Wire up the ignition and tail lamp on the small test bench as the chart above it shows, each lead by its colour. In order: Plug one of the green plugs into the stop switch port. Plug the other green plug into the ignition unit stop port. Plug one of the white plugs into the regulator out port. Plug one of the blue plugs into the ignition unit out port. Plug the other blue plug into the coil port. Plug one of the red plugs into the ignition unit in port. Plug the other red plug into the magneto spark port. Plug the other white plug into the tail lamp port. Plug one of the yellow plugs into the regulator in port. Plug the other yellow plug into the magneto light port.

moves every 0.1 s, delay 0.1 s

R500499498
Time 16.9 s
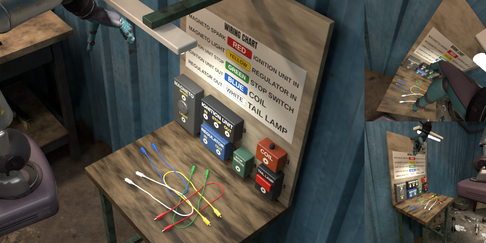C543 R454710562500600500587500550096t515488623i521606624m504606625r487607622l472604602e394643467

Rm500498500
Ri498500500m500481499r500489501l500498501
Ri496500500m500456485r500458494l502476507
R500500499i495500500m502444462r502436467l506446496
Rm502457456r503448447l507438468
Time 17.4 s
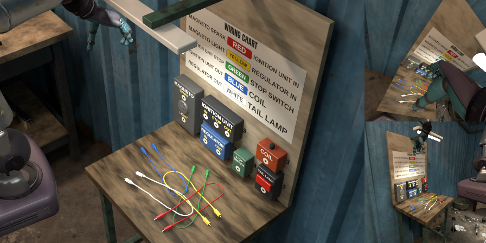C543 R454710562500600500587500550086t515488623i518605624m504574618r487579621l473591608e394643467

Ri498500500m502481468r502476454l504461454
Rm501495486r501496475l501488464
Rm500499493r500500493l500500483
Rm500500495
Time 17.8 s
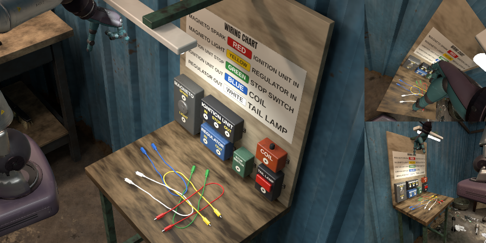C543 R454710562500600500587500550071t515488623i516605624m506544579r490540569l478539564e394643467

R500500499r500500498l501500497
R498502501502499502500
R495507506504498504500
R491513511506497507500
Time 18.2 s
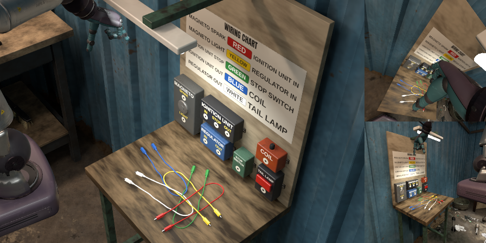C543 R453711563498600501586501551072t515488623i516605624m506544574r490540566l479539560e394643467

R487518517509496509500
R484521523512496512500
R481524527515496514500
R480524530518498516500
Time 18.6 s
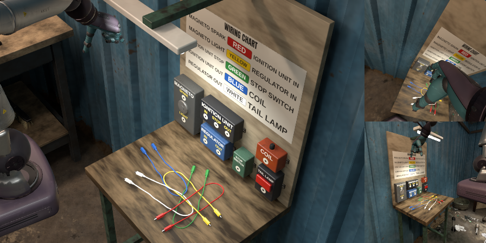C543 R448718571485598513583506555072t515488623i516605624m506544574r490540566l479539560e398643469

R481524531521500517500
R485522531523504517500
R491521529524508517500
R500521524525514516500
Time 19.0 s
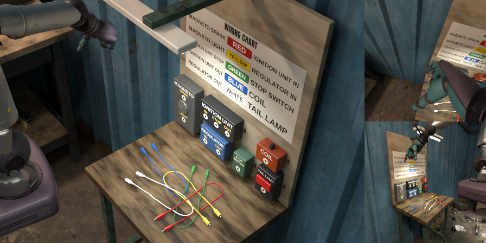C543 R441725581469589533583509555071t515488623i516605624m506544574r490540566l479539560e401643472

R510523518524520515500
R522526508522526512500
R534531497518531510500e520504520
R544539484513537507500e523506523
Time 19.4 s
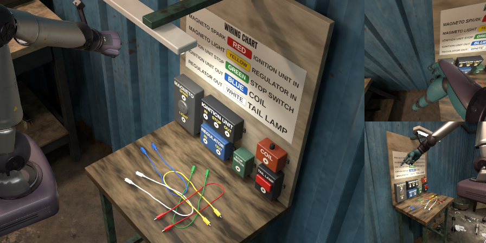C543 R445732589466571562592511537071t515488623i516605624m506544574r490540566l479539560e408644477

R554549472508542506500
R558559463503544505500
R555564461500542504500
R548563461498539503500e544524542
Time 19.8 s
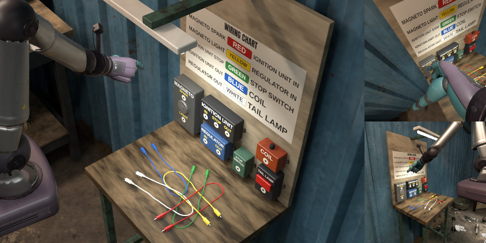C543 R464748582495562578598517493071t515488623i516605624m506544574r490540566l479539560e417646486

R540561460496535501500e543527541
R533556457495532499500e540529538
R526551455494529497500e535530536
R520545456493526496500e530530532
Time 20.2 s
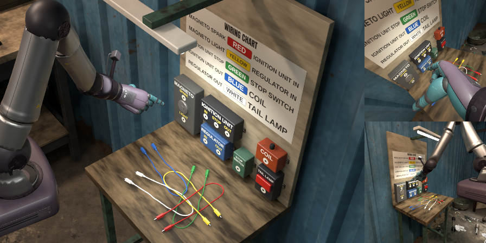C543 R480769568526566571587516453071t515488623i516605624m506544574r490540566l479539560e432655500

R514539458492523496500e526529529
R510533461492519496500e522527525
R506527464493516496500e518524521
R504521469494513496500e514520516
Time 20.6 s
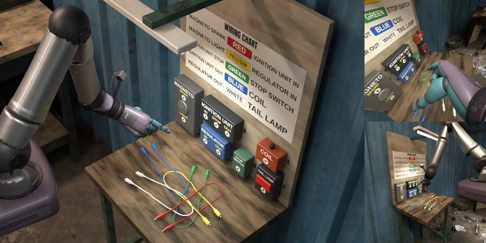C543 R486784552547570554571506430071t515488623i516605624m506544574r490540566l479539560e442666512

R502515476495509497500e510516512
R501509484496506498500e507511508
R500505491498503499500
hold
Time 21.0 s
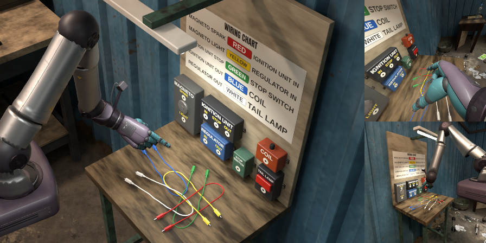C543 R487788545554571545564500424071t515488623i516605624m506544574r490540566l479539560e445671515

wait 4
R499498498
hold
hold
hold
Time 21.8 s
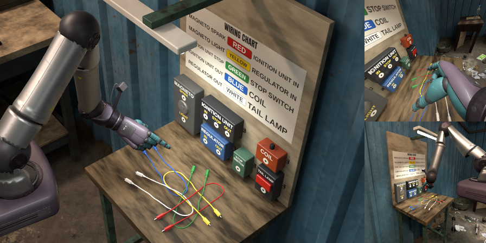C543 R487788545554571545564500423071t515488623i516605624m506544574r490540566l479539560e445671515

R501501498t500501500i500499500
R509507497500496500500t500512501i499489501
R521517495500491500500t500511501
R537529493500483500500t500513500i500485496
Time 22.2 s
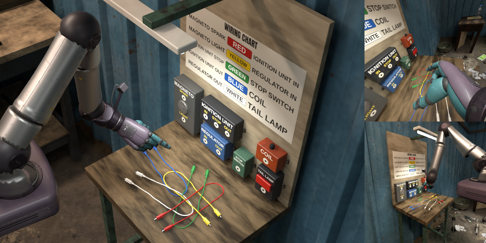C543 R488789545553571546566500425062t515494624i515599625m506544574r490540566l479539560e446671515

R549539491500477500500t500511494i500486489
R557545490500474500500t500513487i501485483
R558548489500472500500t500512484i501489487
R559548488498472501500t501510487i502490493
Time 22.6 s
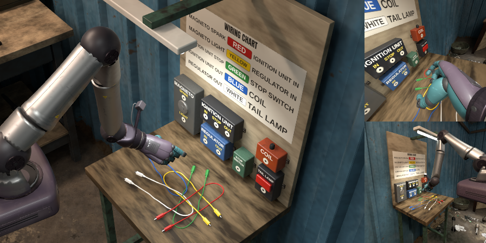C543 R505803544540571558583500444036t515510616i516579611m506544574r490540566l479539560e457680513

R557548488495472502500t501513493i501490498
R554545489489474504500i500495500
R547542492484478505500t501510499i500495500
R534533496484484504500t500501500i500498499l500500499
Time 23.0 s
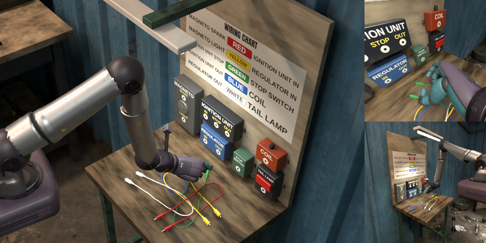C543 R525821541516578560597500475016t517525606i517569608m506544574r490540566l479539560e474697502

R520525500488491503500t500503498i501491496m500500498r500501498l500500498
R508514502493496501500t501500500i500497500m501500500r500501500l500500499
Rt501502500i500499501m500500501
R500501500499500500500t501504499i501497500m500500501r500499500
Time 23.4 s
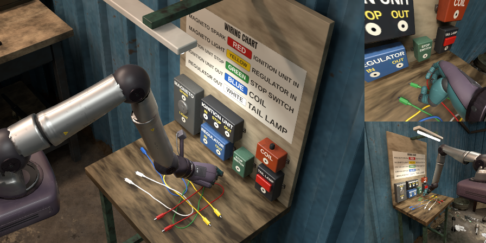C543 R530828541509585553599500483011t517527606i518564606m506544573r490541565l478539559e475702503

Rt501512496i502489495m500500497r500500497l501500498
Rt500500501i500501501m499500500r500499500l500500501
Ri499505502m500500501r500500501
Rl500500502
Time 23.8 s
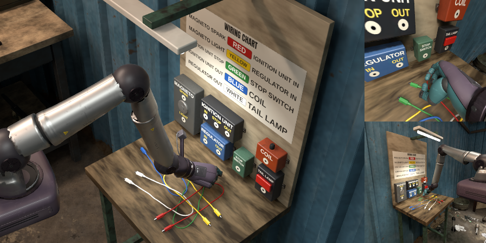C543 R530828541509585552599500483004t518533605i519560606m506543573r490540565l479539558e475702504

hold
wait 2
R500505505
R500512510
R501522517
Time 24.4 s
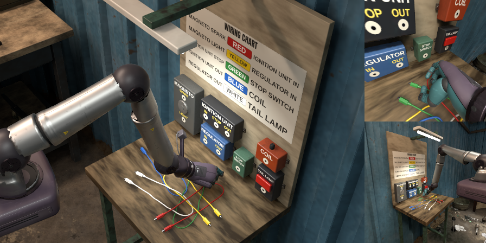C543 R530828541509585552599500483011t518528607i518566608m506543574r490540566l479539560e475702504

R501526518
R501523514
R500515508
R500507502
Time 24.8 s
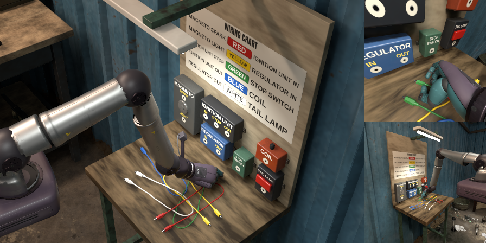C543 R530836547509585552599500483011t518528607i518566608m506543574r490540566l479539560e475710509

hold
hold
hold
hold
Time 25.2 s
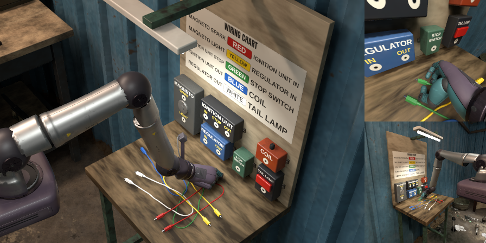C543 R530838548509585552599500483011t518528607i518566608m506543574r490540566l479539560e475712510

Rt499505500i500495500
hold
Rt500505500
Ri501495500
Ri501495500
Rt500501500i501495500
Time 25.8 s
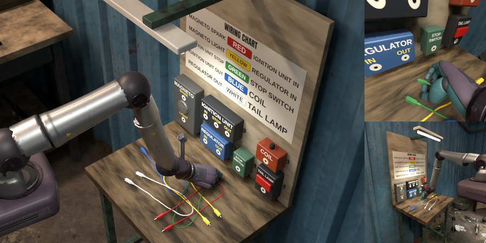C543 R530838548509585552599500483003t518533607i518560608m506543574r490540566l479539560e475712510

Ri500499500
Rt500501499i500497499m500500499l500500499
Rt500505497i501494497m500500497r500501498l500500497
Rt500507496i501492496r500500497l501500497
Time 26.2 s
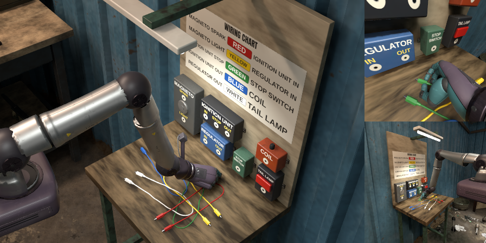C543 R530838548509585552599500483002t518533606i519557608m506543574r490540566l478539559e475712510

Rt500505498i501495497m500500497r500500497
Rt500504499i501496498m500500497r500500497l501501498
R499498499i501495498m500500497r500500497l500500498
R498488497m500500497l500500498
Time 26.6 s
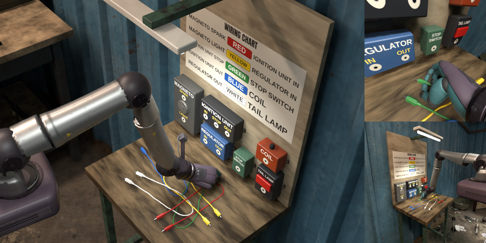C543 R530838548509585552599500483001t518534606i519556607m506544570r490540562l479540556e475712510

R499478495502502499500m500500497r500501498l500501498
R502471491511508497500t501505498m500500497r500501498
R506473487518516495500t500503498i500497498m500501498
R512476481518526494500r500501498l500500499
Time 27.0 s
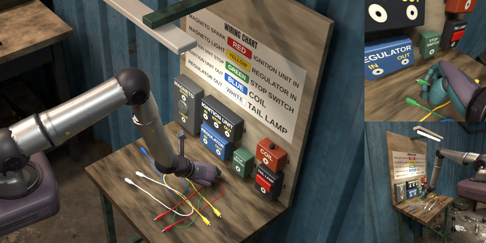C543 R531831546513581557598500478001t518534607i519556608m506544566r490541559l479541554e476707505

R517478478512533495500t500504498i501496498l500500499
R521484475504537498500t500505498i501495498m500500499
R522492474497537502500m500500498r499501498l500501499
R521500478490531508500t501506497i501494497l500501499e485499528
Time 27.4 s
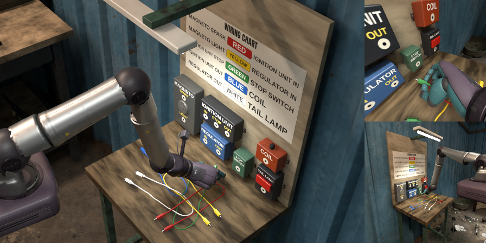C543 R537825540536572559586500449001t518534606i519556608m506545565r490542558l478541553e475705507

R518505486486525513500t501507496i501493496l500501499e492502516
R517506497488516514500m500501499e499506505
R517505507492508510500t501508497i502492496
R514503510t500507497i501493496l500500499
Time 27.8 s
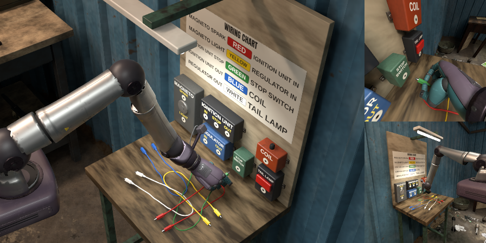C543 R544826533543583536565499424001t518534606i519556608m507545564r490543556l478542552e471705513

R509500507t500505498i501495497r500501499
Rt500503499m500499501r500501500l501500500
R500499500500500500500i501496498r500500501l501499501
Rm500499502r500499502l501499502
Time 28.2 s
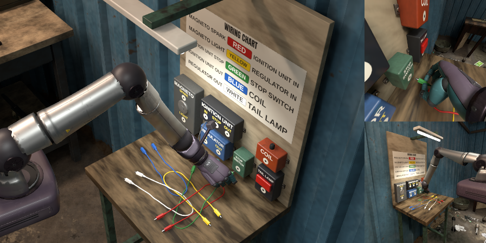C543 R548827536540586533564500423001t518535606i519556608m507545563r490543556l478542551e472708514

hold
hold
R504500503t500504498m500500501
R507501507500499500500i501495497
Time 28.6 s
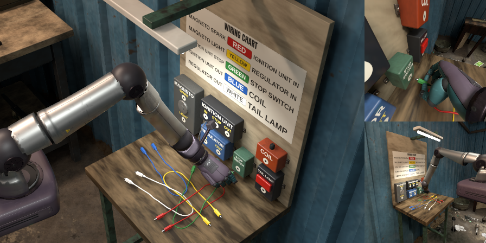C543 R548827537540586533564500423001t518534607i519556608m507544565r490542558l478541553e472708514

R509501508
R508500507m500500499
R506498504
hold
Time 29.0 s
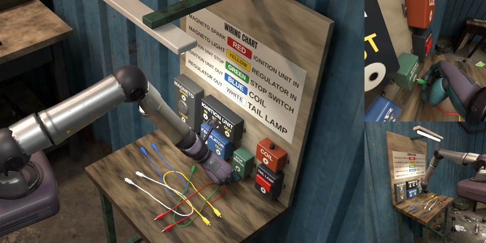C543 R551828539540586533564500423001t518534606i519556608m507544565r490542558l478541553e473710514

R502496501
R501494501r500500499l500500499
R501492501t501505498i501494496m500501499r500501499
R500492500t502507497i501493495r500501498l500501499
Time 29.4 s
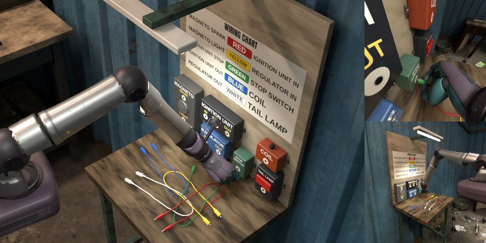C543 R551827539540586533564500423001t517534606i519556608m507544565r490542558l478541552e473710513

R500493500i501492495
Rt502509496i502491495m500500499l500501499
Ri502490494
hold
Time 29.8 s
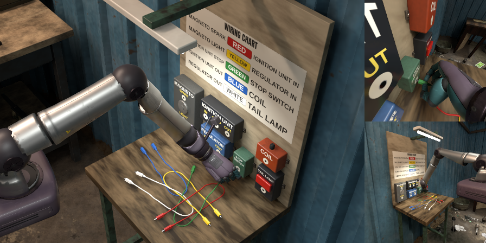C543 R551825539540586533564500423001t517534607i519556608m507545563r490543556l478542551e473709513

hold
Rt503510495
hold
hold
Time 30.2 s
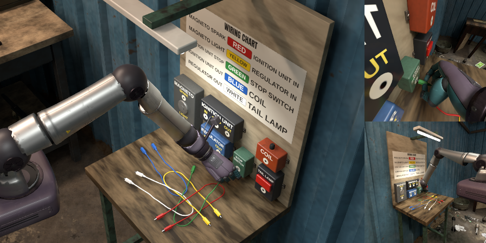C543 R551825540540586533564500423001t516534607i519556608m507545563r490543556l478542551e473709513

hold
R499499501t503516491i503486490m500500501l501499501
R499500501t505523486i505480485
R499500501501501500500t505524485i505479484
R500499502501502500500i505478483m500500499
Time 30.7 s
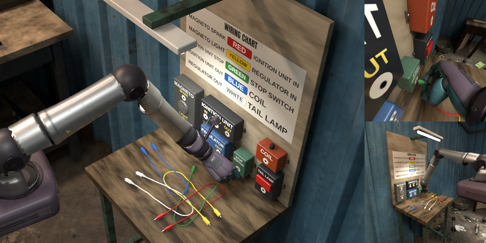C543 R551825540540586533564500423001t516534607i519556608m507545564r490543556l478541551e473709513

R501499503501504499500t505524484l500501499
R502498504501505498500
R504498506502506498500
R506498507502506498500
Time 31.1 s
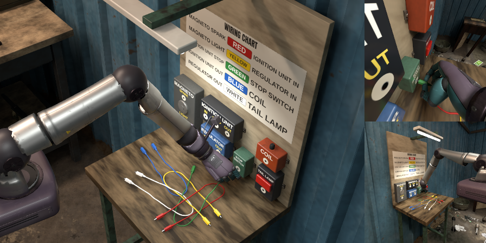C543 R551825540542585532560500420001t516534607i519556608m507545563r490543556l478542551e472710514

R508498508501505499500
R510497509501503499500
hold
R508497507501501499500
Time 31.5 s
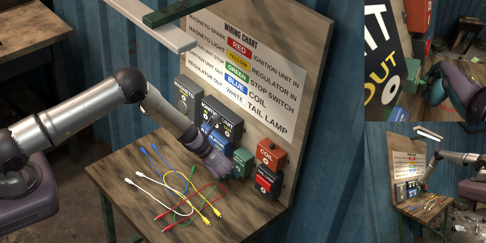C543 R552825541544585530556500417001t514535607i519556608m507545563r490543556l478542551e473712514

hold
hold
hold
hold
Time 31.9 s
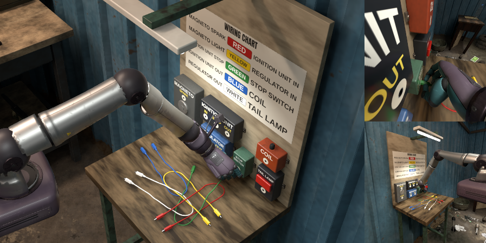C543 R554825542545584530555500416001t513535607i519556608m507545563r490543556l478542551e473713514

R502498501t504513493i503488493
R501499499500500500500t501500500i500499500
R500499498t500498500i500502500
R499499498t500495501i500504500
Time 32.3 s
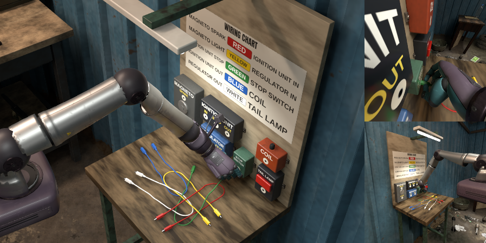C543 R554825542545584530555500417001t513534607i518556608m507545563r490543556l478542551e473713514

R496495496t501490500i499511499m500499503r500499502l500499501
R492489494501500499500t502492500i499509499m500499507r500500504l501497503
R483481492503496494500t503498499i499506500m500498507r500499504l500499504
R474479491506492490500i500501500m500499507r500498506l501498504
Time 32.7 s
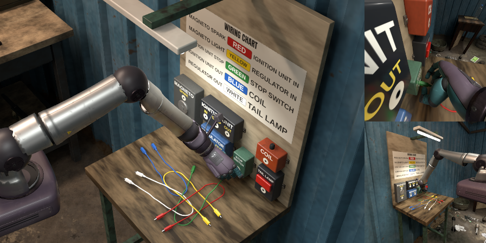C543 R552822541546583531556500417014t515526607i518566608m507543569r490542559l478540553e472708514

R465483494509486488500t502502499m500500505r500498505l501499506e479472517
R461489499510481489500r500499504
R456498504509475492500t501501500m500501502
R450504508506469495500r500500502
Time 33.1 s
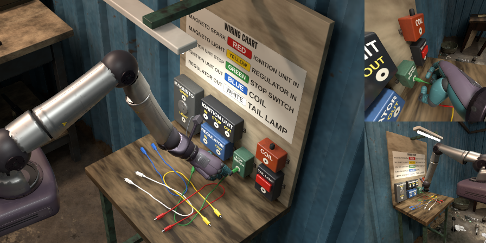C543 R542817540549574546568499427012t517528606i518566608m507543573r490540564l479539559e467701518

R448510510501467500500
R450515510494467504500
R459517509487472508500
R468518507480477509500
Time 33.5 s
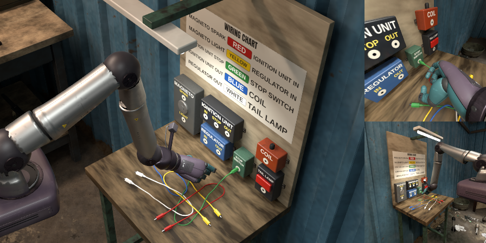C543 R524821543529575560590499457011t517528607i518566608m507544574r490540566l479539559e469699513

R479517507479484508500
R489517506484490505500
R496514505491496503500
hold
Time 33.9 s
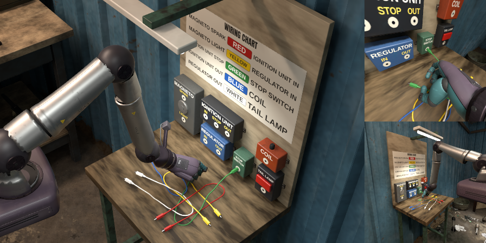C543 R516828545512588546597500474011t517528607i518566608m507544574r490540566l479539559e464698519

hold
R499500499499500500500
hold
hold
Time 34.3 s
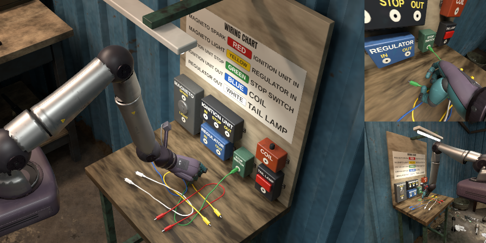C543 R516829546512589544597500475011t517528607i518566608m507544574r490540566l479539559e463699521

hold
R501505504
R503511509
R504518515
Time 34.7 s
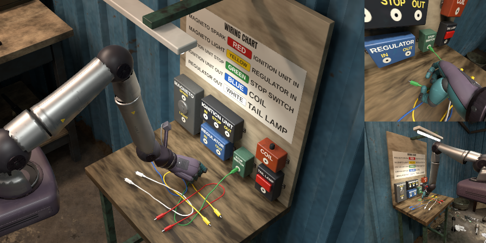C543 R517830546512589544597500475011t517528607i518566608m507544574r490540566l479539559e463700522

R504521516
R503519512
R501513507
R501506502
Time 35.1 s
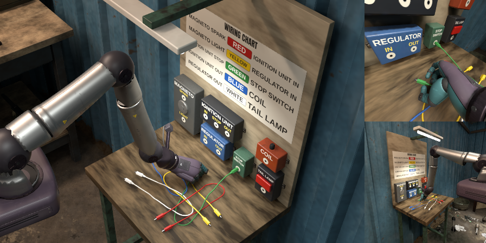C543 R518837552512589544597500475011t517528607i518566608m507544574r490540566l479539559e463707526

hold
hold
hold
Rt500504500i500495500
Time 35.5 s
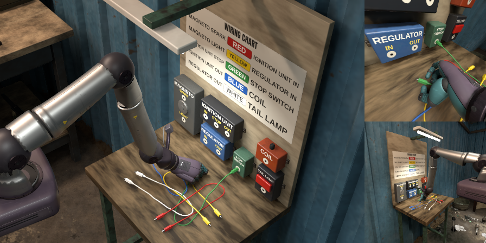C543 R518838552512589544597500475011t518528607i518566608m507544574r490540566l479539559e463709526

hold
Rt500504500i500495500
Rt500503500i501495500
Ri501495500
Rt499502500i500495500
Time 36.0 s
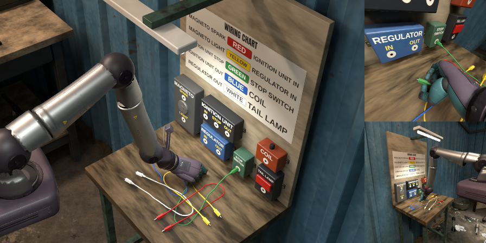C543 R518838552512589544597500475005t518532606i518560608m507544574r490540566l479539559e463709526

Ri500499500
Rt499501499i500498499
Rt500503497i501496497m500500497r500500497l500501498
Rt500502498i501497498l500500497
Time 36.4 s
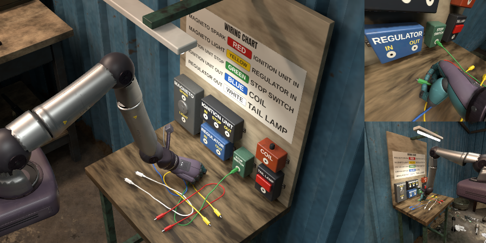C543 R518838552512589544597500475002t518533607i518558608m507544574r490540566l479539559e463709526

Rt500503498i501496498m500500497r500500497
Rm500500497r500500497l501500498
R499498499t500502500i500496499m500500497r500500497l501501498
R499490498501500500500m500500497
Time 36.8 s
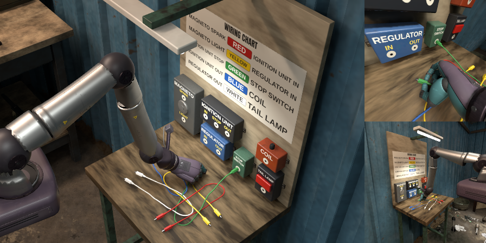C543 R518838552512589544597500475001t518534605i519557607m507544570r490540562l479539556e463709526

R499480497503501500500m500500497r500501498l500501498
R500470497511505497500t500502499e503478486
R501463499518511494500t500504499e506480482
R504454503521520492500
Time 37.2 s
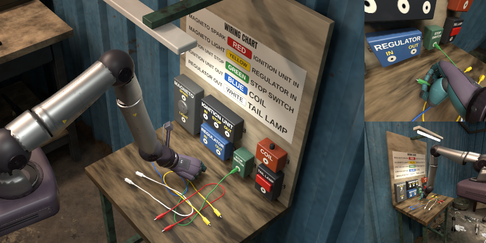C543 R518833552513587547596500473001t518534606i519556608m507544567r490541560l479540554e463704524

R508445505517527492500t500504498r500501499
R509442507509530495500i501496498l500500499
R509442508502530499500t501505497i501495497m500500499r500501498l500501499e463461514
R509447509495528504500i501494497m500501498l500501498e473464502
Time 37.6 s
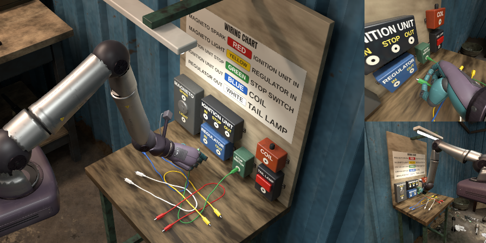C543 R521816553534575557585500448001t518534606i519556608m507544566r490542559l479540554e459695523

R510455510490524509500t500506497i501493497r499501498e491472487
R511467511488518513500t500507497i501493496m500501498
R514482513491511512500
R514493513t500506497i501494496r500500499l500500499
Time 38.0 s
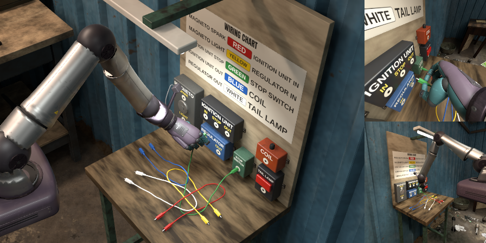C543 R525800556544581538567499425001t518535606i519556608m507545564r490543557l478541552e453684521

Rt500503498i501496497m500500499
R504499503t500502499i501496498m500499500l501500500
Rm500499501r500500501l501500501
Rm500499502r500500502l501499502
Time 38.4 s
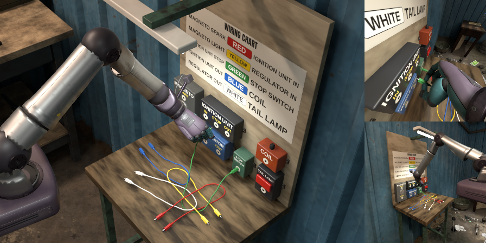C543 R529799560540586533563500423001t518534606i519556608m507545563r490543556l478541551e456686520

Rm500500502
hold
hold
R504500503500499500500t501503499
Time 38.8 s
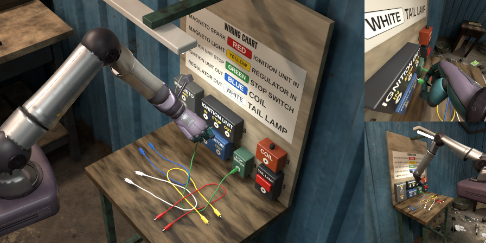C543 R529798560540586533563500423001t518534606i519556608m507544565r490543558l479541553e456686520

R508501507500498500500
R510501509i501496497
R509500507t500504498
R506499504
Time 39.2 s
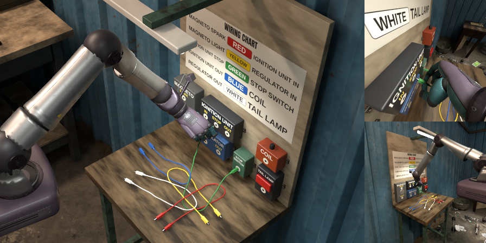C543 R531799562539586533565500424001t518534606i519556608m507544565r490543558l479541553e457687520

R503497502
R502495501m500500499r500500499l500501499
R501493500t501505498i500494497m500500498
R501492500t502506497i501493496r500500498
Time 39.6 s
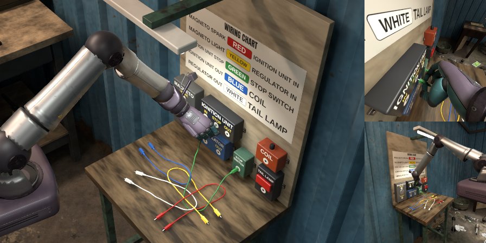C543 R532798563539586533565500424001t517534606i519556608m507544565r490542558l478541552e457688520

R500491500t502507497l500500499
Rt502508496i502492495r500501499
R500495500t502509496i502491495m500501499
hold
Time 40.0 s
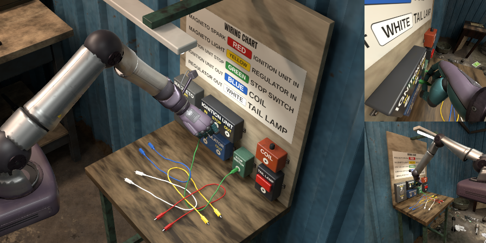C543 R532797563539586533565500424001t518534607i519556608m507544563r490543556l478541551e457687520

hold
Rr500500499
Rt502511494i501488493m500500501
R499498501t503518489i503483487m500499501r500499500
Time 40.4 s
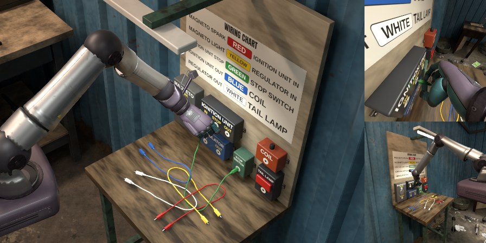C543 R533796563539586533565500424001t517534607i520556609m507545563r490543556l478541551e457687520

R498498502t504522485i503479483
R498498503500500500500t504523485i502478483
R499498502500502500500m500500499r500501500
R501498502500504500500t505524484
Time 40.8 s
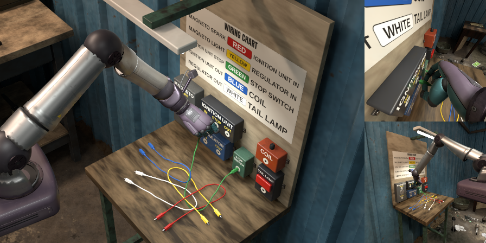C543 R532796563540586533564500423001t516534607i519556608m507545563r490542556l478541551e457687520

R502499503500505500500
R504499505500506500500
R505498506500506500500
R507497508500505500500
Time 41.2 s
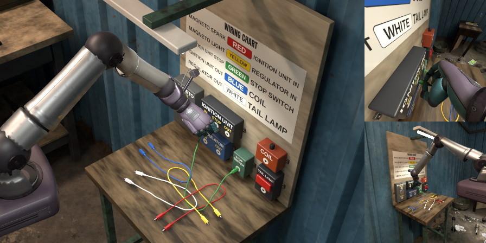C543 R533796564541586530559500420001t516535607i519556608m507545563r490543556l478541551e457689521

R509497508
hold
R507497506
R505497505501500499500
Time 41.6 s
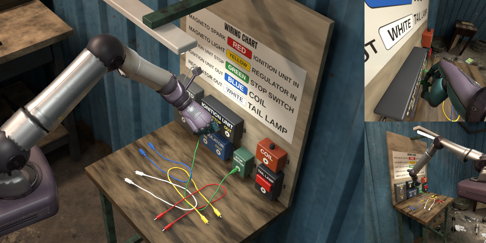C543 R534796565542586528556500417001t514535607i518556608m507545563r490543556l478541551e458691522

hold
hold
R502498501500500500500t505518489i504483489
R501499499t501507497i501493497
R500499499t500499500i500501500
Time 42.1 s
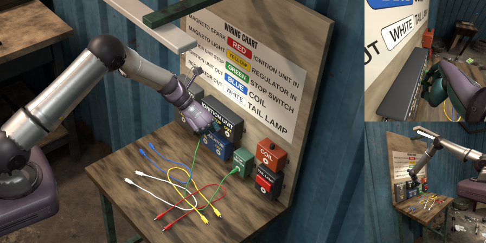C543 R535796565542586528556500417001t514535607i518556608m507545563r490543556l478541551e459691522

R499498498t500497500i500503500
R496494497t500494501i499505500
R492488493501499499500t502491499i499510499m500499505r500498503l500500503
R483482487504493496500t502495499i499507499m500498507r500499503l500499503
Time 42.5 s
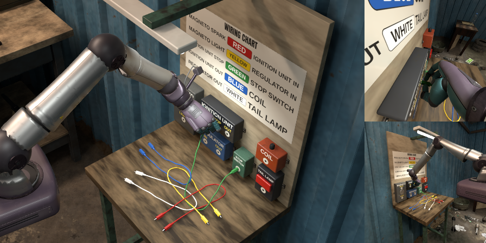C543 R535795565542586529556500417006t514531608i518560609m507545563r490543556l478541551e458689521

R475481481506487493500t503499499m500498508r500498507l501498506
R470486480508481491500m499500506r500500504e471464496
R471493482508478491500m499501505r500500504l500500503e473472500
R473499485508476493500r500500502l500500502
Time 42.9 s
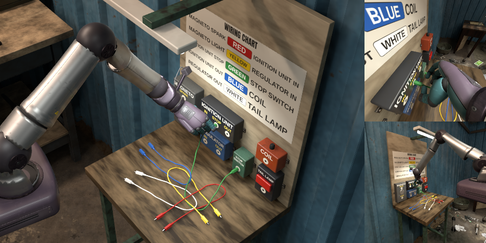C543 R528790561544581539566500425011t517528606i517566608m507543571r490541562l479539557e452680519

R474502485507475495500l500500502
R474504485507474496500r500500502e518492467
R472505486506471497500r500499501e531496453
R468507487505467498500r500499501e537500444
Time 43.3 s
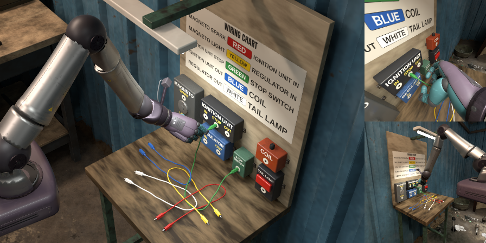C543 R519790556536574557585500447011t517528606i517566608m506543574r490541564l478539559e450674515

R465509487504463499500r500499501e537505441
R463514486502460500500
R463517487502459500500
R465521488501459500500
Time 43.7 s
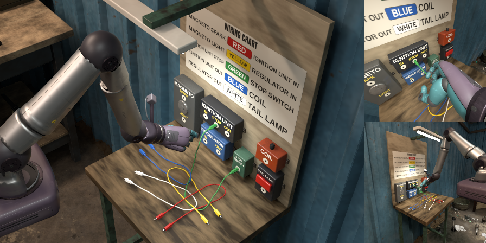C543 R505794552507571570599500490011t517528606i517566608m506543574r490540566l478539559e464676492

R468525489501459500500
R471528491501459500500e529534453
R474531492501459499500e526537462
R476533494500460499500e522537478
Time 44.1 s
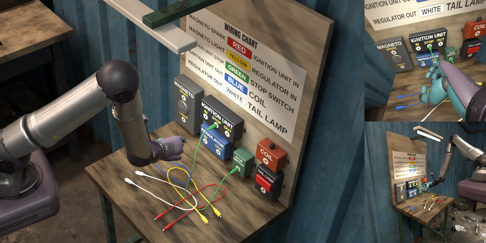C543 R494802549478571567595501531011t517528606i517566608m506543574r490540566l478539559e472683479

R478535495497461497500
R481536496494461494500
R482536498492462491500
R484536499491464488500
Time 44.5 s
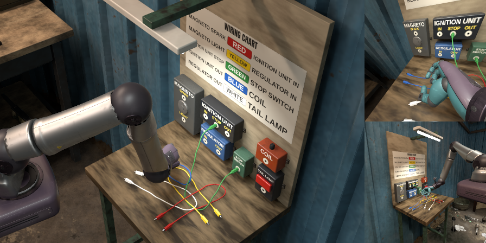C543 R485815546451575545567500574011t517528606i517566608m506543574r490540566l478539559e479696478

R485534500492469488500
R487530501495478490500
R490523501497487494500
R494513501
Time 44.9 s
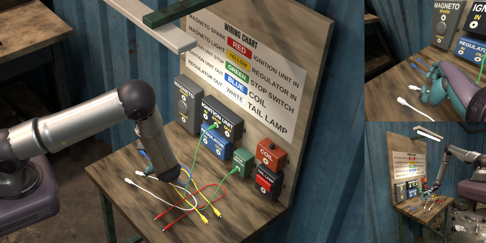C543 R480826545449583523540500592011t517528606i517566608m506543574r490540566l478539559e480701487

R497505500
hold
hold
hold
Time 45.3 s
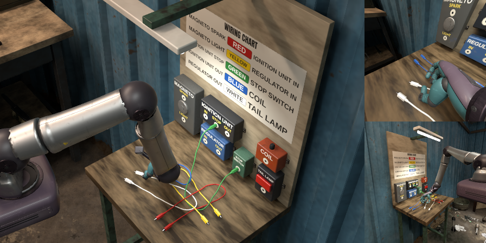C543 R479829545450584519536500593011t517528606i517566608m506543574r490540566l478539559e480703489

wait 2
R494505502
R489511504
R483519506
R482522506500499499500e506521500
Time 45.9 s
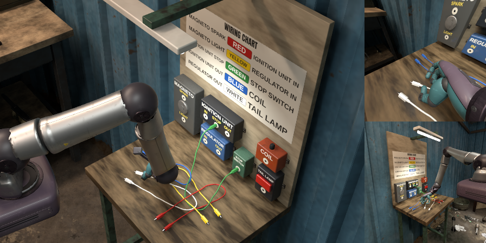C543 R477831546450584519536500593011t517528606i517566608m506543574r490540566l478539559e481705489

R486520504e506519497
R492514502e504514498
hold
hold
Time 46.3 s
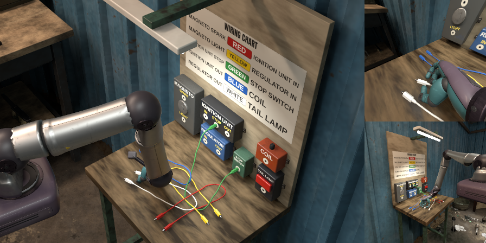C543 R473838548450585519535500594011t517528606i517566608m506543574r490540566l478539559e483711489

hold
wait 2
Rt500505500i500495500
hold
Ri501495500
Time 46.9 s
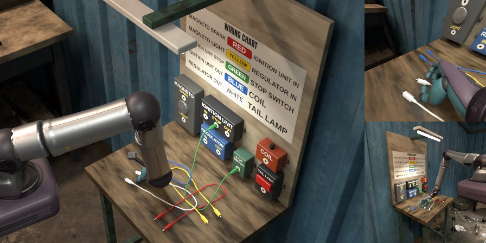C543 R473838548450585519535500594008t518530606i518564608m506543574r490540566l478539559e483711489

Ri501495500
Ri501495500
Rt500497500i500495500
Rt500496500i500495500
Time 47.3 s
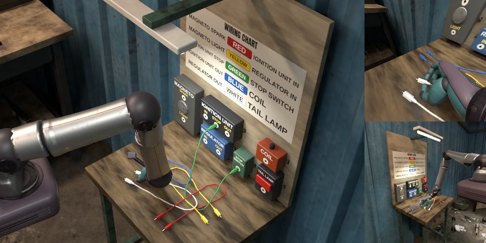C543 R473838548451585519535500594003t518533606i519558608m506544574r490540566l478539559e483711489

Rt500501500i500498499
Rt500504499i500498498m500500497r500500497l501500498
Rt500505499
Ri500498499m500500497l501500497
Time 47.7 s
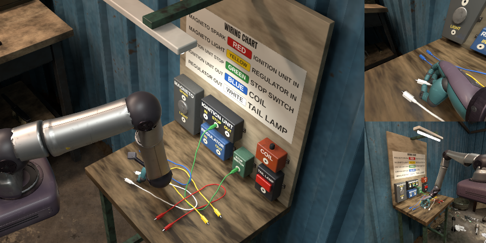C543 R473838548451585519535500594002t518533606i519556607m506544572r490540565l479539558e483711489

Rt500503499m500500497r500500497
R500494499m500500497l500500498
R500483498500501500500m500500497r500500497l500500498
R499471493502507503500t500503499i501496499m500500497r500501498
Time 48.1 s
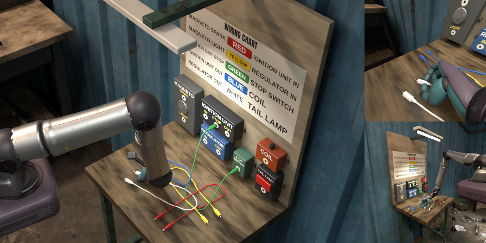C543 R473836547451585519535500594001t518534606i519557608m506544568r491540561l479539555e482710488

R496462485504517508500l500501498
R494457479507527512500r499501499
R494454477509533513500r499501499
R497452478510537511500
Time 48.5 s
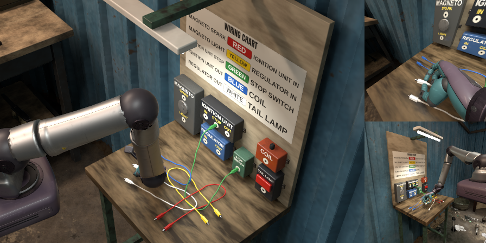C543 R472824543449579533554500584001t518534606i519556608m506544566r490541559l479540554e482702480

R499450480508539508500
R503449483505540505500t500504498i500496498r500501499
R507449485502540502500t500505497i500495497m500501498l500501499
R516454488501541501500t501506497i501495497r500501498l500501498
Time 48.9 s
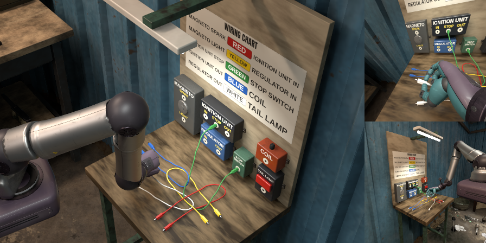C543 R473805538467571563588500547001t518534606i519556608m506544566r490542559l478541553e475688463

R526463493500541500500i501494496m500501498r500501498
R535481498500542500500t501507497m500500498r500501498
R539504504500542500500i501493496
R538524508500542500500m500500499
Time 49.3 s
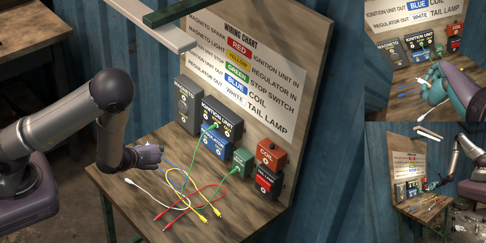C543 R485796537500570571600501500001t518535606i519556608m506545563r490543556l478542551e470680472

R534538510498541500500
R529545511495541501500
R524547511492541503500
R522546511490540505500
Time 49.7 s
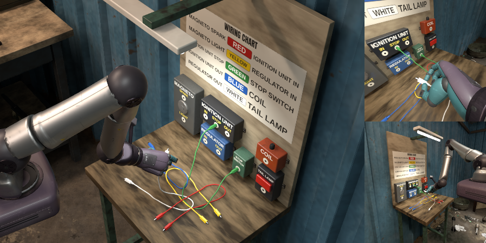C543 R496808539528573563591501459001t518535606i519556608m506545563r490543556l478542551e475690486

R522545512490538507500e504544543
R529538518491530508500e504540530
R543528527493519507500
R557516532495509505500
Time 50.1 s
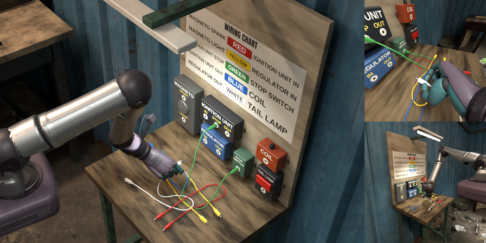C543 R505823543543581539567500426001t518535606i519556608m506545563r490543556l478542551e477705502

R566508531497503504500
R562504524498501503500
R549502517499500503500
R531501511
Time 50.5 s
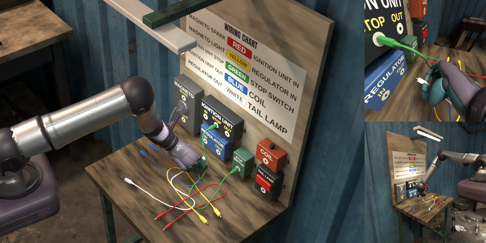C543 R526827553541585533563500423001t518535606i519556608m506545563r490543556l478542551e478713505

R515500506
hold
Rt500505498i501494497
Rt500503499i501496498
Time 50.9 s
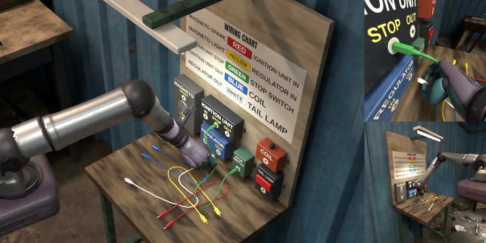C543 R532827556540586533564501423001t518535606i519556608m506545563r490543556l478542551e478716505

Rm500500502r500500501l500500501
Rr500499501
Rm500500502r500499502
hold
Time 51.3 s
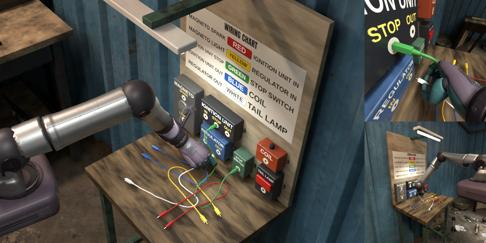C543 R532827556540585533564501423001t518535606i519556608m506545564r490542557l478542552e478716505

R500499499499500500500
Rm500500501l501499501
hold
hold
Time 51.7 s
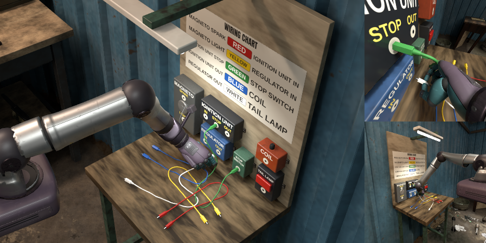C543 R532827556540586533564500423001t518535606i519556608m506545565r490542558l478541553e478716506

R503500502500499500500t500504498
R507501505500498500500r500500499
R509501507m500500499l500501499
R508500506i501495497
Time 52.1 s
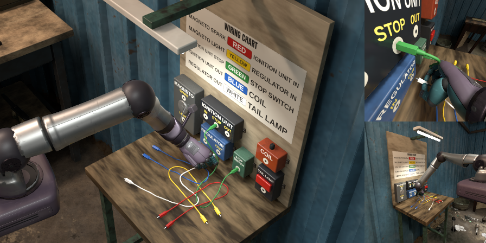C543 R533828557539586533565500424001t518535606i519556608m506545566r490542558l479541553e478716506

R505499504
R503498502
R502496501
R502494500t501505498m500500499r500501499
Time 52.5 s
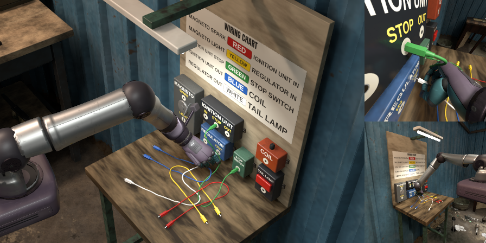C543 R535828559539586533565500424001t517535606i519556608m506545565r490542558l478541552e478718507

R502492500t501506498i501494497l500500499
R501491500t501507497i501493496
R501492500t501508496i501492495m500500499r500500499
Rt502509496i502491495
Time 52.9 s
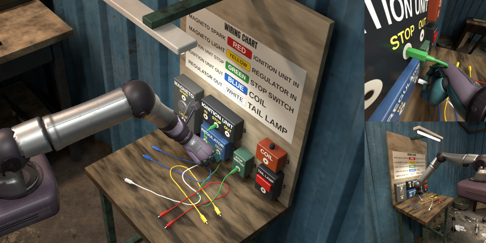C543 R535826559539586533565500424001t517535606i518556609m506545564r490543557l478541551e478717506

hold
hold
Rt502510495i501490494
hold
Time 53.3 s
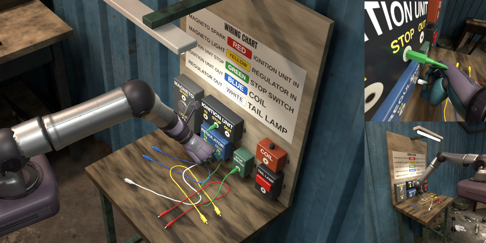C543 R535825558539586533565500424001t517535607i520556609m506545563r490543556l478541551e478716506

hold
hold
hold
R499498500t503515491i503485490
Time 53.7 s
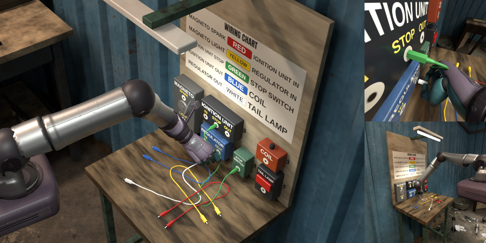C543 R535825559539586533565500424001t516535607i518556609m506545563r490543556l478541551e478716506

R499498501t504522485i505479484
R499498501501501500500t504523485
R500498502501502499500i505478483
R501498503501504499500
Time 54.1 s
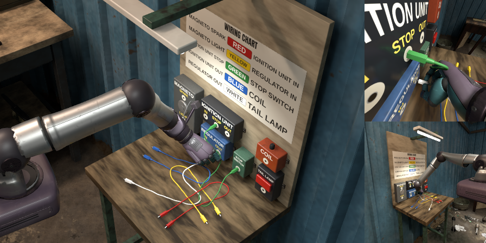C543 R535825559540586533564500423000t516535607i518556609m506545563r490543556l478541551e478716506

R502498504501505498500t505524484
R504498505502506498500
R506498506502506498500
R509497508502505498500
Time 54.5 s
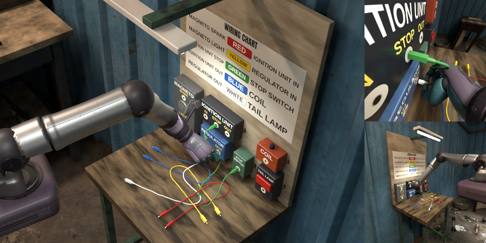C543 R536825560543585531559500419000t515535607i518556609m506545563r490543556l478541551e477718508

R510497508
R510497507
hold
R506497504
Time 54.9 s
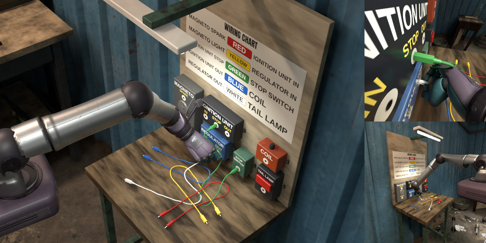C543 R537825561544584531557500418000t513536607i518557609m506545563r490543556l478541551e477720509

hold
hold
hold
hold
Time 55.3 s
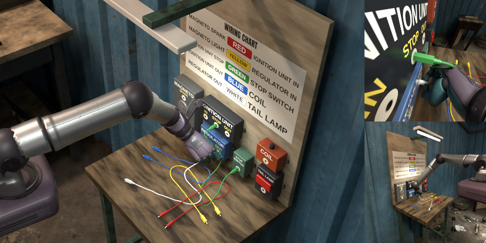C543 R537825561544584531557500418000t513536607i518557609m506545563r490543556l478541551e477720509

R503498502500500500500
R500499500t507518489i504483488m500500502r500500501l500500501
R499499499t505506496i501496495m500500506r500499504l500499503
R499498499t504495500i499507499r500498508l500499505
R497494497t504492501i499509499m500499508l501499504
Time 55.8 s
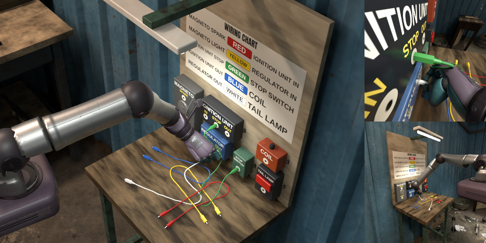C543 R537825561544584531557500418000t514535606i518557608m506544567r490542559l478541553e477719509

R493487493501499499500t503491502i499510500
R480477485503494496500t501495500i499507500m500499504r500500502l500500502
R466470476505487492500t500499499i499505500m500500502r500500502l500500502e499455477
R454466469508478490500i500500501e498447467
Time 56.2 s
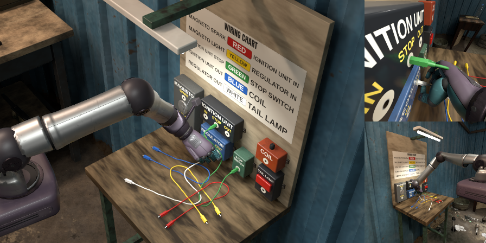C543 R534820559545582534560500420013t518527607i517568607m506543573r490541565l478540557e477710505

R447466466510471490500i500498500l500500501e497449460
R444466467509466493500l500500501e496453454
R441466470507464496500i500498500
R441464473505464498500l501499501
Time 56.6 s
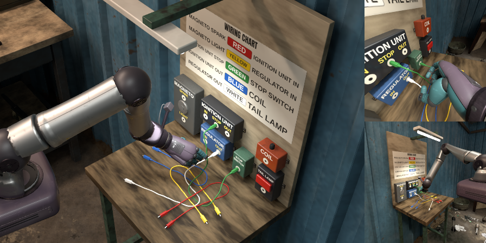C543 R516808548539573556583500444012t517528606i517567608m506543574r490540566l478540558e476693491

R441463477503464499500l501499501
R442463486502464500500
R447466499501464500500
R463482521500464500500
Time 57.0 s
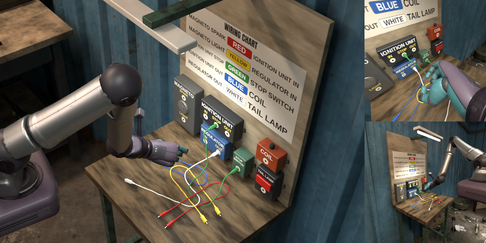C543 R496796542513571570598500482011t517528606i517566608m506543574r490540566l479539559e470679475

R481502541500463500500
R500525553500463500500
R511540554499463499500
R515551549495463497500
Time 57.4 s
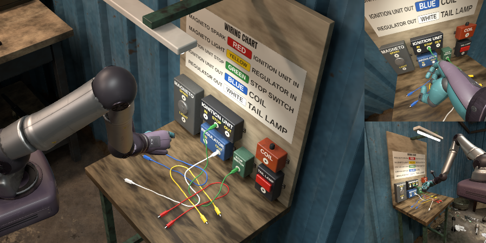C543 R487795552486571570598500519011t517528606i517566608m506543574r490540566l479539560e472682471

R514556542491464495500
R511557534489467492500
R508555528488471491500
R506548521490478491500
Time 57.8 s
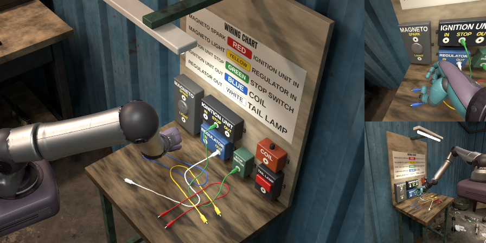C543 R490816568461578549578500562011t517528606i517566608m506543574r490540566l479539560e485713467

R503539514492486492500
R501526508
hold
hold
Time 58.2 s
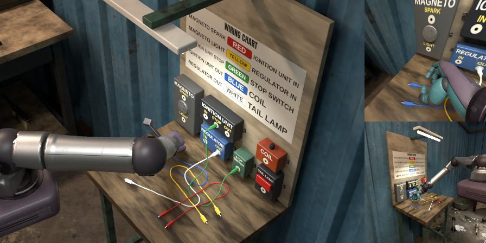C543 R491829573460585536567500574011t517528606i517566608m506543574r490540566l479539560e487728467

hold
hold
hold
hold
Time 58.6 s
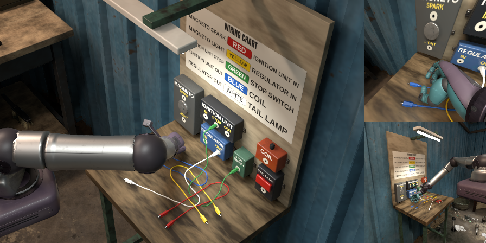C543 R491829573461585536567500574011t517528606i517566608m506543574r490540566l479539560e487727468

R494505503t500501500
R490511507t500504499i501496498m500500499r500500499l500500499
R485519511t500503500i500497500m500500501r499500500l500500501
R485522512t500504498i501495498m500500499r500500499l500500499
R488519509t500500501i500499501m500500501r500500501l500500501
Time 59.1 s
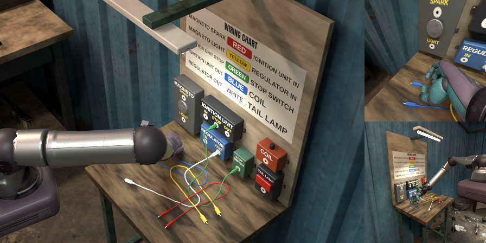C543 R489833575461585536567500574007t517531606i518564607m506543573r490540566l479539559e487726475

R493513505t500502499i500497499m500500499r500500499l500500499
Rt500498501i500501501m500500501r500500501l500500501
Rt500499500
hold
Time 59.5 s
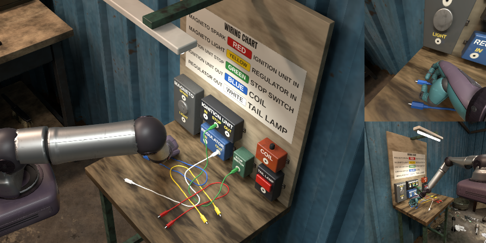C543 R486838577461585536567500574005t517532605i518562607m506543573r490540566l479539559e486727482

hold
Rr500500499
Rt500504500i500495500
hold
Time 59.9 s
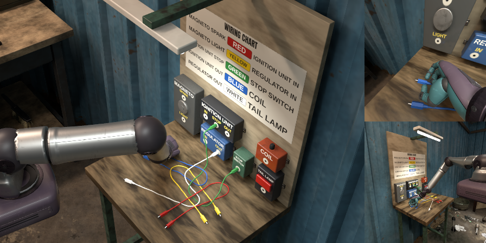C543 R486838577461585536567500574006t517531606i518563608m506543574r490540566l478539560e486727482

hold
Rt500503500i501495500
Rt500499500i500498499l500500499
Rt500502499i501496498m500500498r500500498l500500498
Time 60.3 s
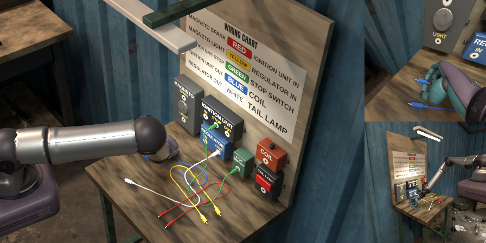C543 R486838577461585536567500574001t518534606i518559608m506543574r490540566l478539560e486727482

Rt501503498i501495497m500500497r500500497l501500497
Rt501505498m500500497r500500497
Ri501495498m500500497r500500497l501501497
Rt500504499i500497499m500500497r500500497
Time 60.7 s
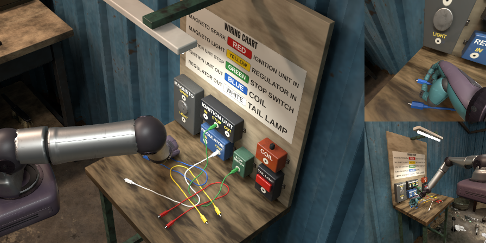C543 R486838577461585536567500574001t518534606i519557607m506543572r490540563l479539557e486727482

R499495499t500503499m500500497l500500498
R500485497m500500497r500501498l500500498
R503472494503506502500l500501498
R509459490507515506500m500501498
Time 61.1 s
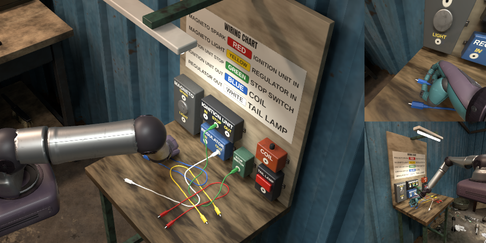C543 R486837577461585536567500574001t518534606i519557608m506543568r490540560l479540555e486725482

R513453487511525509500
R517450484514531510500
R520450482513535508500r499501499
R524449480509538505500t500504498i501496498m500500499l500500499
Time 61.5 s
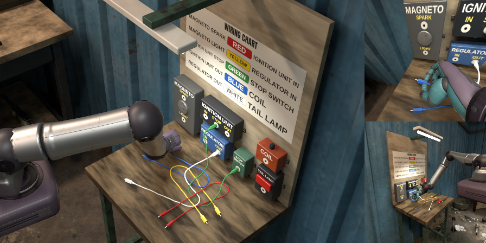C543 R490822574464577553583500556001t518534606i519557608m506544566r490541559l479541553e484711481

R527450478504539502500t500505498i501495498m500500498r500501498
R529450477501540500500r500501498l500501498
R532453475500541499500t500506497i501494497m500501498r500501498
R536457473500541499500t500507497i501493496
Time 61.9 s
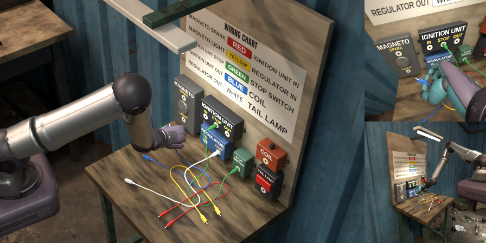C543 R500805568489571570599501514000t518535606i519556608m506544565r490542558l478541552e476692486

R540466470499541500500
R543476468498540501500m500500499
R545488468495540502500r500500499
R544501469490538505500e486500532
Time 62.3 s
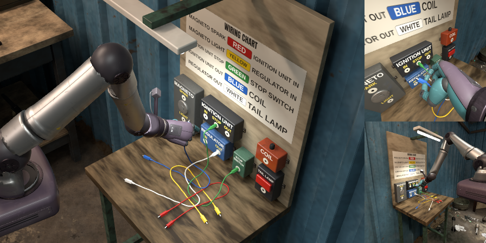C543 R515792558523571566594500467001t518535606i518556608m506545563r490543557l478542551e465678495

R541511474487535509500e495511531
R537518481487531511500
R531518492490523511500
R525513503493513508500
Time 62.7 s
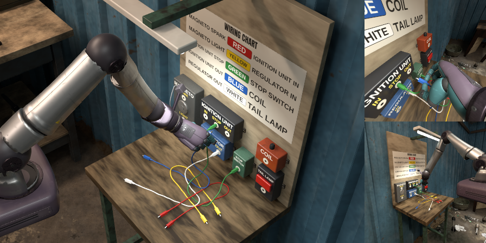C543 R530795548541581543572500431000t518535606i518556608m507545563r490543556l478542551e462680504

R517506507t500505497i501494496
R509502506t500503499i501496498
R503500502t500502499i501497498m500500501r500500501
Rm500499502l500499501
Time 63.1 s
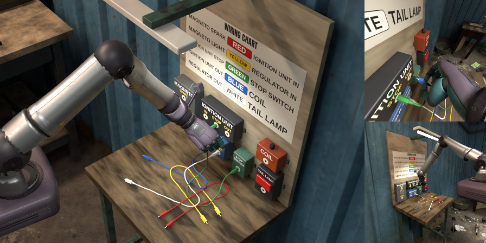C543 R537798549539586533564500423001t518535606i518556608m507545563r490543556l478542551e465686507

Rr500500502
Rm500500502l501499502
hold
hold
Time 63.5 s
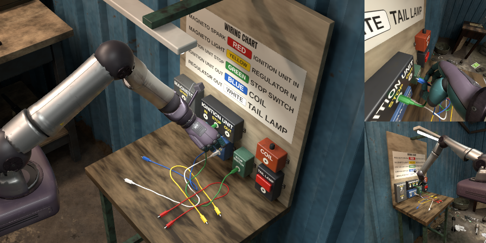C543 R537798549540586533564500423000t518535606i519556608m507544565r490542558l478541552e465687507

hold
R503500503i500496498
R506501506500499500500
R508502508l500500499
R508501506t500503499i501496497m500500499r500500499
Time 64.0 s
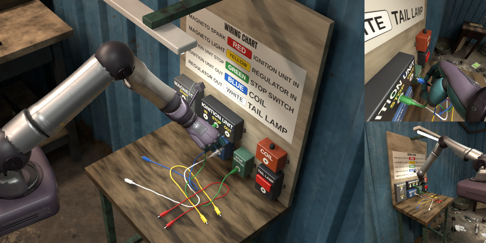C543 R538799550540586533564500423001t518535606i519556608m507545565r490543558l479541553e466687508

R506499504
R503497502
R502495501
R501494500t501504498i501495497
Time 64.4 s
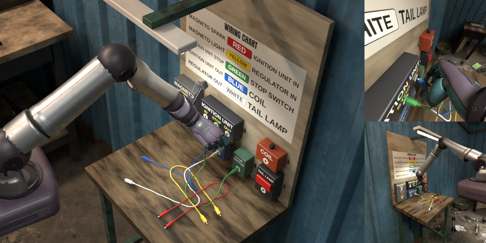C543 R541799552539586533565500424001t517535606i519556608m507545565r490542558l478541552e467689508

R501492499t501505498m500500499r500500499l500501499
R500491499t501506497i501494496
Rt501507497i501493496r500501499
Rt502508496i502492495m500500499
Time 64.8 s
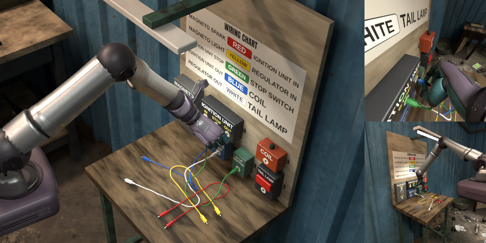C543 R541797552539586533565500424001t517534606i519556608m507545564r490542557l478542551e466688508

hold
hold
R500498499t502514492i502486491m500500501
R501498499t504522487i504480486
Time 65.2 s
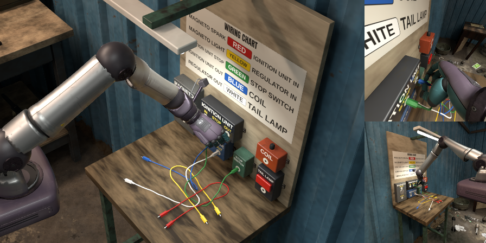C543 R541796552539586533565500424001t517534607i519556608m507545563r490543556l478542551e466688507

Rt504522486i504480485
R501498500500501500500t504523485i504479484m500500499
R502498501500504500500t505524484i505480485
R503498503500506500500
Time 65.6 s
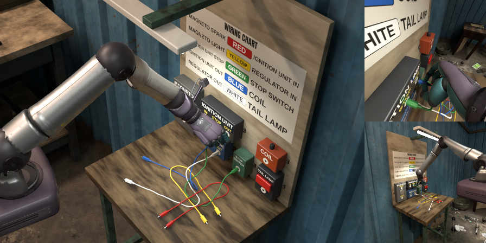C543 R541796552539586533565500424001t516534607i519556608m507545564r490543556l478542551e466688507

R504498504501507500500
R506498505501506500500
R508498507501505500500
R510498508500503499500
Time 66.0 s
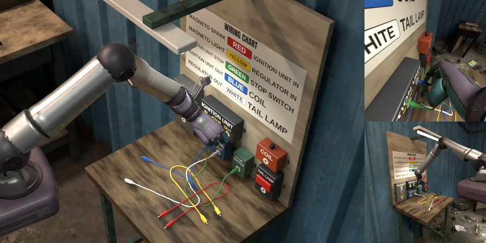C543 R542796553541586530559500419001t515534607i519556608m507545563r490543556l478542551e467690509

R510498507500502499500
hold
hold
hold
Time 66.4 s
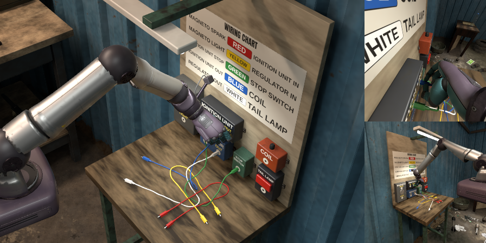C543 R543796554542586529557500418001t513534607i519556608m507545563r490543556l478542551e467692510

R502498501t507519489i504484490
R500499500500500500500t502507497i501494497
R500499499t500499500i500501500
R499498499t500496500i500503500
R496493496t500494500i499505500
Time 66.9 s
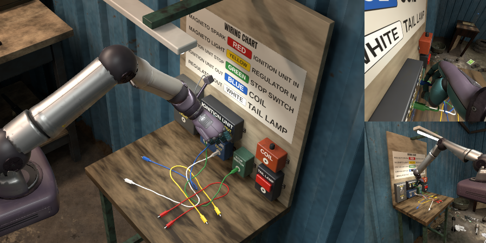C543 R543796554542586529557500418001t513534607i519556608m507545563r490543556l478542551e467691510

R490486490501502499500t502492501i499509500m500499505r500498504l501498502
R478479478503508494500t503496500m500498507r500499504l501498503
R467476465506516489500t503499499m500498508r500498506l501498506
R459476455507525485500t502501499i500501500m500500506r500500504l500499505
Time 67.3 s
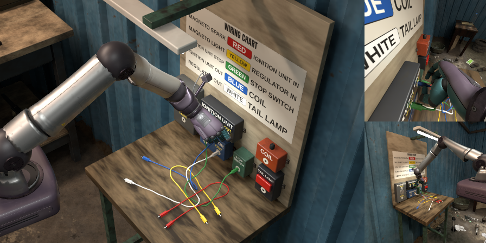C543 R541792552545585529554500416012t515527607i518564608m507543567r490542559l479540553e465687509

R458475450507531484500m500501504
R459474446504536487500m500501503r500500502l500500502
R461475443502539491500l500500502
R466486441500540496500r500500502
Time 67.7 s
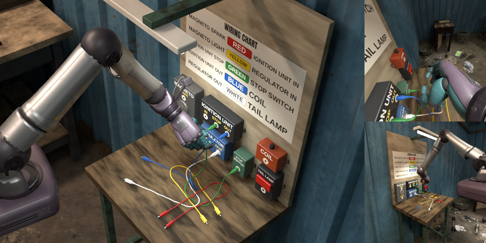C543 R528784535566573517525500403011t517528606i518566608m507543573r490542563l479539558e458677509

R472503443500540499500r500499501
R483531453499541500500r500499501
R494554466500541501500
R502569479501541503500
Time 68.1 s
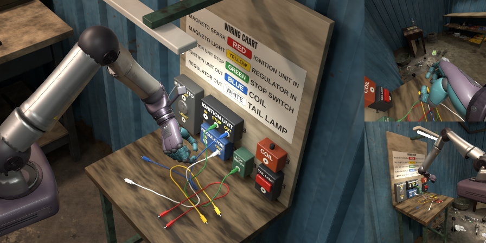C543 R519785514569570481473501404011t517528606i518566608m507543574r490540565l478539559e462683509

R506572487503539506500r500500501
R507567492509535512500
R507560494515531516500
R507552495522528519500
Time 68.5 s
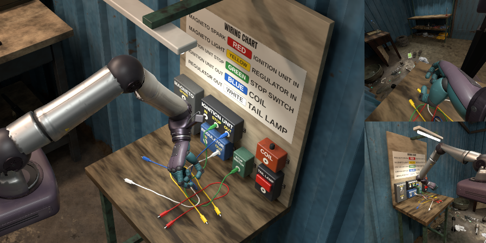C543 R520806509551575459437500422011t517528606i518566608m507543574r490540566l478539559e472703510

R507547496524524519500
R507540495521518515500
R505533494515511510500
R503520495
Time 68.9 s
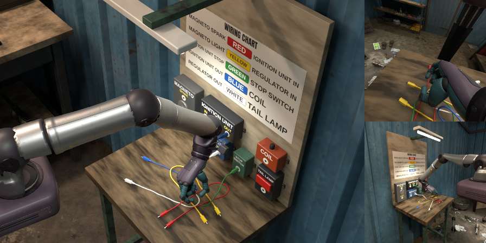C543 R521824508521592468417500445011t517528606i518566608m507543574r490540566l478539559e481721499

R501510497
hold
hold
hold
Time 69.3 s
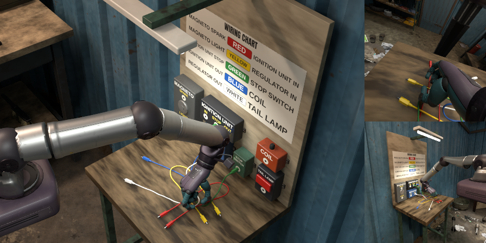C543 R522830507516595473414500448011t517528606i518566608m507543574r490540566l478539559e483726496

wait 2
R502504494501498500500
R505510489501496500500
R508518483500495500500
R508522482500494500500
R506519486
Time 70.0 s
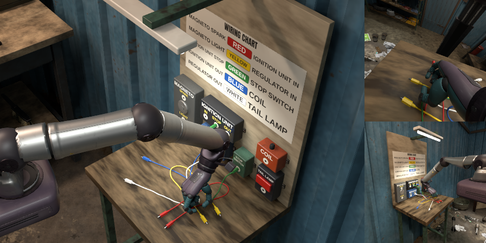C543 R523833505517595474416500445011t517528606i518566608m507543574r490540566l478539559e483728495

R503513491
R501506496
hold
hold
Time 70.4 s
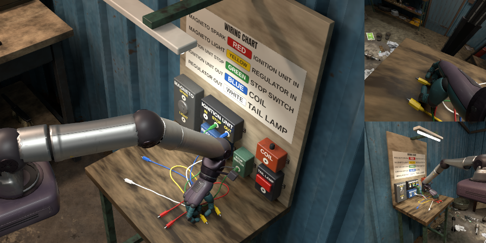C543 R525838501518595475418500442011t517528606i518566608m507543574r490540566l478539559e484732494

Rt501500500
hold
Rt501505500i501495500
Rt500505500
Ri500495500
Ri500495500
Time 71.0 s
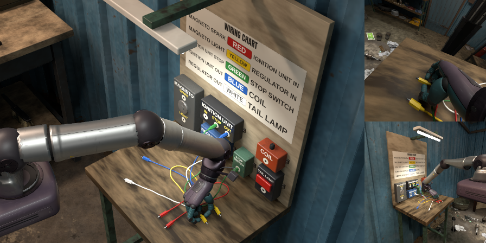C543 R525838501518595475418500442005t518532606i518561608m507543574r490540566l478539559e484732494

Ri500495500
Rt500502500i501495500
Rt500499499i500499499r500500499
Rt501503498i501497498m500500498r500500498l500500498
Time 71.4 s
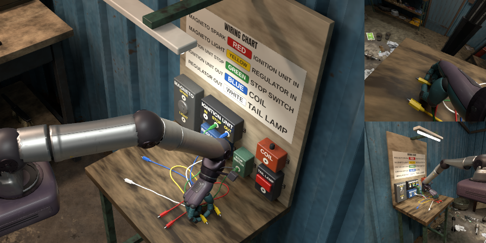C543 R525838501518595475418500442002t518533607i519558608m507543574r490540566l478539559e484732494

Rt501505496i501495496m500500497r500500497l501500497
Rt501506497m500500497r500500497
Rt500504499i501496499m500500497r500500497l501501497
Rt499501500i500498500m500500497r500500497
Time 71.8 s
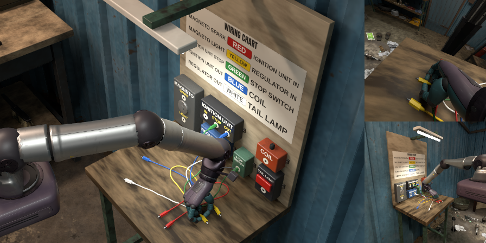C543 R525838501518595475418500442001t518534605i519557607m507544571r491540563l479539556e484732494

R499498500m500500497l500500498
R498490499m500500497r499500497l500500498
R494482497500498500500m500500497r499501498l500501498
R483477487500491500500e500458493
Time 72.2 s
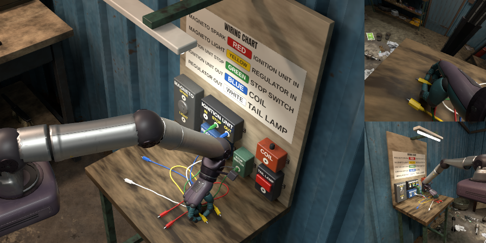C543 R525837501518595475418500442001t518534606i518557608m507544567r490540560l479540554e484732494

R470479475500483500500e497443488
R458483470497476497500e492439495
R451487472495473493500t501502499i501497499m500501500r500501499e486443508
R447491483491471487500t501503499i501496498m500501499e479454530
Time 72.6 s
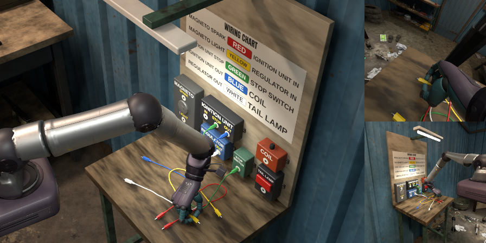C543 R514830492527594478435501424001t518534606i519557608m507544566r490541559l479541553e482710492

R447493493489471482500t501504498i501495498m500501498r500501498l500500499
R447494502488470480500
R449493507489470480500t500505497i500495497m500500498r500501498l500501498
R451487519492469485500t500506497i501494497
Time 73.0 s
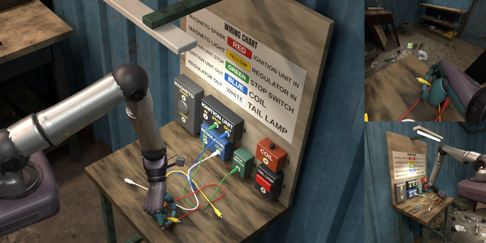C543 R497827491554582481466501406001t518534606i519556607m507545564r490542557l478541552e471701511

R454480533496469491500t500505498i501495498
R458475546499469496500
R462474553500471499500t500502499i500497499
R469474559500473499500i500498499m500500501l500499501
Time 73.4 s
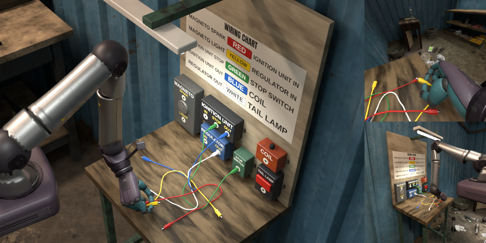C543 R483820506564577501502500400001t518534606i519556608m507545563r490543556l478542551e456696527

R476476564500476500500m500500502r500500501
R482477567500477500500t500502499r500500502l501499502
R485478568500478500500m500500502
R492484567501480498500
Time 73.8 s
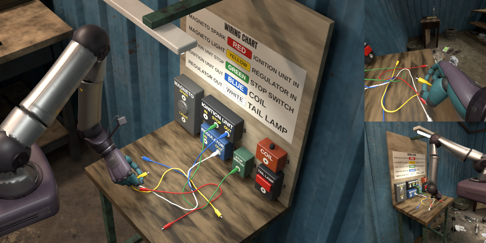C543 R475812529561577519529500404001t518534606i518557608m507544565r490542558l479541553e445689532

R502493566502483496500
R515504565503486494500
R525512564503488494500r500499500
R531516563502489496500
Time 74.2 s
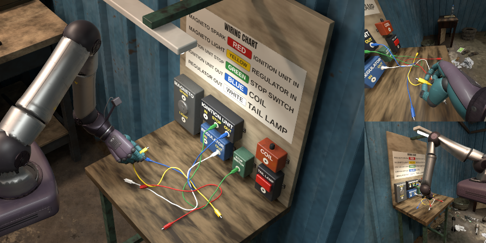C543 R477811549560574530545500411001t518534606i518557608m507544566r490542558l479541553e441690536

R534517563501489498500t501503498i501497498
R534518563500489501500t501504498i501496498m500500499r500501499l500500499
R534518563498489505500m500500498r500501498l500501499
R534517560494490510500t501505498i501495498
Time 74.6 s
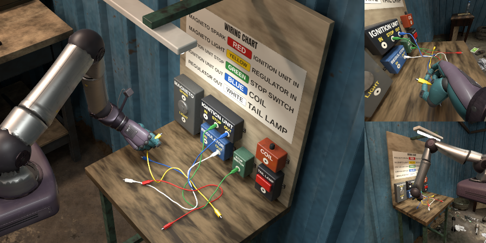C543 R487817572557573538556500417001t518534606i519556607m507544565r490542558l479541553e442700540

R534514556490491515500t501506497l500501499
R531510544490494515500m500501499
R526506530493496510500t501507497i500494498r499501499
R517502515497498505500
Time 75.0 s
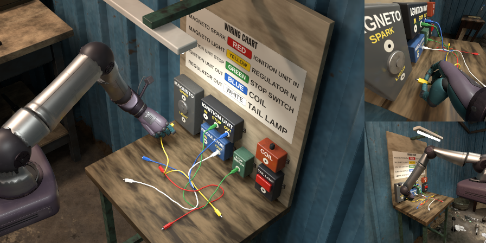C543 R498823591542584534563500422001t518534606i519556607m507545563r490543557l478542551e448710540

R508500506
Rt501505498i501496498
Rt501503499i501497499m500499501r500499500
Rr500499501l501499501
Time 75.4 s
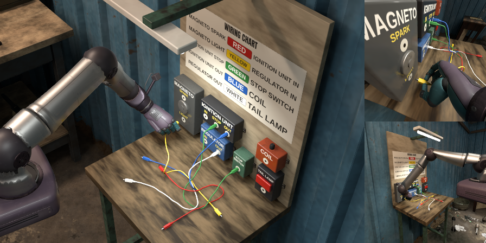C543 R501823594540586533564500423001t518534606i519556608m507545563r489543556l478542551e450714540

Ri500497499m500499502r500499502
Rt501504498
hold
hold
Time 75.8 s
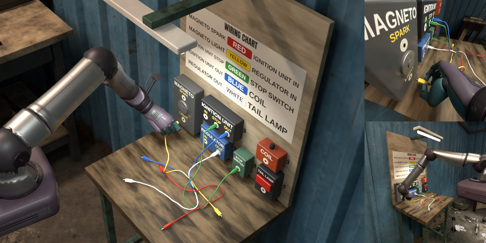C543 R501823593540586533564500423001t518534606i518556608m507544565r490542558l479541552e450714540

R504498502m500500501l500500501
R507497505
R509498506t501505498i501496498m499500500
R508498506m500500499r500500499l500500499
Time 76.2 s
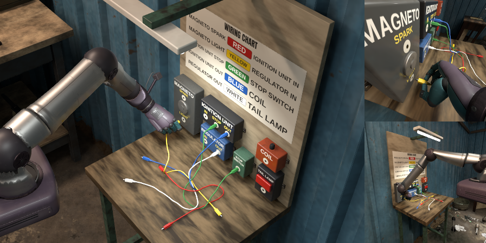C543 R503823595540586533564500423001t518534606i518556608m507544566r490542558l478541553e450715540

R506498503
R503498502
R502498500
R502497501
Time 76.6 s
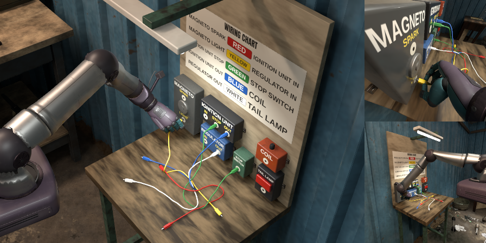C543 R504823596540586533564500423001t517534606i519556608m507544565r490542557l478541552e450716540

Rt502506497i501495497m500501499r500501499
R501496501t502507497i501494497m500501498l500501499
Rt502506497i501495497
Rt502507497i501494497r500500499
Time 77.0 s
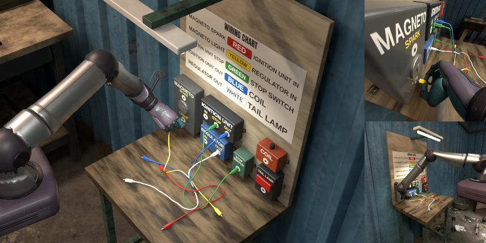C543 R504822596540586533564500423001t518535606i519556608m507545563r490543557l478542551e451716540

Ri501493497
Rt502508496i501492496
R501498499t502509496
Rt502511494i502490494l501500500
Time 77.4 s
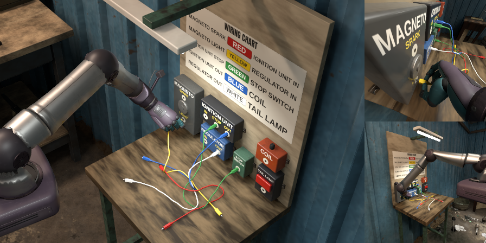C543 R504822597540586533564500423001t518535606i519556608m507545563r490543556l478542551e450716540

R501499499t503518490i504484490m500500501r500500501l501500501
Rt504522486i505480486
R501500499500501500500r500501500
R501499500500502499500t504523486i505479485m500500499l500500499
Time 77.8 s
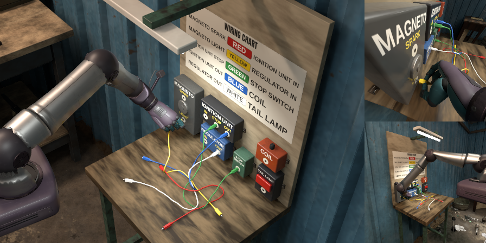C543 R504822597539586533564500423000t518535606i519556608m507545564r490543557l478542552e451716540

R502499501501504499500
R504498502501506498500r500500499
R506498503502507498500
R508497505502507498500
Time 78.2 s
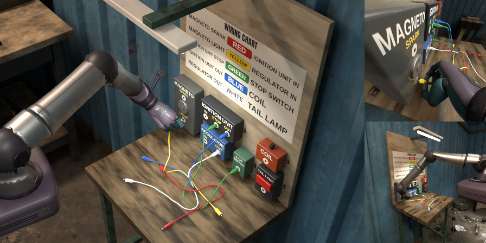C543 R505822597542585532560500420000t516536606i519556608m507545563r490543556l478542551e450717540

R510497507
R512496508501504499500
R511496507t507521486
hold
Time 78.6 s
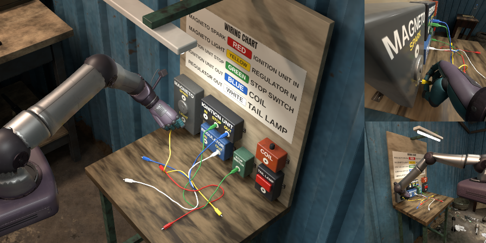C543 R507822598545584530555500417000t513537605i519555607m507545563r490543556l478542551e449721541

hold
R502496502
hold
hold
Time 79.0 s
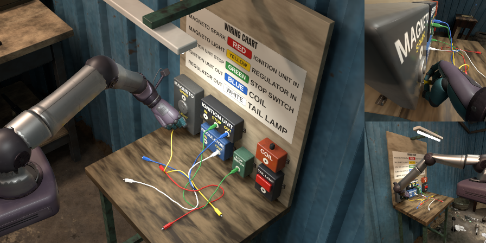C543 R508822599545584530555500416000t512537605i519555607m507545563r490543556l478542551e450722542

hold
hold
hold
hold
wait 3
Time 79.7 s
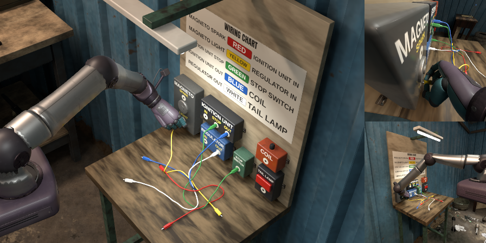C543 R508822599545584530555500416000t512537605i519555607m507545563r490543556l478542551e450722542

hold
hold
hold
hold
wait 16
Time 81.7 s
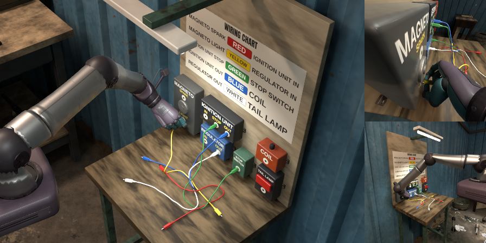C543 R508822599545584530555500416000t512537605i519555607m507545563r490543556l478542551e450722542

hold
hold
hold
hold
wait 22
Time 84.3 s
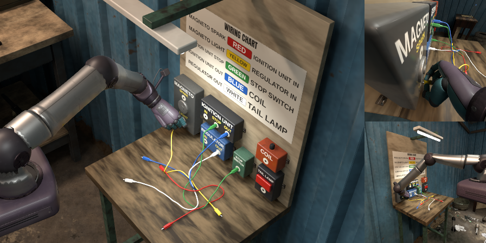C543 R508822599545584530555500416000t512537605i519555607m507545563r490543556l478542551e450722542

hold
hold
hold
hold
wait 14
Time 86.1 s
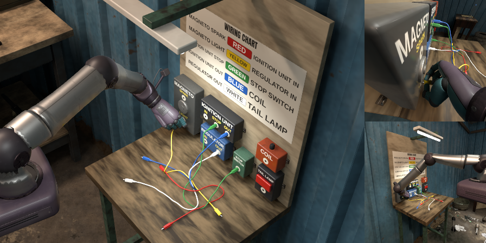C543 R508822599545584530555500416000t512537605i519555607m507545563r490543556l478542551e450722542

hold
hold
hold
hold
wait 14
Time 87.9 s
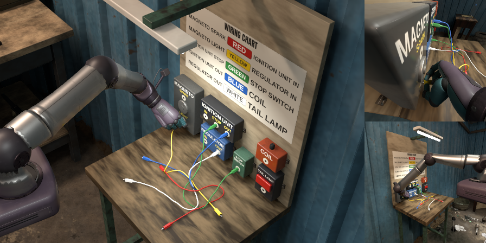C543 R508823599545584530555500416000t512537605i519555607m507545563r490543556l478542551e450722542

hold
hold
hold
hold
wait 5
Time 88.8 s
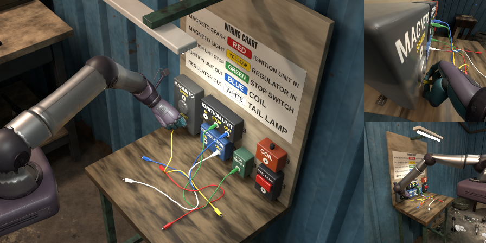C543 R508823598545584530555500416000t512537605i519555607m507545563r490543556l478542551e450722542

hold
R497496499501499500500t508520488i504480487
R491496495501497499500t508517490i504482489
R478495487501494499500t507516491i503484490
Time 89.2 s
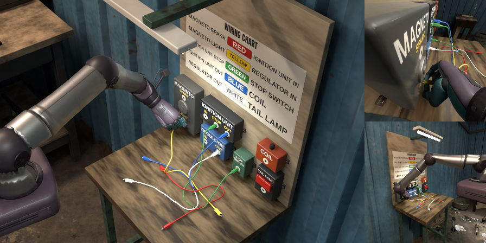C543 R508822598545584530555500417000t512537606i519555608m507545563r490543556l478542551e450722541

R464493479501491498500t507515491i503484490
R450489471503487497500t506513493i502486492e484451499
R441484469504483496500
R436479468505480495500
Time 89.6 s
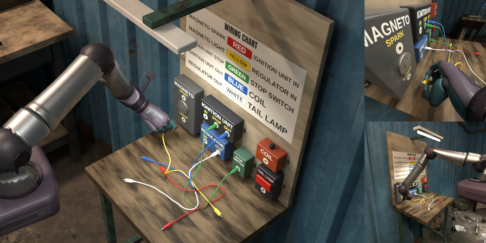C543 R495820592544582537565501424000t513536606i520555608m507545563r490543556l478542551e448711541

R433478468505479495500i501487492
R433476469506479495500
R433475474505479496500
R434470484504480497500t505512494
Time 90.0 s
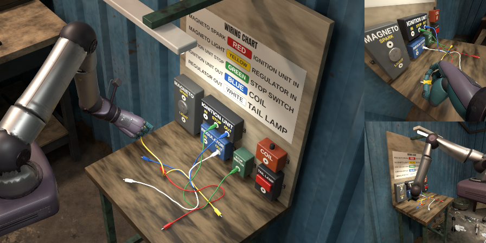C543 R470811581536576554583500444000t513536606i520555608m507545563r490543556l478542551e435691540

R434467494503481498500
R435462503503482499500
R436461507502482499500
R437459510502481500500
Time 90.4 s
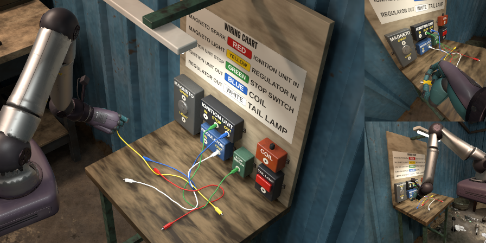C543 R447799581524573564593500464000t513536606i520555608m507545563r490543556l478542551e424679537

R437460510501481500500
R437459511502481500500
R436459511501482500500t505509496i501491495
R436459511502482500500t505508497i501492496
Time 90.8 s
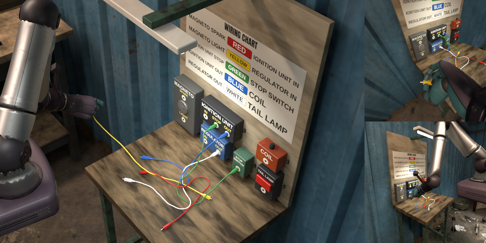C543 R428787584511572568599501483000t513536606i520555608m507545563r490543556l478542551e418671532

R437459511502482500500t504506498i500493497
R438460510502482499500t504507497
R441462510501482499500i500493496
R451469508501485500500
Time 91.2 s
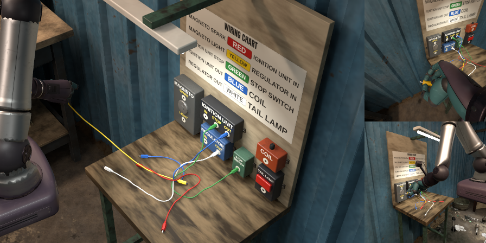C543 R406773588497571570600500504000t515535607i519555609m507545563r490543556l478542551e410661523

R464477506501489500500
R480486503
hold
hold
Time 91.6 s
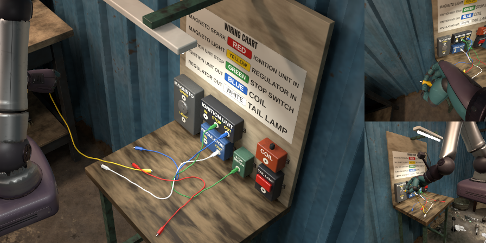C543 R394766590489571570599500516000t516535607i519555609m507545563r490543556l478542551e406657517

hold
Rt501507497
hold
hold
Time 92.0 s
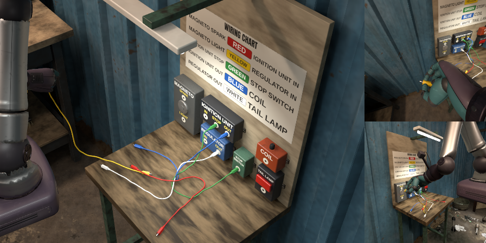C543 R394766590489571570599500516000t515535607i519555609m507545563r490543556l478542551e406657517

hold
hold
hold
hold
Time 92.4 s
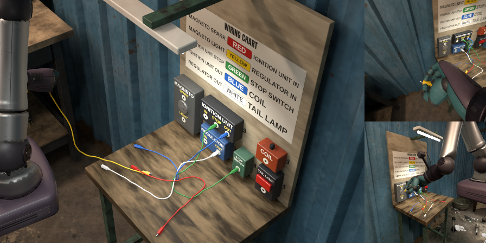C543 R394766590489571570599500516000t515535607i519555609m507545563r490543556l478542551e406657517

hold
hold
hold
hold
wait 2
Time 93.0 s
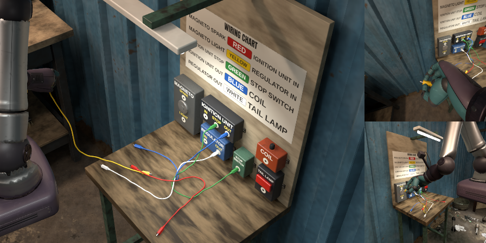C543 R394766590489571570599500516000t515535607i519555609m507545563r490543556l478542551e406657517

hold
hold
hold
hold
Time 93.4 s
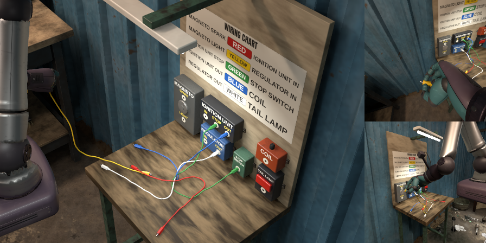C543 R394766590489571570599500516000t515535607i519555609m507545563r490543556l478542551e406657517

hold
hold
hold
hold
hold
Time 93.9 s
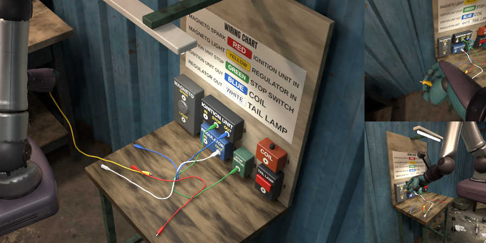C543 R394766590489571570599500516000t515535607i519555609m507545563r490543556l478542551e406657517

Re510504504
R499500499e522508508
R500500499e532513511
Re537516513
Re539519513
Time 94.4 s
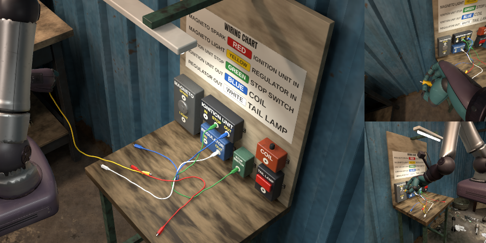C543 R393766590489571570599500516000t515535607i519555609m507545563r490543556l478542551e415660520

Re540522514
Re541526514
Re541529514
Re540532514
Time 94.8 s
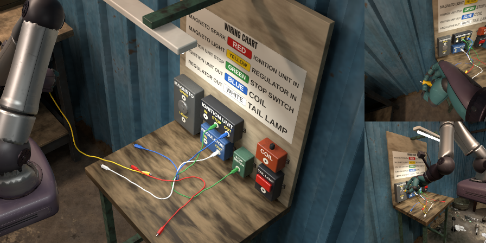C543 R394766590489571570599500516000t515535607i519555609m507545563r490543556l478542551e428668524

R505495496i501492495e532521504
R510490491500501500500e522505491
R521479484501503500500t501507497e516485472
R530470477501504500500e514472454
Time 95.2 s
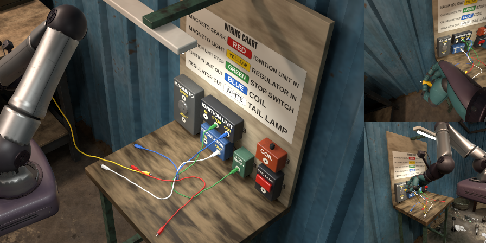C543 R396764589489571570599500516001t515534607i519555609m507545563r490543556l478542551e437672523

R539463472500505500500e512464438
R542461470500506500500e508462428
R542461470500506500500e501465423
R540462471500506500500e495470421
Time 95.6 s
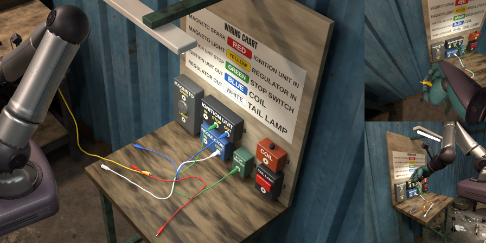C543 R407754582492571570599500510000t514535607i519555609m507545562r490543556l478542551e441662506

R539463472500505500500e505483425
R539464473500505500500e518499430
R541463472500506500500e527510433
R543462472500507500500t502509496i502492495e528517434
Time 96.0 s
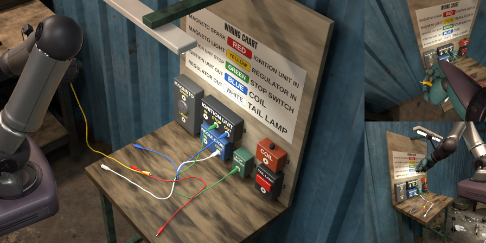C543 R421741573497571571600500504000t514534607i519555609m507545562r490543556l478542551e443655481

R545461470500509500500t502510495i502491494e524521436
R545462470501510500500t502511495i502490494e520523441
R545463470501511499500t503512494i502489494e515524446
R544465470500512499500t503513493i502488493
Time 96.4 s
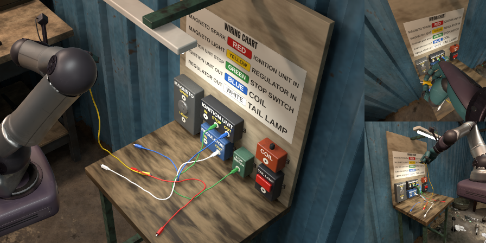C543 R436728563503571570600501495000t513535607i519555608m507545562r490543556l478542551e452662459

R542470468500512499500
R538477466500511500500
R534485464500511500500
R530491463500511500500
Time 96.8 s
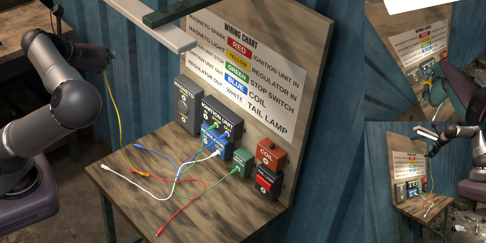C543 R451718553513571569598500482000t512536606i520554608m507545562r490543556l478542551e456670443

R525495466500510500500
R519497473500507500500t505509496i500491495
R512498482500505500500t504506498i499494497
R506499491
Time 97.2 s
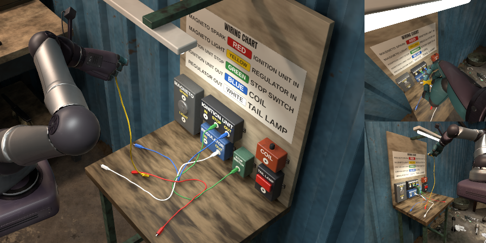C543 R462715541521571567595501470000t512536606i519554609m507545562r490543556l478542551e455677430

hold
hold
hold
hold
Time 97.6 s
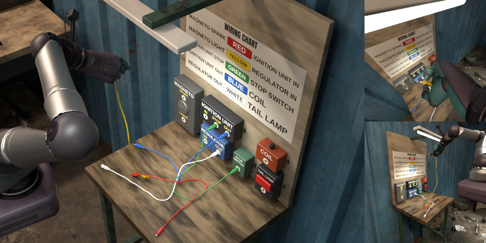C543 R463715540522571567595501469000t513535607i519555609m507545562r490543556l478542551e455677429

hold
R499500500
hold
hold
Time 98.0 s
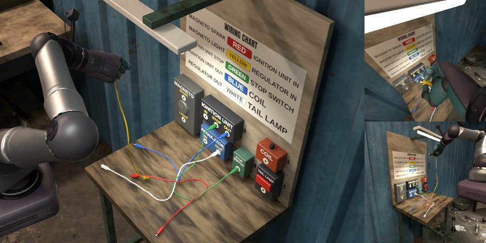C543 R463715540522571567595500469000t513535607i519555609m507545562r490543556l478542551e455677429

hold
hold
hold
hold
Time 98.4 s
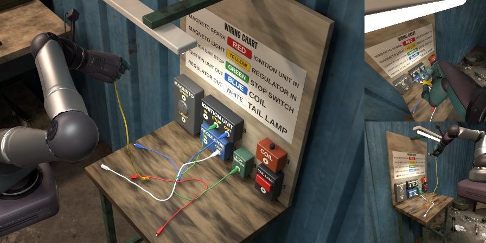C543 R463715540522571567595500469000t513535607i519555609m507545562r490543556l478542551e455677430

hold
hold
hold
hold
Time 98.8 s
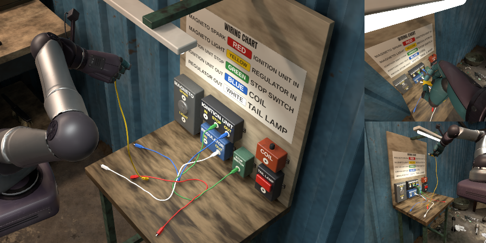C543 R463715540522571567595500469000t513535607i519555609m507545562r490543556l478542551e455677430

hold
hold
hold
hold
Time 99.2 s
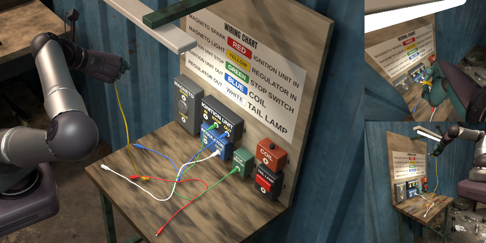C543 R463715540522571567595500469000t513535607i519555609m507545562r490543556l478542551e455677430

hold
hold
hold
hold
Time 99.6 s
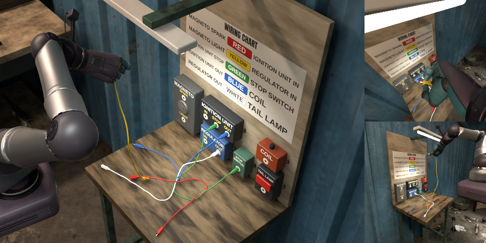C543 R463715540522571567595500469000t513535607i519555609m507545562r490543556l478542551e455677430

hold
hold
hold
hold
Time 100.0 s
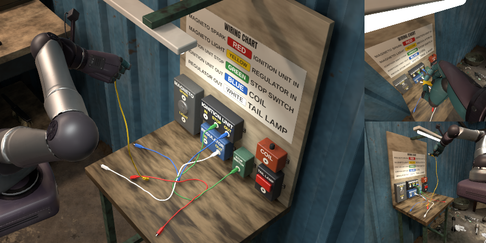C543 R463715540522571567595500469000t513535607i519555609m507545562r490543556l478542551e455677430

hold
hold
hold
hold
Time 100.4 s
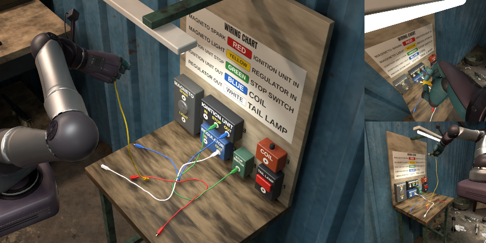C543 R463715540522571567595500469000t513535607i519555609m507545562r490543556l478542551e455677430

hold
hold
hold
R500497500
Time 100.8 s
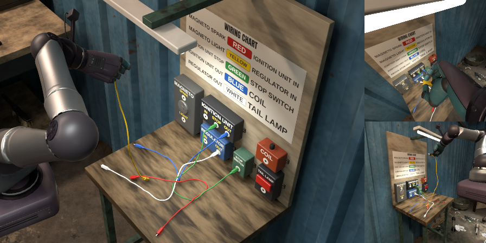C543 R463715540522571567595500469000t513535607i519555609m507545562r490543556l478542551e455677430

R501494500
R502489500500499499500
R504486499
R505483499
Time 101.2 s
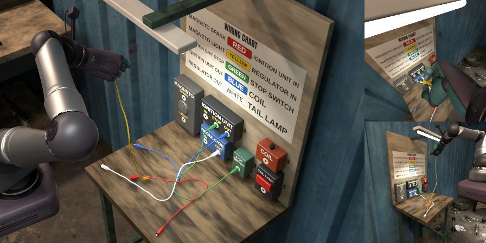C543 R464713540522571567595500469000t513535607i519555609m507545562r490543556l478542551e455677429

R505483500500499500500
R504486500
R503489500
hold
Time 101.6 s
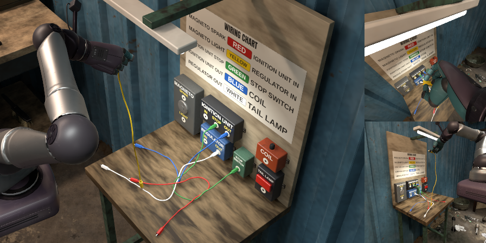C543 R466708540521571567595500470000t513535607i519555609m507545562r490543556l478542551e455678428

hold
hold
hold
hold
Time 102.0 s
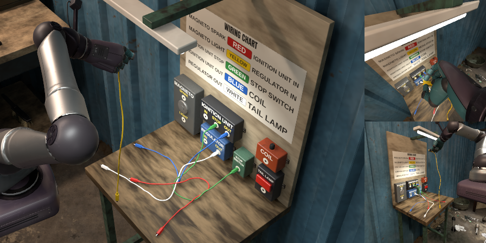C543 R466707540521571567595500470000t513535607i519555609m507545562r490543556l478542551e455678428

hold
hold
hold
hold
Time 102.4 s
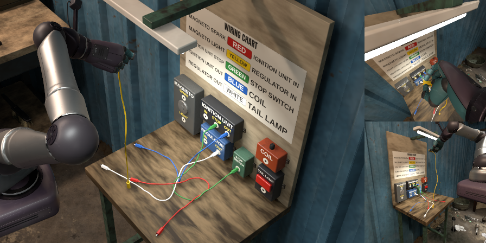C543 R466707540521571567595500470000t513535607i519555609m507545562r490543556l478542551e455678428

hold
hold
hold
hold
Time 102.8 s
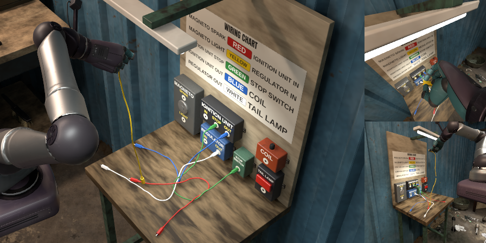C543 R466707540521571567595500470000t513535607i519555609m507545562r490543556l478542551e455678428

hold
hold
hold
hold
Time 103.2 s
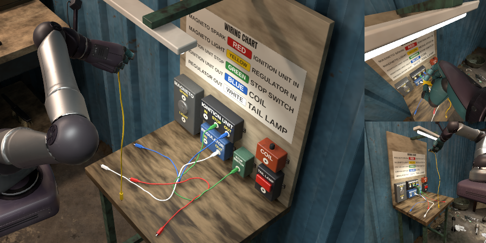C543 R466707540521571567595500470000t513535607i519555609m507545562r490543556l478542551e455678428

hold
hold
hold
hold
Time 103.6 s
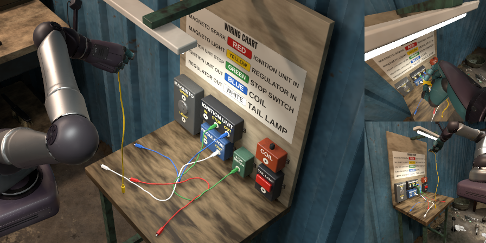C543 R466707540521571567595500470000t513535607i519555609m507545562r490543556l478542551e455678428

hold
hold
hold
hold
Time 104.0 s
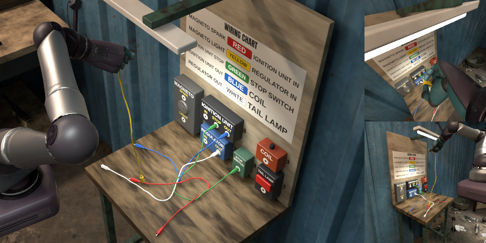C543 R466707540521571567595500470000t513535607i519555609m507545562r490543556l478542551e455678428

hold
hold
hold
hold
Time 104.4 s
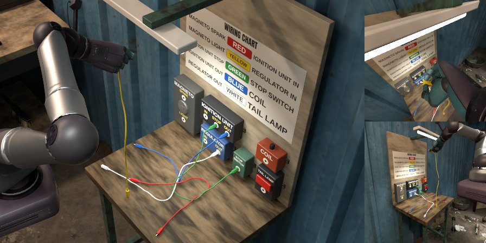C543 R466707540521571567595500470000t513535607i519555609m507545562r490543556l478542551e455678428

hold
hold
hold
hold
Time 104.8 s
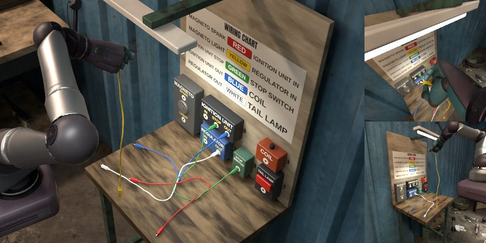C543 R466707540521571567595500470000t513535607i519555609m507545562r490543556l478542551e455678428

hold
hold
hold
hold
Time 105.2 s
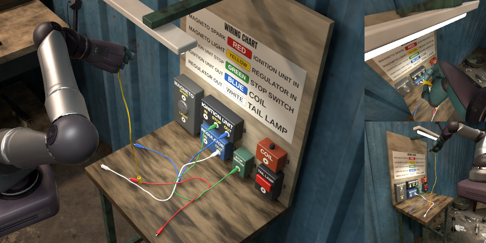C543 R466707540521571567595500470000t513535607i519555609m507545562r490543556l478542551e455678428

hold
hold
hold
hold
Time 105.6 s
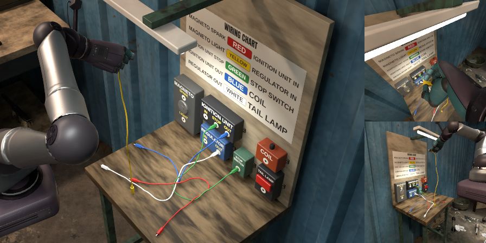C543 R466707540521571567595500470000t513535607i519555609m507545562r490543556l478542551e455678428

hold
hold
hold
hold
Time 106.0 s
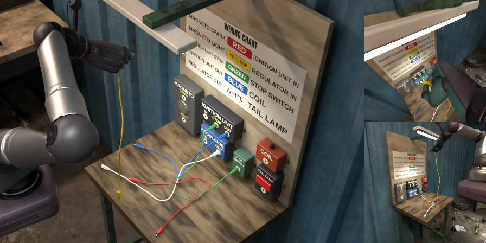C543 R466707540521571567595500470000t513535607i519555609m507545562r490543556l478542551e455678428

hold
hold
hold
hold
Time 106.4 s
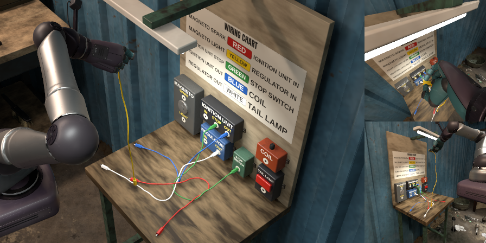C543 R466707540521571567595500470000t513535607i519555609m507545562r490543556l478542551e455678428

hold
hold
hold
hold
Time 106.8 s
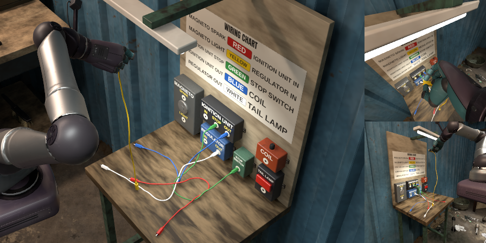C543 R466707540521571567595500470000t513535607i519555609m507545562r490543556l478542551e455678428

hold
hold
hold
hold
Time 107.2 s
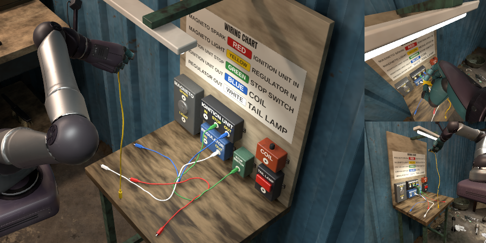C543 R466707540521571567595500470000t513535607i519555609m507545562r490543556l478542551e455678428

hold
hold
hold
hold
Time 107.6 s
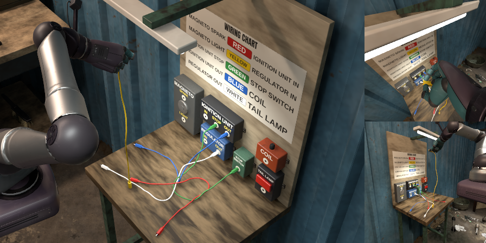C543 R466707540521571567595500470000t513535607i519555609m507545562r490543556l478542551e455678428

hold
hold
hold
hold
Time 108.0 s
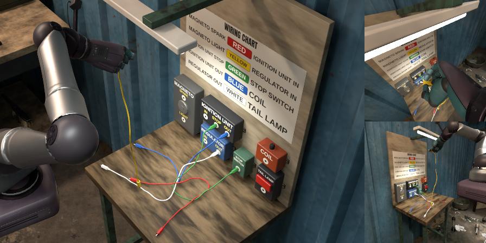C543 R466707540521571567595500470000t513535607i519555609m507545562r490543556l478542551e455678428

hold
hold
hold
hold
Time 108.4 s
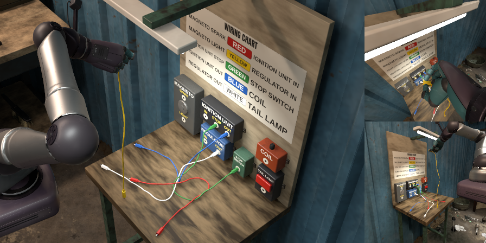C543 R466707540521571567595500470000t513535607i519555609m507545562r490543556l478542551e455678428

hold
hold
hold
hold
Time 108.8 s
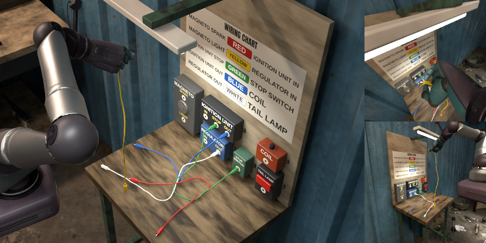C543 R466707540521571567595500470000t513535607i519555609m507545562r490543556l478542551e455678428

hold
hold
hold
hold
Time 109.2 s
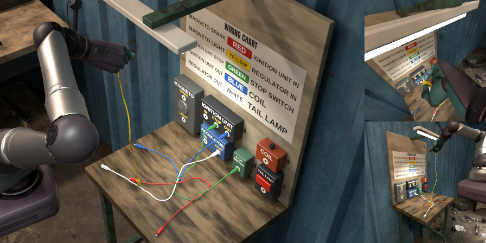C543 R466707540521571567595500470000t513535607i519555609m507545562r490543556l478542551e455678428

hold
hold
hold
hold
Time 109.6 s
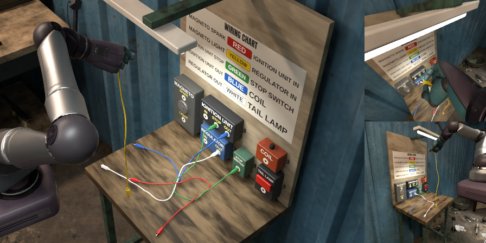C543 R466707540521571567595500470000t513535607i519555609m507545562r490543556l478542551e455678428

hold
hold
hold
hold
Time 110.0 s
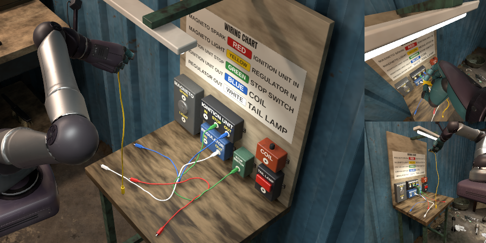C543 R466707540521571567595500470000t513535607i519555609m507545562r490543556l478542551e455678428

hold
hold
hold
hold
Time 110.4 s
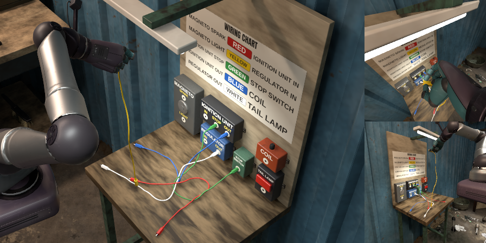C543 R466707540521571567595500470000t513535607i519555609m507545562r490543556l478542551e455678428

hold
hold
hold
hold
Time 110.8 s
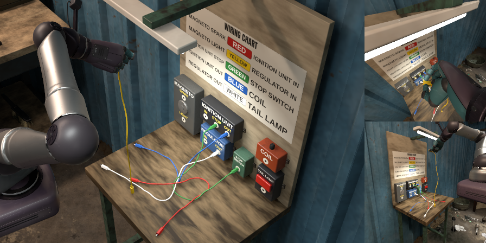C543 R466707540521571567595500470000t513535607i519555609m507545562r490543556l478542551e455678428

hold
hold
hold
hold
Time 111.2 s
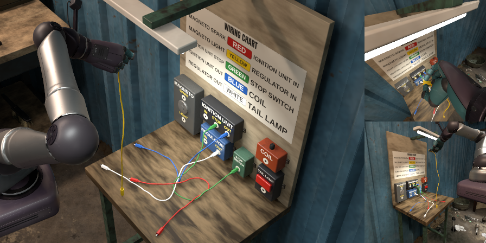C543 R466707540521571567595500470000t513535607i519555609m507545562r490543556l478542551e455678428

hold
hold
hold
hold
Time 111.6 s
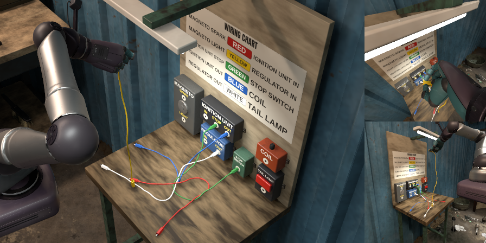C543 R466707540521571567595500470000t513535607i519555609m507545562r490543556l478542551e455678428

hold
hold
hold
hold
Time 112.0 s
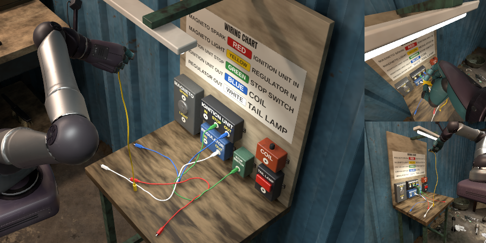C543 R466707540521571567595500470000t513535607i519555609m507545562r490543556l478542551e455678428

hold
hold
hold
hold
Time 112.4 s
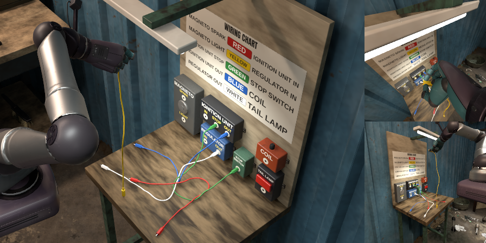C543 R466707540521571567595500470000t513535607i519555609m507545562r490543556l478542551e455678428

hold
hold
hold
hold
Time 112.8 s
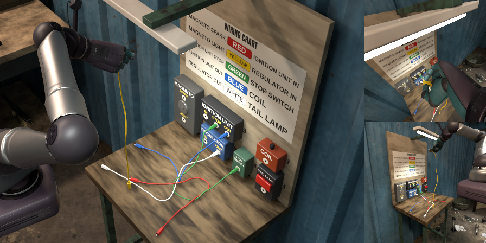C543 R466707540521571567595500470000t513535607i519555609m507545562r490543556l478542551e455678428

hold
hold
hold
hold
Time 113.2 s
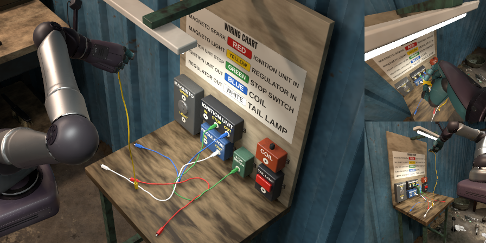C543 R466707540521571567595500470000t513535607i519555609m507545562r490543556l478542551e455678428

hold
hold
hold
hold
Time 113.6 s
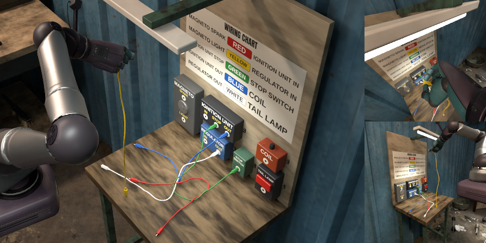C543 R466707540521571567595500470000t513535607i519555609m507545562r490543556l478542551e455678428

hold
hold
hold
hold
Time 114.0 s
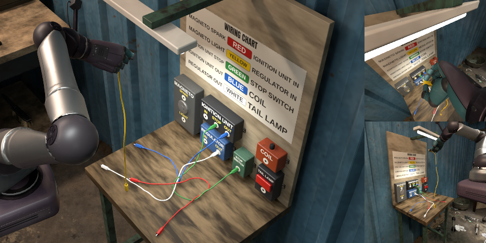C543 R466707540521571567595500470000t513535607i519555609m507545562r490543556l478542551e455678428

hold
hold
hold
hold
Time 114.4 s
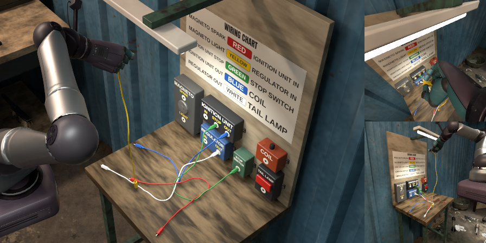C543 R466707540521571567595500470000t513535607i519555609m507545562r490543556l478542551e455678428

hold
hold
hold
hold
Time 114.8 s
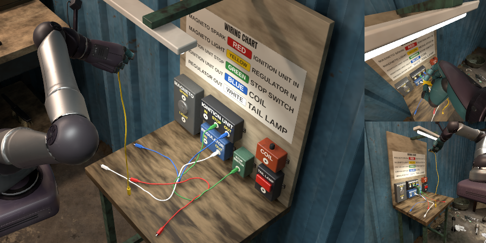C543 R466707540521571567595500470000t513535607i519555609m507545562r490543556l478542551e455678428

hold
hold
hold
hold
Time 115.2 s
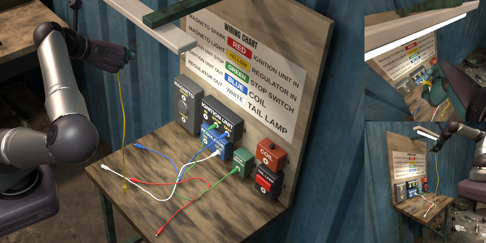C543 R466707540521571567595500470000t513535607i519555609m507545562r490543556l478542551e455678428

hold
hold
hold
hold
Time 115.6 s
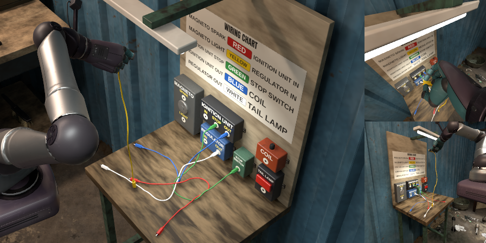C543 R466707540521571567595500470000t513535607i519555609m507545562r490543556l478542551e455678428

hold
hold
hold
hold
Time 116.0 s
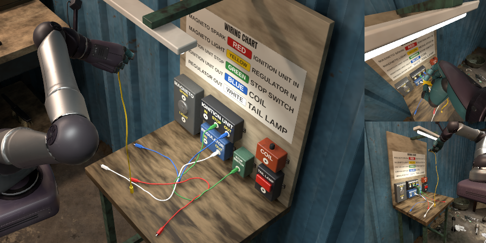C543 R466707540521571567595500470000t513535607i519555609m507545562r490543556l478542551e455678428

hold
hold
hold
hold
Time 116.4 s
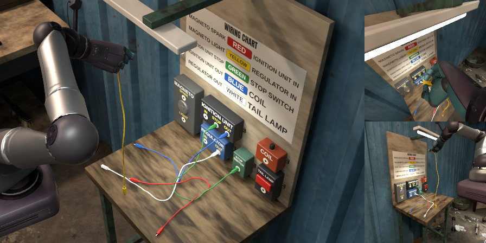C543 R466707540521571567595500470000t513535607i519555609m507545562r490543556l478542551e455678428

hold
hold
hold
hold
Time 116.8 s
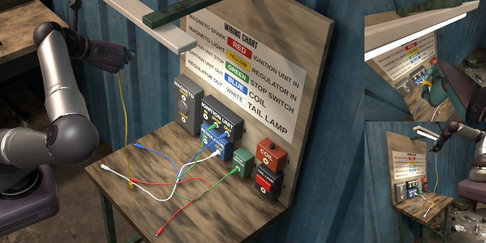C543 R466707540521571567595500470000t513535607i519555609m507545562r490543556l478542551e455678428

hold
hold
hold
R501503495500502500500
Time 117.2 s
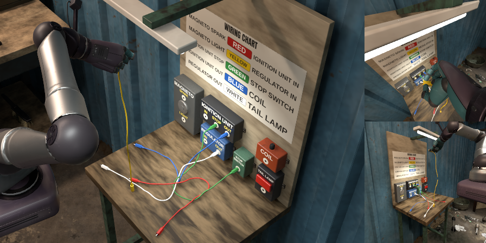C543 R466707540521571567595500470000t513535607i519555609m507545562r490543556l478542551e455678428

R504508490500504500500
R509516482500508500500
R514523475500511500500
R520529468500515500500t503507497
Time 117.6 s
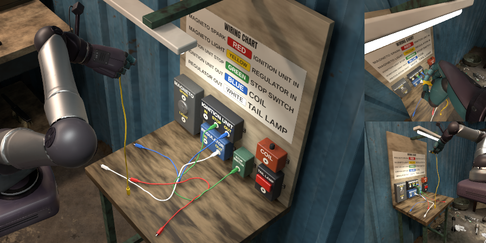C543 R468710536525571566594500465000t513535607i519555609m507545562r490543556l478542551e454678427

R526533461500519500500m500500501
R533536456500522500500l501500501
R537538452500524500500
R539540450500526500500t502508497
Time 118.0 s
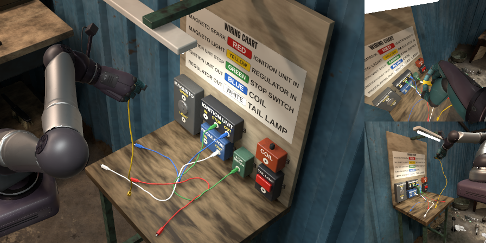C543 R480723521541571558582500442000t514534607i519555609m507545563r490543556l478542551e450680420

R539541451500526500500t503509496i502492495
R537546455500525499500t503510495i502491494m500500499
R534552459499524500500t503511495i502490494
R531558464499523500500
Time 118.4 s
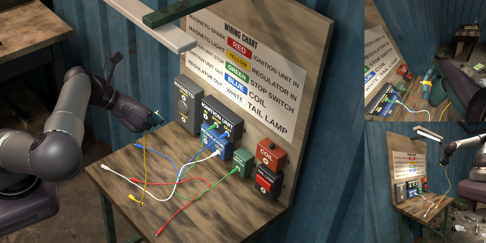C543 R494739505556570544562501421000t514535607i519554608m507545563r490543556l478542551e449680419

R529562467499523500500t503512495i502489494e534513523
R528564468500523499500e541525522
R528565469500522500500e542535519
R529566471500520500500e539541516
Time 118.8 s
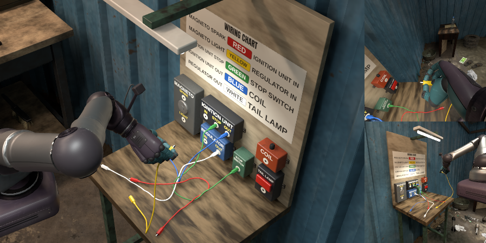C543 R505760493565570528539501408000t513535607i520554609m507545562r490543556l478542551e461686426

R529567474499517500500e536546513
R530568478499513500500e531548511
R531569482499509500500e527548509
R531569484500506500500e522549507
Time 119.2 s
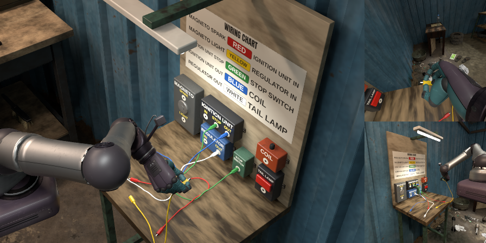C543 R516784485569571516523500403000t513535607i520554609m507545562r490543556l478542551e472702430

R532569486500504500500e519549508
R534568491499502503500e517546510
R538565499498499506500e516541515
R543562508497494510500e515536520
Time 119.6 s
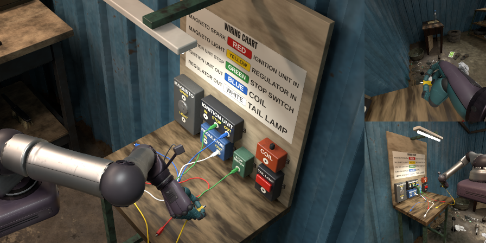C543 R526804481568572513519500402000t513535607i520554609m507545562r490543556l478542551e476714432

R546559515497491512500e514532523
R546555518497489513500e513532526
R543550518497490513500
R534541515498492509500
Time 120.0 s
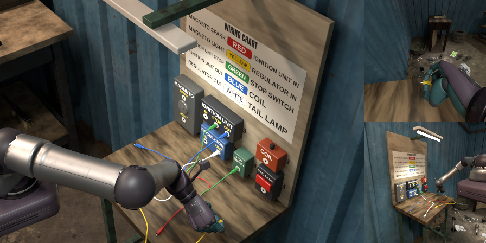C543 R541825486557581516528499404000t513535607i520554609m507545562r490543556l478542551e481726440

R524532511499495506500
R515522506
R509514504
R504507502
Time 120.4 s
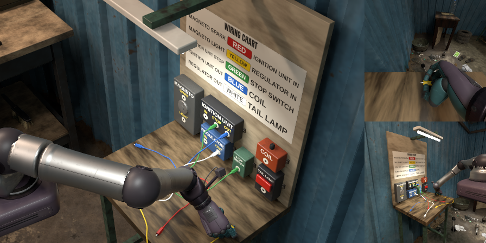C543 R549836490550585518534500406000t513535607i520554609m507545562r490543556l478542551e483735447

Rt503508496i500492495l500500499
R500500501t505507497i500493496
Rt505506498i501494497
Rm500500501l500500501
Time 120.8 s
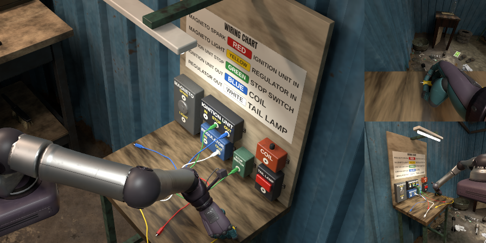C543 R550838490550585518534500406000t514535607i519555609m507545562r490543556l478542551e484736448

hold
hold
Rt503506498i501495497m500500501r500499501
Rt502501499i499501498m500499505r500499502l501498503
Rt502496500i499508498m499499508r500499505l501497504
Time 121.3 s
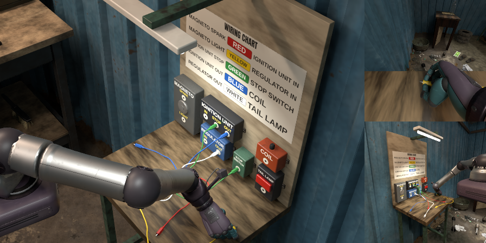C543 R550838490550585518534500406001t515534607i519555609m507545563r490543556l478542551e484736448

Rt501494500i498510499m499501507r500498506l501498507
Rt501494500i499509499m500501504r500499504l500499506
Ri499505500m500500502l500500505
Ri500501500r500500502l500500504
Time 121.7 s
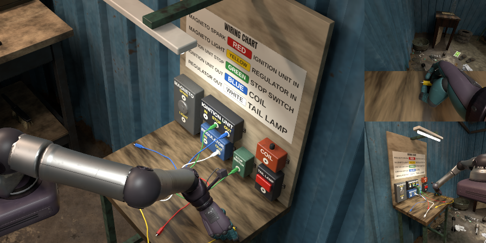C543 R550838490550585518534500406010t517529607i517565608m506545571r490541562l479539558e484736448

Rm500500502
Rm500500502r500500502
Rt500501500r500500502
Rm500499501l501501500
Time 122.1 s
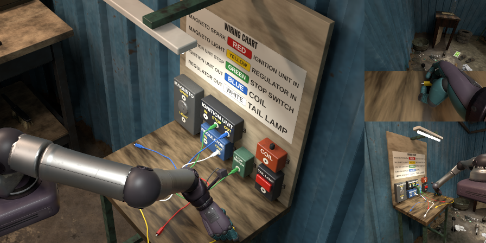C543 R550838490550585518534500406012t518528607i517566608m506544573r490541564l479539561e484736448

Rm500499501r500499501
R499499500
R499497500l500500499
R498493500
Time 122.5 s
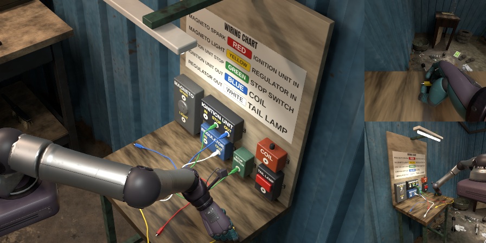C543 R550837490550585518534500406011t518529607i518566608m506543574r490540566l479539561e484736448

R496487499
R492483497l500500499
R486481495e497488488
R483484494
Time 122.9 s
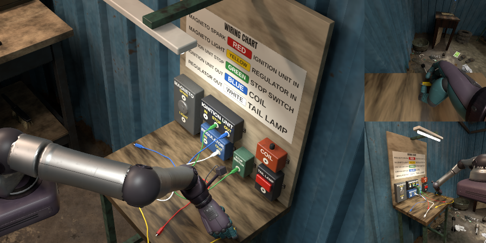C543 R549833490550585518534500406010t518529607i518566608m506543574r490540566l479539560e484733447

R485487495
R490491497
R495495498
hold
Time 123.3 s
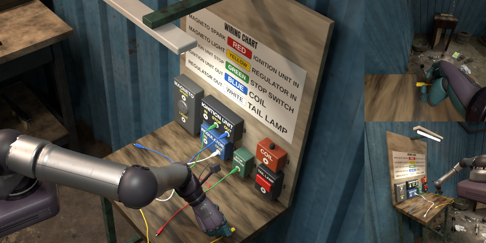C543 R544829488550585518534500406010t518529607i518566608m506543574r490540566l479539560e482730443

hold
hold
Re503492509
Re506478522
R499499501e508467535
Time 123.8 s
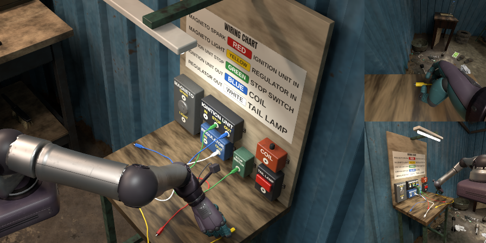C543 R544829488550585518534500406010t518529607i518566608m506543574r490540566l479539560e482729443

Re507463542
Re505464547
Re503467552
Re500470553
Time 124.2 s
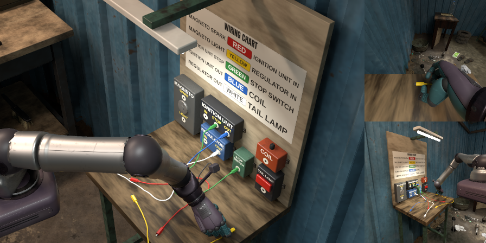C543 R544830488550585518534500406010t518529607i518566608m506543574r490540566l479539560e485715460

Re497473554
Re495479554
Re493483555
Re493489545
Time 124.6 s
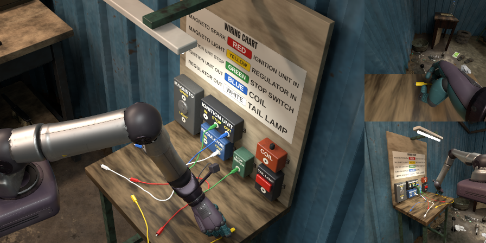C543 R544829488550585518534500406010t518529607i518566608m506543574r490540566l479539560e483707478

hold
R500498499
hold
hold
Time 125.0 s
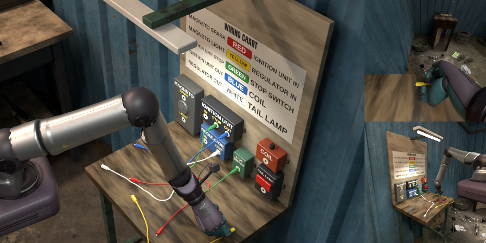C543 R544829488550585518534500406010t518529607i518566608m506543574r490540566l479539560e482705485

R499500500
hold
R493497502501496498500
R484493506502490495500
R471488513503480492500
R459484520505472489500
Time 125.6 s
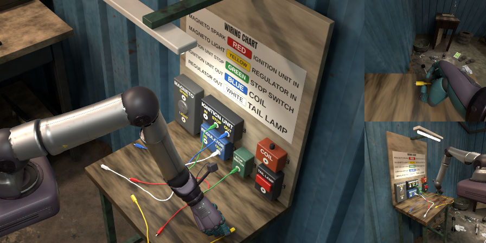C543 R541828489551583522540500408010t518529607i518566608m506543574r490540566l479539560e481703484

R452482527507466489500
R449482532509463490500
R449483537509461492500
R448484541507460495500
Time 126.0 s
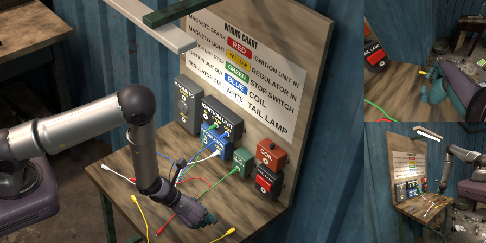C543 R528823497548576544568499426010t518529607i518566608m506543574r490540566l479539560e481699480

R449486544504460498500
R452488546502460499500
R455491549501459500500
R458494552501459500500
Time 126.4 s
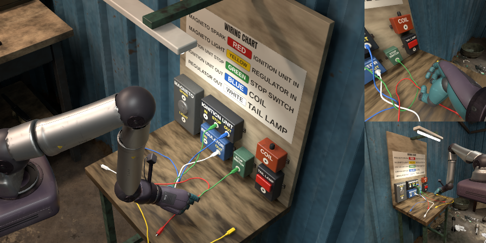C543 R510818513525571565593500464010t518529607i518566608m506543574r490540566l479539560e480697476

R461497555501459500500
R464500557500459499500
R467502559500459499500
R470505561500459499500
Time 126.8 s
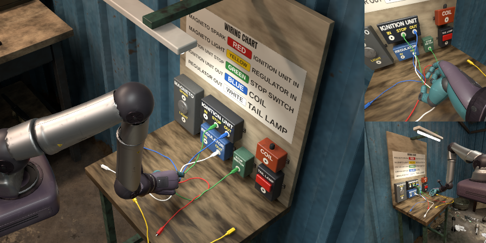C543 R494816531492571570599500511010t518529607i518566608m506543574r490540566l479539560e479696479

R475508562498460499500e499508527
R478510562496460498500e498510534
R482512563494461495500e495510542
R484513562492461492500
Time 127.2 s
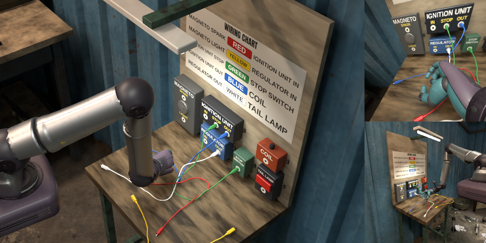C543 R483819551462572558583500555010t518529607i518566608m506543574r490540566l479539560e479698487

R486515560492463490500
R487517556492466489500
R489518544494474490500
R491517529496484492500
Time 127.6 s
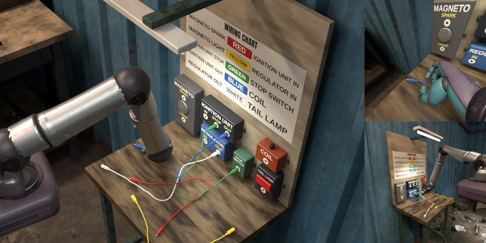C543 R477824571449580531552500586010t518529607i518566608m506543574r490540566l479539560e475703504

R494512513498492495500
hold
hold
R499500499
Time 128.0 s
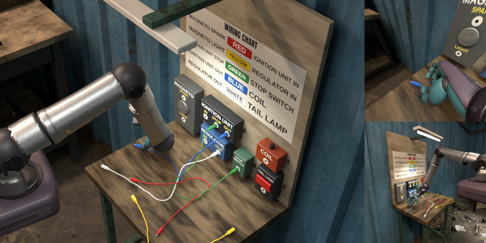C543 R475830578451585520538500593010t518529607i518566608m506543574r490540566l479539560e472707513

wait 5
R500499498
hold
hold
hold
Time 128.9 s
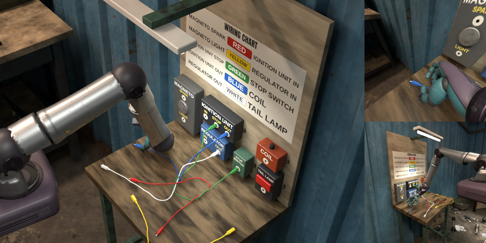C543 R475830578451585520538500593010t518529607i518566608m506543574r490540566l479539560e472707513

R495504501500501500500
R490510504500502500500
R485518506500503500500
R484522507500503500500
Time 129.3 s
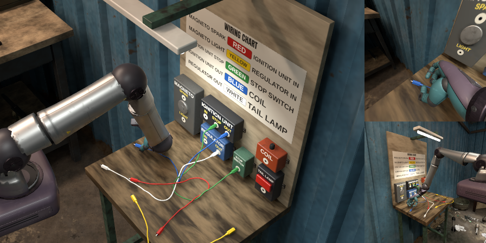C543 R473832579451585521539500592010t518529607i518566608m506543574r490540566l479539560e472708513

R488519505
R493513503
R497506500
R499502499500501500500
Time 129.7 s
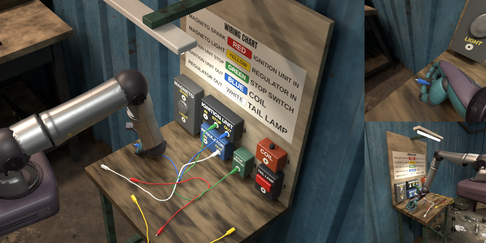C543 R469838581452585522541500591010t518529607i518566608m506543574r490540566l479539560e473713514

hold
Rt499499500
hold
Rt499504500i500495500
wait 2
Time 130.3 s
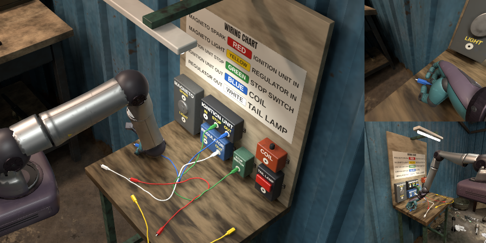C543 R469838581452585522542500591008t518530606i518564608m506543574r490540566l479539560e473714514

Rt500503500i501495500
Ri501495500
Rt500502500
Ri499500500
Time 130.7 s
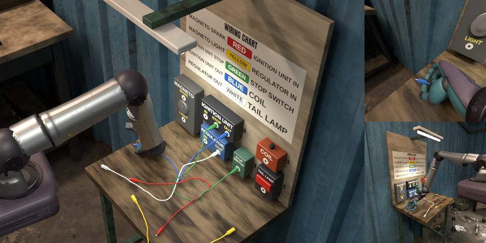C543 R469838581452585522542500591002t518533606i519559608m506543574r490540566l479539560e473714514

Rt500501499i500497499m500500499
Rt500504498i501495498m500500497r500500498l500500497
Rt500506497i501492497r500500497
Rm500500497
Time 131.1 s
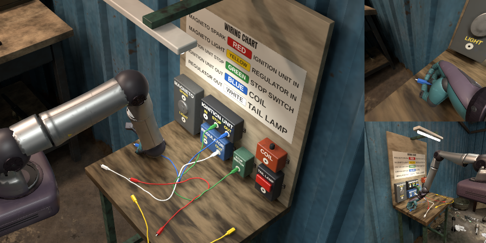C543 R469838581452585522542500591001t518534606i519557607m506543573r490540565l479539559e473714514

Rt500503499i501496499m500500497r500500497l501500498
R499498498t500504498i501496498m500500497r500500497l500500498
R500490497t500505498i501495498m500500497l500500498
R502478494501502501500t500504498i500496498m500500497r500501498l500501498
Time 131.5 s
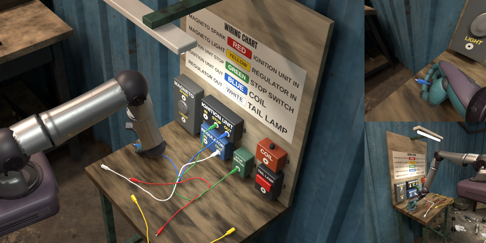C543 R469838581452585522542500591001t518534606i519556608m506543569r490540562l479540556e473714514

R510462482504511505500i500495498
R519450470506521509500t500503499i500497499m500501498r500501498l500501498
R528445458509530512500r499501499
R534444455510534512500i501496498r499501499
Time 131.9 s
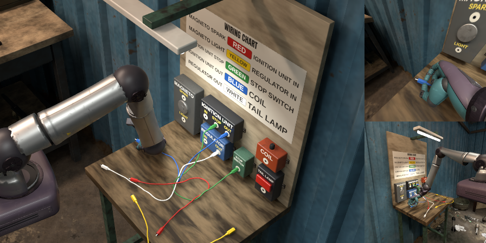C543 R472828577451582530551500586001t518534606i519556608m507544566r490541560l479541554e474705507

R538448453509535509500t500504498m500500499r500501499
R541451454507535506500t501505497i501495497m500500498r500501498l500501499
R543455454504535503500t501506497i501494497
R546458455502535501500t501507497m500501498r500501498l500501499
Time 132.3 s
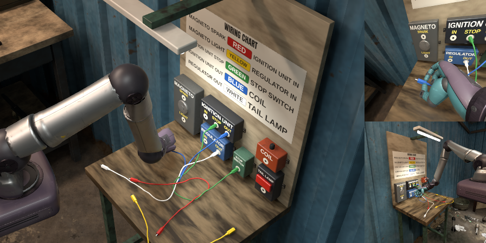C543 R487807561462572559584500554001t518534606i519556608m507544565r490542558l478541552e474687487

R549462455501535500500i501493496l500500499
R553466456500535500500t500508497
R555471457500535500500
R558475457500535500500
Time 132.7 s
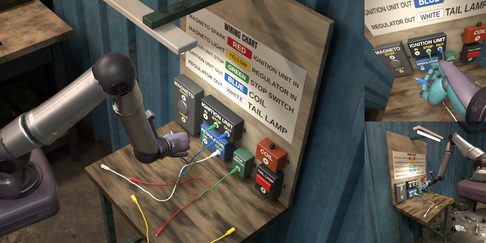C543 R503796549485571569598500521001t518535606i519556608m507545563r490543556l478542551e468678483

R559481458500535500500
R561486458500535500500
R561493459497535501500e492500532
R563498459494535502500e492506545
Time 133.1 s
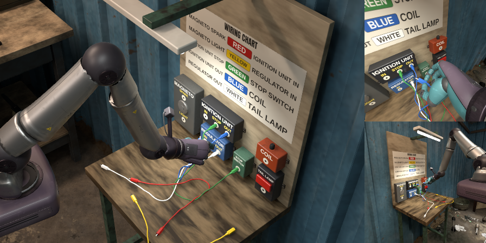C543 R528788532517571569597501475001t518535606i518556608m507545563r490543556l478542551e463672487

R561505461491534504500
R558509463489533506500
R551512469489529507500
R545511477490524508500
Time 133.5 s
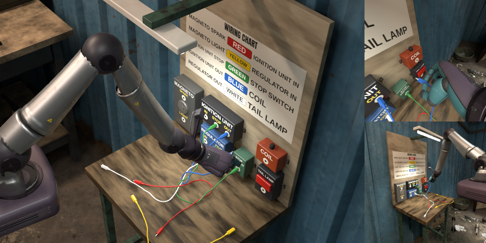C543 R547790519536577553582501443000t518535606i518556608m507545563r490543556l478542551e461676501

R539509487492519507500
R533504500494512505500
R525501511496506502500
R515500512
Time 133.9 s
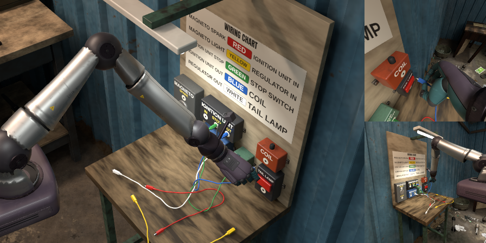C543 R561795512540585535565501424000t518535606i519556608m507545563r490543556l478542551e455695528

hold
R502500501499500500500t500504498i501494497
Rt500502499i501496498
Rm500499501r500500501l501500501
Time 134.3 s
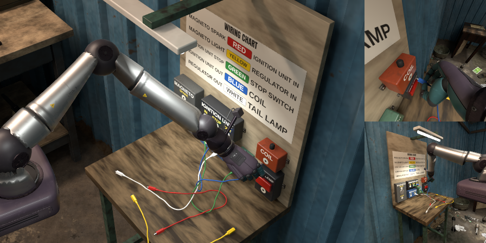C543 R565795515540586533564500423000t518535606i518556608m507545563r490543556l478542551e453704535

R499500499m500499502
Rr500500502l501499502
hold
hold
hold
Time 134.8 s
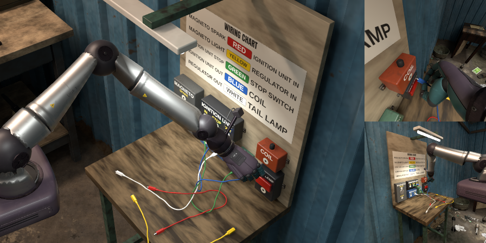C543 R565795515540586533564500423000t518535606i519556608m507544565r490542558l479541553e452705535

R503500502500499500500t500504498i501495497m500500501
R506501506500498500500
R508501507m500501500r500500499l500500499
R507500507m500500499
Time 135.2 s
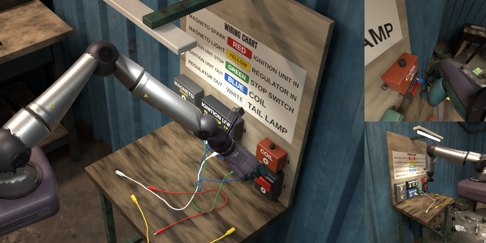C543 R567795517539586533565500424000t518535606i519556608m507544566r490543558l479541553e453705535

R505498504
R503498502
R501496500
R501494500t501505498i501494497m500500499l500501500
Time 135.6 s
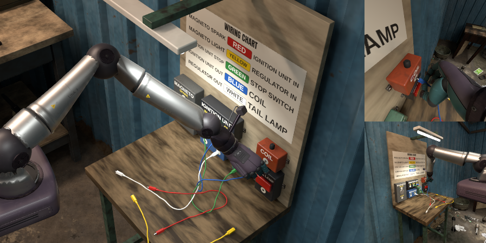C543 R568795518539586533565500424001t517534606i519556608m507544565r490542558l479541552e453708536

R501492500t501506497i501494496r499501499l500501499
R500491500t501507497i501493496m500501499
Rt502508496i502492495m500501499
Rt502509496i502491494r500500499
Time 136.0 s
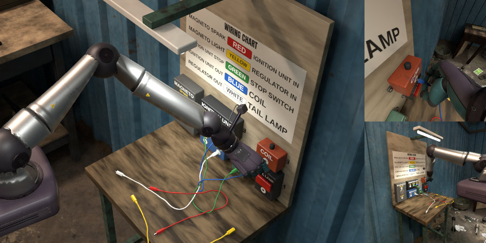C543 R568793518539586533565500424001t517535606i518556609m507545564r490543557l478542551e453707536

Ri502490494
hold
hold
hold
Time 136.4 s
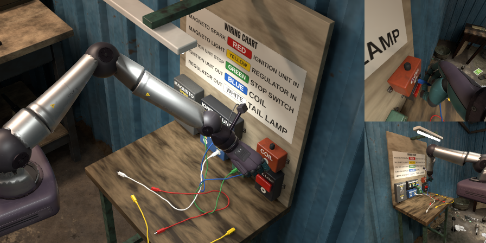C543 R568793518539586533565500424001t517534607i520556609m507545563r490543556l478542551e453707536

hold
hold
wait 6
R500497501t503512494i501488492
Rt504518489i503482486m500499501
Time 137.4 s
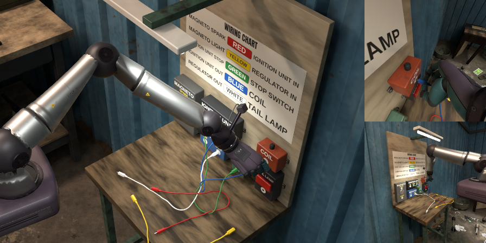C543 R568793518539586533565500424001t517534607i520556609m507545563r490543556l478542551e453707536

R501497501500501499500t504523485i503478482
R501497502500502500500m500499500
R502498502500504500500m500501499
R503498504501505500500i505478483
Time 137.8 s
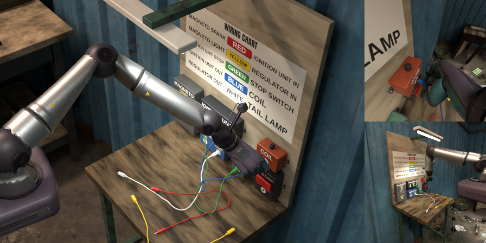C543 R569793518539586532563500423001t516535607i519556609m507544564r490543556l478542551e452708537

R504498505501506499500t507524484
R505497507500506499500
R508497508500505499500
R510497509
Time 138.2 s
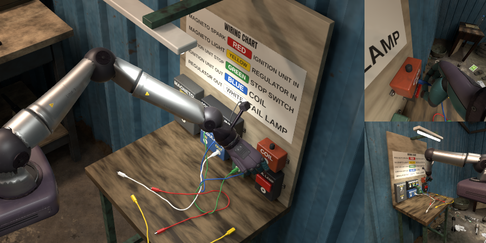C543 R569793519542586529557500418001t515535607i519556608m507545563r490543556l478542551e450716540

R510497509
hold
Rt505524484
hold
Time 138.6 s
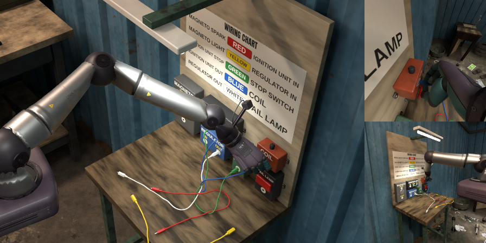C543 R571793520542586529556500417001t515535607i519556608m507545563r490543556l478542551e450718541

hold
hold
hold
hold
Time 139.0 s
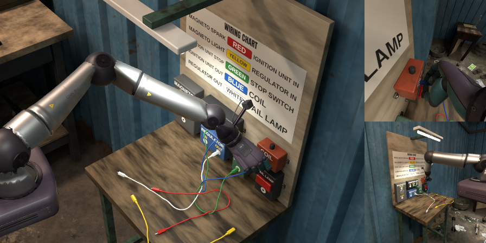C543 R571792520542586529556500417001t514535607i518556609m507545563r490543556l478542551e450718541

hold
R501499502500500500500t506518488i504483488
R499499499t502507497i501493497
R498500498t500499500i500501500
R498498498t500497500i500503500
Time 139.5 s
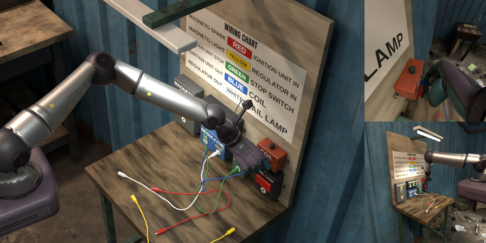C543 R571792520542586529556500417001t514534607i518556609m507545563r490543556l478542551e450717541

R495493496t500494501i500506500
R491486492501499499500t502491500i499511499m500499505r500498503l501498502
R486484489502495498500t503495500i499508499m500498507r500497504l501497503
R483488488504491496500t503499499i499504499m500498507r500498506l500498505
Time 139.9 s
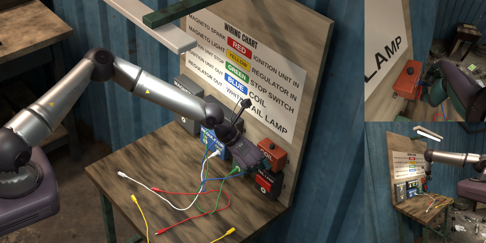C543 R569790519543586529557500418011t515528607i518564608m507545565r490542558l478541552e449715541

R481493486504488496500m500500506
R481496486504487496500m500500505r500500503l500500502
R482496489504487496500r500500502l501500502e531430414
R485496493503487496500r500500502e532445406
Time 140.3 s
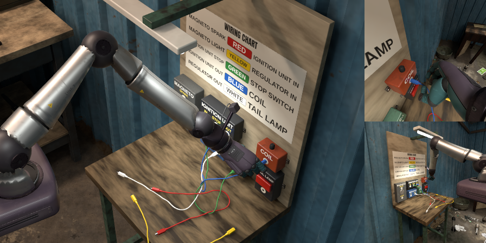C543 R563788515542582539567501426011t517528607i517566608m507544573r490540563l478539556e453693529

R487496497503486496500r500500502e528463408
R489496498503485497500r500500502l500500502e523478417
R489498498504485497500r500500502e518488427
R486500496505483497500
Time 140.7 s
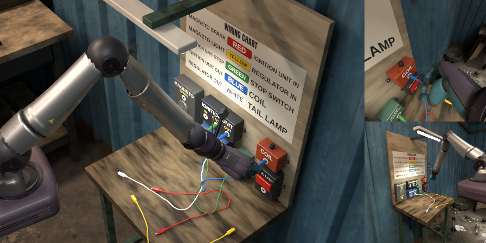C543 R558787514538579549580500439011t517528607i517566608m507543574r490540565l479539559e465677493

R482503494506479497500
R478504492508475497500
R475506491508470498500
R471508491507466499500
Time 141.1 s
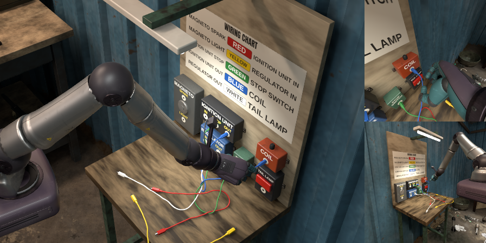C543 R553788512528575560591500458011t517528607i517566608m507543574r490540566l478539559e469677472

R470509490505465499500
R473509490504467500500
R477509489502470500500
R479510488501471500500e466624405
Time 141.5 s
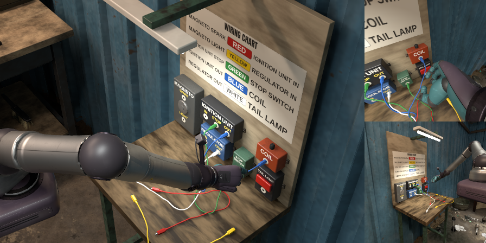C543 R542790511502571570600501497011t517528607i517566608m507543574r490540566l478539559e468693431

R478512487500468500500
R474515488501464500500e472613464
R470518490501461500500e483591489
R469519491501459500500
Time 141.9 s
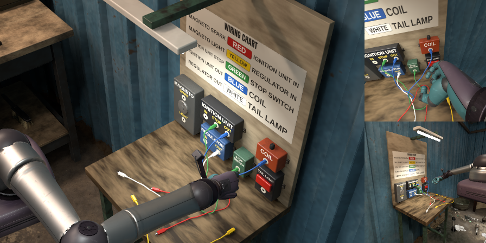C543 R534794506476571566594500534011t517528607i517566608m507543574r490540566l478539559e458732405

R468522493501458501500
R469523493501457501500
R469524494500457501500
R470524494500457501500e528515535
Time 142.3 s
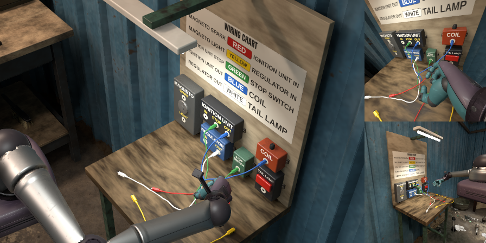C543 R524801502449571548568499573011t517528607i517566608m507543574r490540566l478539559e458750408

R471525495500457501500e531511540
R472526495499458500500e530509541
R472527495498458497500
R473527495498458494500
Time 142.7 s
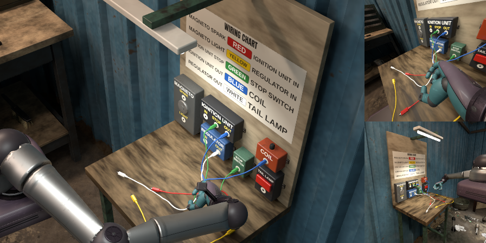C543 R514810498433572519525499597011t517528607i517566608m507543574r490540566l478539559e467755420

R473526495499459492500
R474526495500459490500
R475526495502460489500e511502522
R477526495503463489500e507504517
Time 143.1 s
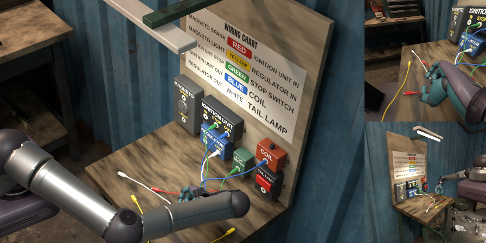C543 R506819494439578487478499597011t517528607i517566608m507543574r490540566l478539559e474754431

R480526494503473491500e502507508
R485523495502483493500e499506502
R491515496
hold
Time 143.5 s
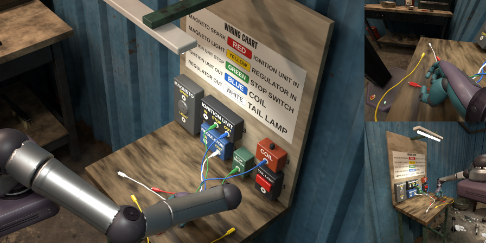C543 R500828492454584473449500586011t517528607i517566608m507543574r490540566l478539559e475756434

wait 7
R498500501
hold
hold
hold
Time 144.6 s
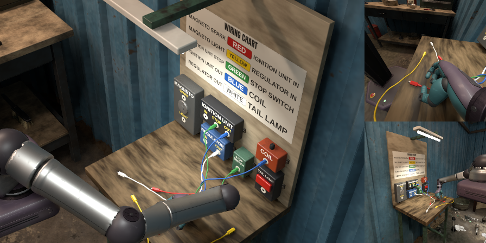C543 R500829492455585473448500586011t517528607i517566608m507543574r490540566l478539559e474757434

R494505498
R488511495
R483518492500499500500
R481521491
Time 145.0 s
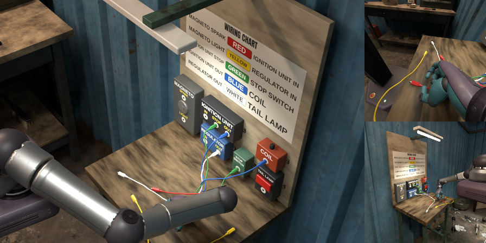C543 R498832491455585473448500586011t517528607i517566608m507543574r490540566l478539559e474757433

R486519493
R491514496
hold
hold
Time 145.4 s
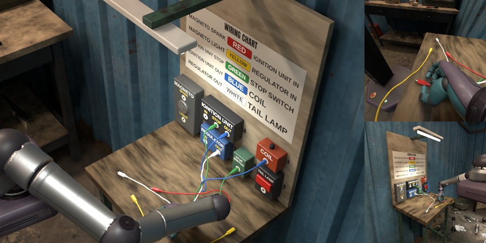C543 R494838489455585472448500585011t517529606i517566608m507543574r490540566l478539559e471760431

hold
Rt500504500i500495500
hold
hold
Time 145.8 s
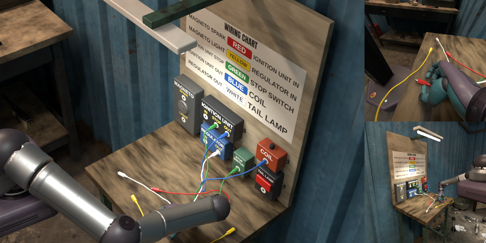C543 R494838489455585472448500585009t518530606i518564608m507543574r490540566l478539559e471760431

Rt500503500i501495500
hold
Ri501495500
Rt499502500i500495500
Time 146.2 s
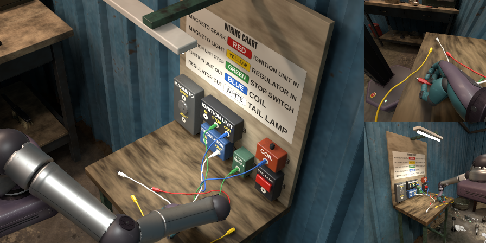C543 R494838489455585472448500585002t518533606i519558608m507543574r490540566l478539559e471760431

Rt500499500i500499500
Rt500503498i500497498m500500499r500500498l501500499
R499501500t500507497i501494497m500500497r500500497l501500497
Ri501493497
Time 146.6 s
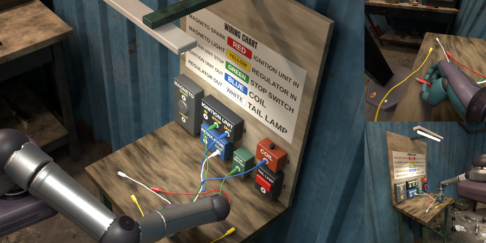C543 R493838489455585472448500585001t518533606i519557607m507543573r490540565l479539559e471760431

Rm500500497r500500497
R499498500t500507497m500500497r500500497l501501497
R500490500m500500497
R500480501500502501500m500500497r500500497e499494494
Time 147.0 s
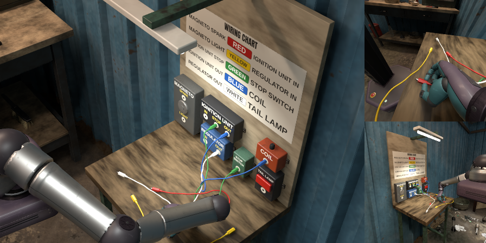C543 R493838489455585472448500585000t517534606i519556607m507544569r490540561l479540555e471760430

R502465503498511504500t501504498i501496498m500500497r500501497l500500498e495491487
R503455505497522507500t501502499i501497499m500500497
R505449508496531510500m500501498l500501499
R505449510497536512500t500503499r500501499
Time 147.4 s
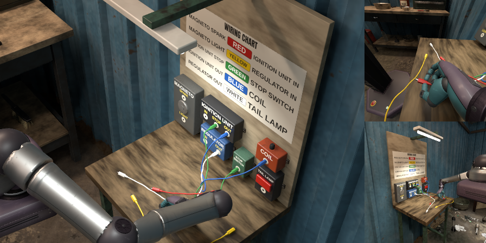C543 R494826490447582478461500592001t518534606i519556608m507544566r490541559l479540553e470758427

R505451514499539512500t500504498i500496498m500501499l500501500e480491469
R504452517500540511500i500495497r500501499l500501499e474493466
R503453521501540509500t501505497i501494497m500500498r499501498e471493465
R503453524501540506500t501506497e468489464
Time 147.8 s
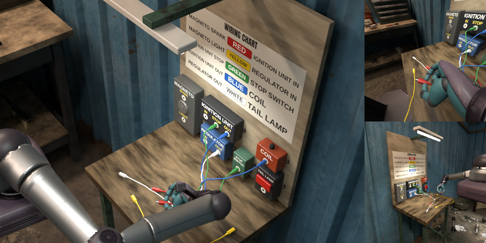C543 R496809496432574504505500600001t517534606i519556608m507545565r490542558l479541552e464753416

R503455528501541503500t501507497i501493497l500500499e469484466
R503457532501542501500r500501499e470480469
R502461536501542500500e475472474
R502465539500541500500e485458481
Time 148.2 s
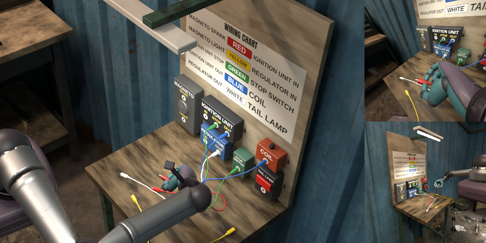C543 R497794507439571536551501586001t517534606i519556608m507545563r490543556l478541551e454748405

R502471540500539500500e498442492
R503476540500537499500e510419505
R502482537501532499500
R499487532501525499500
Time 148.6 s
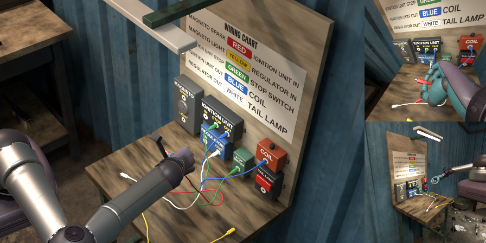C543 R499785521461571558584501555001t517534606i519556608m507545563r490543556l478541551e452730401

R499491527501519500500
R500492523501517500500t501506497i501495497e521392587
R502492522501517499500t501503498i501497498e514412592
R504493525500521499500t501503499m500500501r500500501l500500501e509428600
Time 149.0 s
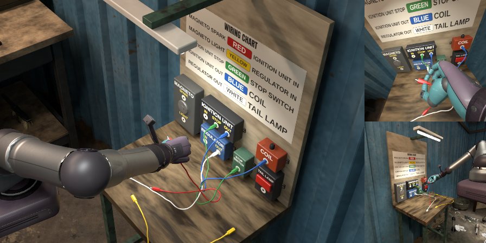C543 R500782531475570567594502534001t517534606i519556608m507545563r490543556l478541551e460693420

R506496530499525499500m500500502r500499502
R507498534499528499500t501504498r500499501
R508502537498531498500i500495498m499500500
R509505539498533499500t501506497m500500499r500501499
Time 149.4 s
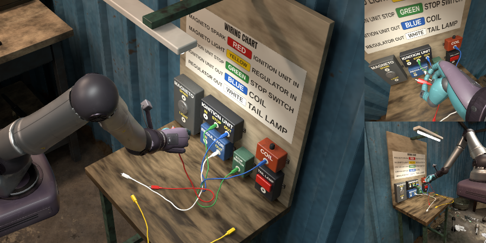C543 R503781543499570571600501501001t517534606i519556608m507544565r490542557l478541552e462670463

R510510540495534500500i501494497l501500499
R511515539493534501500t501507497m500501499r500501499
R511519537491534503500e488514583
R512525535490535505500t501508497i501493497e493525574
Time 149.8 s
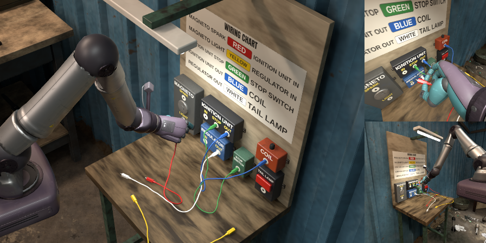C543 R508784554523573564594500467001t517534606i519556608m506545563r490543557l478541551e459669487

R514529534489536507500m500500499e499535565
R516532532490534508500
R517532529491530509500
R517524523494520508500
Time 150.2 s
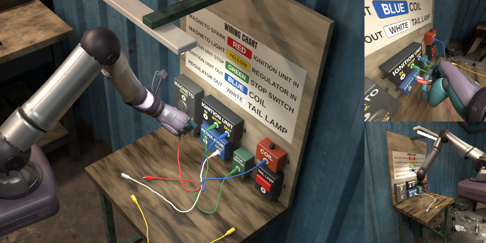C543 R515795566540582540570500429001t517535606i519556608m506545562r490543556l478541551e459683513

R517513518496510505500t501507496
R512504510t502508496
Rt501505497i501495497r500500499
Rt501503498i500497498m500500501r499500500
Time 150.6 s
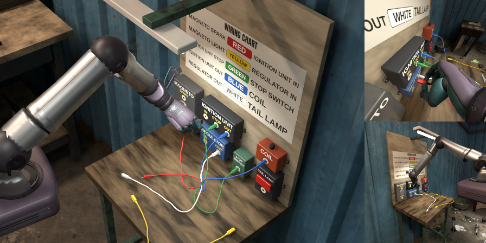C543 R520798570540586533564500423001t517535606i519556608m506545562r490543556l478541551e461690517

Ri501496498m500499502r500499501l500500501
Rm500499503r500499502l500500502
Ri501496498
hold
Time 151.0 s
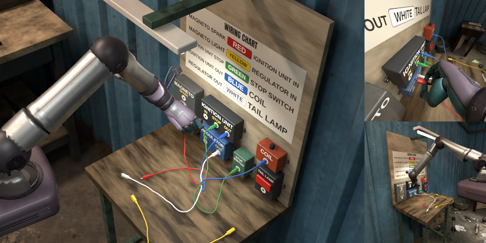C543 R520798570540586533564500423001t517534606i519556608m506544565r490542558l478541552e461690517

hold
hold
hold
R500499498
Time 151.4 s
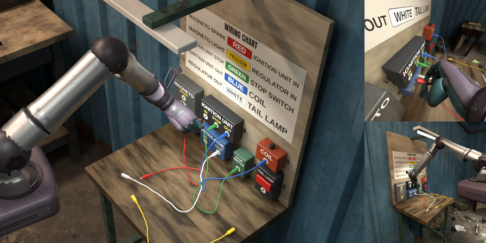C543 R520799570540586533564500423001t517534606i519556608m506544565r490542558l478541553e461690517

hold
hold
hold
hold
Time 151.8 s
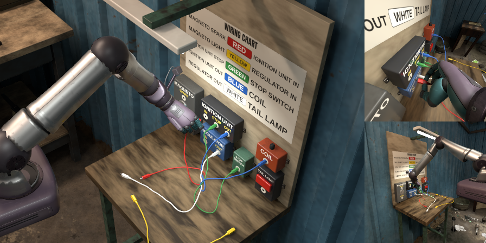C543 R520798570540586533564500423001t517534606i519556608m506544565r490542558l478541553e461690517

hold
hold
R503498502
R506497506500501501500t501504499
R508497507
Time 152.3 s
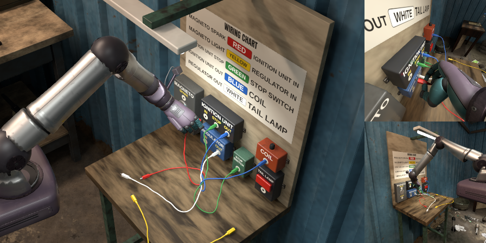C543 R520798570540586533564500423001t517534606i519556608m506544565r490542558l478541553e461690517

R507498506m500500499
R506498503
R503498502
R502498501
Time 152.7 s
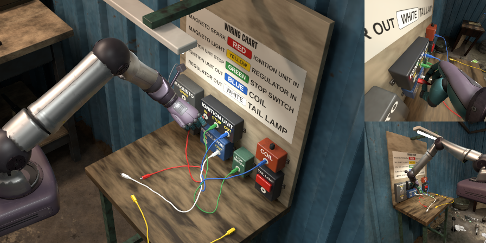C543 R523798573539586532563500423001t517534607i519556608m506544565r490542558l478541553e462692518

Rt501505498i500495498r500500499l501500499
R501498500t502506497i501494497m500501499r500501499
R501497500t501507497r500501498l500500499
Rt502508496i502493496
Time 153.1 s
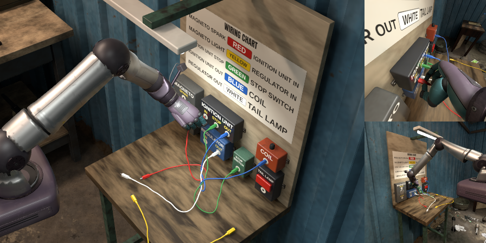C543 R523798573539586532563500423001t517534607i519556608m506544564r490542557l479541552e462692518

Ri501492496m500500499
Rt502509496l500500499
Ri501491495
hold
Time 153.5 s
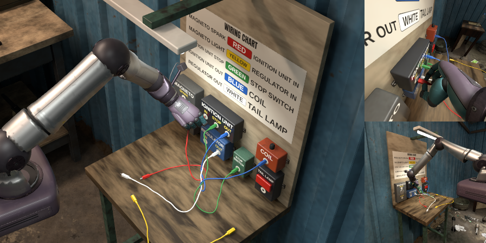C543 R523797573539586532563500423001t517535606i519556608m506545563r490543556l478541551e462692518

hold
hold
R500500500
Rt502514492i503486491m500500501l501500501
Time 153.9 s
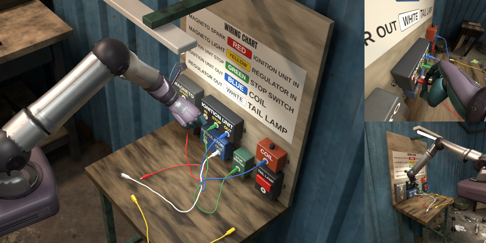C543 R523797573539586532563500423001t517535606i519556608m506545563r490543556l478541551e462692518

R500500501500501500500t503521487i504480486
R501499501500502500500t504522486i505479485
R502499502500504500500
R503499503500505500500m500500499
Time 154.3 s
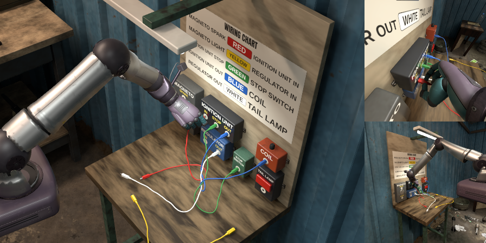C543 R523797574540586531562500421000t518535606i519556608m506545564r490543556l478541551e462693519

R505499504500506499500l500500499
R507498505500506500500
R510497507501505500500
R512497508501504500500
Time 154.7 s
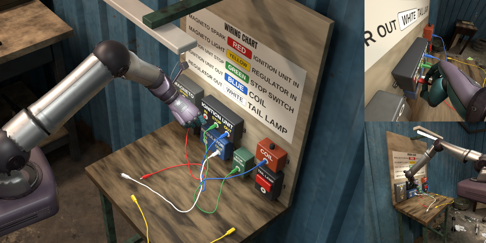C543 R524798574542586528557500418000t517535606i519556608m506545563r490543556l478541551e462695520

R511497507
hold
hold
hold
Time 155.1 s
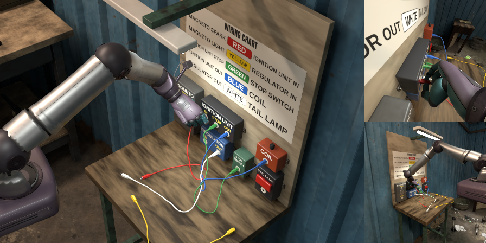C543 R526798576543586528554500416000t515536605i519556608m506545563r490543556l478541551e462697521

hold
hold
hold
R502498501t505516491i504484489
R500499499500500500500t501506497i501494497
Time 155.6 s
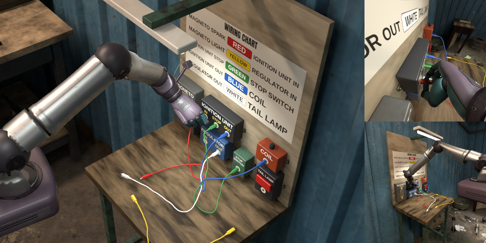C543 R526798576543586528554500416000t515536605i519556608m506545563r490543556l478541551e462697521

Rt500499500i500501500
R499498498t500497500i500503500
R497494496t500495501i499504500
R492488493501499499500t502491501i499509499m500499505r500498503l500499501
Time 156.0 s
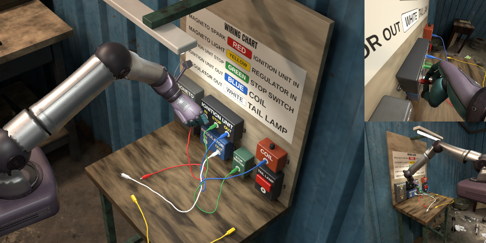C543 R526798576543586528554500416002t514534605i518558608m506545563r490543556l478541551e462697521

R483482486503493496500t502492501m500499506r500497504l500498505
R474479479505485493500t502497501i499505500m500500507r500498506l500499504
R469482473506475492500m500500506l501499506
R467487472507468492500t501502500m500500505r500500503
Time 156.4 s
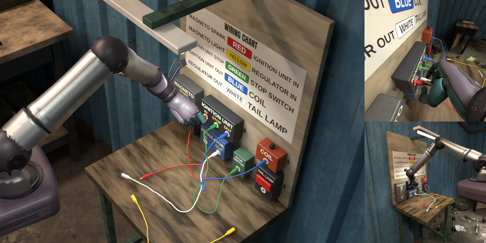C543 R520792571544583535563500422013t516527606i517566607m506544569r490540561l478540555e458684515

R468491473508464493500i500499500r500500502l501499504
R468492474509464495500m500500502r500500502l500500502e499473461
R468491474508463497500r500500502l500500502e508479450
R467489475507461498500r500500502
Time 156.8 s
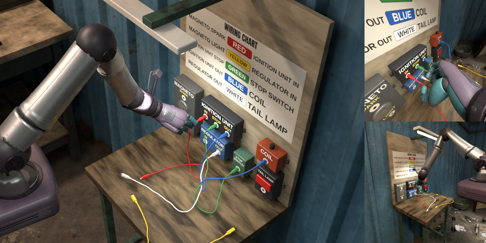C543 R511788564534576556586499449011t517528606i517566608m506544573r490540564l479539559e456675507

R467487476506460499500
R466485476504459500500r500500501
R467484477503459500500
R467484477501459500500
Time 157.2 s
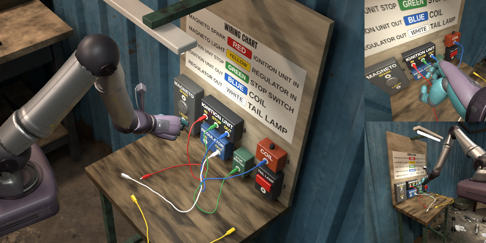C543 R499785557506571570600501491011t517528606i517566608m506544574r490540566l479539560e460670486

R470485479501462499500
R473488480501465499500
R476491483501469500500
R483496487501475500500
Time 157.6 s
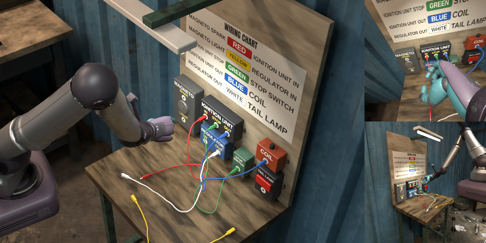C543 R485780548471571564592501540011t517528606i517566608m506544574r490540566l479539560e464675450

R491500492501482499500
R496504496501487499500e509602418
R499504497501489498500e503612431
R498504497501490499500e497602447
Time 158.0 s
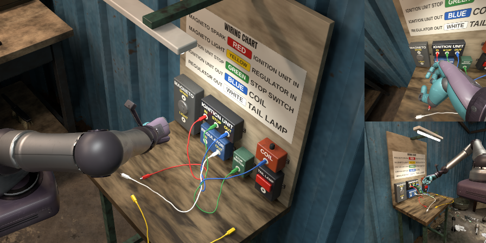C543 R480781545458571557581502558011t517528606i517566608m506544574r490540566l479539560e467694428

R497504496501489499500e495576471
R494506497500489500500e496556486
R495514500500483500500e501557498
R497525503500474500500e505573508
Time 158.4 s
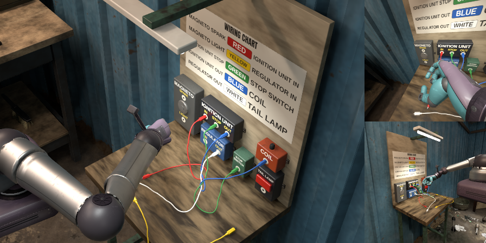C543 R479783544451571551573501569011t517528606i517566608m506544574r490540566l479539560e466728414

R500535506500466500500e512579525
R502540508501461500500e517571540
R503541509500459499500e522553552
R504541509500459498500
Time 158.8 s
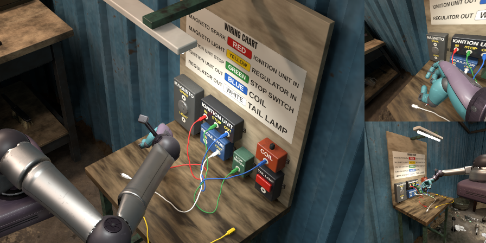C543 R479792545437571533547501588011t517528606i517566608m506544574r490540566l479539560e469748420

R505541509500459495500
R506540509500460491500
R506539509501461488500e522506566
R506538509502462486500e517504563
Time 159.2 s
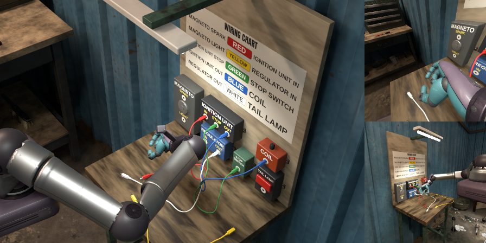C543 R481809547434575497495499600011t517528606i517566608m506544574r490540566l479539560e479758447

R505538509504463485500e512504560
R505537508505464485500e508503556
R503534506505470487500
R500530502504479490500
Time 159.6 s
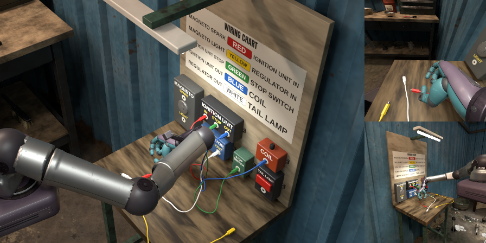C543 R484822549453585476453499588011t517528606i517566608m506544574r490540566l479539560e482760466

R497522499503489493500
hold
hold
hold
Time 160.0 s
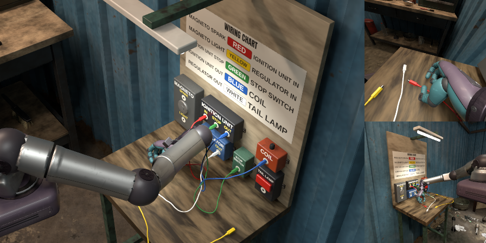C543 R484829549463589473441500581011t517528606i517566608m506544574r490540566l479539560e482761468

R499500499500500500500
hold
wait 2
R495504496
R490510492500499500500
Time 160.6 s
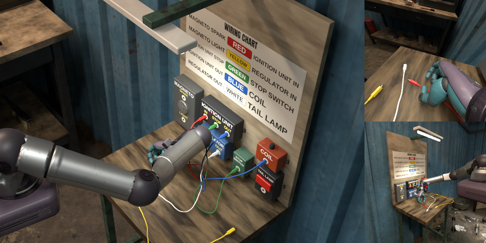C543 R484830549463589473441500581011t517528606i517566608m506544574r490540566l479539560e482761468

R485518489
R483522488e498504491
R486519491500499500500e499502495
R492513494
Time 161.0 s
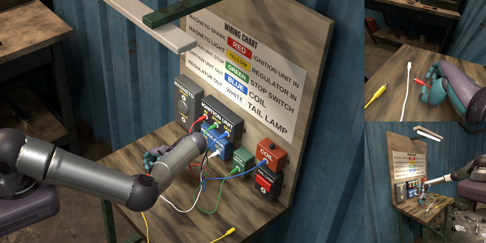C543 R479837545463589473440500580011t517528606i517566608m506544574r490540566l479539560e481762465

R497506498
R499503499
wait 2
Rt500505500i500495500
hold
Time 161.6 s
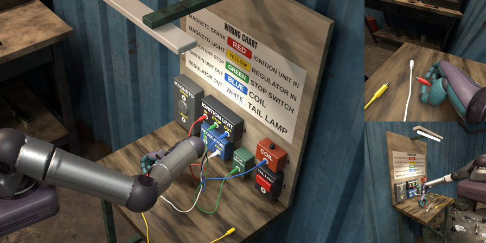C543 R478838545463589472440500580011t517528606i517566608m506544574r490540566l479539560e481763465

hold
Ri501495500
Ri501495500
Rt500497500
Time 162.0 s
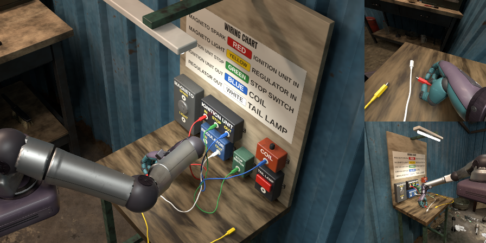C543 R478838545464589472440500580004t518533606i518561608m506544574r490540566l479539560e481763465

Rt500498500i499500500
Rt500502499i500498499m500500499r500500499l500500499
Rt500505498i500496497m500500497r500500497l501500497
Rt500507498i501494497
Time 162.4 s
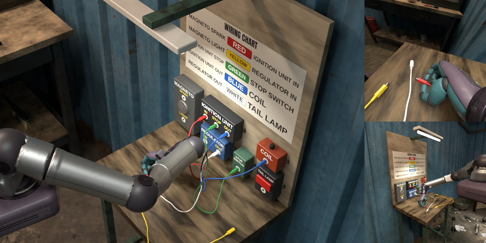C543 R478838545464589472440500580003t518532606i518558607m506544574r490540566l479539560e481763465

Rt500504499i501496498m500500497r500500497
Rm500500497r500500497l501500497
R499495499m500500497
R499486499m500500497r500500497
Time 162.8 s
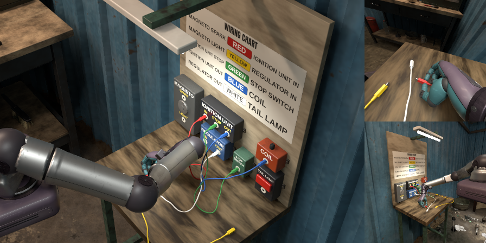C543 R478838545464589472440500580001t518534606i519557607m507544569r490540561l479539556e481763465

R495475497499506503500t500504499i500495499m500500497l500501498
R488466492497515507500t500503499i500497500m500500497r500501498
R480463487495525511500t500502499e494493453
R474462482494531513500t501503499l500501499e487495439
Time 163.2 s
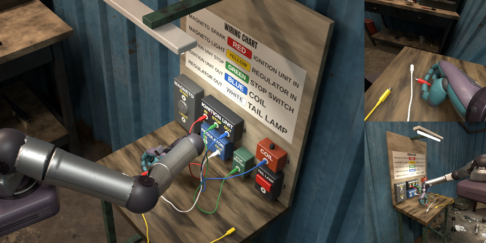C543 R476830544457587474448499585001t517534606i519556608m507544566r491541559l479540553e481759456

R471462482495535515500t501502499r499501499e481497434
R470462482496536515500e475496432
R471460484498537514500t500503498
R472458486500538512500t500502499m500500501r500501500
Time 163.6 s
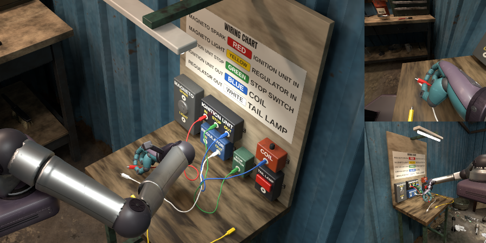C543 R467819539439578488480500598001t518534606i519556608m507544565r490541558l479541553e476758439

R474455489501539508500t500504499i501496499
R477452493501539504500i501496498e468461444
R482451499500538502500e477444457
R489454506500536501500
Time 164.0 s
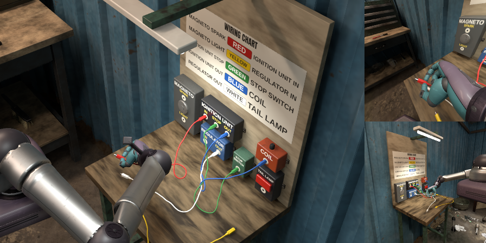C543 R458803536432571518525500597001t518534607i519556608m507544566r490542558l479541553e465750416

R495458511500533501500e503405499
R499468513501527500500
R501477514501521501500
R503483514502516501500t501505498m500500499
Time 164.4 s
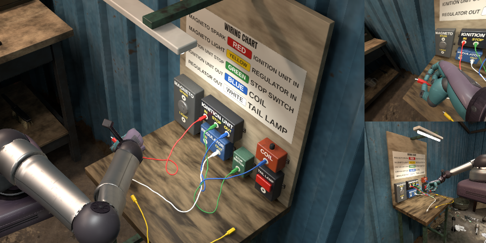C543 R457789539444572542561501579001t518534607i519556608m507544566r490542558l479541553e465720413

R506485514501515501500t500504498
R508485514501516500500
R513485520500521499500
R519485527500528499500m500500501
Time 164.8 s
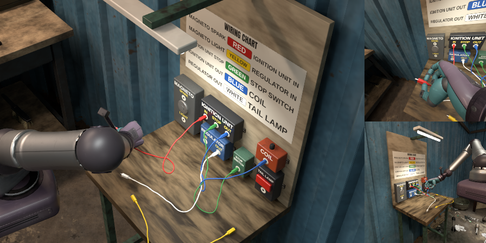C543 R458784544452570552575501567000t518534607i519556608m507544565r490542558l479541553e466686436

R526488535500534499500
R531492539500538499500t501505497i501495497m500501499r500500499
R533497540500540499500t501506497i501494497l500500499e487485591
R533502540499541499500t501507497m500501498r500501498l500501499e488497585
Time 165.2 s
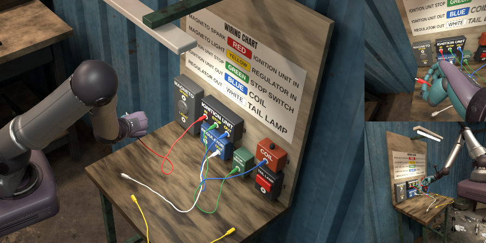C543 R467780556474570566593501536000t518535607i519556608m507544566r490542558l479541553e461669467

R532507540498541499500t501507496i501493496m500500498l500501499
R530512539496540500500
R529516539494540501500m500500499l500500499
R527519538491539503500
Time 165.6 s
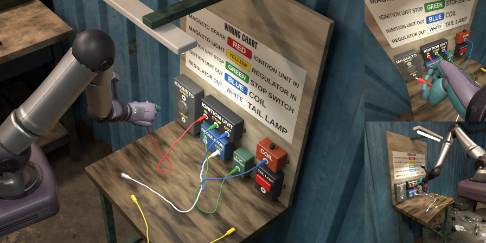C543 R480781570507571570599500490000t518535606i519556608m507545563r490543556l478542552e457669495

R526523537490539505500e497537560
R524527536489538507500e503547555
R523529534490536508500
R522528531491532508500
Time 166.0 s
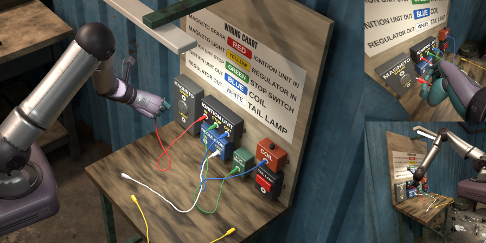C543 R491788582533578553585500447000t518535606i519556608m507545563r490543556l478542551e455680515

R520522525493524507500
R519514519
R515506512498505503500
hold
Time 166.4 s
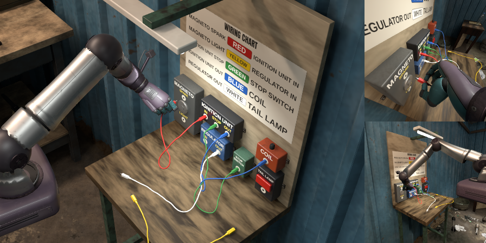C543 R498797592540585533564500424000t518535606i519556608m507545563r490543556l478542551e456696528

Rt500504499i501494497
Rt500502499i501496497m500500501l501500501
Rm500500502r500500501
R500499499t500503499i501496498r500499502l501499502
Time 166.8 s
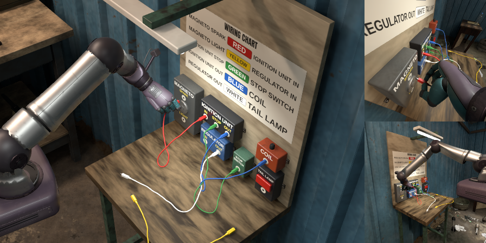C543 R501797593539586533564500423001t518535606i519556608m507545563r490543556l478542551e456698528

Rm500499502
hold
hold
hold
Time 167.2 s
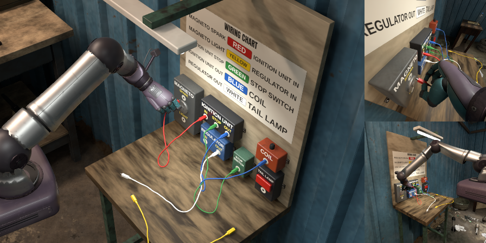C543 R501797593539586533564500423000t518534607i519556608m507544565r490542558l479541553e456698528

R503500502500499500500t500504498
R507502506500497499500
R509502508
R508501506m500501499
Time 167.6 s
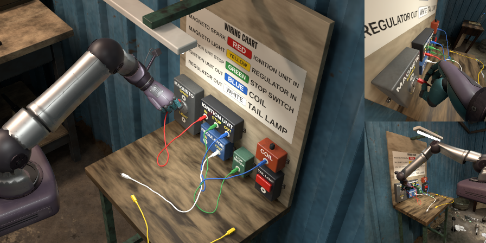C543 R502798595539586533565500424000t518534606i519556608m507544565r490542558l479541553e457699529

R506499503
R503497501501500500500
R502495500
R501492500t501505498i501495497r499501499l500501499
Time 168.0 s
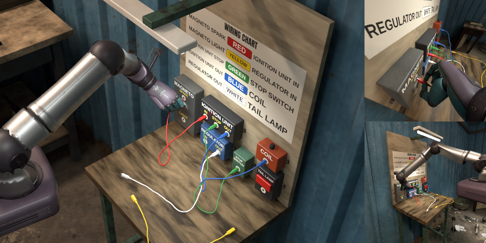C543 R504798596539586534566500425001t518534606i519556608m507545565r490542558l479541553e457701529

R501491499t501506497i501494496m500500499r499501498
R501490499t502507497i501493496
R501492499t502508496i501492495l500500499
Rt502509496i502491494m500500499
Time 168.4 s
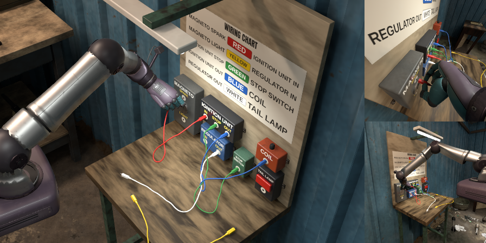C543 R504796596539586534566500425001t517534607i518556609m507545564r489543557l478542552e457699528

hold
hold
hold
hold
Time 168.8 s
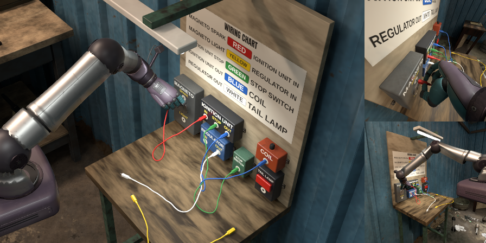C543 R504795596539586534566500425001t517534607i520556608m507545563r489543556l478541551e457699528

hold
hold
hold
Rt503512494i501489493
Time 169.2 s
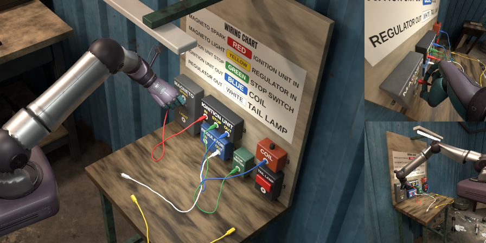C543 R504795596539586534566500425001t517534607i520556608m507545563r489543556l478541551e457699528

R500497500t504519489i503483488m500500501
R500497500500501500500t504523485i504479484
R500497500500502500500t505523484
R502498501500504500500t505524484m500500499
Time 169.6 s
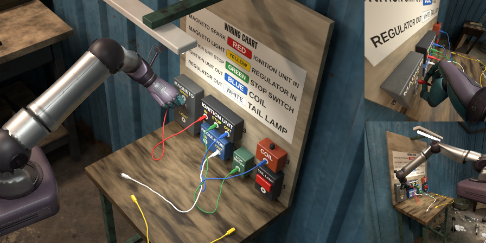C543 R504795596539586533565500424001t516534607i519556608m507545564r489543556l478541551e457699529

R503498502500505500500
R505498503500506500500
R506498505501507500500
R509498506
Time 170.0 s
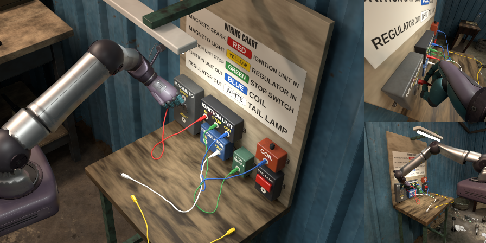C543 R505795597541586531561500421001t516534607i519556608m507545563r489543556l478541551e456701530

R511497507501504500500
R511497506
hold
hold
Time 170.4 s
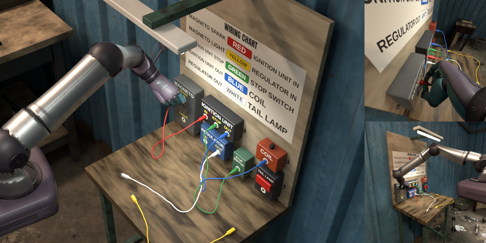C543 R506795598542586529557500418001t514535607i519556608m507545563r489543556l478541551e456704532

hold
hold
R502498501t505519489i504483489
R500499499500500500500t502507497i501494497
Rt500499500i500501500
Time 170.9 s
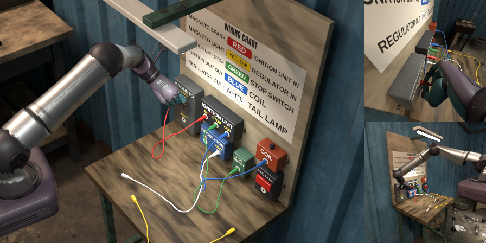C543 R507795598542586530557500418001t514535607i519556608m507545563r489543556l478541551e456704532

R499498498t500496500i500503500
R496493496t500494500i499505500
R492488492501499499500t502491501i499510500m500499505r500500502l500499501
R483484483504493495500t503496500i499507500m500498507r500498506l501498505
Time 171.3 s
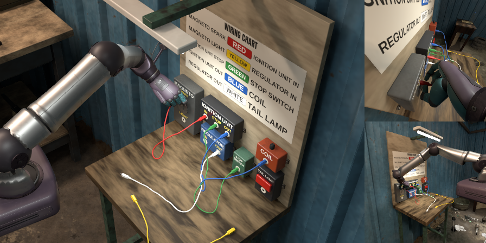C543 R506794598542586529557500418007t514530607i518560608m507545563r489543556l478541551e456703531

R476486474507486491500t503499499m500498508r500499505l500499504
R472494465510477489500m500500506r500499503
R471503461511469489500m500501505r500500502l500500502
R472512459510464491500
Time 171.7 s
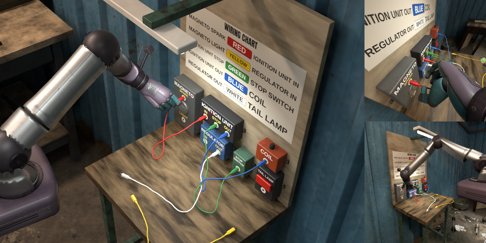C543 R499790590544578544571500430011t517528606i517566608m507543572r490541561l478540555e455691525

R471516458508462494500r500500502e510480469
R471519457505460498500r500500502l501500502
R472520457503459500500r500500502
R473522458501459501500
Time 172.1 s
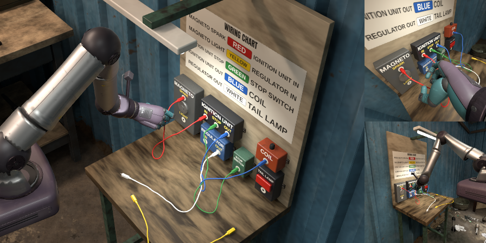C543 R488796576519571568596499474011t517528606i517566608m507544574r490541564l478540558e459682511

R475524459501459501500r500499501l500500501
R477527460501459500500
R478529461501458500500r500499501
R480531462500458500500
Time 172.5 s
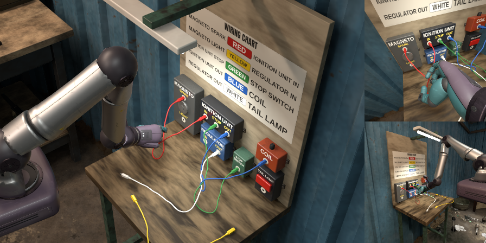C543 R479805562485571569598500521011t517528606i517566608m507544574r490540565l478540559e472688494

R482532463499458499500
R484533464495459496500
R485534465492460493500
R485534468490462490500
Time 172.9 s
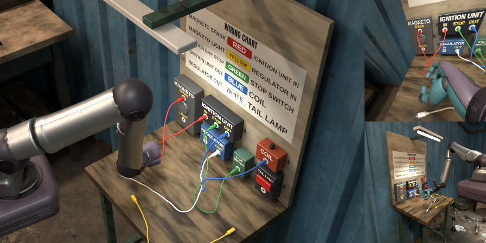C543 R472815551460573555581500559011t517528606i517566608m507544574r490540566l478540559e479695480

R486534473490465488500
R488530481492474490500
R490525491494484492500
R493516497
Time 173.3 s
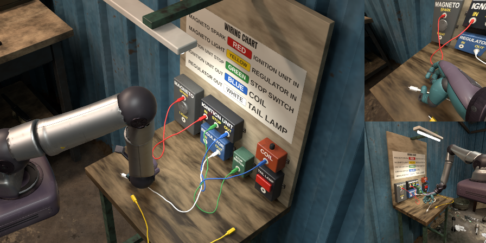C543 R468826541453583530553500585011t517528606i517566608m507544574r490540566l478540559e481700479

hold
hold
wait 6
R499499500
hold
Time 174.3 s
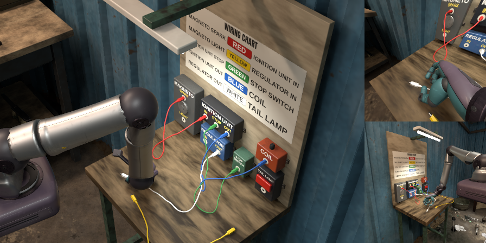C543 R466829541454585527550500586011t517528606i517566608m507544574r490540566l478540559e481702481

hold
R495505502
R490511505
R485519508
R484522509500501500500
R487520506
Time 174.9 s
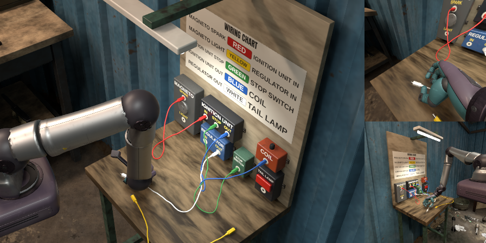C543 R464832542454585527550500586011t517528606i517566608m507544574r490540566l478540559e482706482

R492514503
hold
R499502500
hold
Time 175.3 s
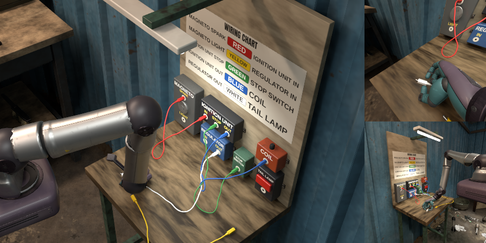C543 R461838544454585527551500586011t517528606i517565608m507544574r490540566l478540559e484711484

hold
hold
Rt500501501
hold
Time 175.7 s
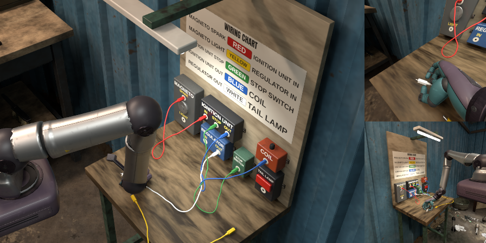C543 R461838544454585527551500586011t517528606i518565608m507544574r490540566l478540559e484712484

Rt500505500i500495500
hold
Ri501495500
Rt500502500i501495500
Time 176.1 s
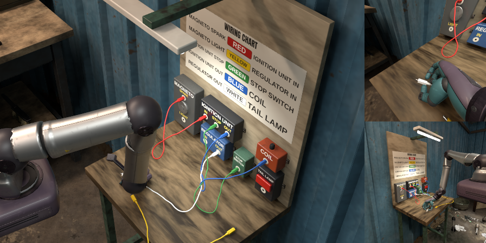C543 R461838544454585527551500586006t518531606i518562608m507544574r490540566l478540559e484711484

Rt500502500i501495500
Ri500495500
Ri499500500
Rt499502499i500497499m500500499
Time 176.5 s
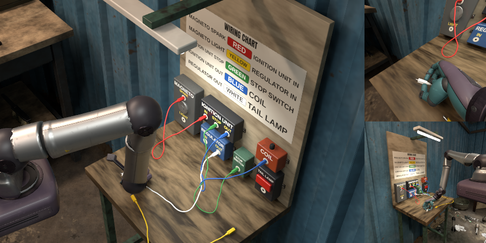C543 R461838544454585527551500586002t518533606i519557608m507544574r490540566l478540559e484712484

Rt500505497i501494497m500500497r500500497l501500498
Rt500507497i501492497
Ri501493497m500500497l501501497
Rt500505498i501494497m500500497r500500497
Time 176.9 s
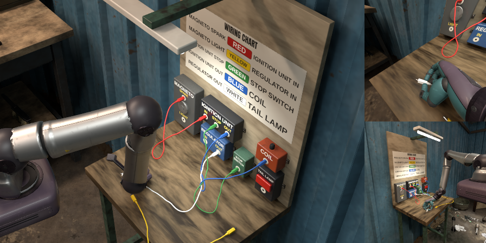C543 R461838544454585527551500586001t518534606i519556608m507544572r490540564l479540558e484712485

R499497499t500506498m500500497l500500498
R500486498t500507497i501493496m500500497r500500497l500500498
R503471494502504502500t500506497i501494497m500500497r500500497l500500498
R511454484505513506500t501504498i501496498m500500497l500501498
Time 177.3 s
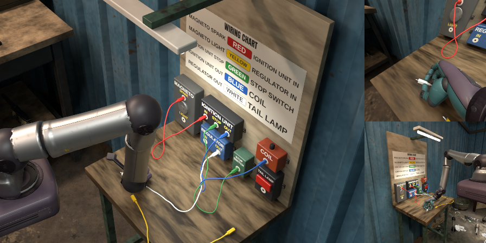C543 R461834544454585528552500586001t517534606i519556608m507544567r490540560l478540554e483708483

R521444474508522510500t501503499i501497499m500500497r500501498l500501498
R532443464510529511500m500501498
R540448460511532510500t500504498i500496498r500502499
R546454457509533508500
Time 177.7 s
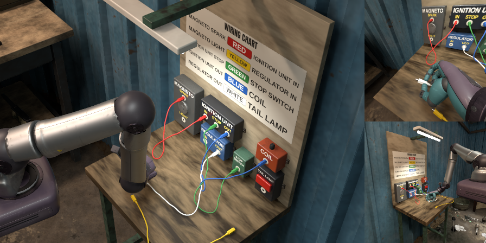C543 R471816535457576549575500567001t518534606i519556608m507545564r490541558l478541552e479694467

R549458456507533505500t501505497i501495497m500500499r500501499l500500499
R551463455504532502500t501506497i501494497r500501498
R553467455502532500500
R555471455501532500500t500506497i501493496
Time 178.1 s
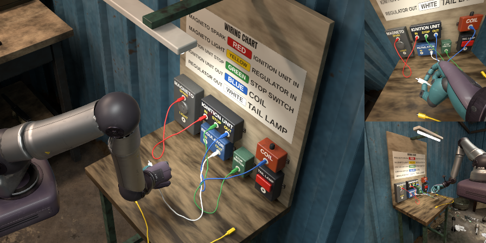C543 R489802521476571567594500534001t518535606i519556608m507545564r490543556l478541551e471683454

R556475456500533500500t500507497i501492496
R558481456500533500500m500501499
R559487456500533500500
R561495457500532500500
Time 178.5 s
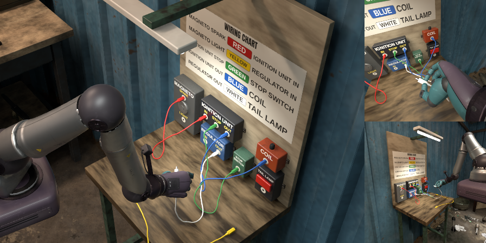C543 R510795506503570571600500496001t518534606i518556608m507545563r490543556l478541551e466676452

R561504459499532500500
R560516463498532500500
R557529468496533501500
R551543476493533503500e530533555
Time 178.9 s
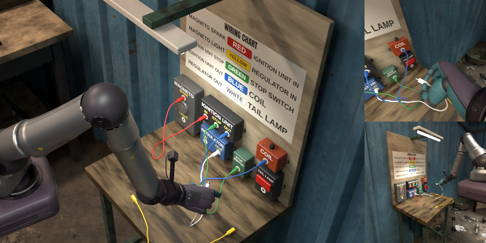C543 R533799493528571564591501459001t518535606i518556609m507546563r490543556l478541551e470680457

R544554484491532506500e530541571
R535562494489532508500e526549584
R531561506490528508500e518553589
R535546526492520507500e507549587
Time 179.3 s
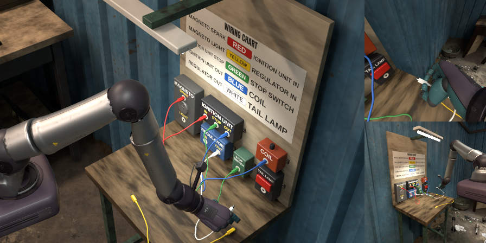C543 R546816488541579546573501432001t518535606i518556609m507546563r490543556l478541551e477691474

R541528543494510505500
R541513554495503504500
R536506556e484534567
R529503551497500502500e486529549
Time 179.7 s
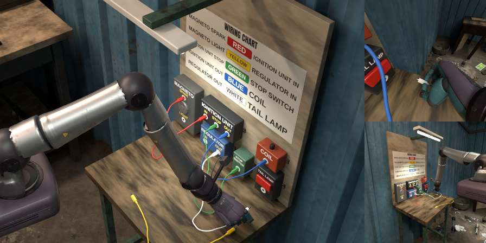C543 R561826503541584535564500423001t518535606i518555609m507546563r490543556l478541551e476708506

R523502540498500502500
R514502525t500505498i501494496l500501499
Rt500503499i501496497l501501500
R501501503m500499502r500500501l501500501
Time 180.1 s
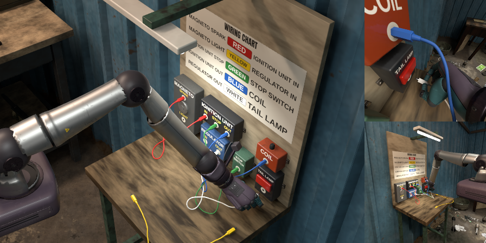C543 R567827513540586533564500423001t518535606i519555609m507546563r490543556l478542551e474713513

hold
Rm500499503r500499502
Rl500499501
hold
hold
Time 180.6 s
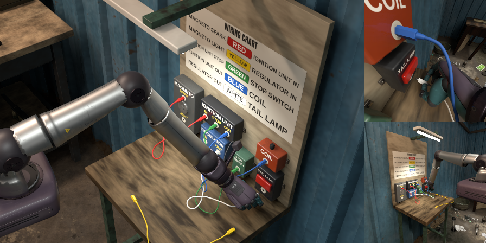C543 R567827514540586533564500423001t518534606i519556608m507544565r490542558l478541552e474714513

R503499502500499500500
R506500505i501495497
R508500507500499500500t500504498m500500499
R508500506r500501499
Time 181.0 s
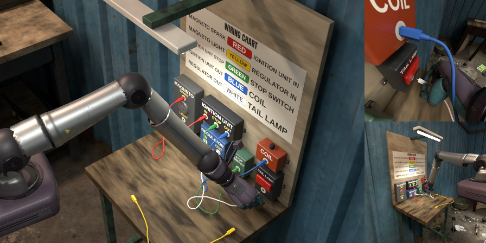C543 R568827515539586533564500423001t518534606i519555608m507544566r490542558l478541553e475714512

R505498504
R503498502
R501496502
R501494501t500505498i501494497l500501499
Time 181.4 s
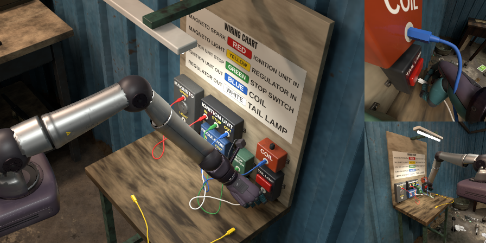C543 R570827517539586533564500424001t517534606i519556608m507544565r490543557l478541553e476716510

R501492501t501506498i501494496m500501499r500500499
R500491501i502493495
Rt502507497i502492495m500500498
Rt502509496i502491494r499501499l501500499
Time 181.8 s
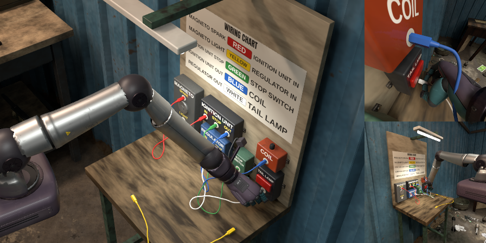C543 R570826517539586533564500423001t517534607i519556608m507545564r490543557l478542552e476714510

R500497501i501490494
hold
hold
R500498500t503512494i503489493
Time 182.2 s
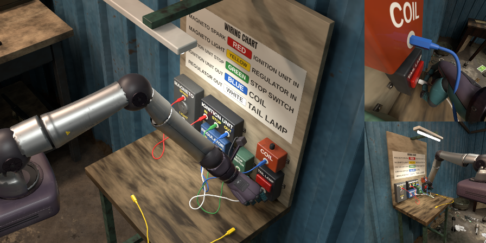C543 R570825517539586533564500424001t516534607i518556608m507545563r489543556l478542551e476714510

Rt504519489i504483488m500500501r500499501l500500501
Rt505523485i505479484
R501498501501502499500r501500500
R502497502501504499500t505523485m500501500r500501499l500500499
R503497504501506498500
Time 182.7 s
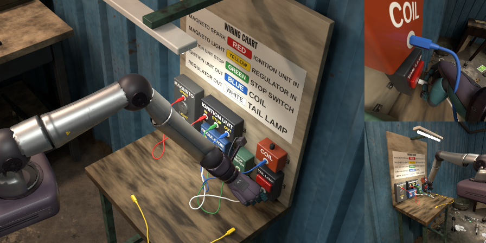C543 R571825517540586533564500423001t516534607i519556608m507545563r490543557l478541552e476714510

R504497506501507498500i505479484
R506496507502506498500
R508496508502505499500t506524483
R510496509501503499500
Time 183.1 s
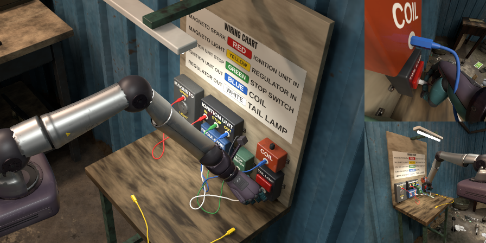C543 R571825517543585531558500419001t515534607i519555608m507545563r490543556l478541551e476715510

hold
R506497506
R505496506501500499500t506523484m500500499
hold
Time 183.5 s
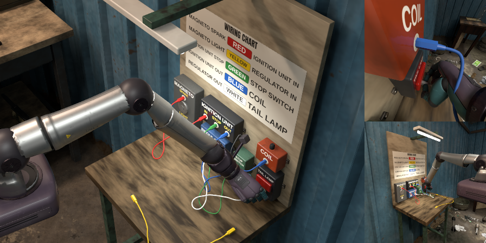C543 R572825518544584530556500417001t514534607i519556608m507545563r490543556l478541551e477717509

hold
hold
R502498503t506518489i504483489
R500499500500500500500t502507497i501493497
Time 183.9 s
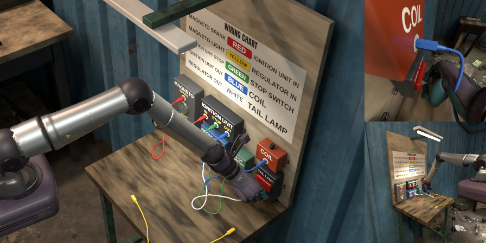C543 R573825518545584530556500417001t513535607i519556608m507545562r490543556l478541551e477717509

R499499500t500499500i500501500
R498499499t500496500i500503500
R496494498t500494502i499505500
R492488494501500499500t502491500i499511499m500499505r500498503l501499504
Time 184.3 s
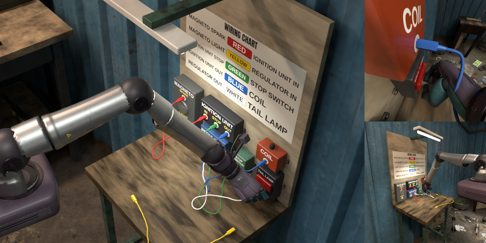C543 R573825519545584530556500417004t513532607i518558608m507545562r490543556l478541551e476716509

R485481488502499497500t503496499i499509499m500498507r500499503l501499503e486479517
R476477480503499495500t504499498i500505499m499499508r500498506l501498506e478474527
R470476475503498494500m499499507r500499503l500499503e477473526
R468477471504499495500i500499500r500500502l500500503e488468502
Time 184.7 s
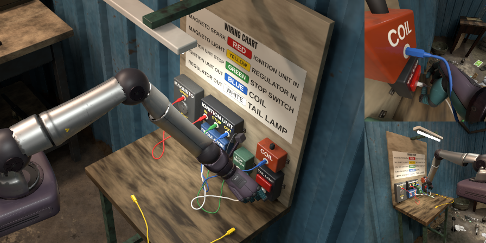C543 R569820515547582532557500418013t516527606i517567607m507544569r490542559l478540554e472710514

R468479470504498495500t501501500m500500503r500500502l500500502e499464478
R467479469504498495500e505461461
R462476467504496495500r500500502l501500502e504459454
R457472465504495496500m500500501r500500502
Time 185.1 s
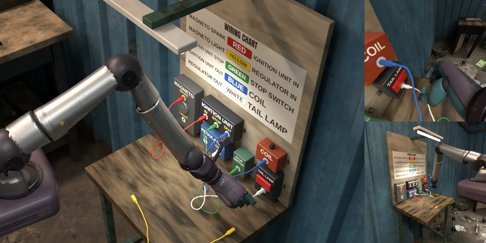C543 R557811504552577537558499419011t517528606i518566607m506543574r490541563l478539558e470694506

R455469462503495497500r500500502l501500501
R454467461501495499500
R455467460500495500500r500499501
R459469460500495500500r500499501
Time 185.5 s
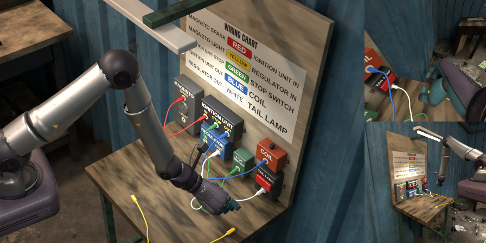C543 R542801491552575541563500422011t518528606i518566607m506543574r490541565l479539559e467680491

R467476462500495500500
R481491471500495500500
R501516486500495501500
R517540500499495502500
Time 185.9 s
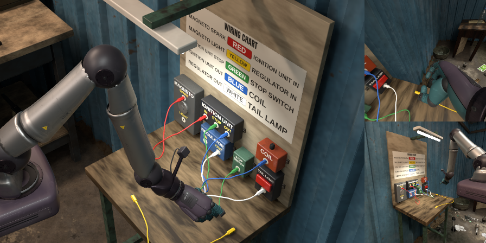C543 R532794480550575544566499425011t518528606i518566607m506543574r490540566l479539559e464673482

R524556507497496504500
R521562509495496506500
R516563507493496507500
R511558505492496507500
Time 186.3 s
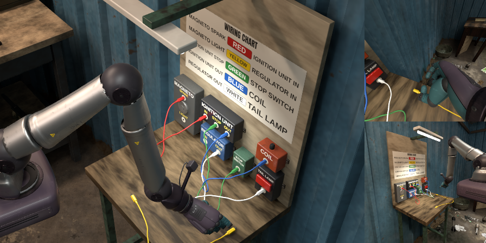C543 R539813482543579544571500430011t518528606i518566607m506543574r490540566l479539559e476691483

R508547504493497506500
R505532504495499504500
R503516502
R501506501
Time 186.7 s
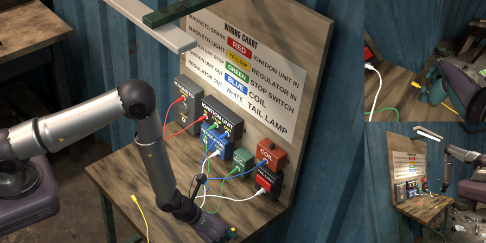C543 R542828483537584540573500432011t518528606i518566607m506543574r490540566l479539559e480701487

hold
hold
hold
hold
hold
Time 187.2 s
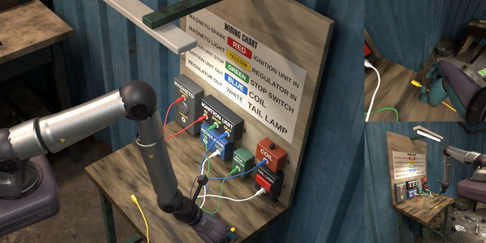C543 R542829483536585538573500431011t518528606i518566607m506543574r490540566l479539559e480703488

R503505503
R507511507e502513510
R511519510500501500500
R512522512
R509519509
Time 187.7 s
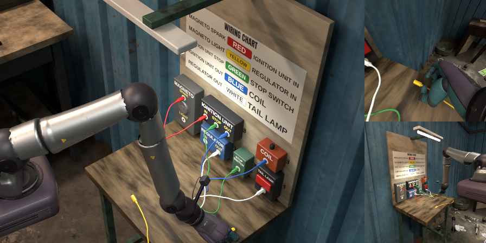C543 R545834486537585538573500431011t518528606i518566607m506543574r490540566l479539559e481709492

R505513505500501500500
hold
hold
hold
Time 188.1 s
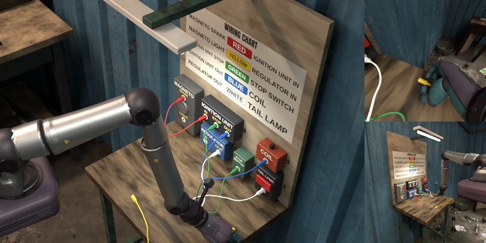C543 R547838488537585538572500430011t518528606i518566607m506543574r490540566l479539559e482712493

hold
Rt500505500i501495500
hold
hold
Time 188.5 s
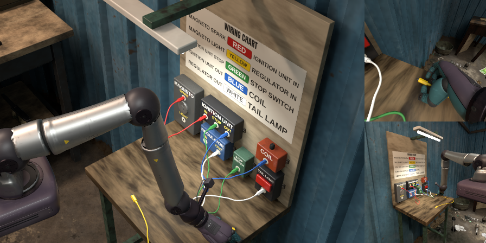C543 R547838488537585538572500430010t518529606i518565607m506543574r490540566l479539559e482712493

Ri500495500
hold
Rt499501500i500495500
Rt500502500i501495500
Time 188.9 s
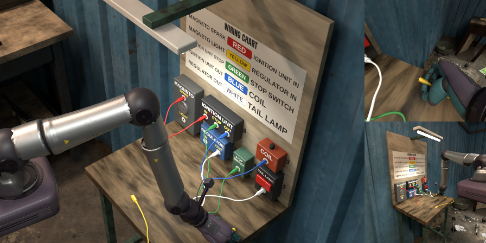C543 R547838488537585538572500430002t518533606i518559608m506543574r490540566l479539559e482712493

Rt500500499i500498499
Rt500504498i501496498m500500498r500500498l500500499
Rt500506497i501494496m500500497r500500497l500500497
Rt500504499i501496499m500500497
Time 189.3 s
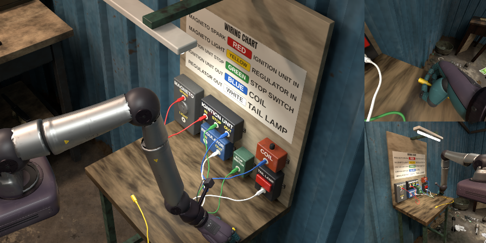C543 R547838488537585538572500430001t518533606i519557608m506543574r490540566l479539559e482712493

Ri500497499m500500497r500500497
R499498499m500500497r500500497l501501498
R498491498m500500497l501501498
R494481497501500499500m500500497r500501498l500501498
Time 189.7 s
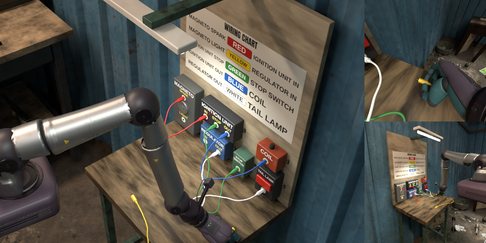C543 R547838488537585538572500430001t517534606i518557608m506543570r490540562l479540556e482712493

R481472496505500495500
R465468497509501491500
R451469506512502489500i501496498m500501499r500501499l500500499
R445471518512502488500t501504499m500501498r500501498
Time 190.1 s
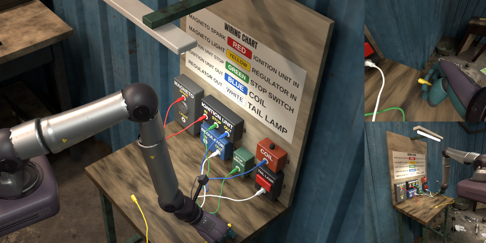C543 R542831486541582541571500430001t517534606i518557608m506543567r490541560l478541554e481705489

R444474531509502491500t501505498i501495497m500501498l500501498
R446478540506502494500t501506498i501494497m500500497r500501498
R450480546503502497500t501506497m500500498r500501498l500501498e485486536
R452483550501502499500t501507497i501493496
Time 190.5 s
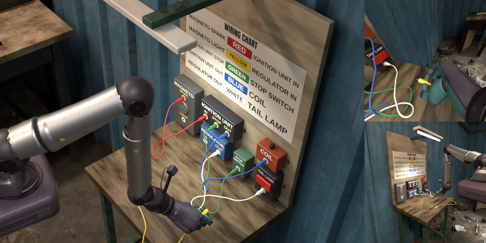C543 R524821495550571549569500428001t517535606i519556608m506544565r490542558l478541552e479699490

R456486554500502500500m500501499
R459490557500502500500r499501499
R464494560500503501500
R469499562499503502500t501506498i501494497
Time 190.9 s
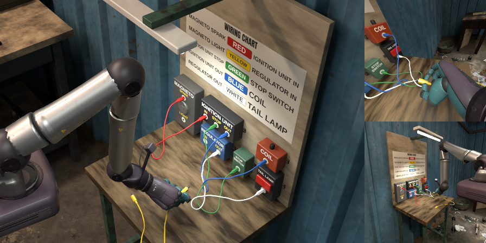C543 R509816512552571548567500426001t517535606i519556608m506545563r490543556l478542551e472695504

R479507563496503505500t501503499i501496498
R489515563493502508500t501502499i501497498m500499501r500499501l501500501
R505522560491502510500m500499502l501499501
R520524555492501511500r500499502l501499502
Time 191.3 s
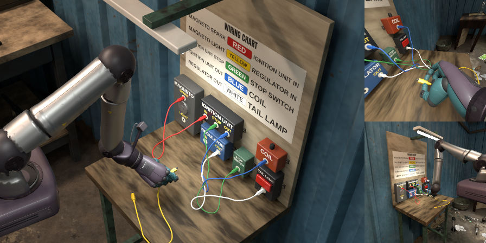C543 R500819536550576542565500424001t517534606i519556608m506545563r490543557l478542551e464697519

R534520551494501509500
R541513550496500506500t500504498i500496498
R541507551497500504500i500495498r500500499l500500499
R536504551498500503500t501505498m500500499r500501498l500501499
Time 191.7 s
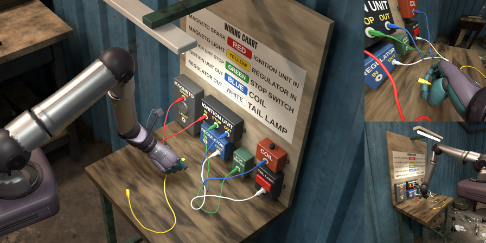C543 R509825552543583536564500423001t517534606i519557608m506544565r490542558l478541553e464702522

R528502542498500502500t501506498i501494497
R520502530499500502500i501493496m500501498l500501499
R512500516t501507497
Rt501504498i501495497r500500499
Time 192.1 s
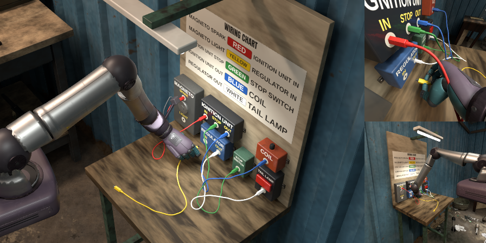C543 R520827568540586533564500423001t517535606i519556608m506545563r490543557l478542552e465711525

Rt501503499i501496498
Rm500499502r500499501l501499501
hold
Rm500499502r500499502l501499502
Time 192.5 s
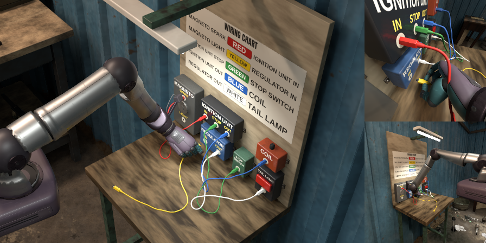C543 R521827570540586533564500423001t517534606i519556608m506545563r490543556l478542551e465712525

hold
hold
hold
hold
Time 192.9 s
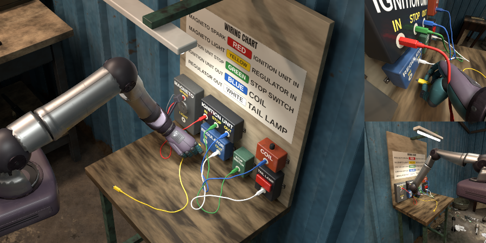C543 R521827570540585533564500423001t517534606i519556608m506544565r490542558l478541553e465712525

R500499498
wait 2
R504497502m500500501
R508496505499501501500t501504498
R510496507m500501500l500500499
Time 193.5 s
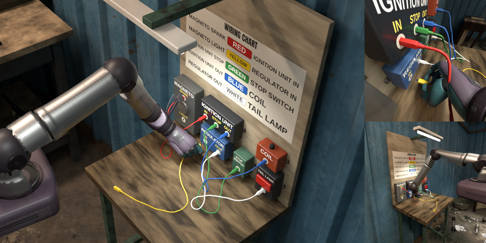C543 R521827570540585533564500423001t517534606i519556608m506544565r490542558l478541553e465712525

R509497506500501500500r500501499
R506498503
R503497501
R502497501
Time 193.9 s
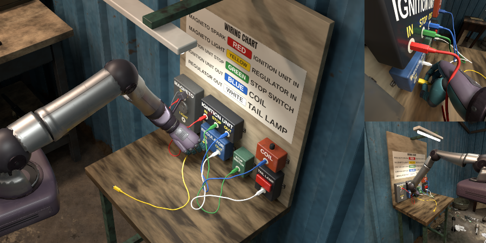C543 R524826572540586532563500422001t517535606i519556608m506545565r490543558l478541552e465713525

hold
Rt501505498i501495497m500500499
Rt501506498i501494497r500500499l500501499
Rt501507497i501493496m500500498
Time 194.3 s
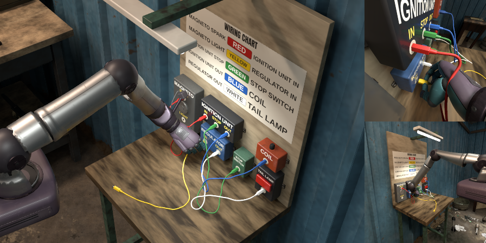C543 R524826572540586532563500422001t517535606i519556608m506545564r490543557l478541552e465713525

Rt501508497i501492496
R500499500r500501499
Rt502509496i502491495
hold
Rt502511495i502489494
Rt503518490i503483489m500500501r500499501
R500500501t504522486i505479485
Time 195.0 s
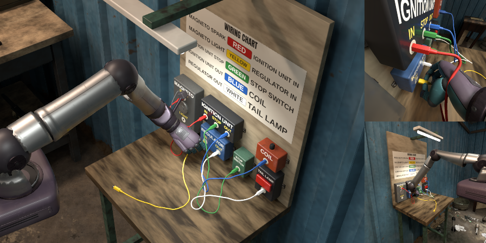C543 R524826572540586532563500422000t517535606i519556608m506545563r490543556l478542551e465713525

R500500501500501500500r499500500
R500500501500502500500t504522486m500500499
R502499502501504499500i505478484r500501499
R503499503501506499500
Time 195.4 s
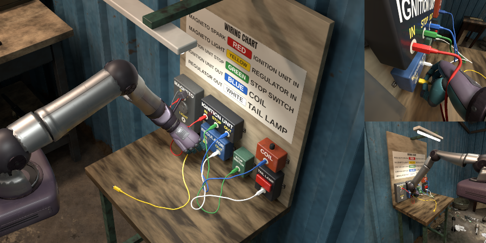C543 R524826573541586532562500421000t517536606i518557608m506545563r489543556l478542551e465714526

R505498505502507499500
R506498506501506499500
R508498507501505499500
R509497508501503499500
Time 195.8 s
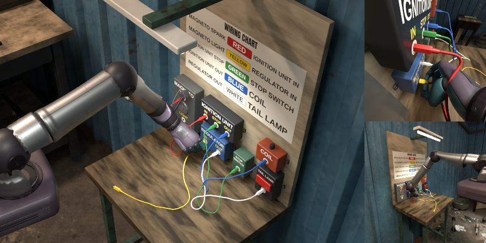C543 R525826573544585529556500417000t515536605i518556608m506545563r490543556l478542551e465717527

hold
hold
hold
R502498501
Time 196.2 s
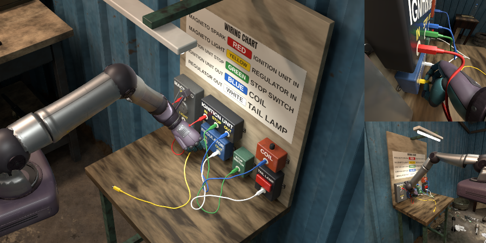C543 R526826574545584529554500416000t514537605i518557608m506545563r490543556l478542551e465719527

R500499499500500500500t506515492i504485489m500500503r500499502l501499501
R499499498t505503498i501498496m500499506r500499503l501499502
R499498498t504493501i499508499m500497509r500498508l501498507
R497493496t503491502i499510500m500499505r500498507
R492486493501499499500t502490502i499510501
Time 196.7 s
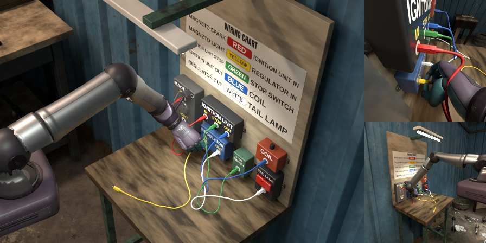C543 R526826574545584529554500416000t516535605i518558607m506543568r490542560l479540554e465718527

R480480483503493496500t500495501i499504501m500501504r500499504l500499502
R468476474506485492500t500499500r500500502l500500502
R459477465508476491500t500501500i500498500e491447487
R455480461509469491500e494454483
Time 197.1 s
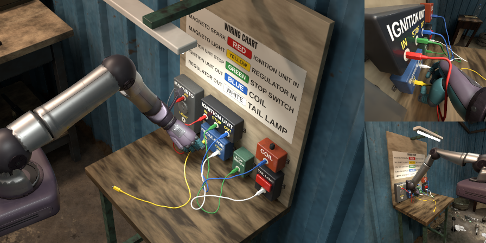C543 R520819569547580537562500422013t518527607i517567608m506543574r490540566l479539559e462703525

R453483458508464493500t500501500e501464475
R450485458507461495500e509473468
R449484458505460498500
R447482459504459500500
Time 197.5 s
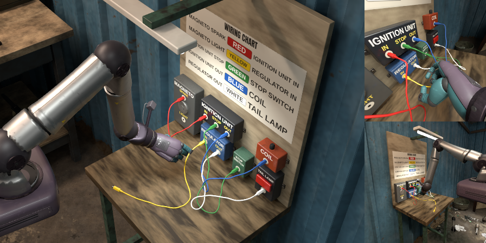C543 R506814557536573558586499448011t518528607i517566608m506543574r490540566l479539560e463694518

R447482460502458500500
R447481459501458500500
R448482459501458500500
R448483460501458501500
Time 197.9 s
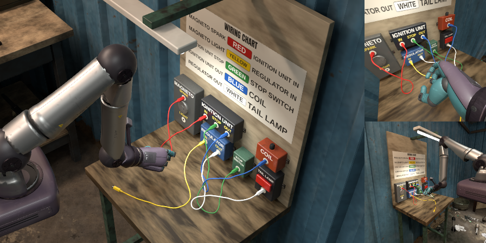C543 R485807542501571570600500499011t518528607i517565608m506543574r490540566l479539560e469685498

R450489461500458500500
R452498464499458500500e506497471
R465518474496459497500
R479539486493460495500
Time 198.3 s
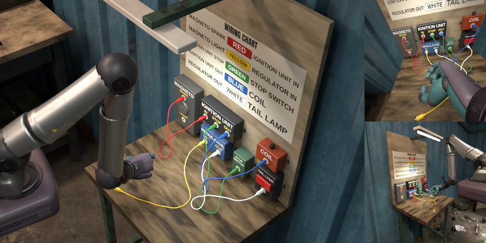C543 R469803531472571564591500540011t518528607i517565608m506543574r490540566l479539560e470682488

R490554495490461491500
R494558499489464489500
R493549500491473490500
R492537501494483492500
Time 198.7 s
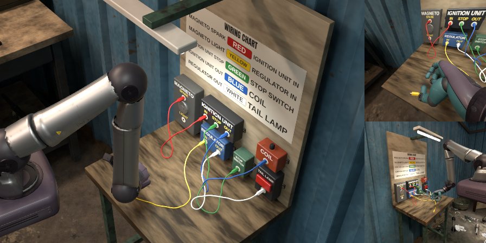C543 R463819526454580539564500577011t518528607i517565608m506543574r490540566l479539560e475693493

R494522501497492495500
hold
hold
hold
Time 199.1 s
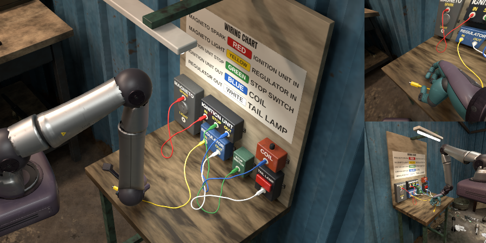C543 R461829526454585528552500586011t518528607i517565608m506543574r490540566l479539560e477701498

hold
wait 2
R495505502
R490511505
R485519508500501500500
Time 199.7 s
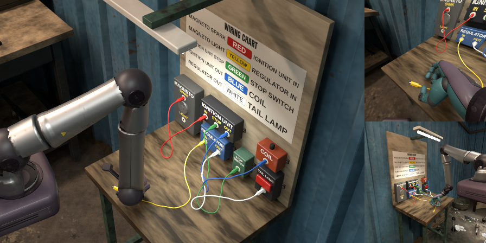C543 R461829526455585528552500585011t518528607i517565608m506543574r490540566l479539560e477701498

R484522508
R488520506
R493514503
hold
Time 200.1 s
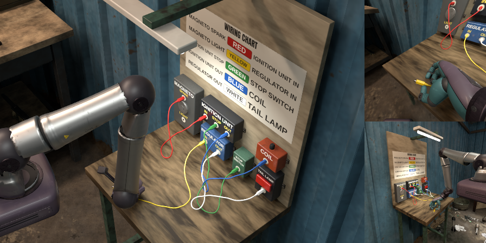C543 R455837529455585528553500585011t518528607i517565608m506543574r490540566l479539560e479710500

R498502500
hold
hold
Rt500504500i501495500
hold
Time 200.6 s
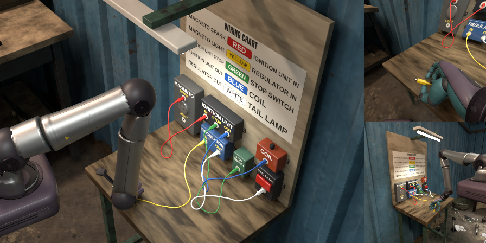C543 R455838529455585528553500585011t518528606i517565608m506543574r490540566l479539560e479710501

Ri501495500
Rt499503500i500495500
Ri500495500
Rt499498500i500495500
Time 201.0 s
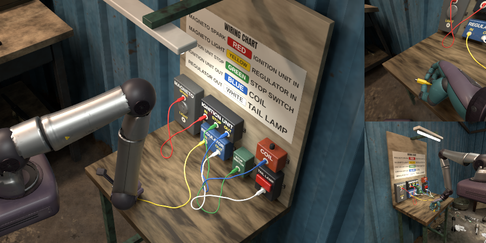C543 R455838529455585528553500585004t518532606i518560608m506543574r490540566l479539560e479710501

Rt499498500i500499500
Rt500502498i501497498m500500499r500500499l500500499
Rt500506498i501495497m500500497r500500497l500500497
Rt500508497i501493496l501500497
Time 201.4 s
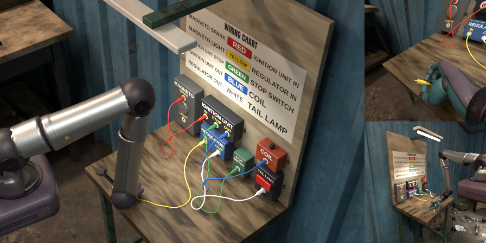C543 R455838529455585528553500585003t518532606i519557608m507543574r490541566l479539560e479710501

Rt501505498i501495498m500500497r500500497
Rt500505498m500500497r500500497l501501498
R500495499t500504498m500500497r500500497l501500498
R501487498t500503499i500496499m500500497r500500497l500500498
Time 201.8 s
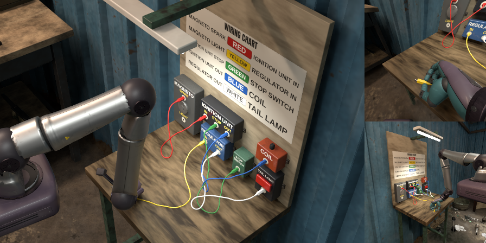C543 R455838529455585528553500585001t518534606i519556608m507544570r490540562l479540556e479710501

R501476501502505502500t500502499i500497499m500500497r500500497l500500498
R500466507505514506500m500500497
R498461514508523510500m500501498r500501498l500501499
R499460520511530512500e499481483
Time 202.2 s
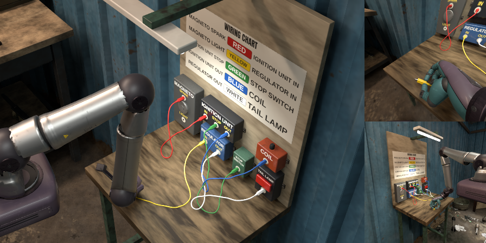C543 R455830531455582534560500580001t518534606i519556608m507544566r490540559l479540554e478703497

R500461525511534510500e497486490
R502461528510536507500
R503461531506538503500i501497498r499501500
R505462533503538501500t500503498i501496497l500500499
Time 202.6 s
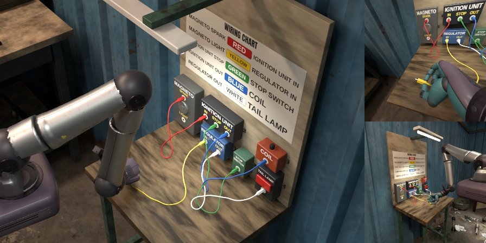C543 R456818539462573557583500555001t518534606i519556608m507544566r490541558l479541553e477698495

R507467536501539500500t500504498i501495497m500500499r499501499
R509473539500539500500t500505498m500500498r500501498l500501498
R511482542500539500500t500505497i501494497
R514492545500539500500t500506497i501493496m500501498
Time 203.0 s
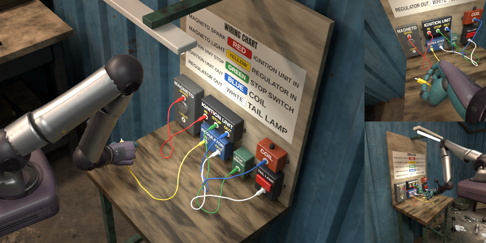C543 R460805554495571571600500507001t518534606i519556608m507545564r490542557l478541552e469691506

R515504545499540500500r500501499
R516516543498540501500t500507497i501492496
R514525539495539502500
R514531535492538504500
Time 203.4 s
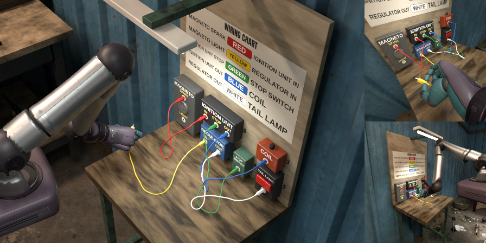C543 R466806567523571566595500467001t518535606i519556608m507545563r490543556l478542551e464695517

R515532531490535507500
R519532529490532509500
R530526529492524508500
R544519532494514507500
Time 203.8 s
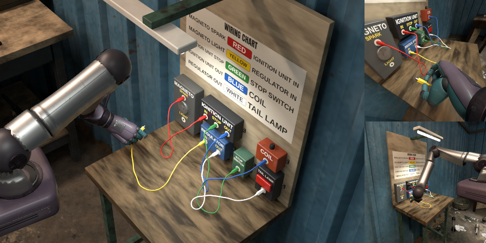C543 R472817578542579545573500431001t517535606i519555608m507545563r490543556l478542551e461709529

R556510531496505505500
R563506527498501504500
R558503520498500502500
R545502515499500502500
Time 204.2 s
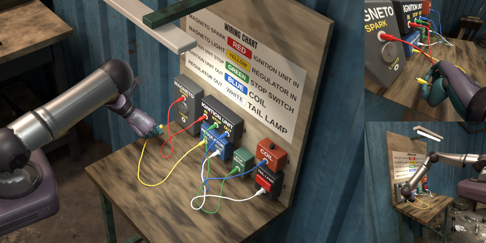C543 R488823589541585534564500423001t517535606i519555608m507545563r490543556l478542551e462718531

R528500509499499501500
R513500504
Rt500505498i501494497
Rt500504499i501496498
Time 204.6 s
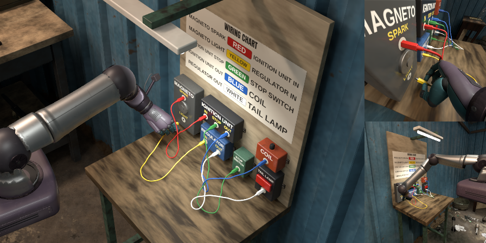C543 R501824593539586533564500423001t517535606i518556609m507545563r490543556l478542551e463723530

Rm500499502r500499501l501499501
Rr500499502
Ri501495497m500499502
hold
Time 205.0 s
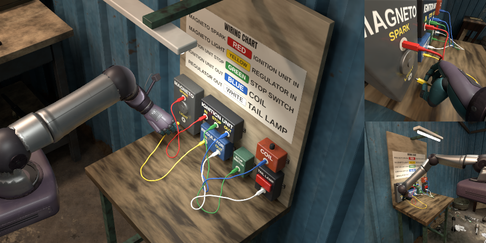C543 R501824593540586533564500423001t517535607i519556609m507545564r490542557l479541552e463723530

hold
R503499502l500500501
R507500505
R509500506
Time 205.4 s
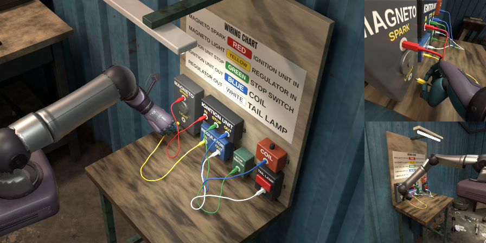C543 R501824594540586533564500423000t517535607i519556609m507544565r490542558l479541553e463723531

R508500505500499500500r500500499l500500499
R505498503
R503497502
R502495501
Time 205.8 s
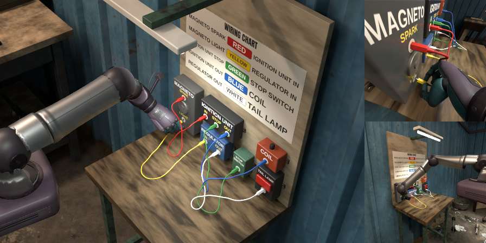C543 R504824596539586533565500424000t517535607i519556609m507544565r490542557l478541552e462724531

R501494500t501505498i501494497m500500499
R501492500t501506497i501493496l500501500
R501491499t501507497i501492496m500501498r500501499l500501499
Rt502508496i502491495
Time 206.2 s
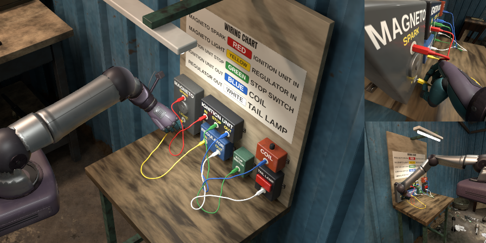C543 R504823596539586533565500424000t517535607i518556609m507544564r490542557l478541552e462724531

Rt502509496i502490494
Rt502510495i502489493
hold
hold
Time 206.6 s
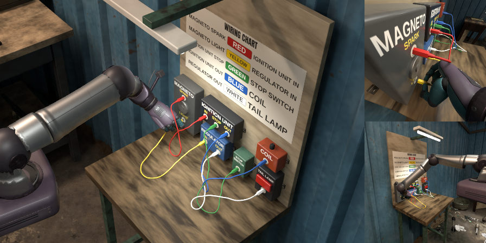C543 R504822596539586533565500424001t516535607i518556609m507545563r490543556l478542551e462723530

Rt503515491i503484489m500500501
R500497500t504522485i505478483l501500501
R500497500501501499500t504523485i505477482l501500500
R501497501501502499500i505477482m500500499
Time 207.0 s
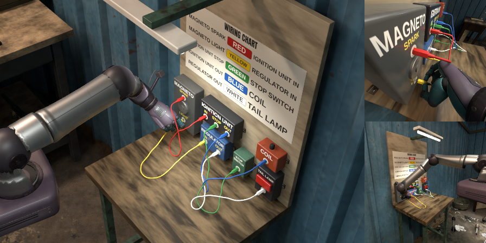C543 R504822596539586533564500424001t516535607i519556609m507545564r490543556l478542551e462723531

R502498502501504499500
R503498503501506498500t505524484
R505497504502507498500
R507497505502506498500
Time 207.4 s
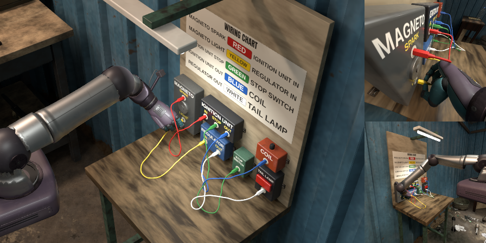C543 R504821596542585532561500420000t515535607i518556610m507545563r490543556l479542551e461725532

R510496506502505499500
R511496507501503499500
R511497506
hold
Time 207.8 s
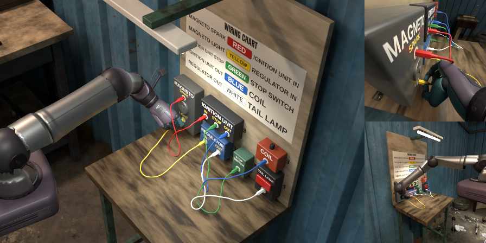C543 R506821598544584531556500417000t513536607i518556610m507545563r490543556l479542551e460727533

hold
hold
R503498501t506518489i504481487
R500499499500500500500t502507497i501493496
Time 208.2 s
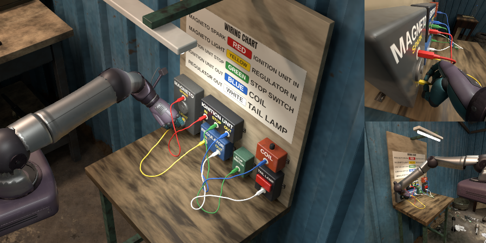C543 R506821598544585530556500417000t513536607i518556610m507545563r490543556l479542551e460727534

R499499499t500499500i500501500
R499498498t500497500i500503500
R497494496t500494500i499505500
R492488493501500499500t501482499i498518498m500499505r500499502l500499501
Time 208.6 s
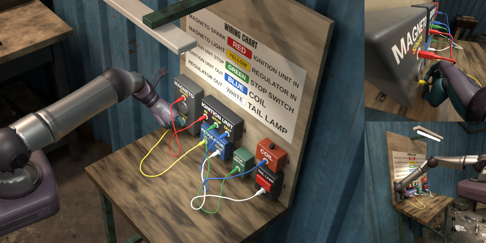C543 R506821598544585530556500417004t513533606i518559610m507545563r490543556l479542551e460726533

R480480483503500495500t501480502i497522499m500499506r500497504l500498505
R469475472506499491500t502487502i498517500m500500506r500498506l500499504e506464488
R459474461508499488500t502494502m500500506r500499503l500499503e505460486
R454476454509498487500i500501500m499499505r500500502l501498503e503464487
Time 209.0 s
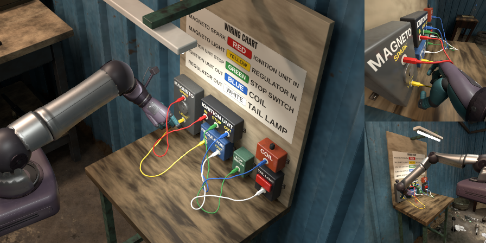C543 R499815592549580534557500418031t514515608i516579609m507544569r490540561l478540555e461719531

R452477452507498490500t501499500m499499504r500500502l501498503e499465489
R453478452505498493500e498469490
R454477452502498497500m500500501r500500502
R455476452r500500502l500501501
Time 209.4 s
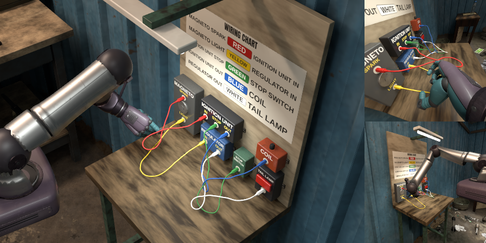C543 R484806577557571542559500419032t516514608i516579609m506543574r490540563l479538558e462706527

R457473452500498500500
R459470452r500500502l500501501
R464466452500498500500
R473462453499498500500
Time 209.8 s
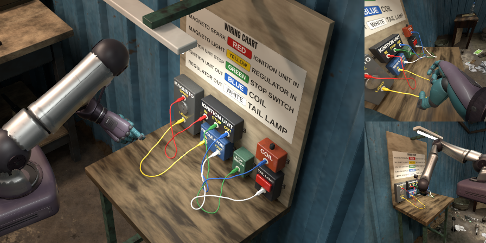C543 R468796558556570544561501421032t516514608i516579609m506543574r490540566l479539559e460692521

R494460459
R515461467499498500500e499459455
R530472477
R533486484
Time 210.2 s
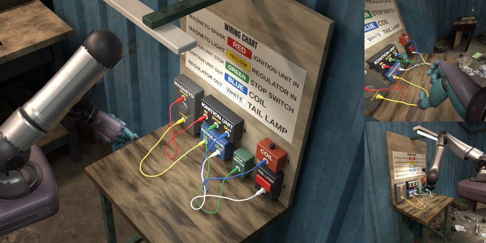C543 R468784547555571544563500422032t516514608i516579609m506543574r490540566l479539559e459681512

R524495491500499500500
R512499495
hold
hold
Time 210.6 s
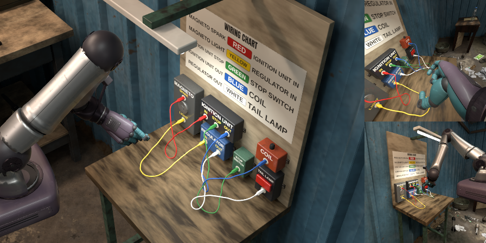C543 R476782544554571545564500423032t516514608i516579609m506543574r490540566l479539559e460676502

hold
hold
hold
hold
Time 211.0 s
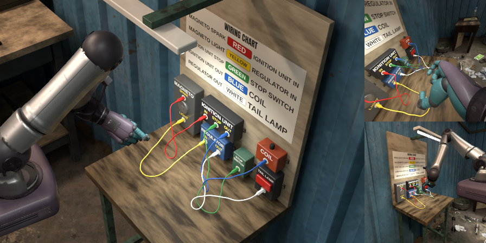C543 R476782545554571545564500423032t516514608i516579609m506543574r490540566l479539559e460676502

hold
hold
hold
hold
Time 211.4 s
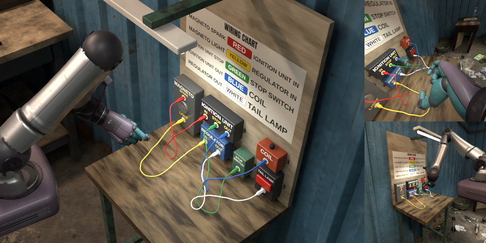C543 R476782545554571545564500423032t516514608i516579609m506543574r490540566l479539559e460676502

done
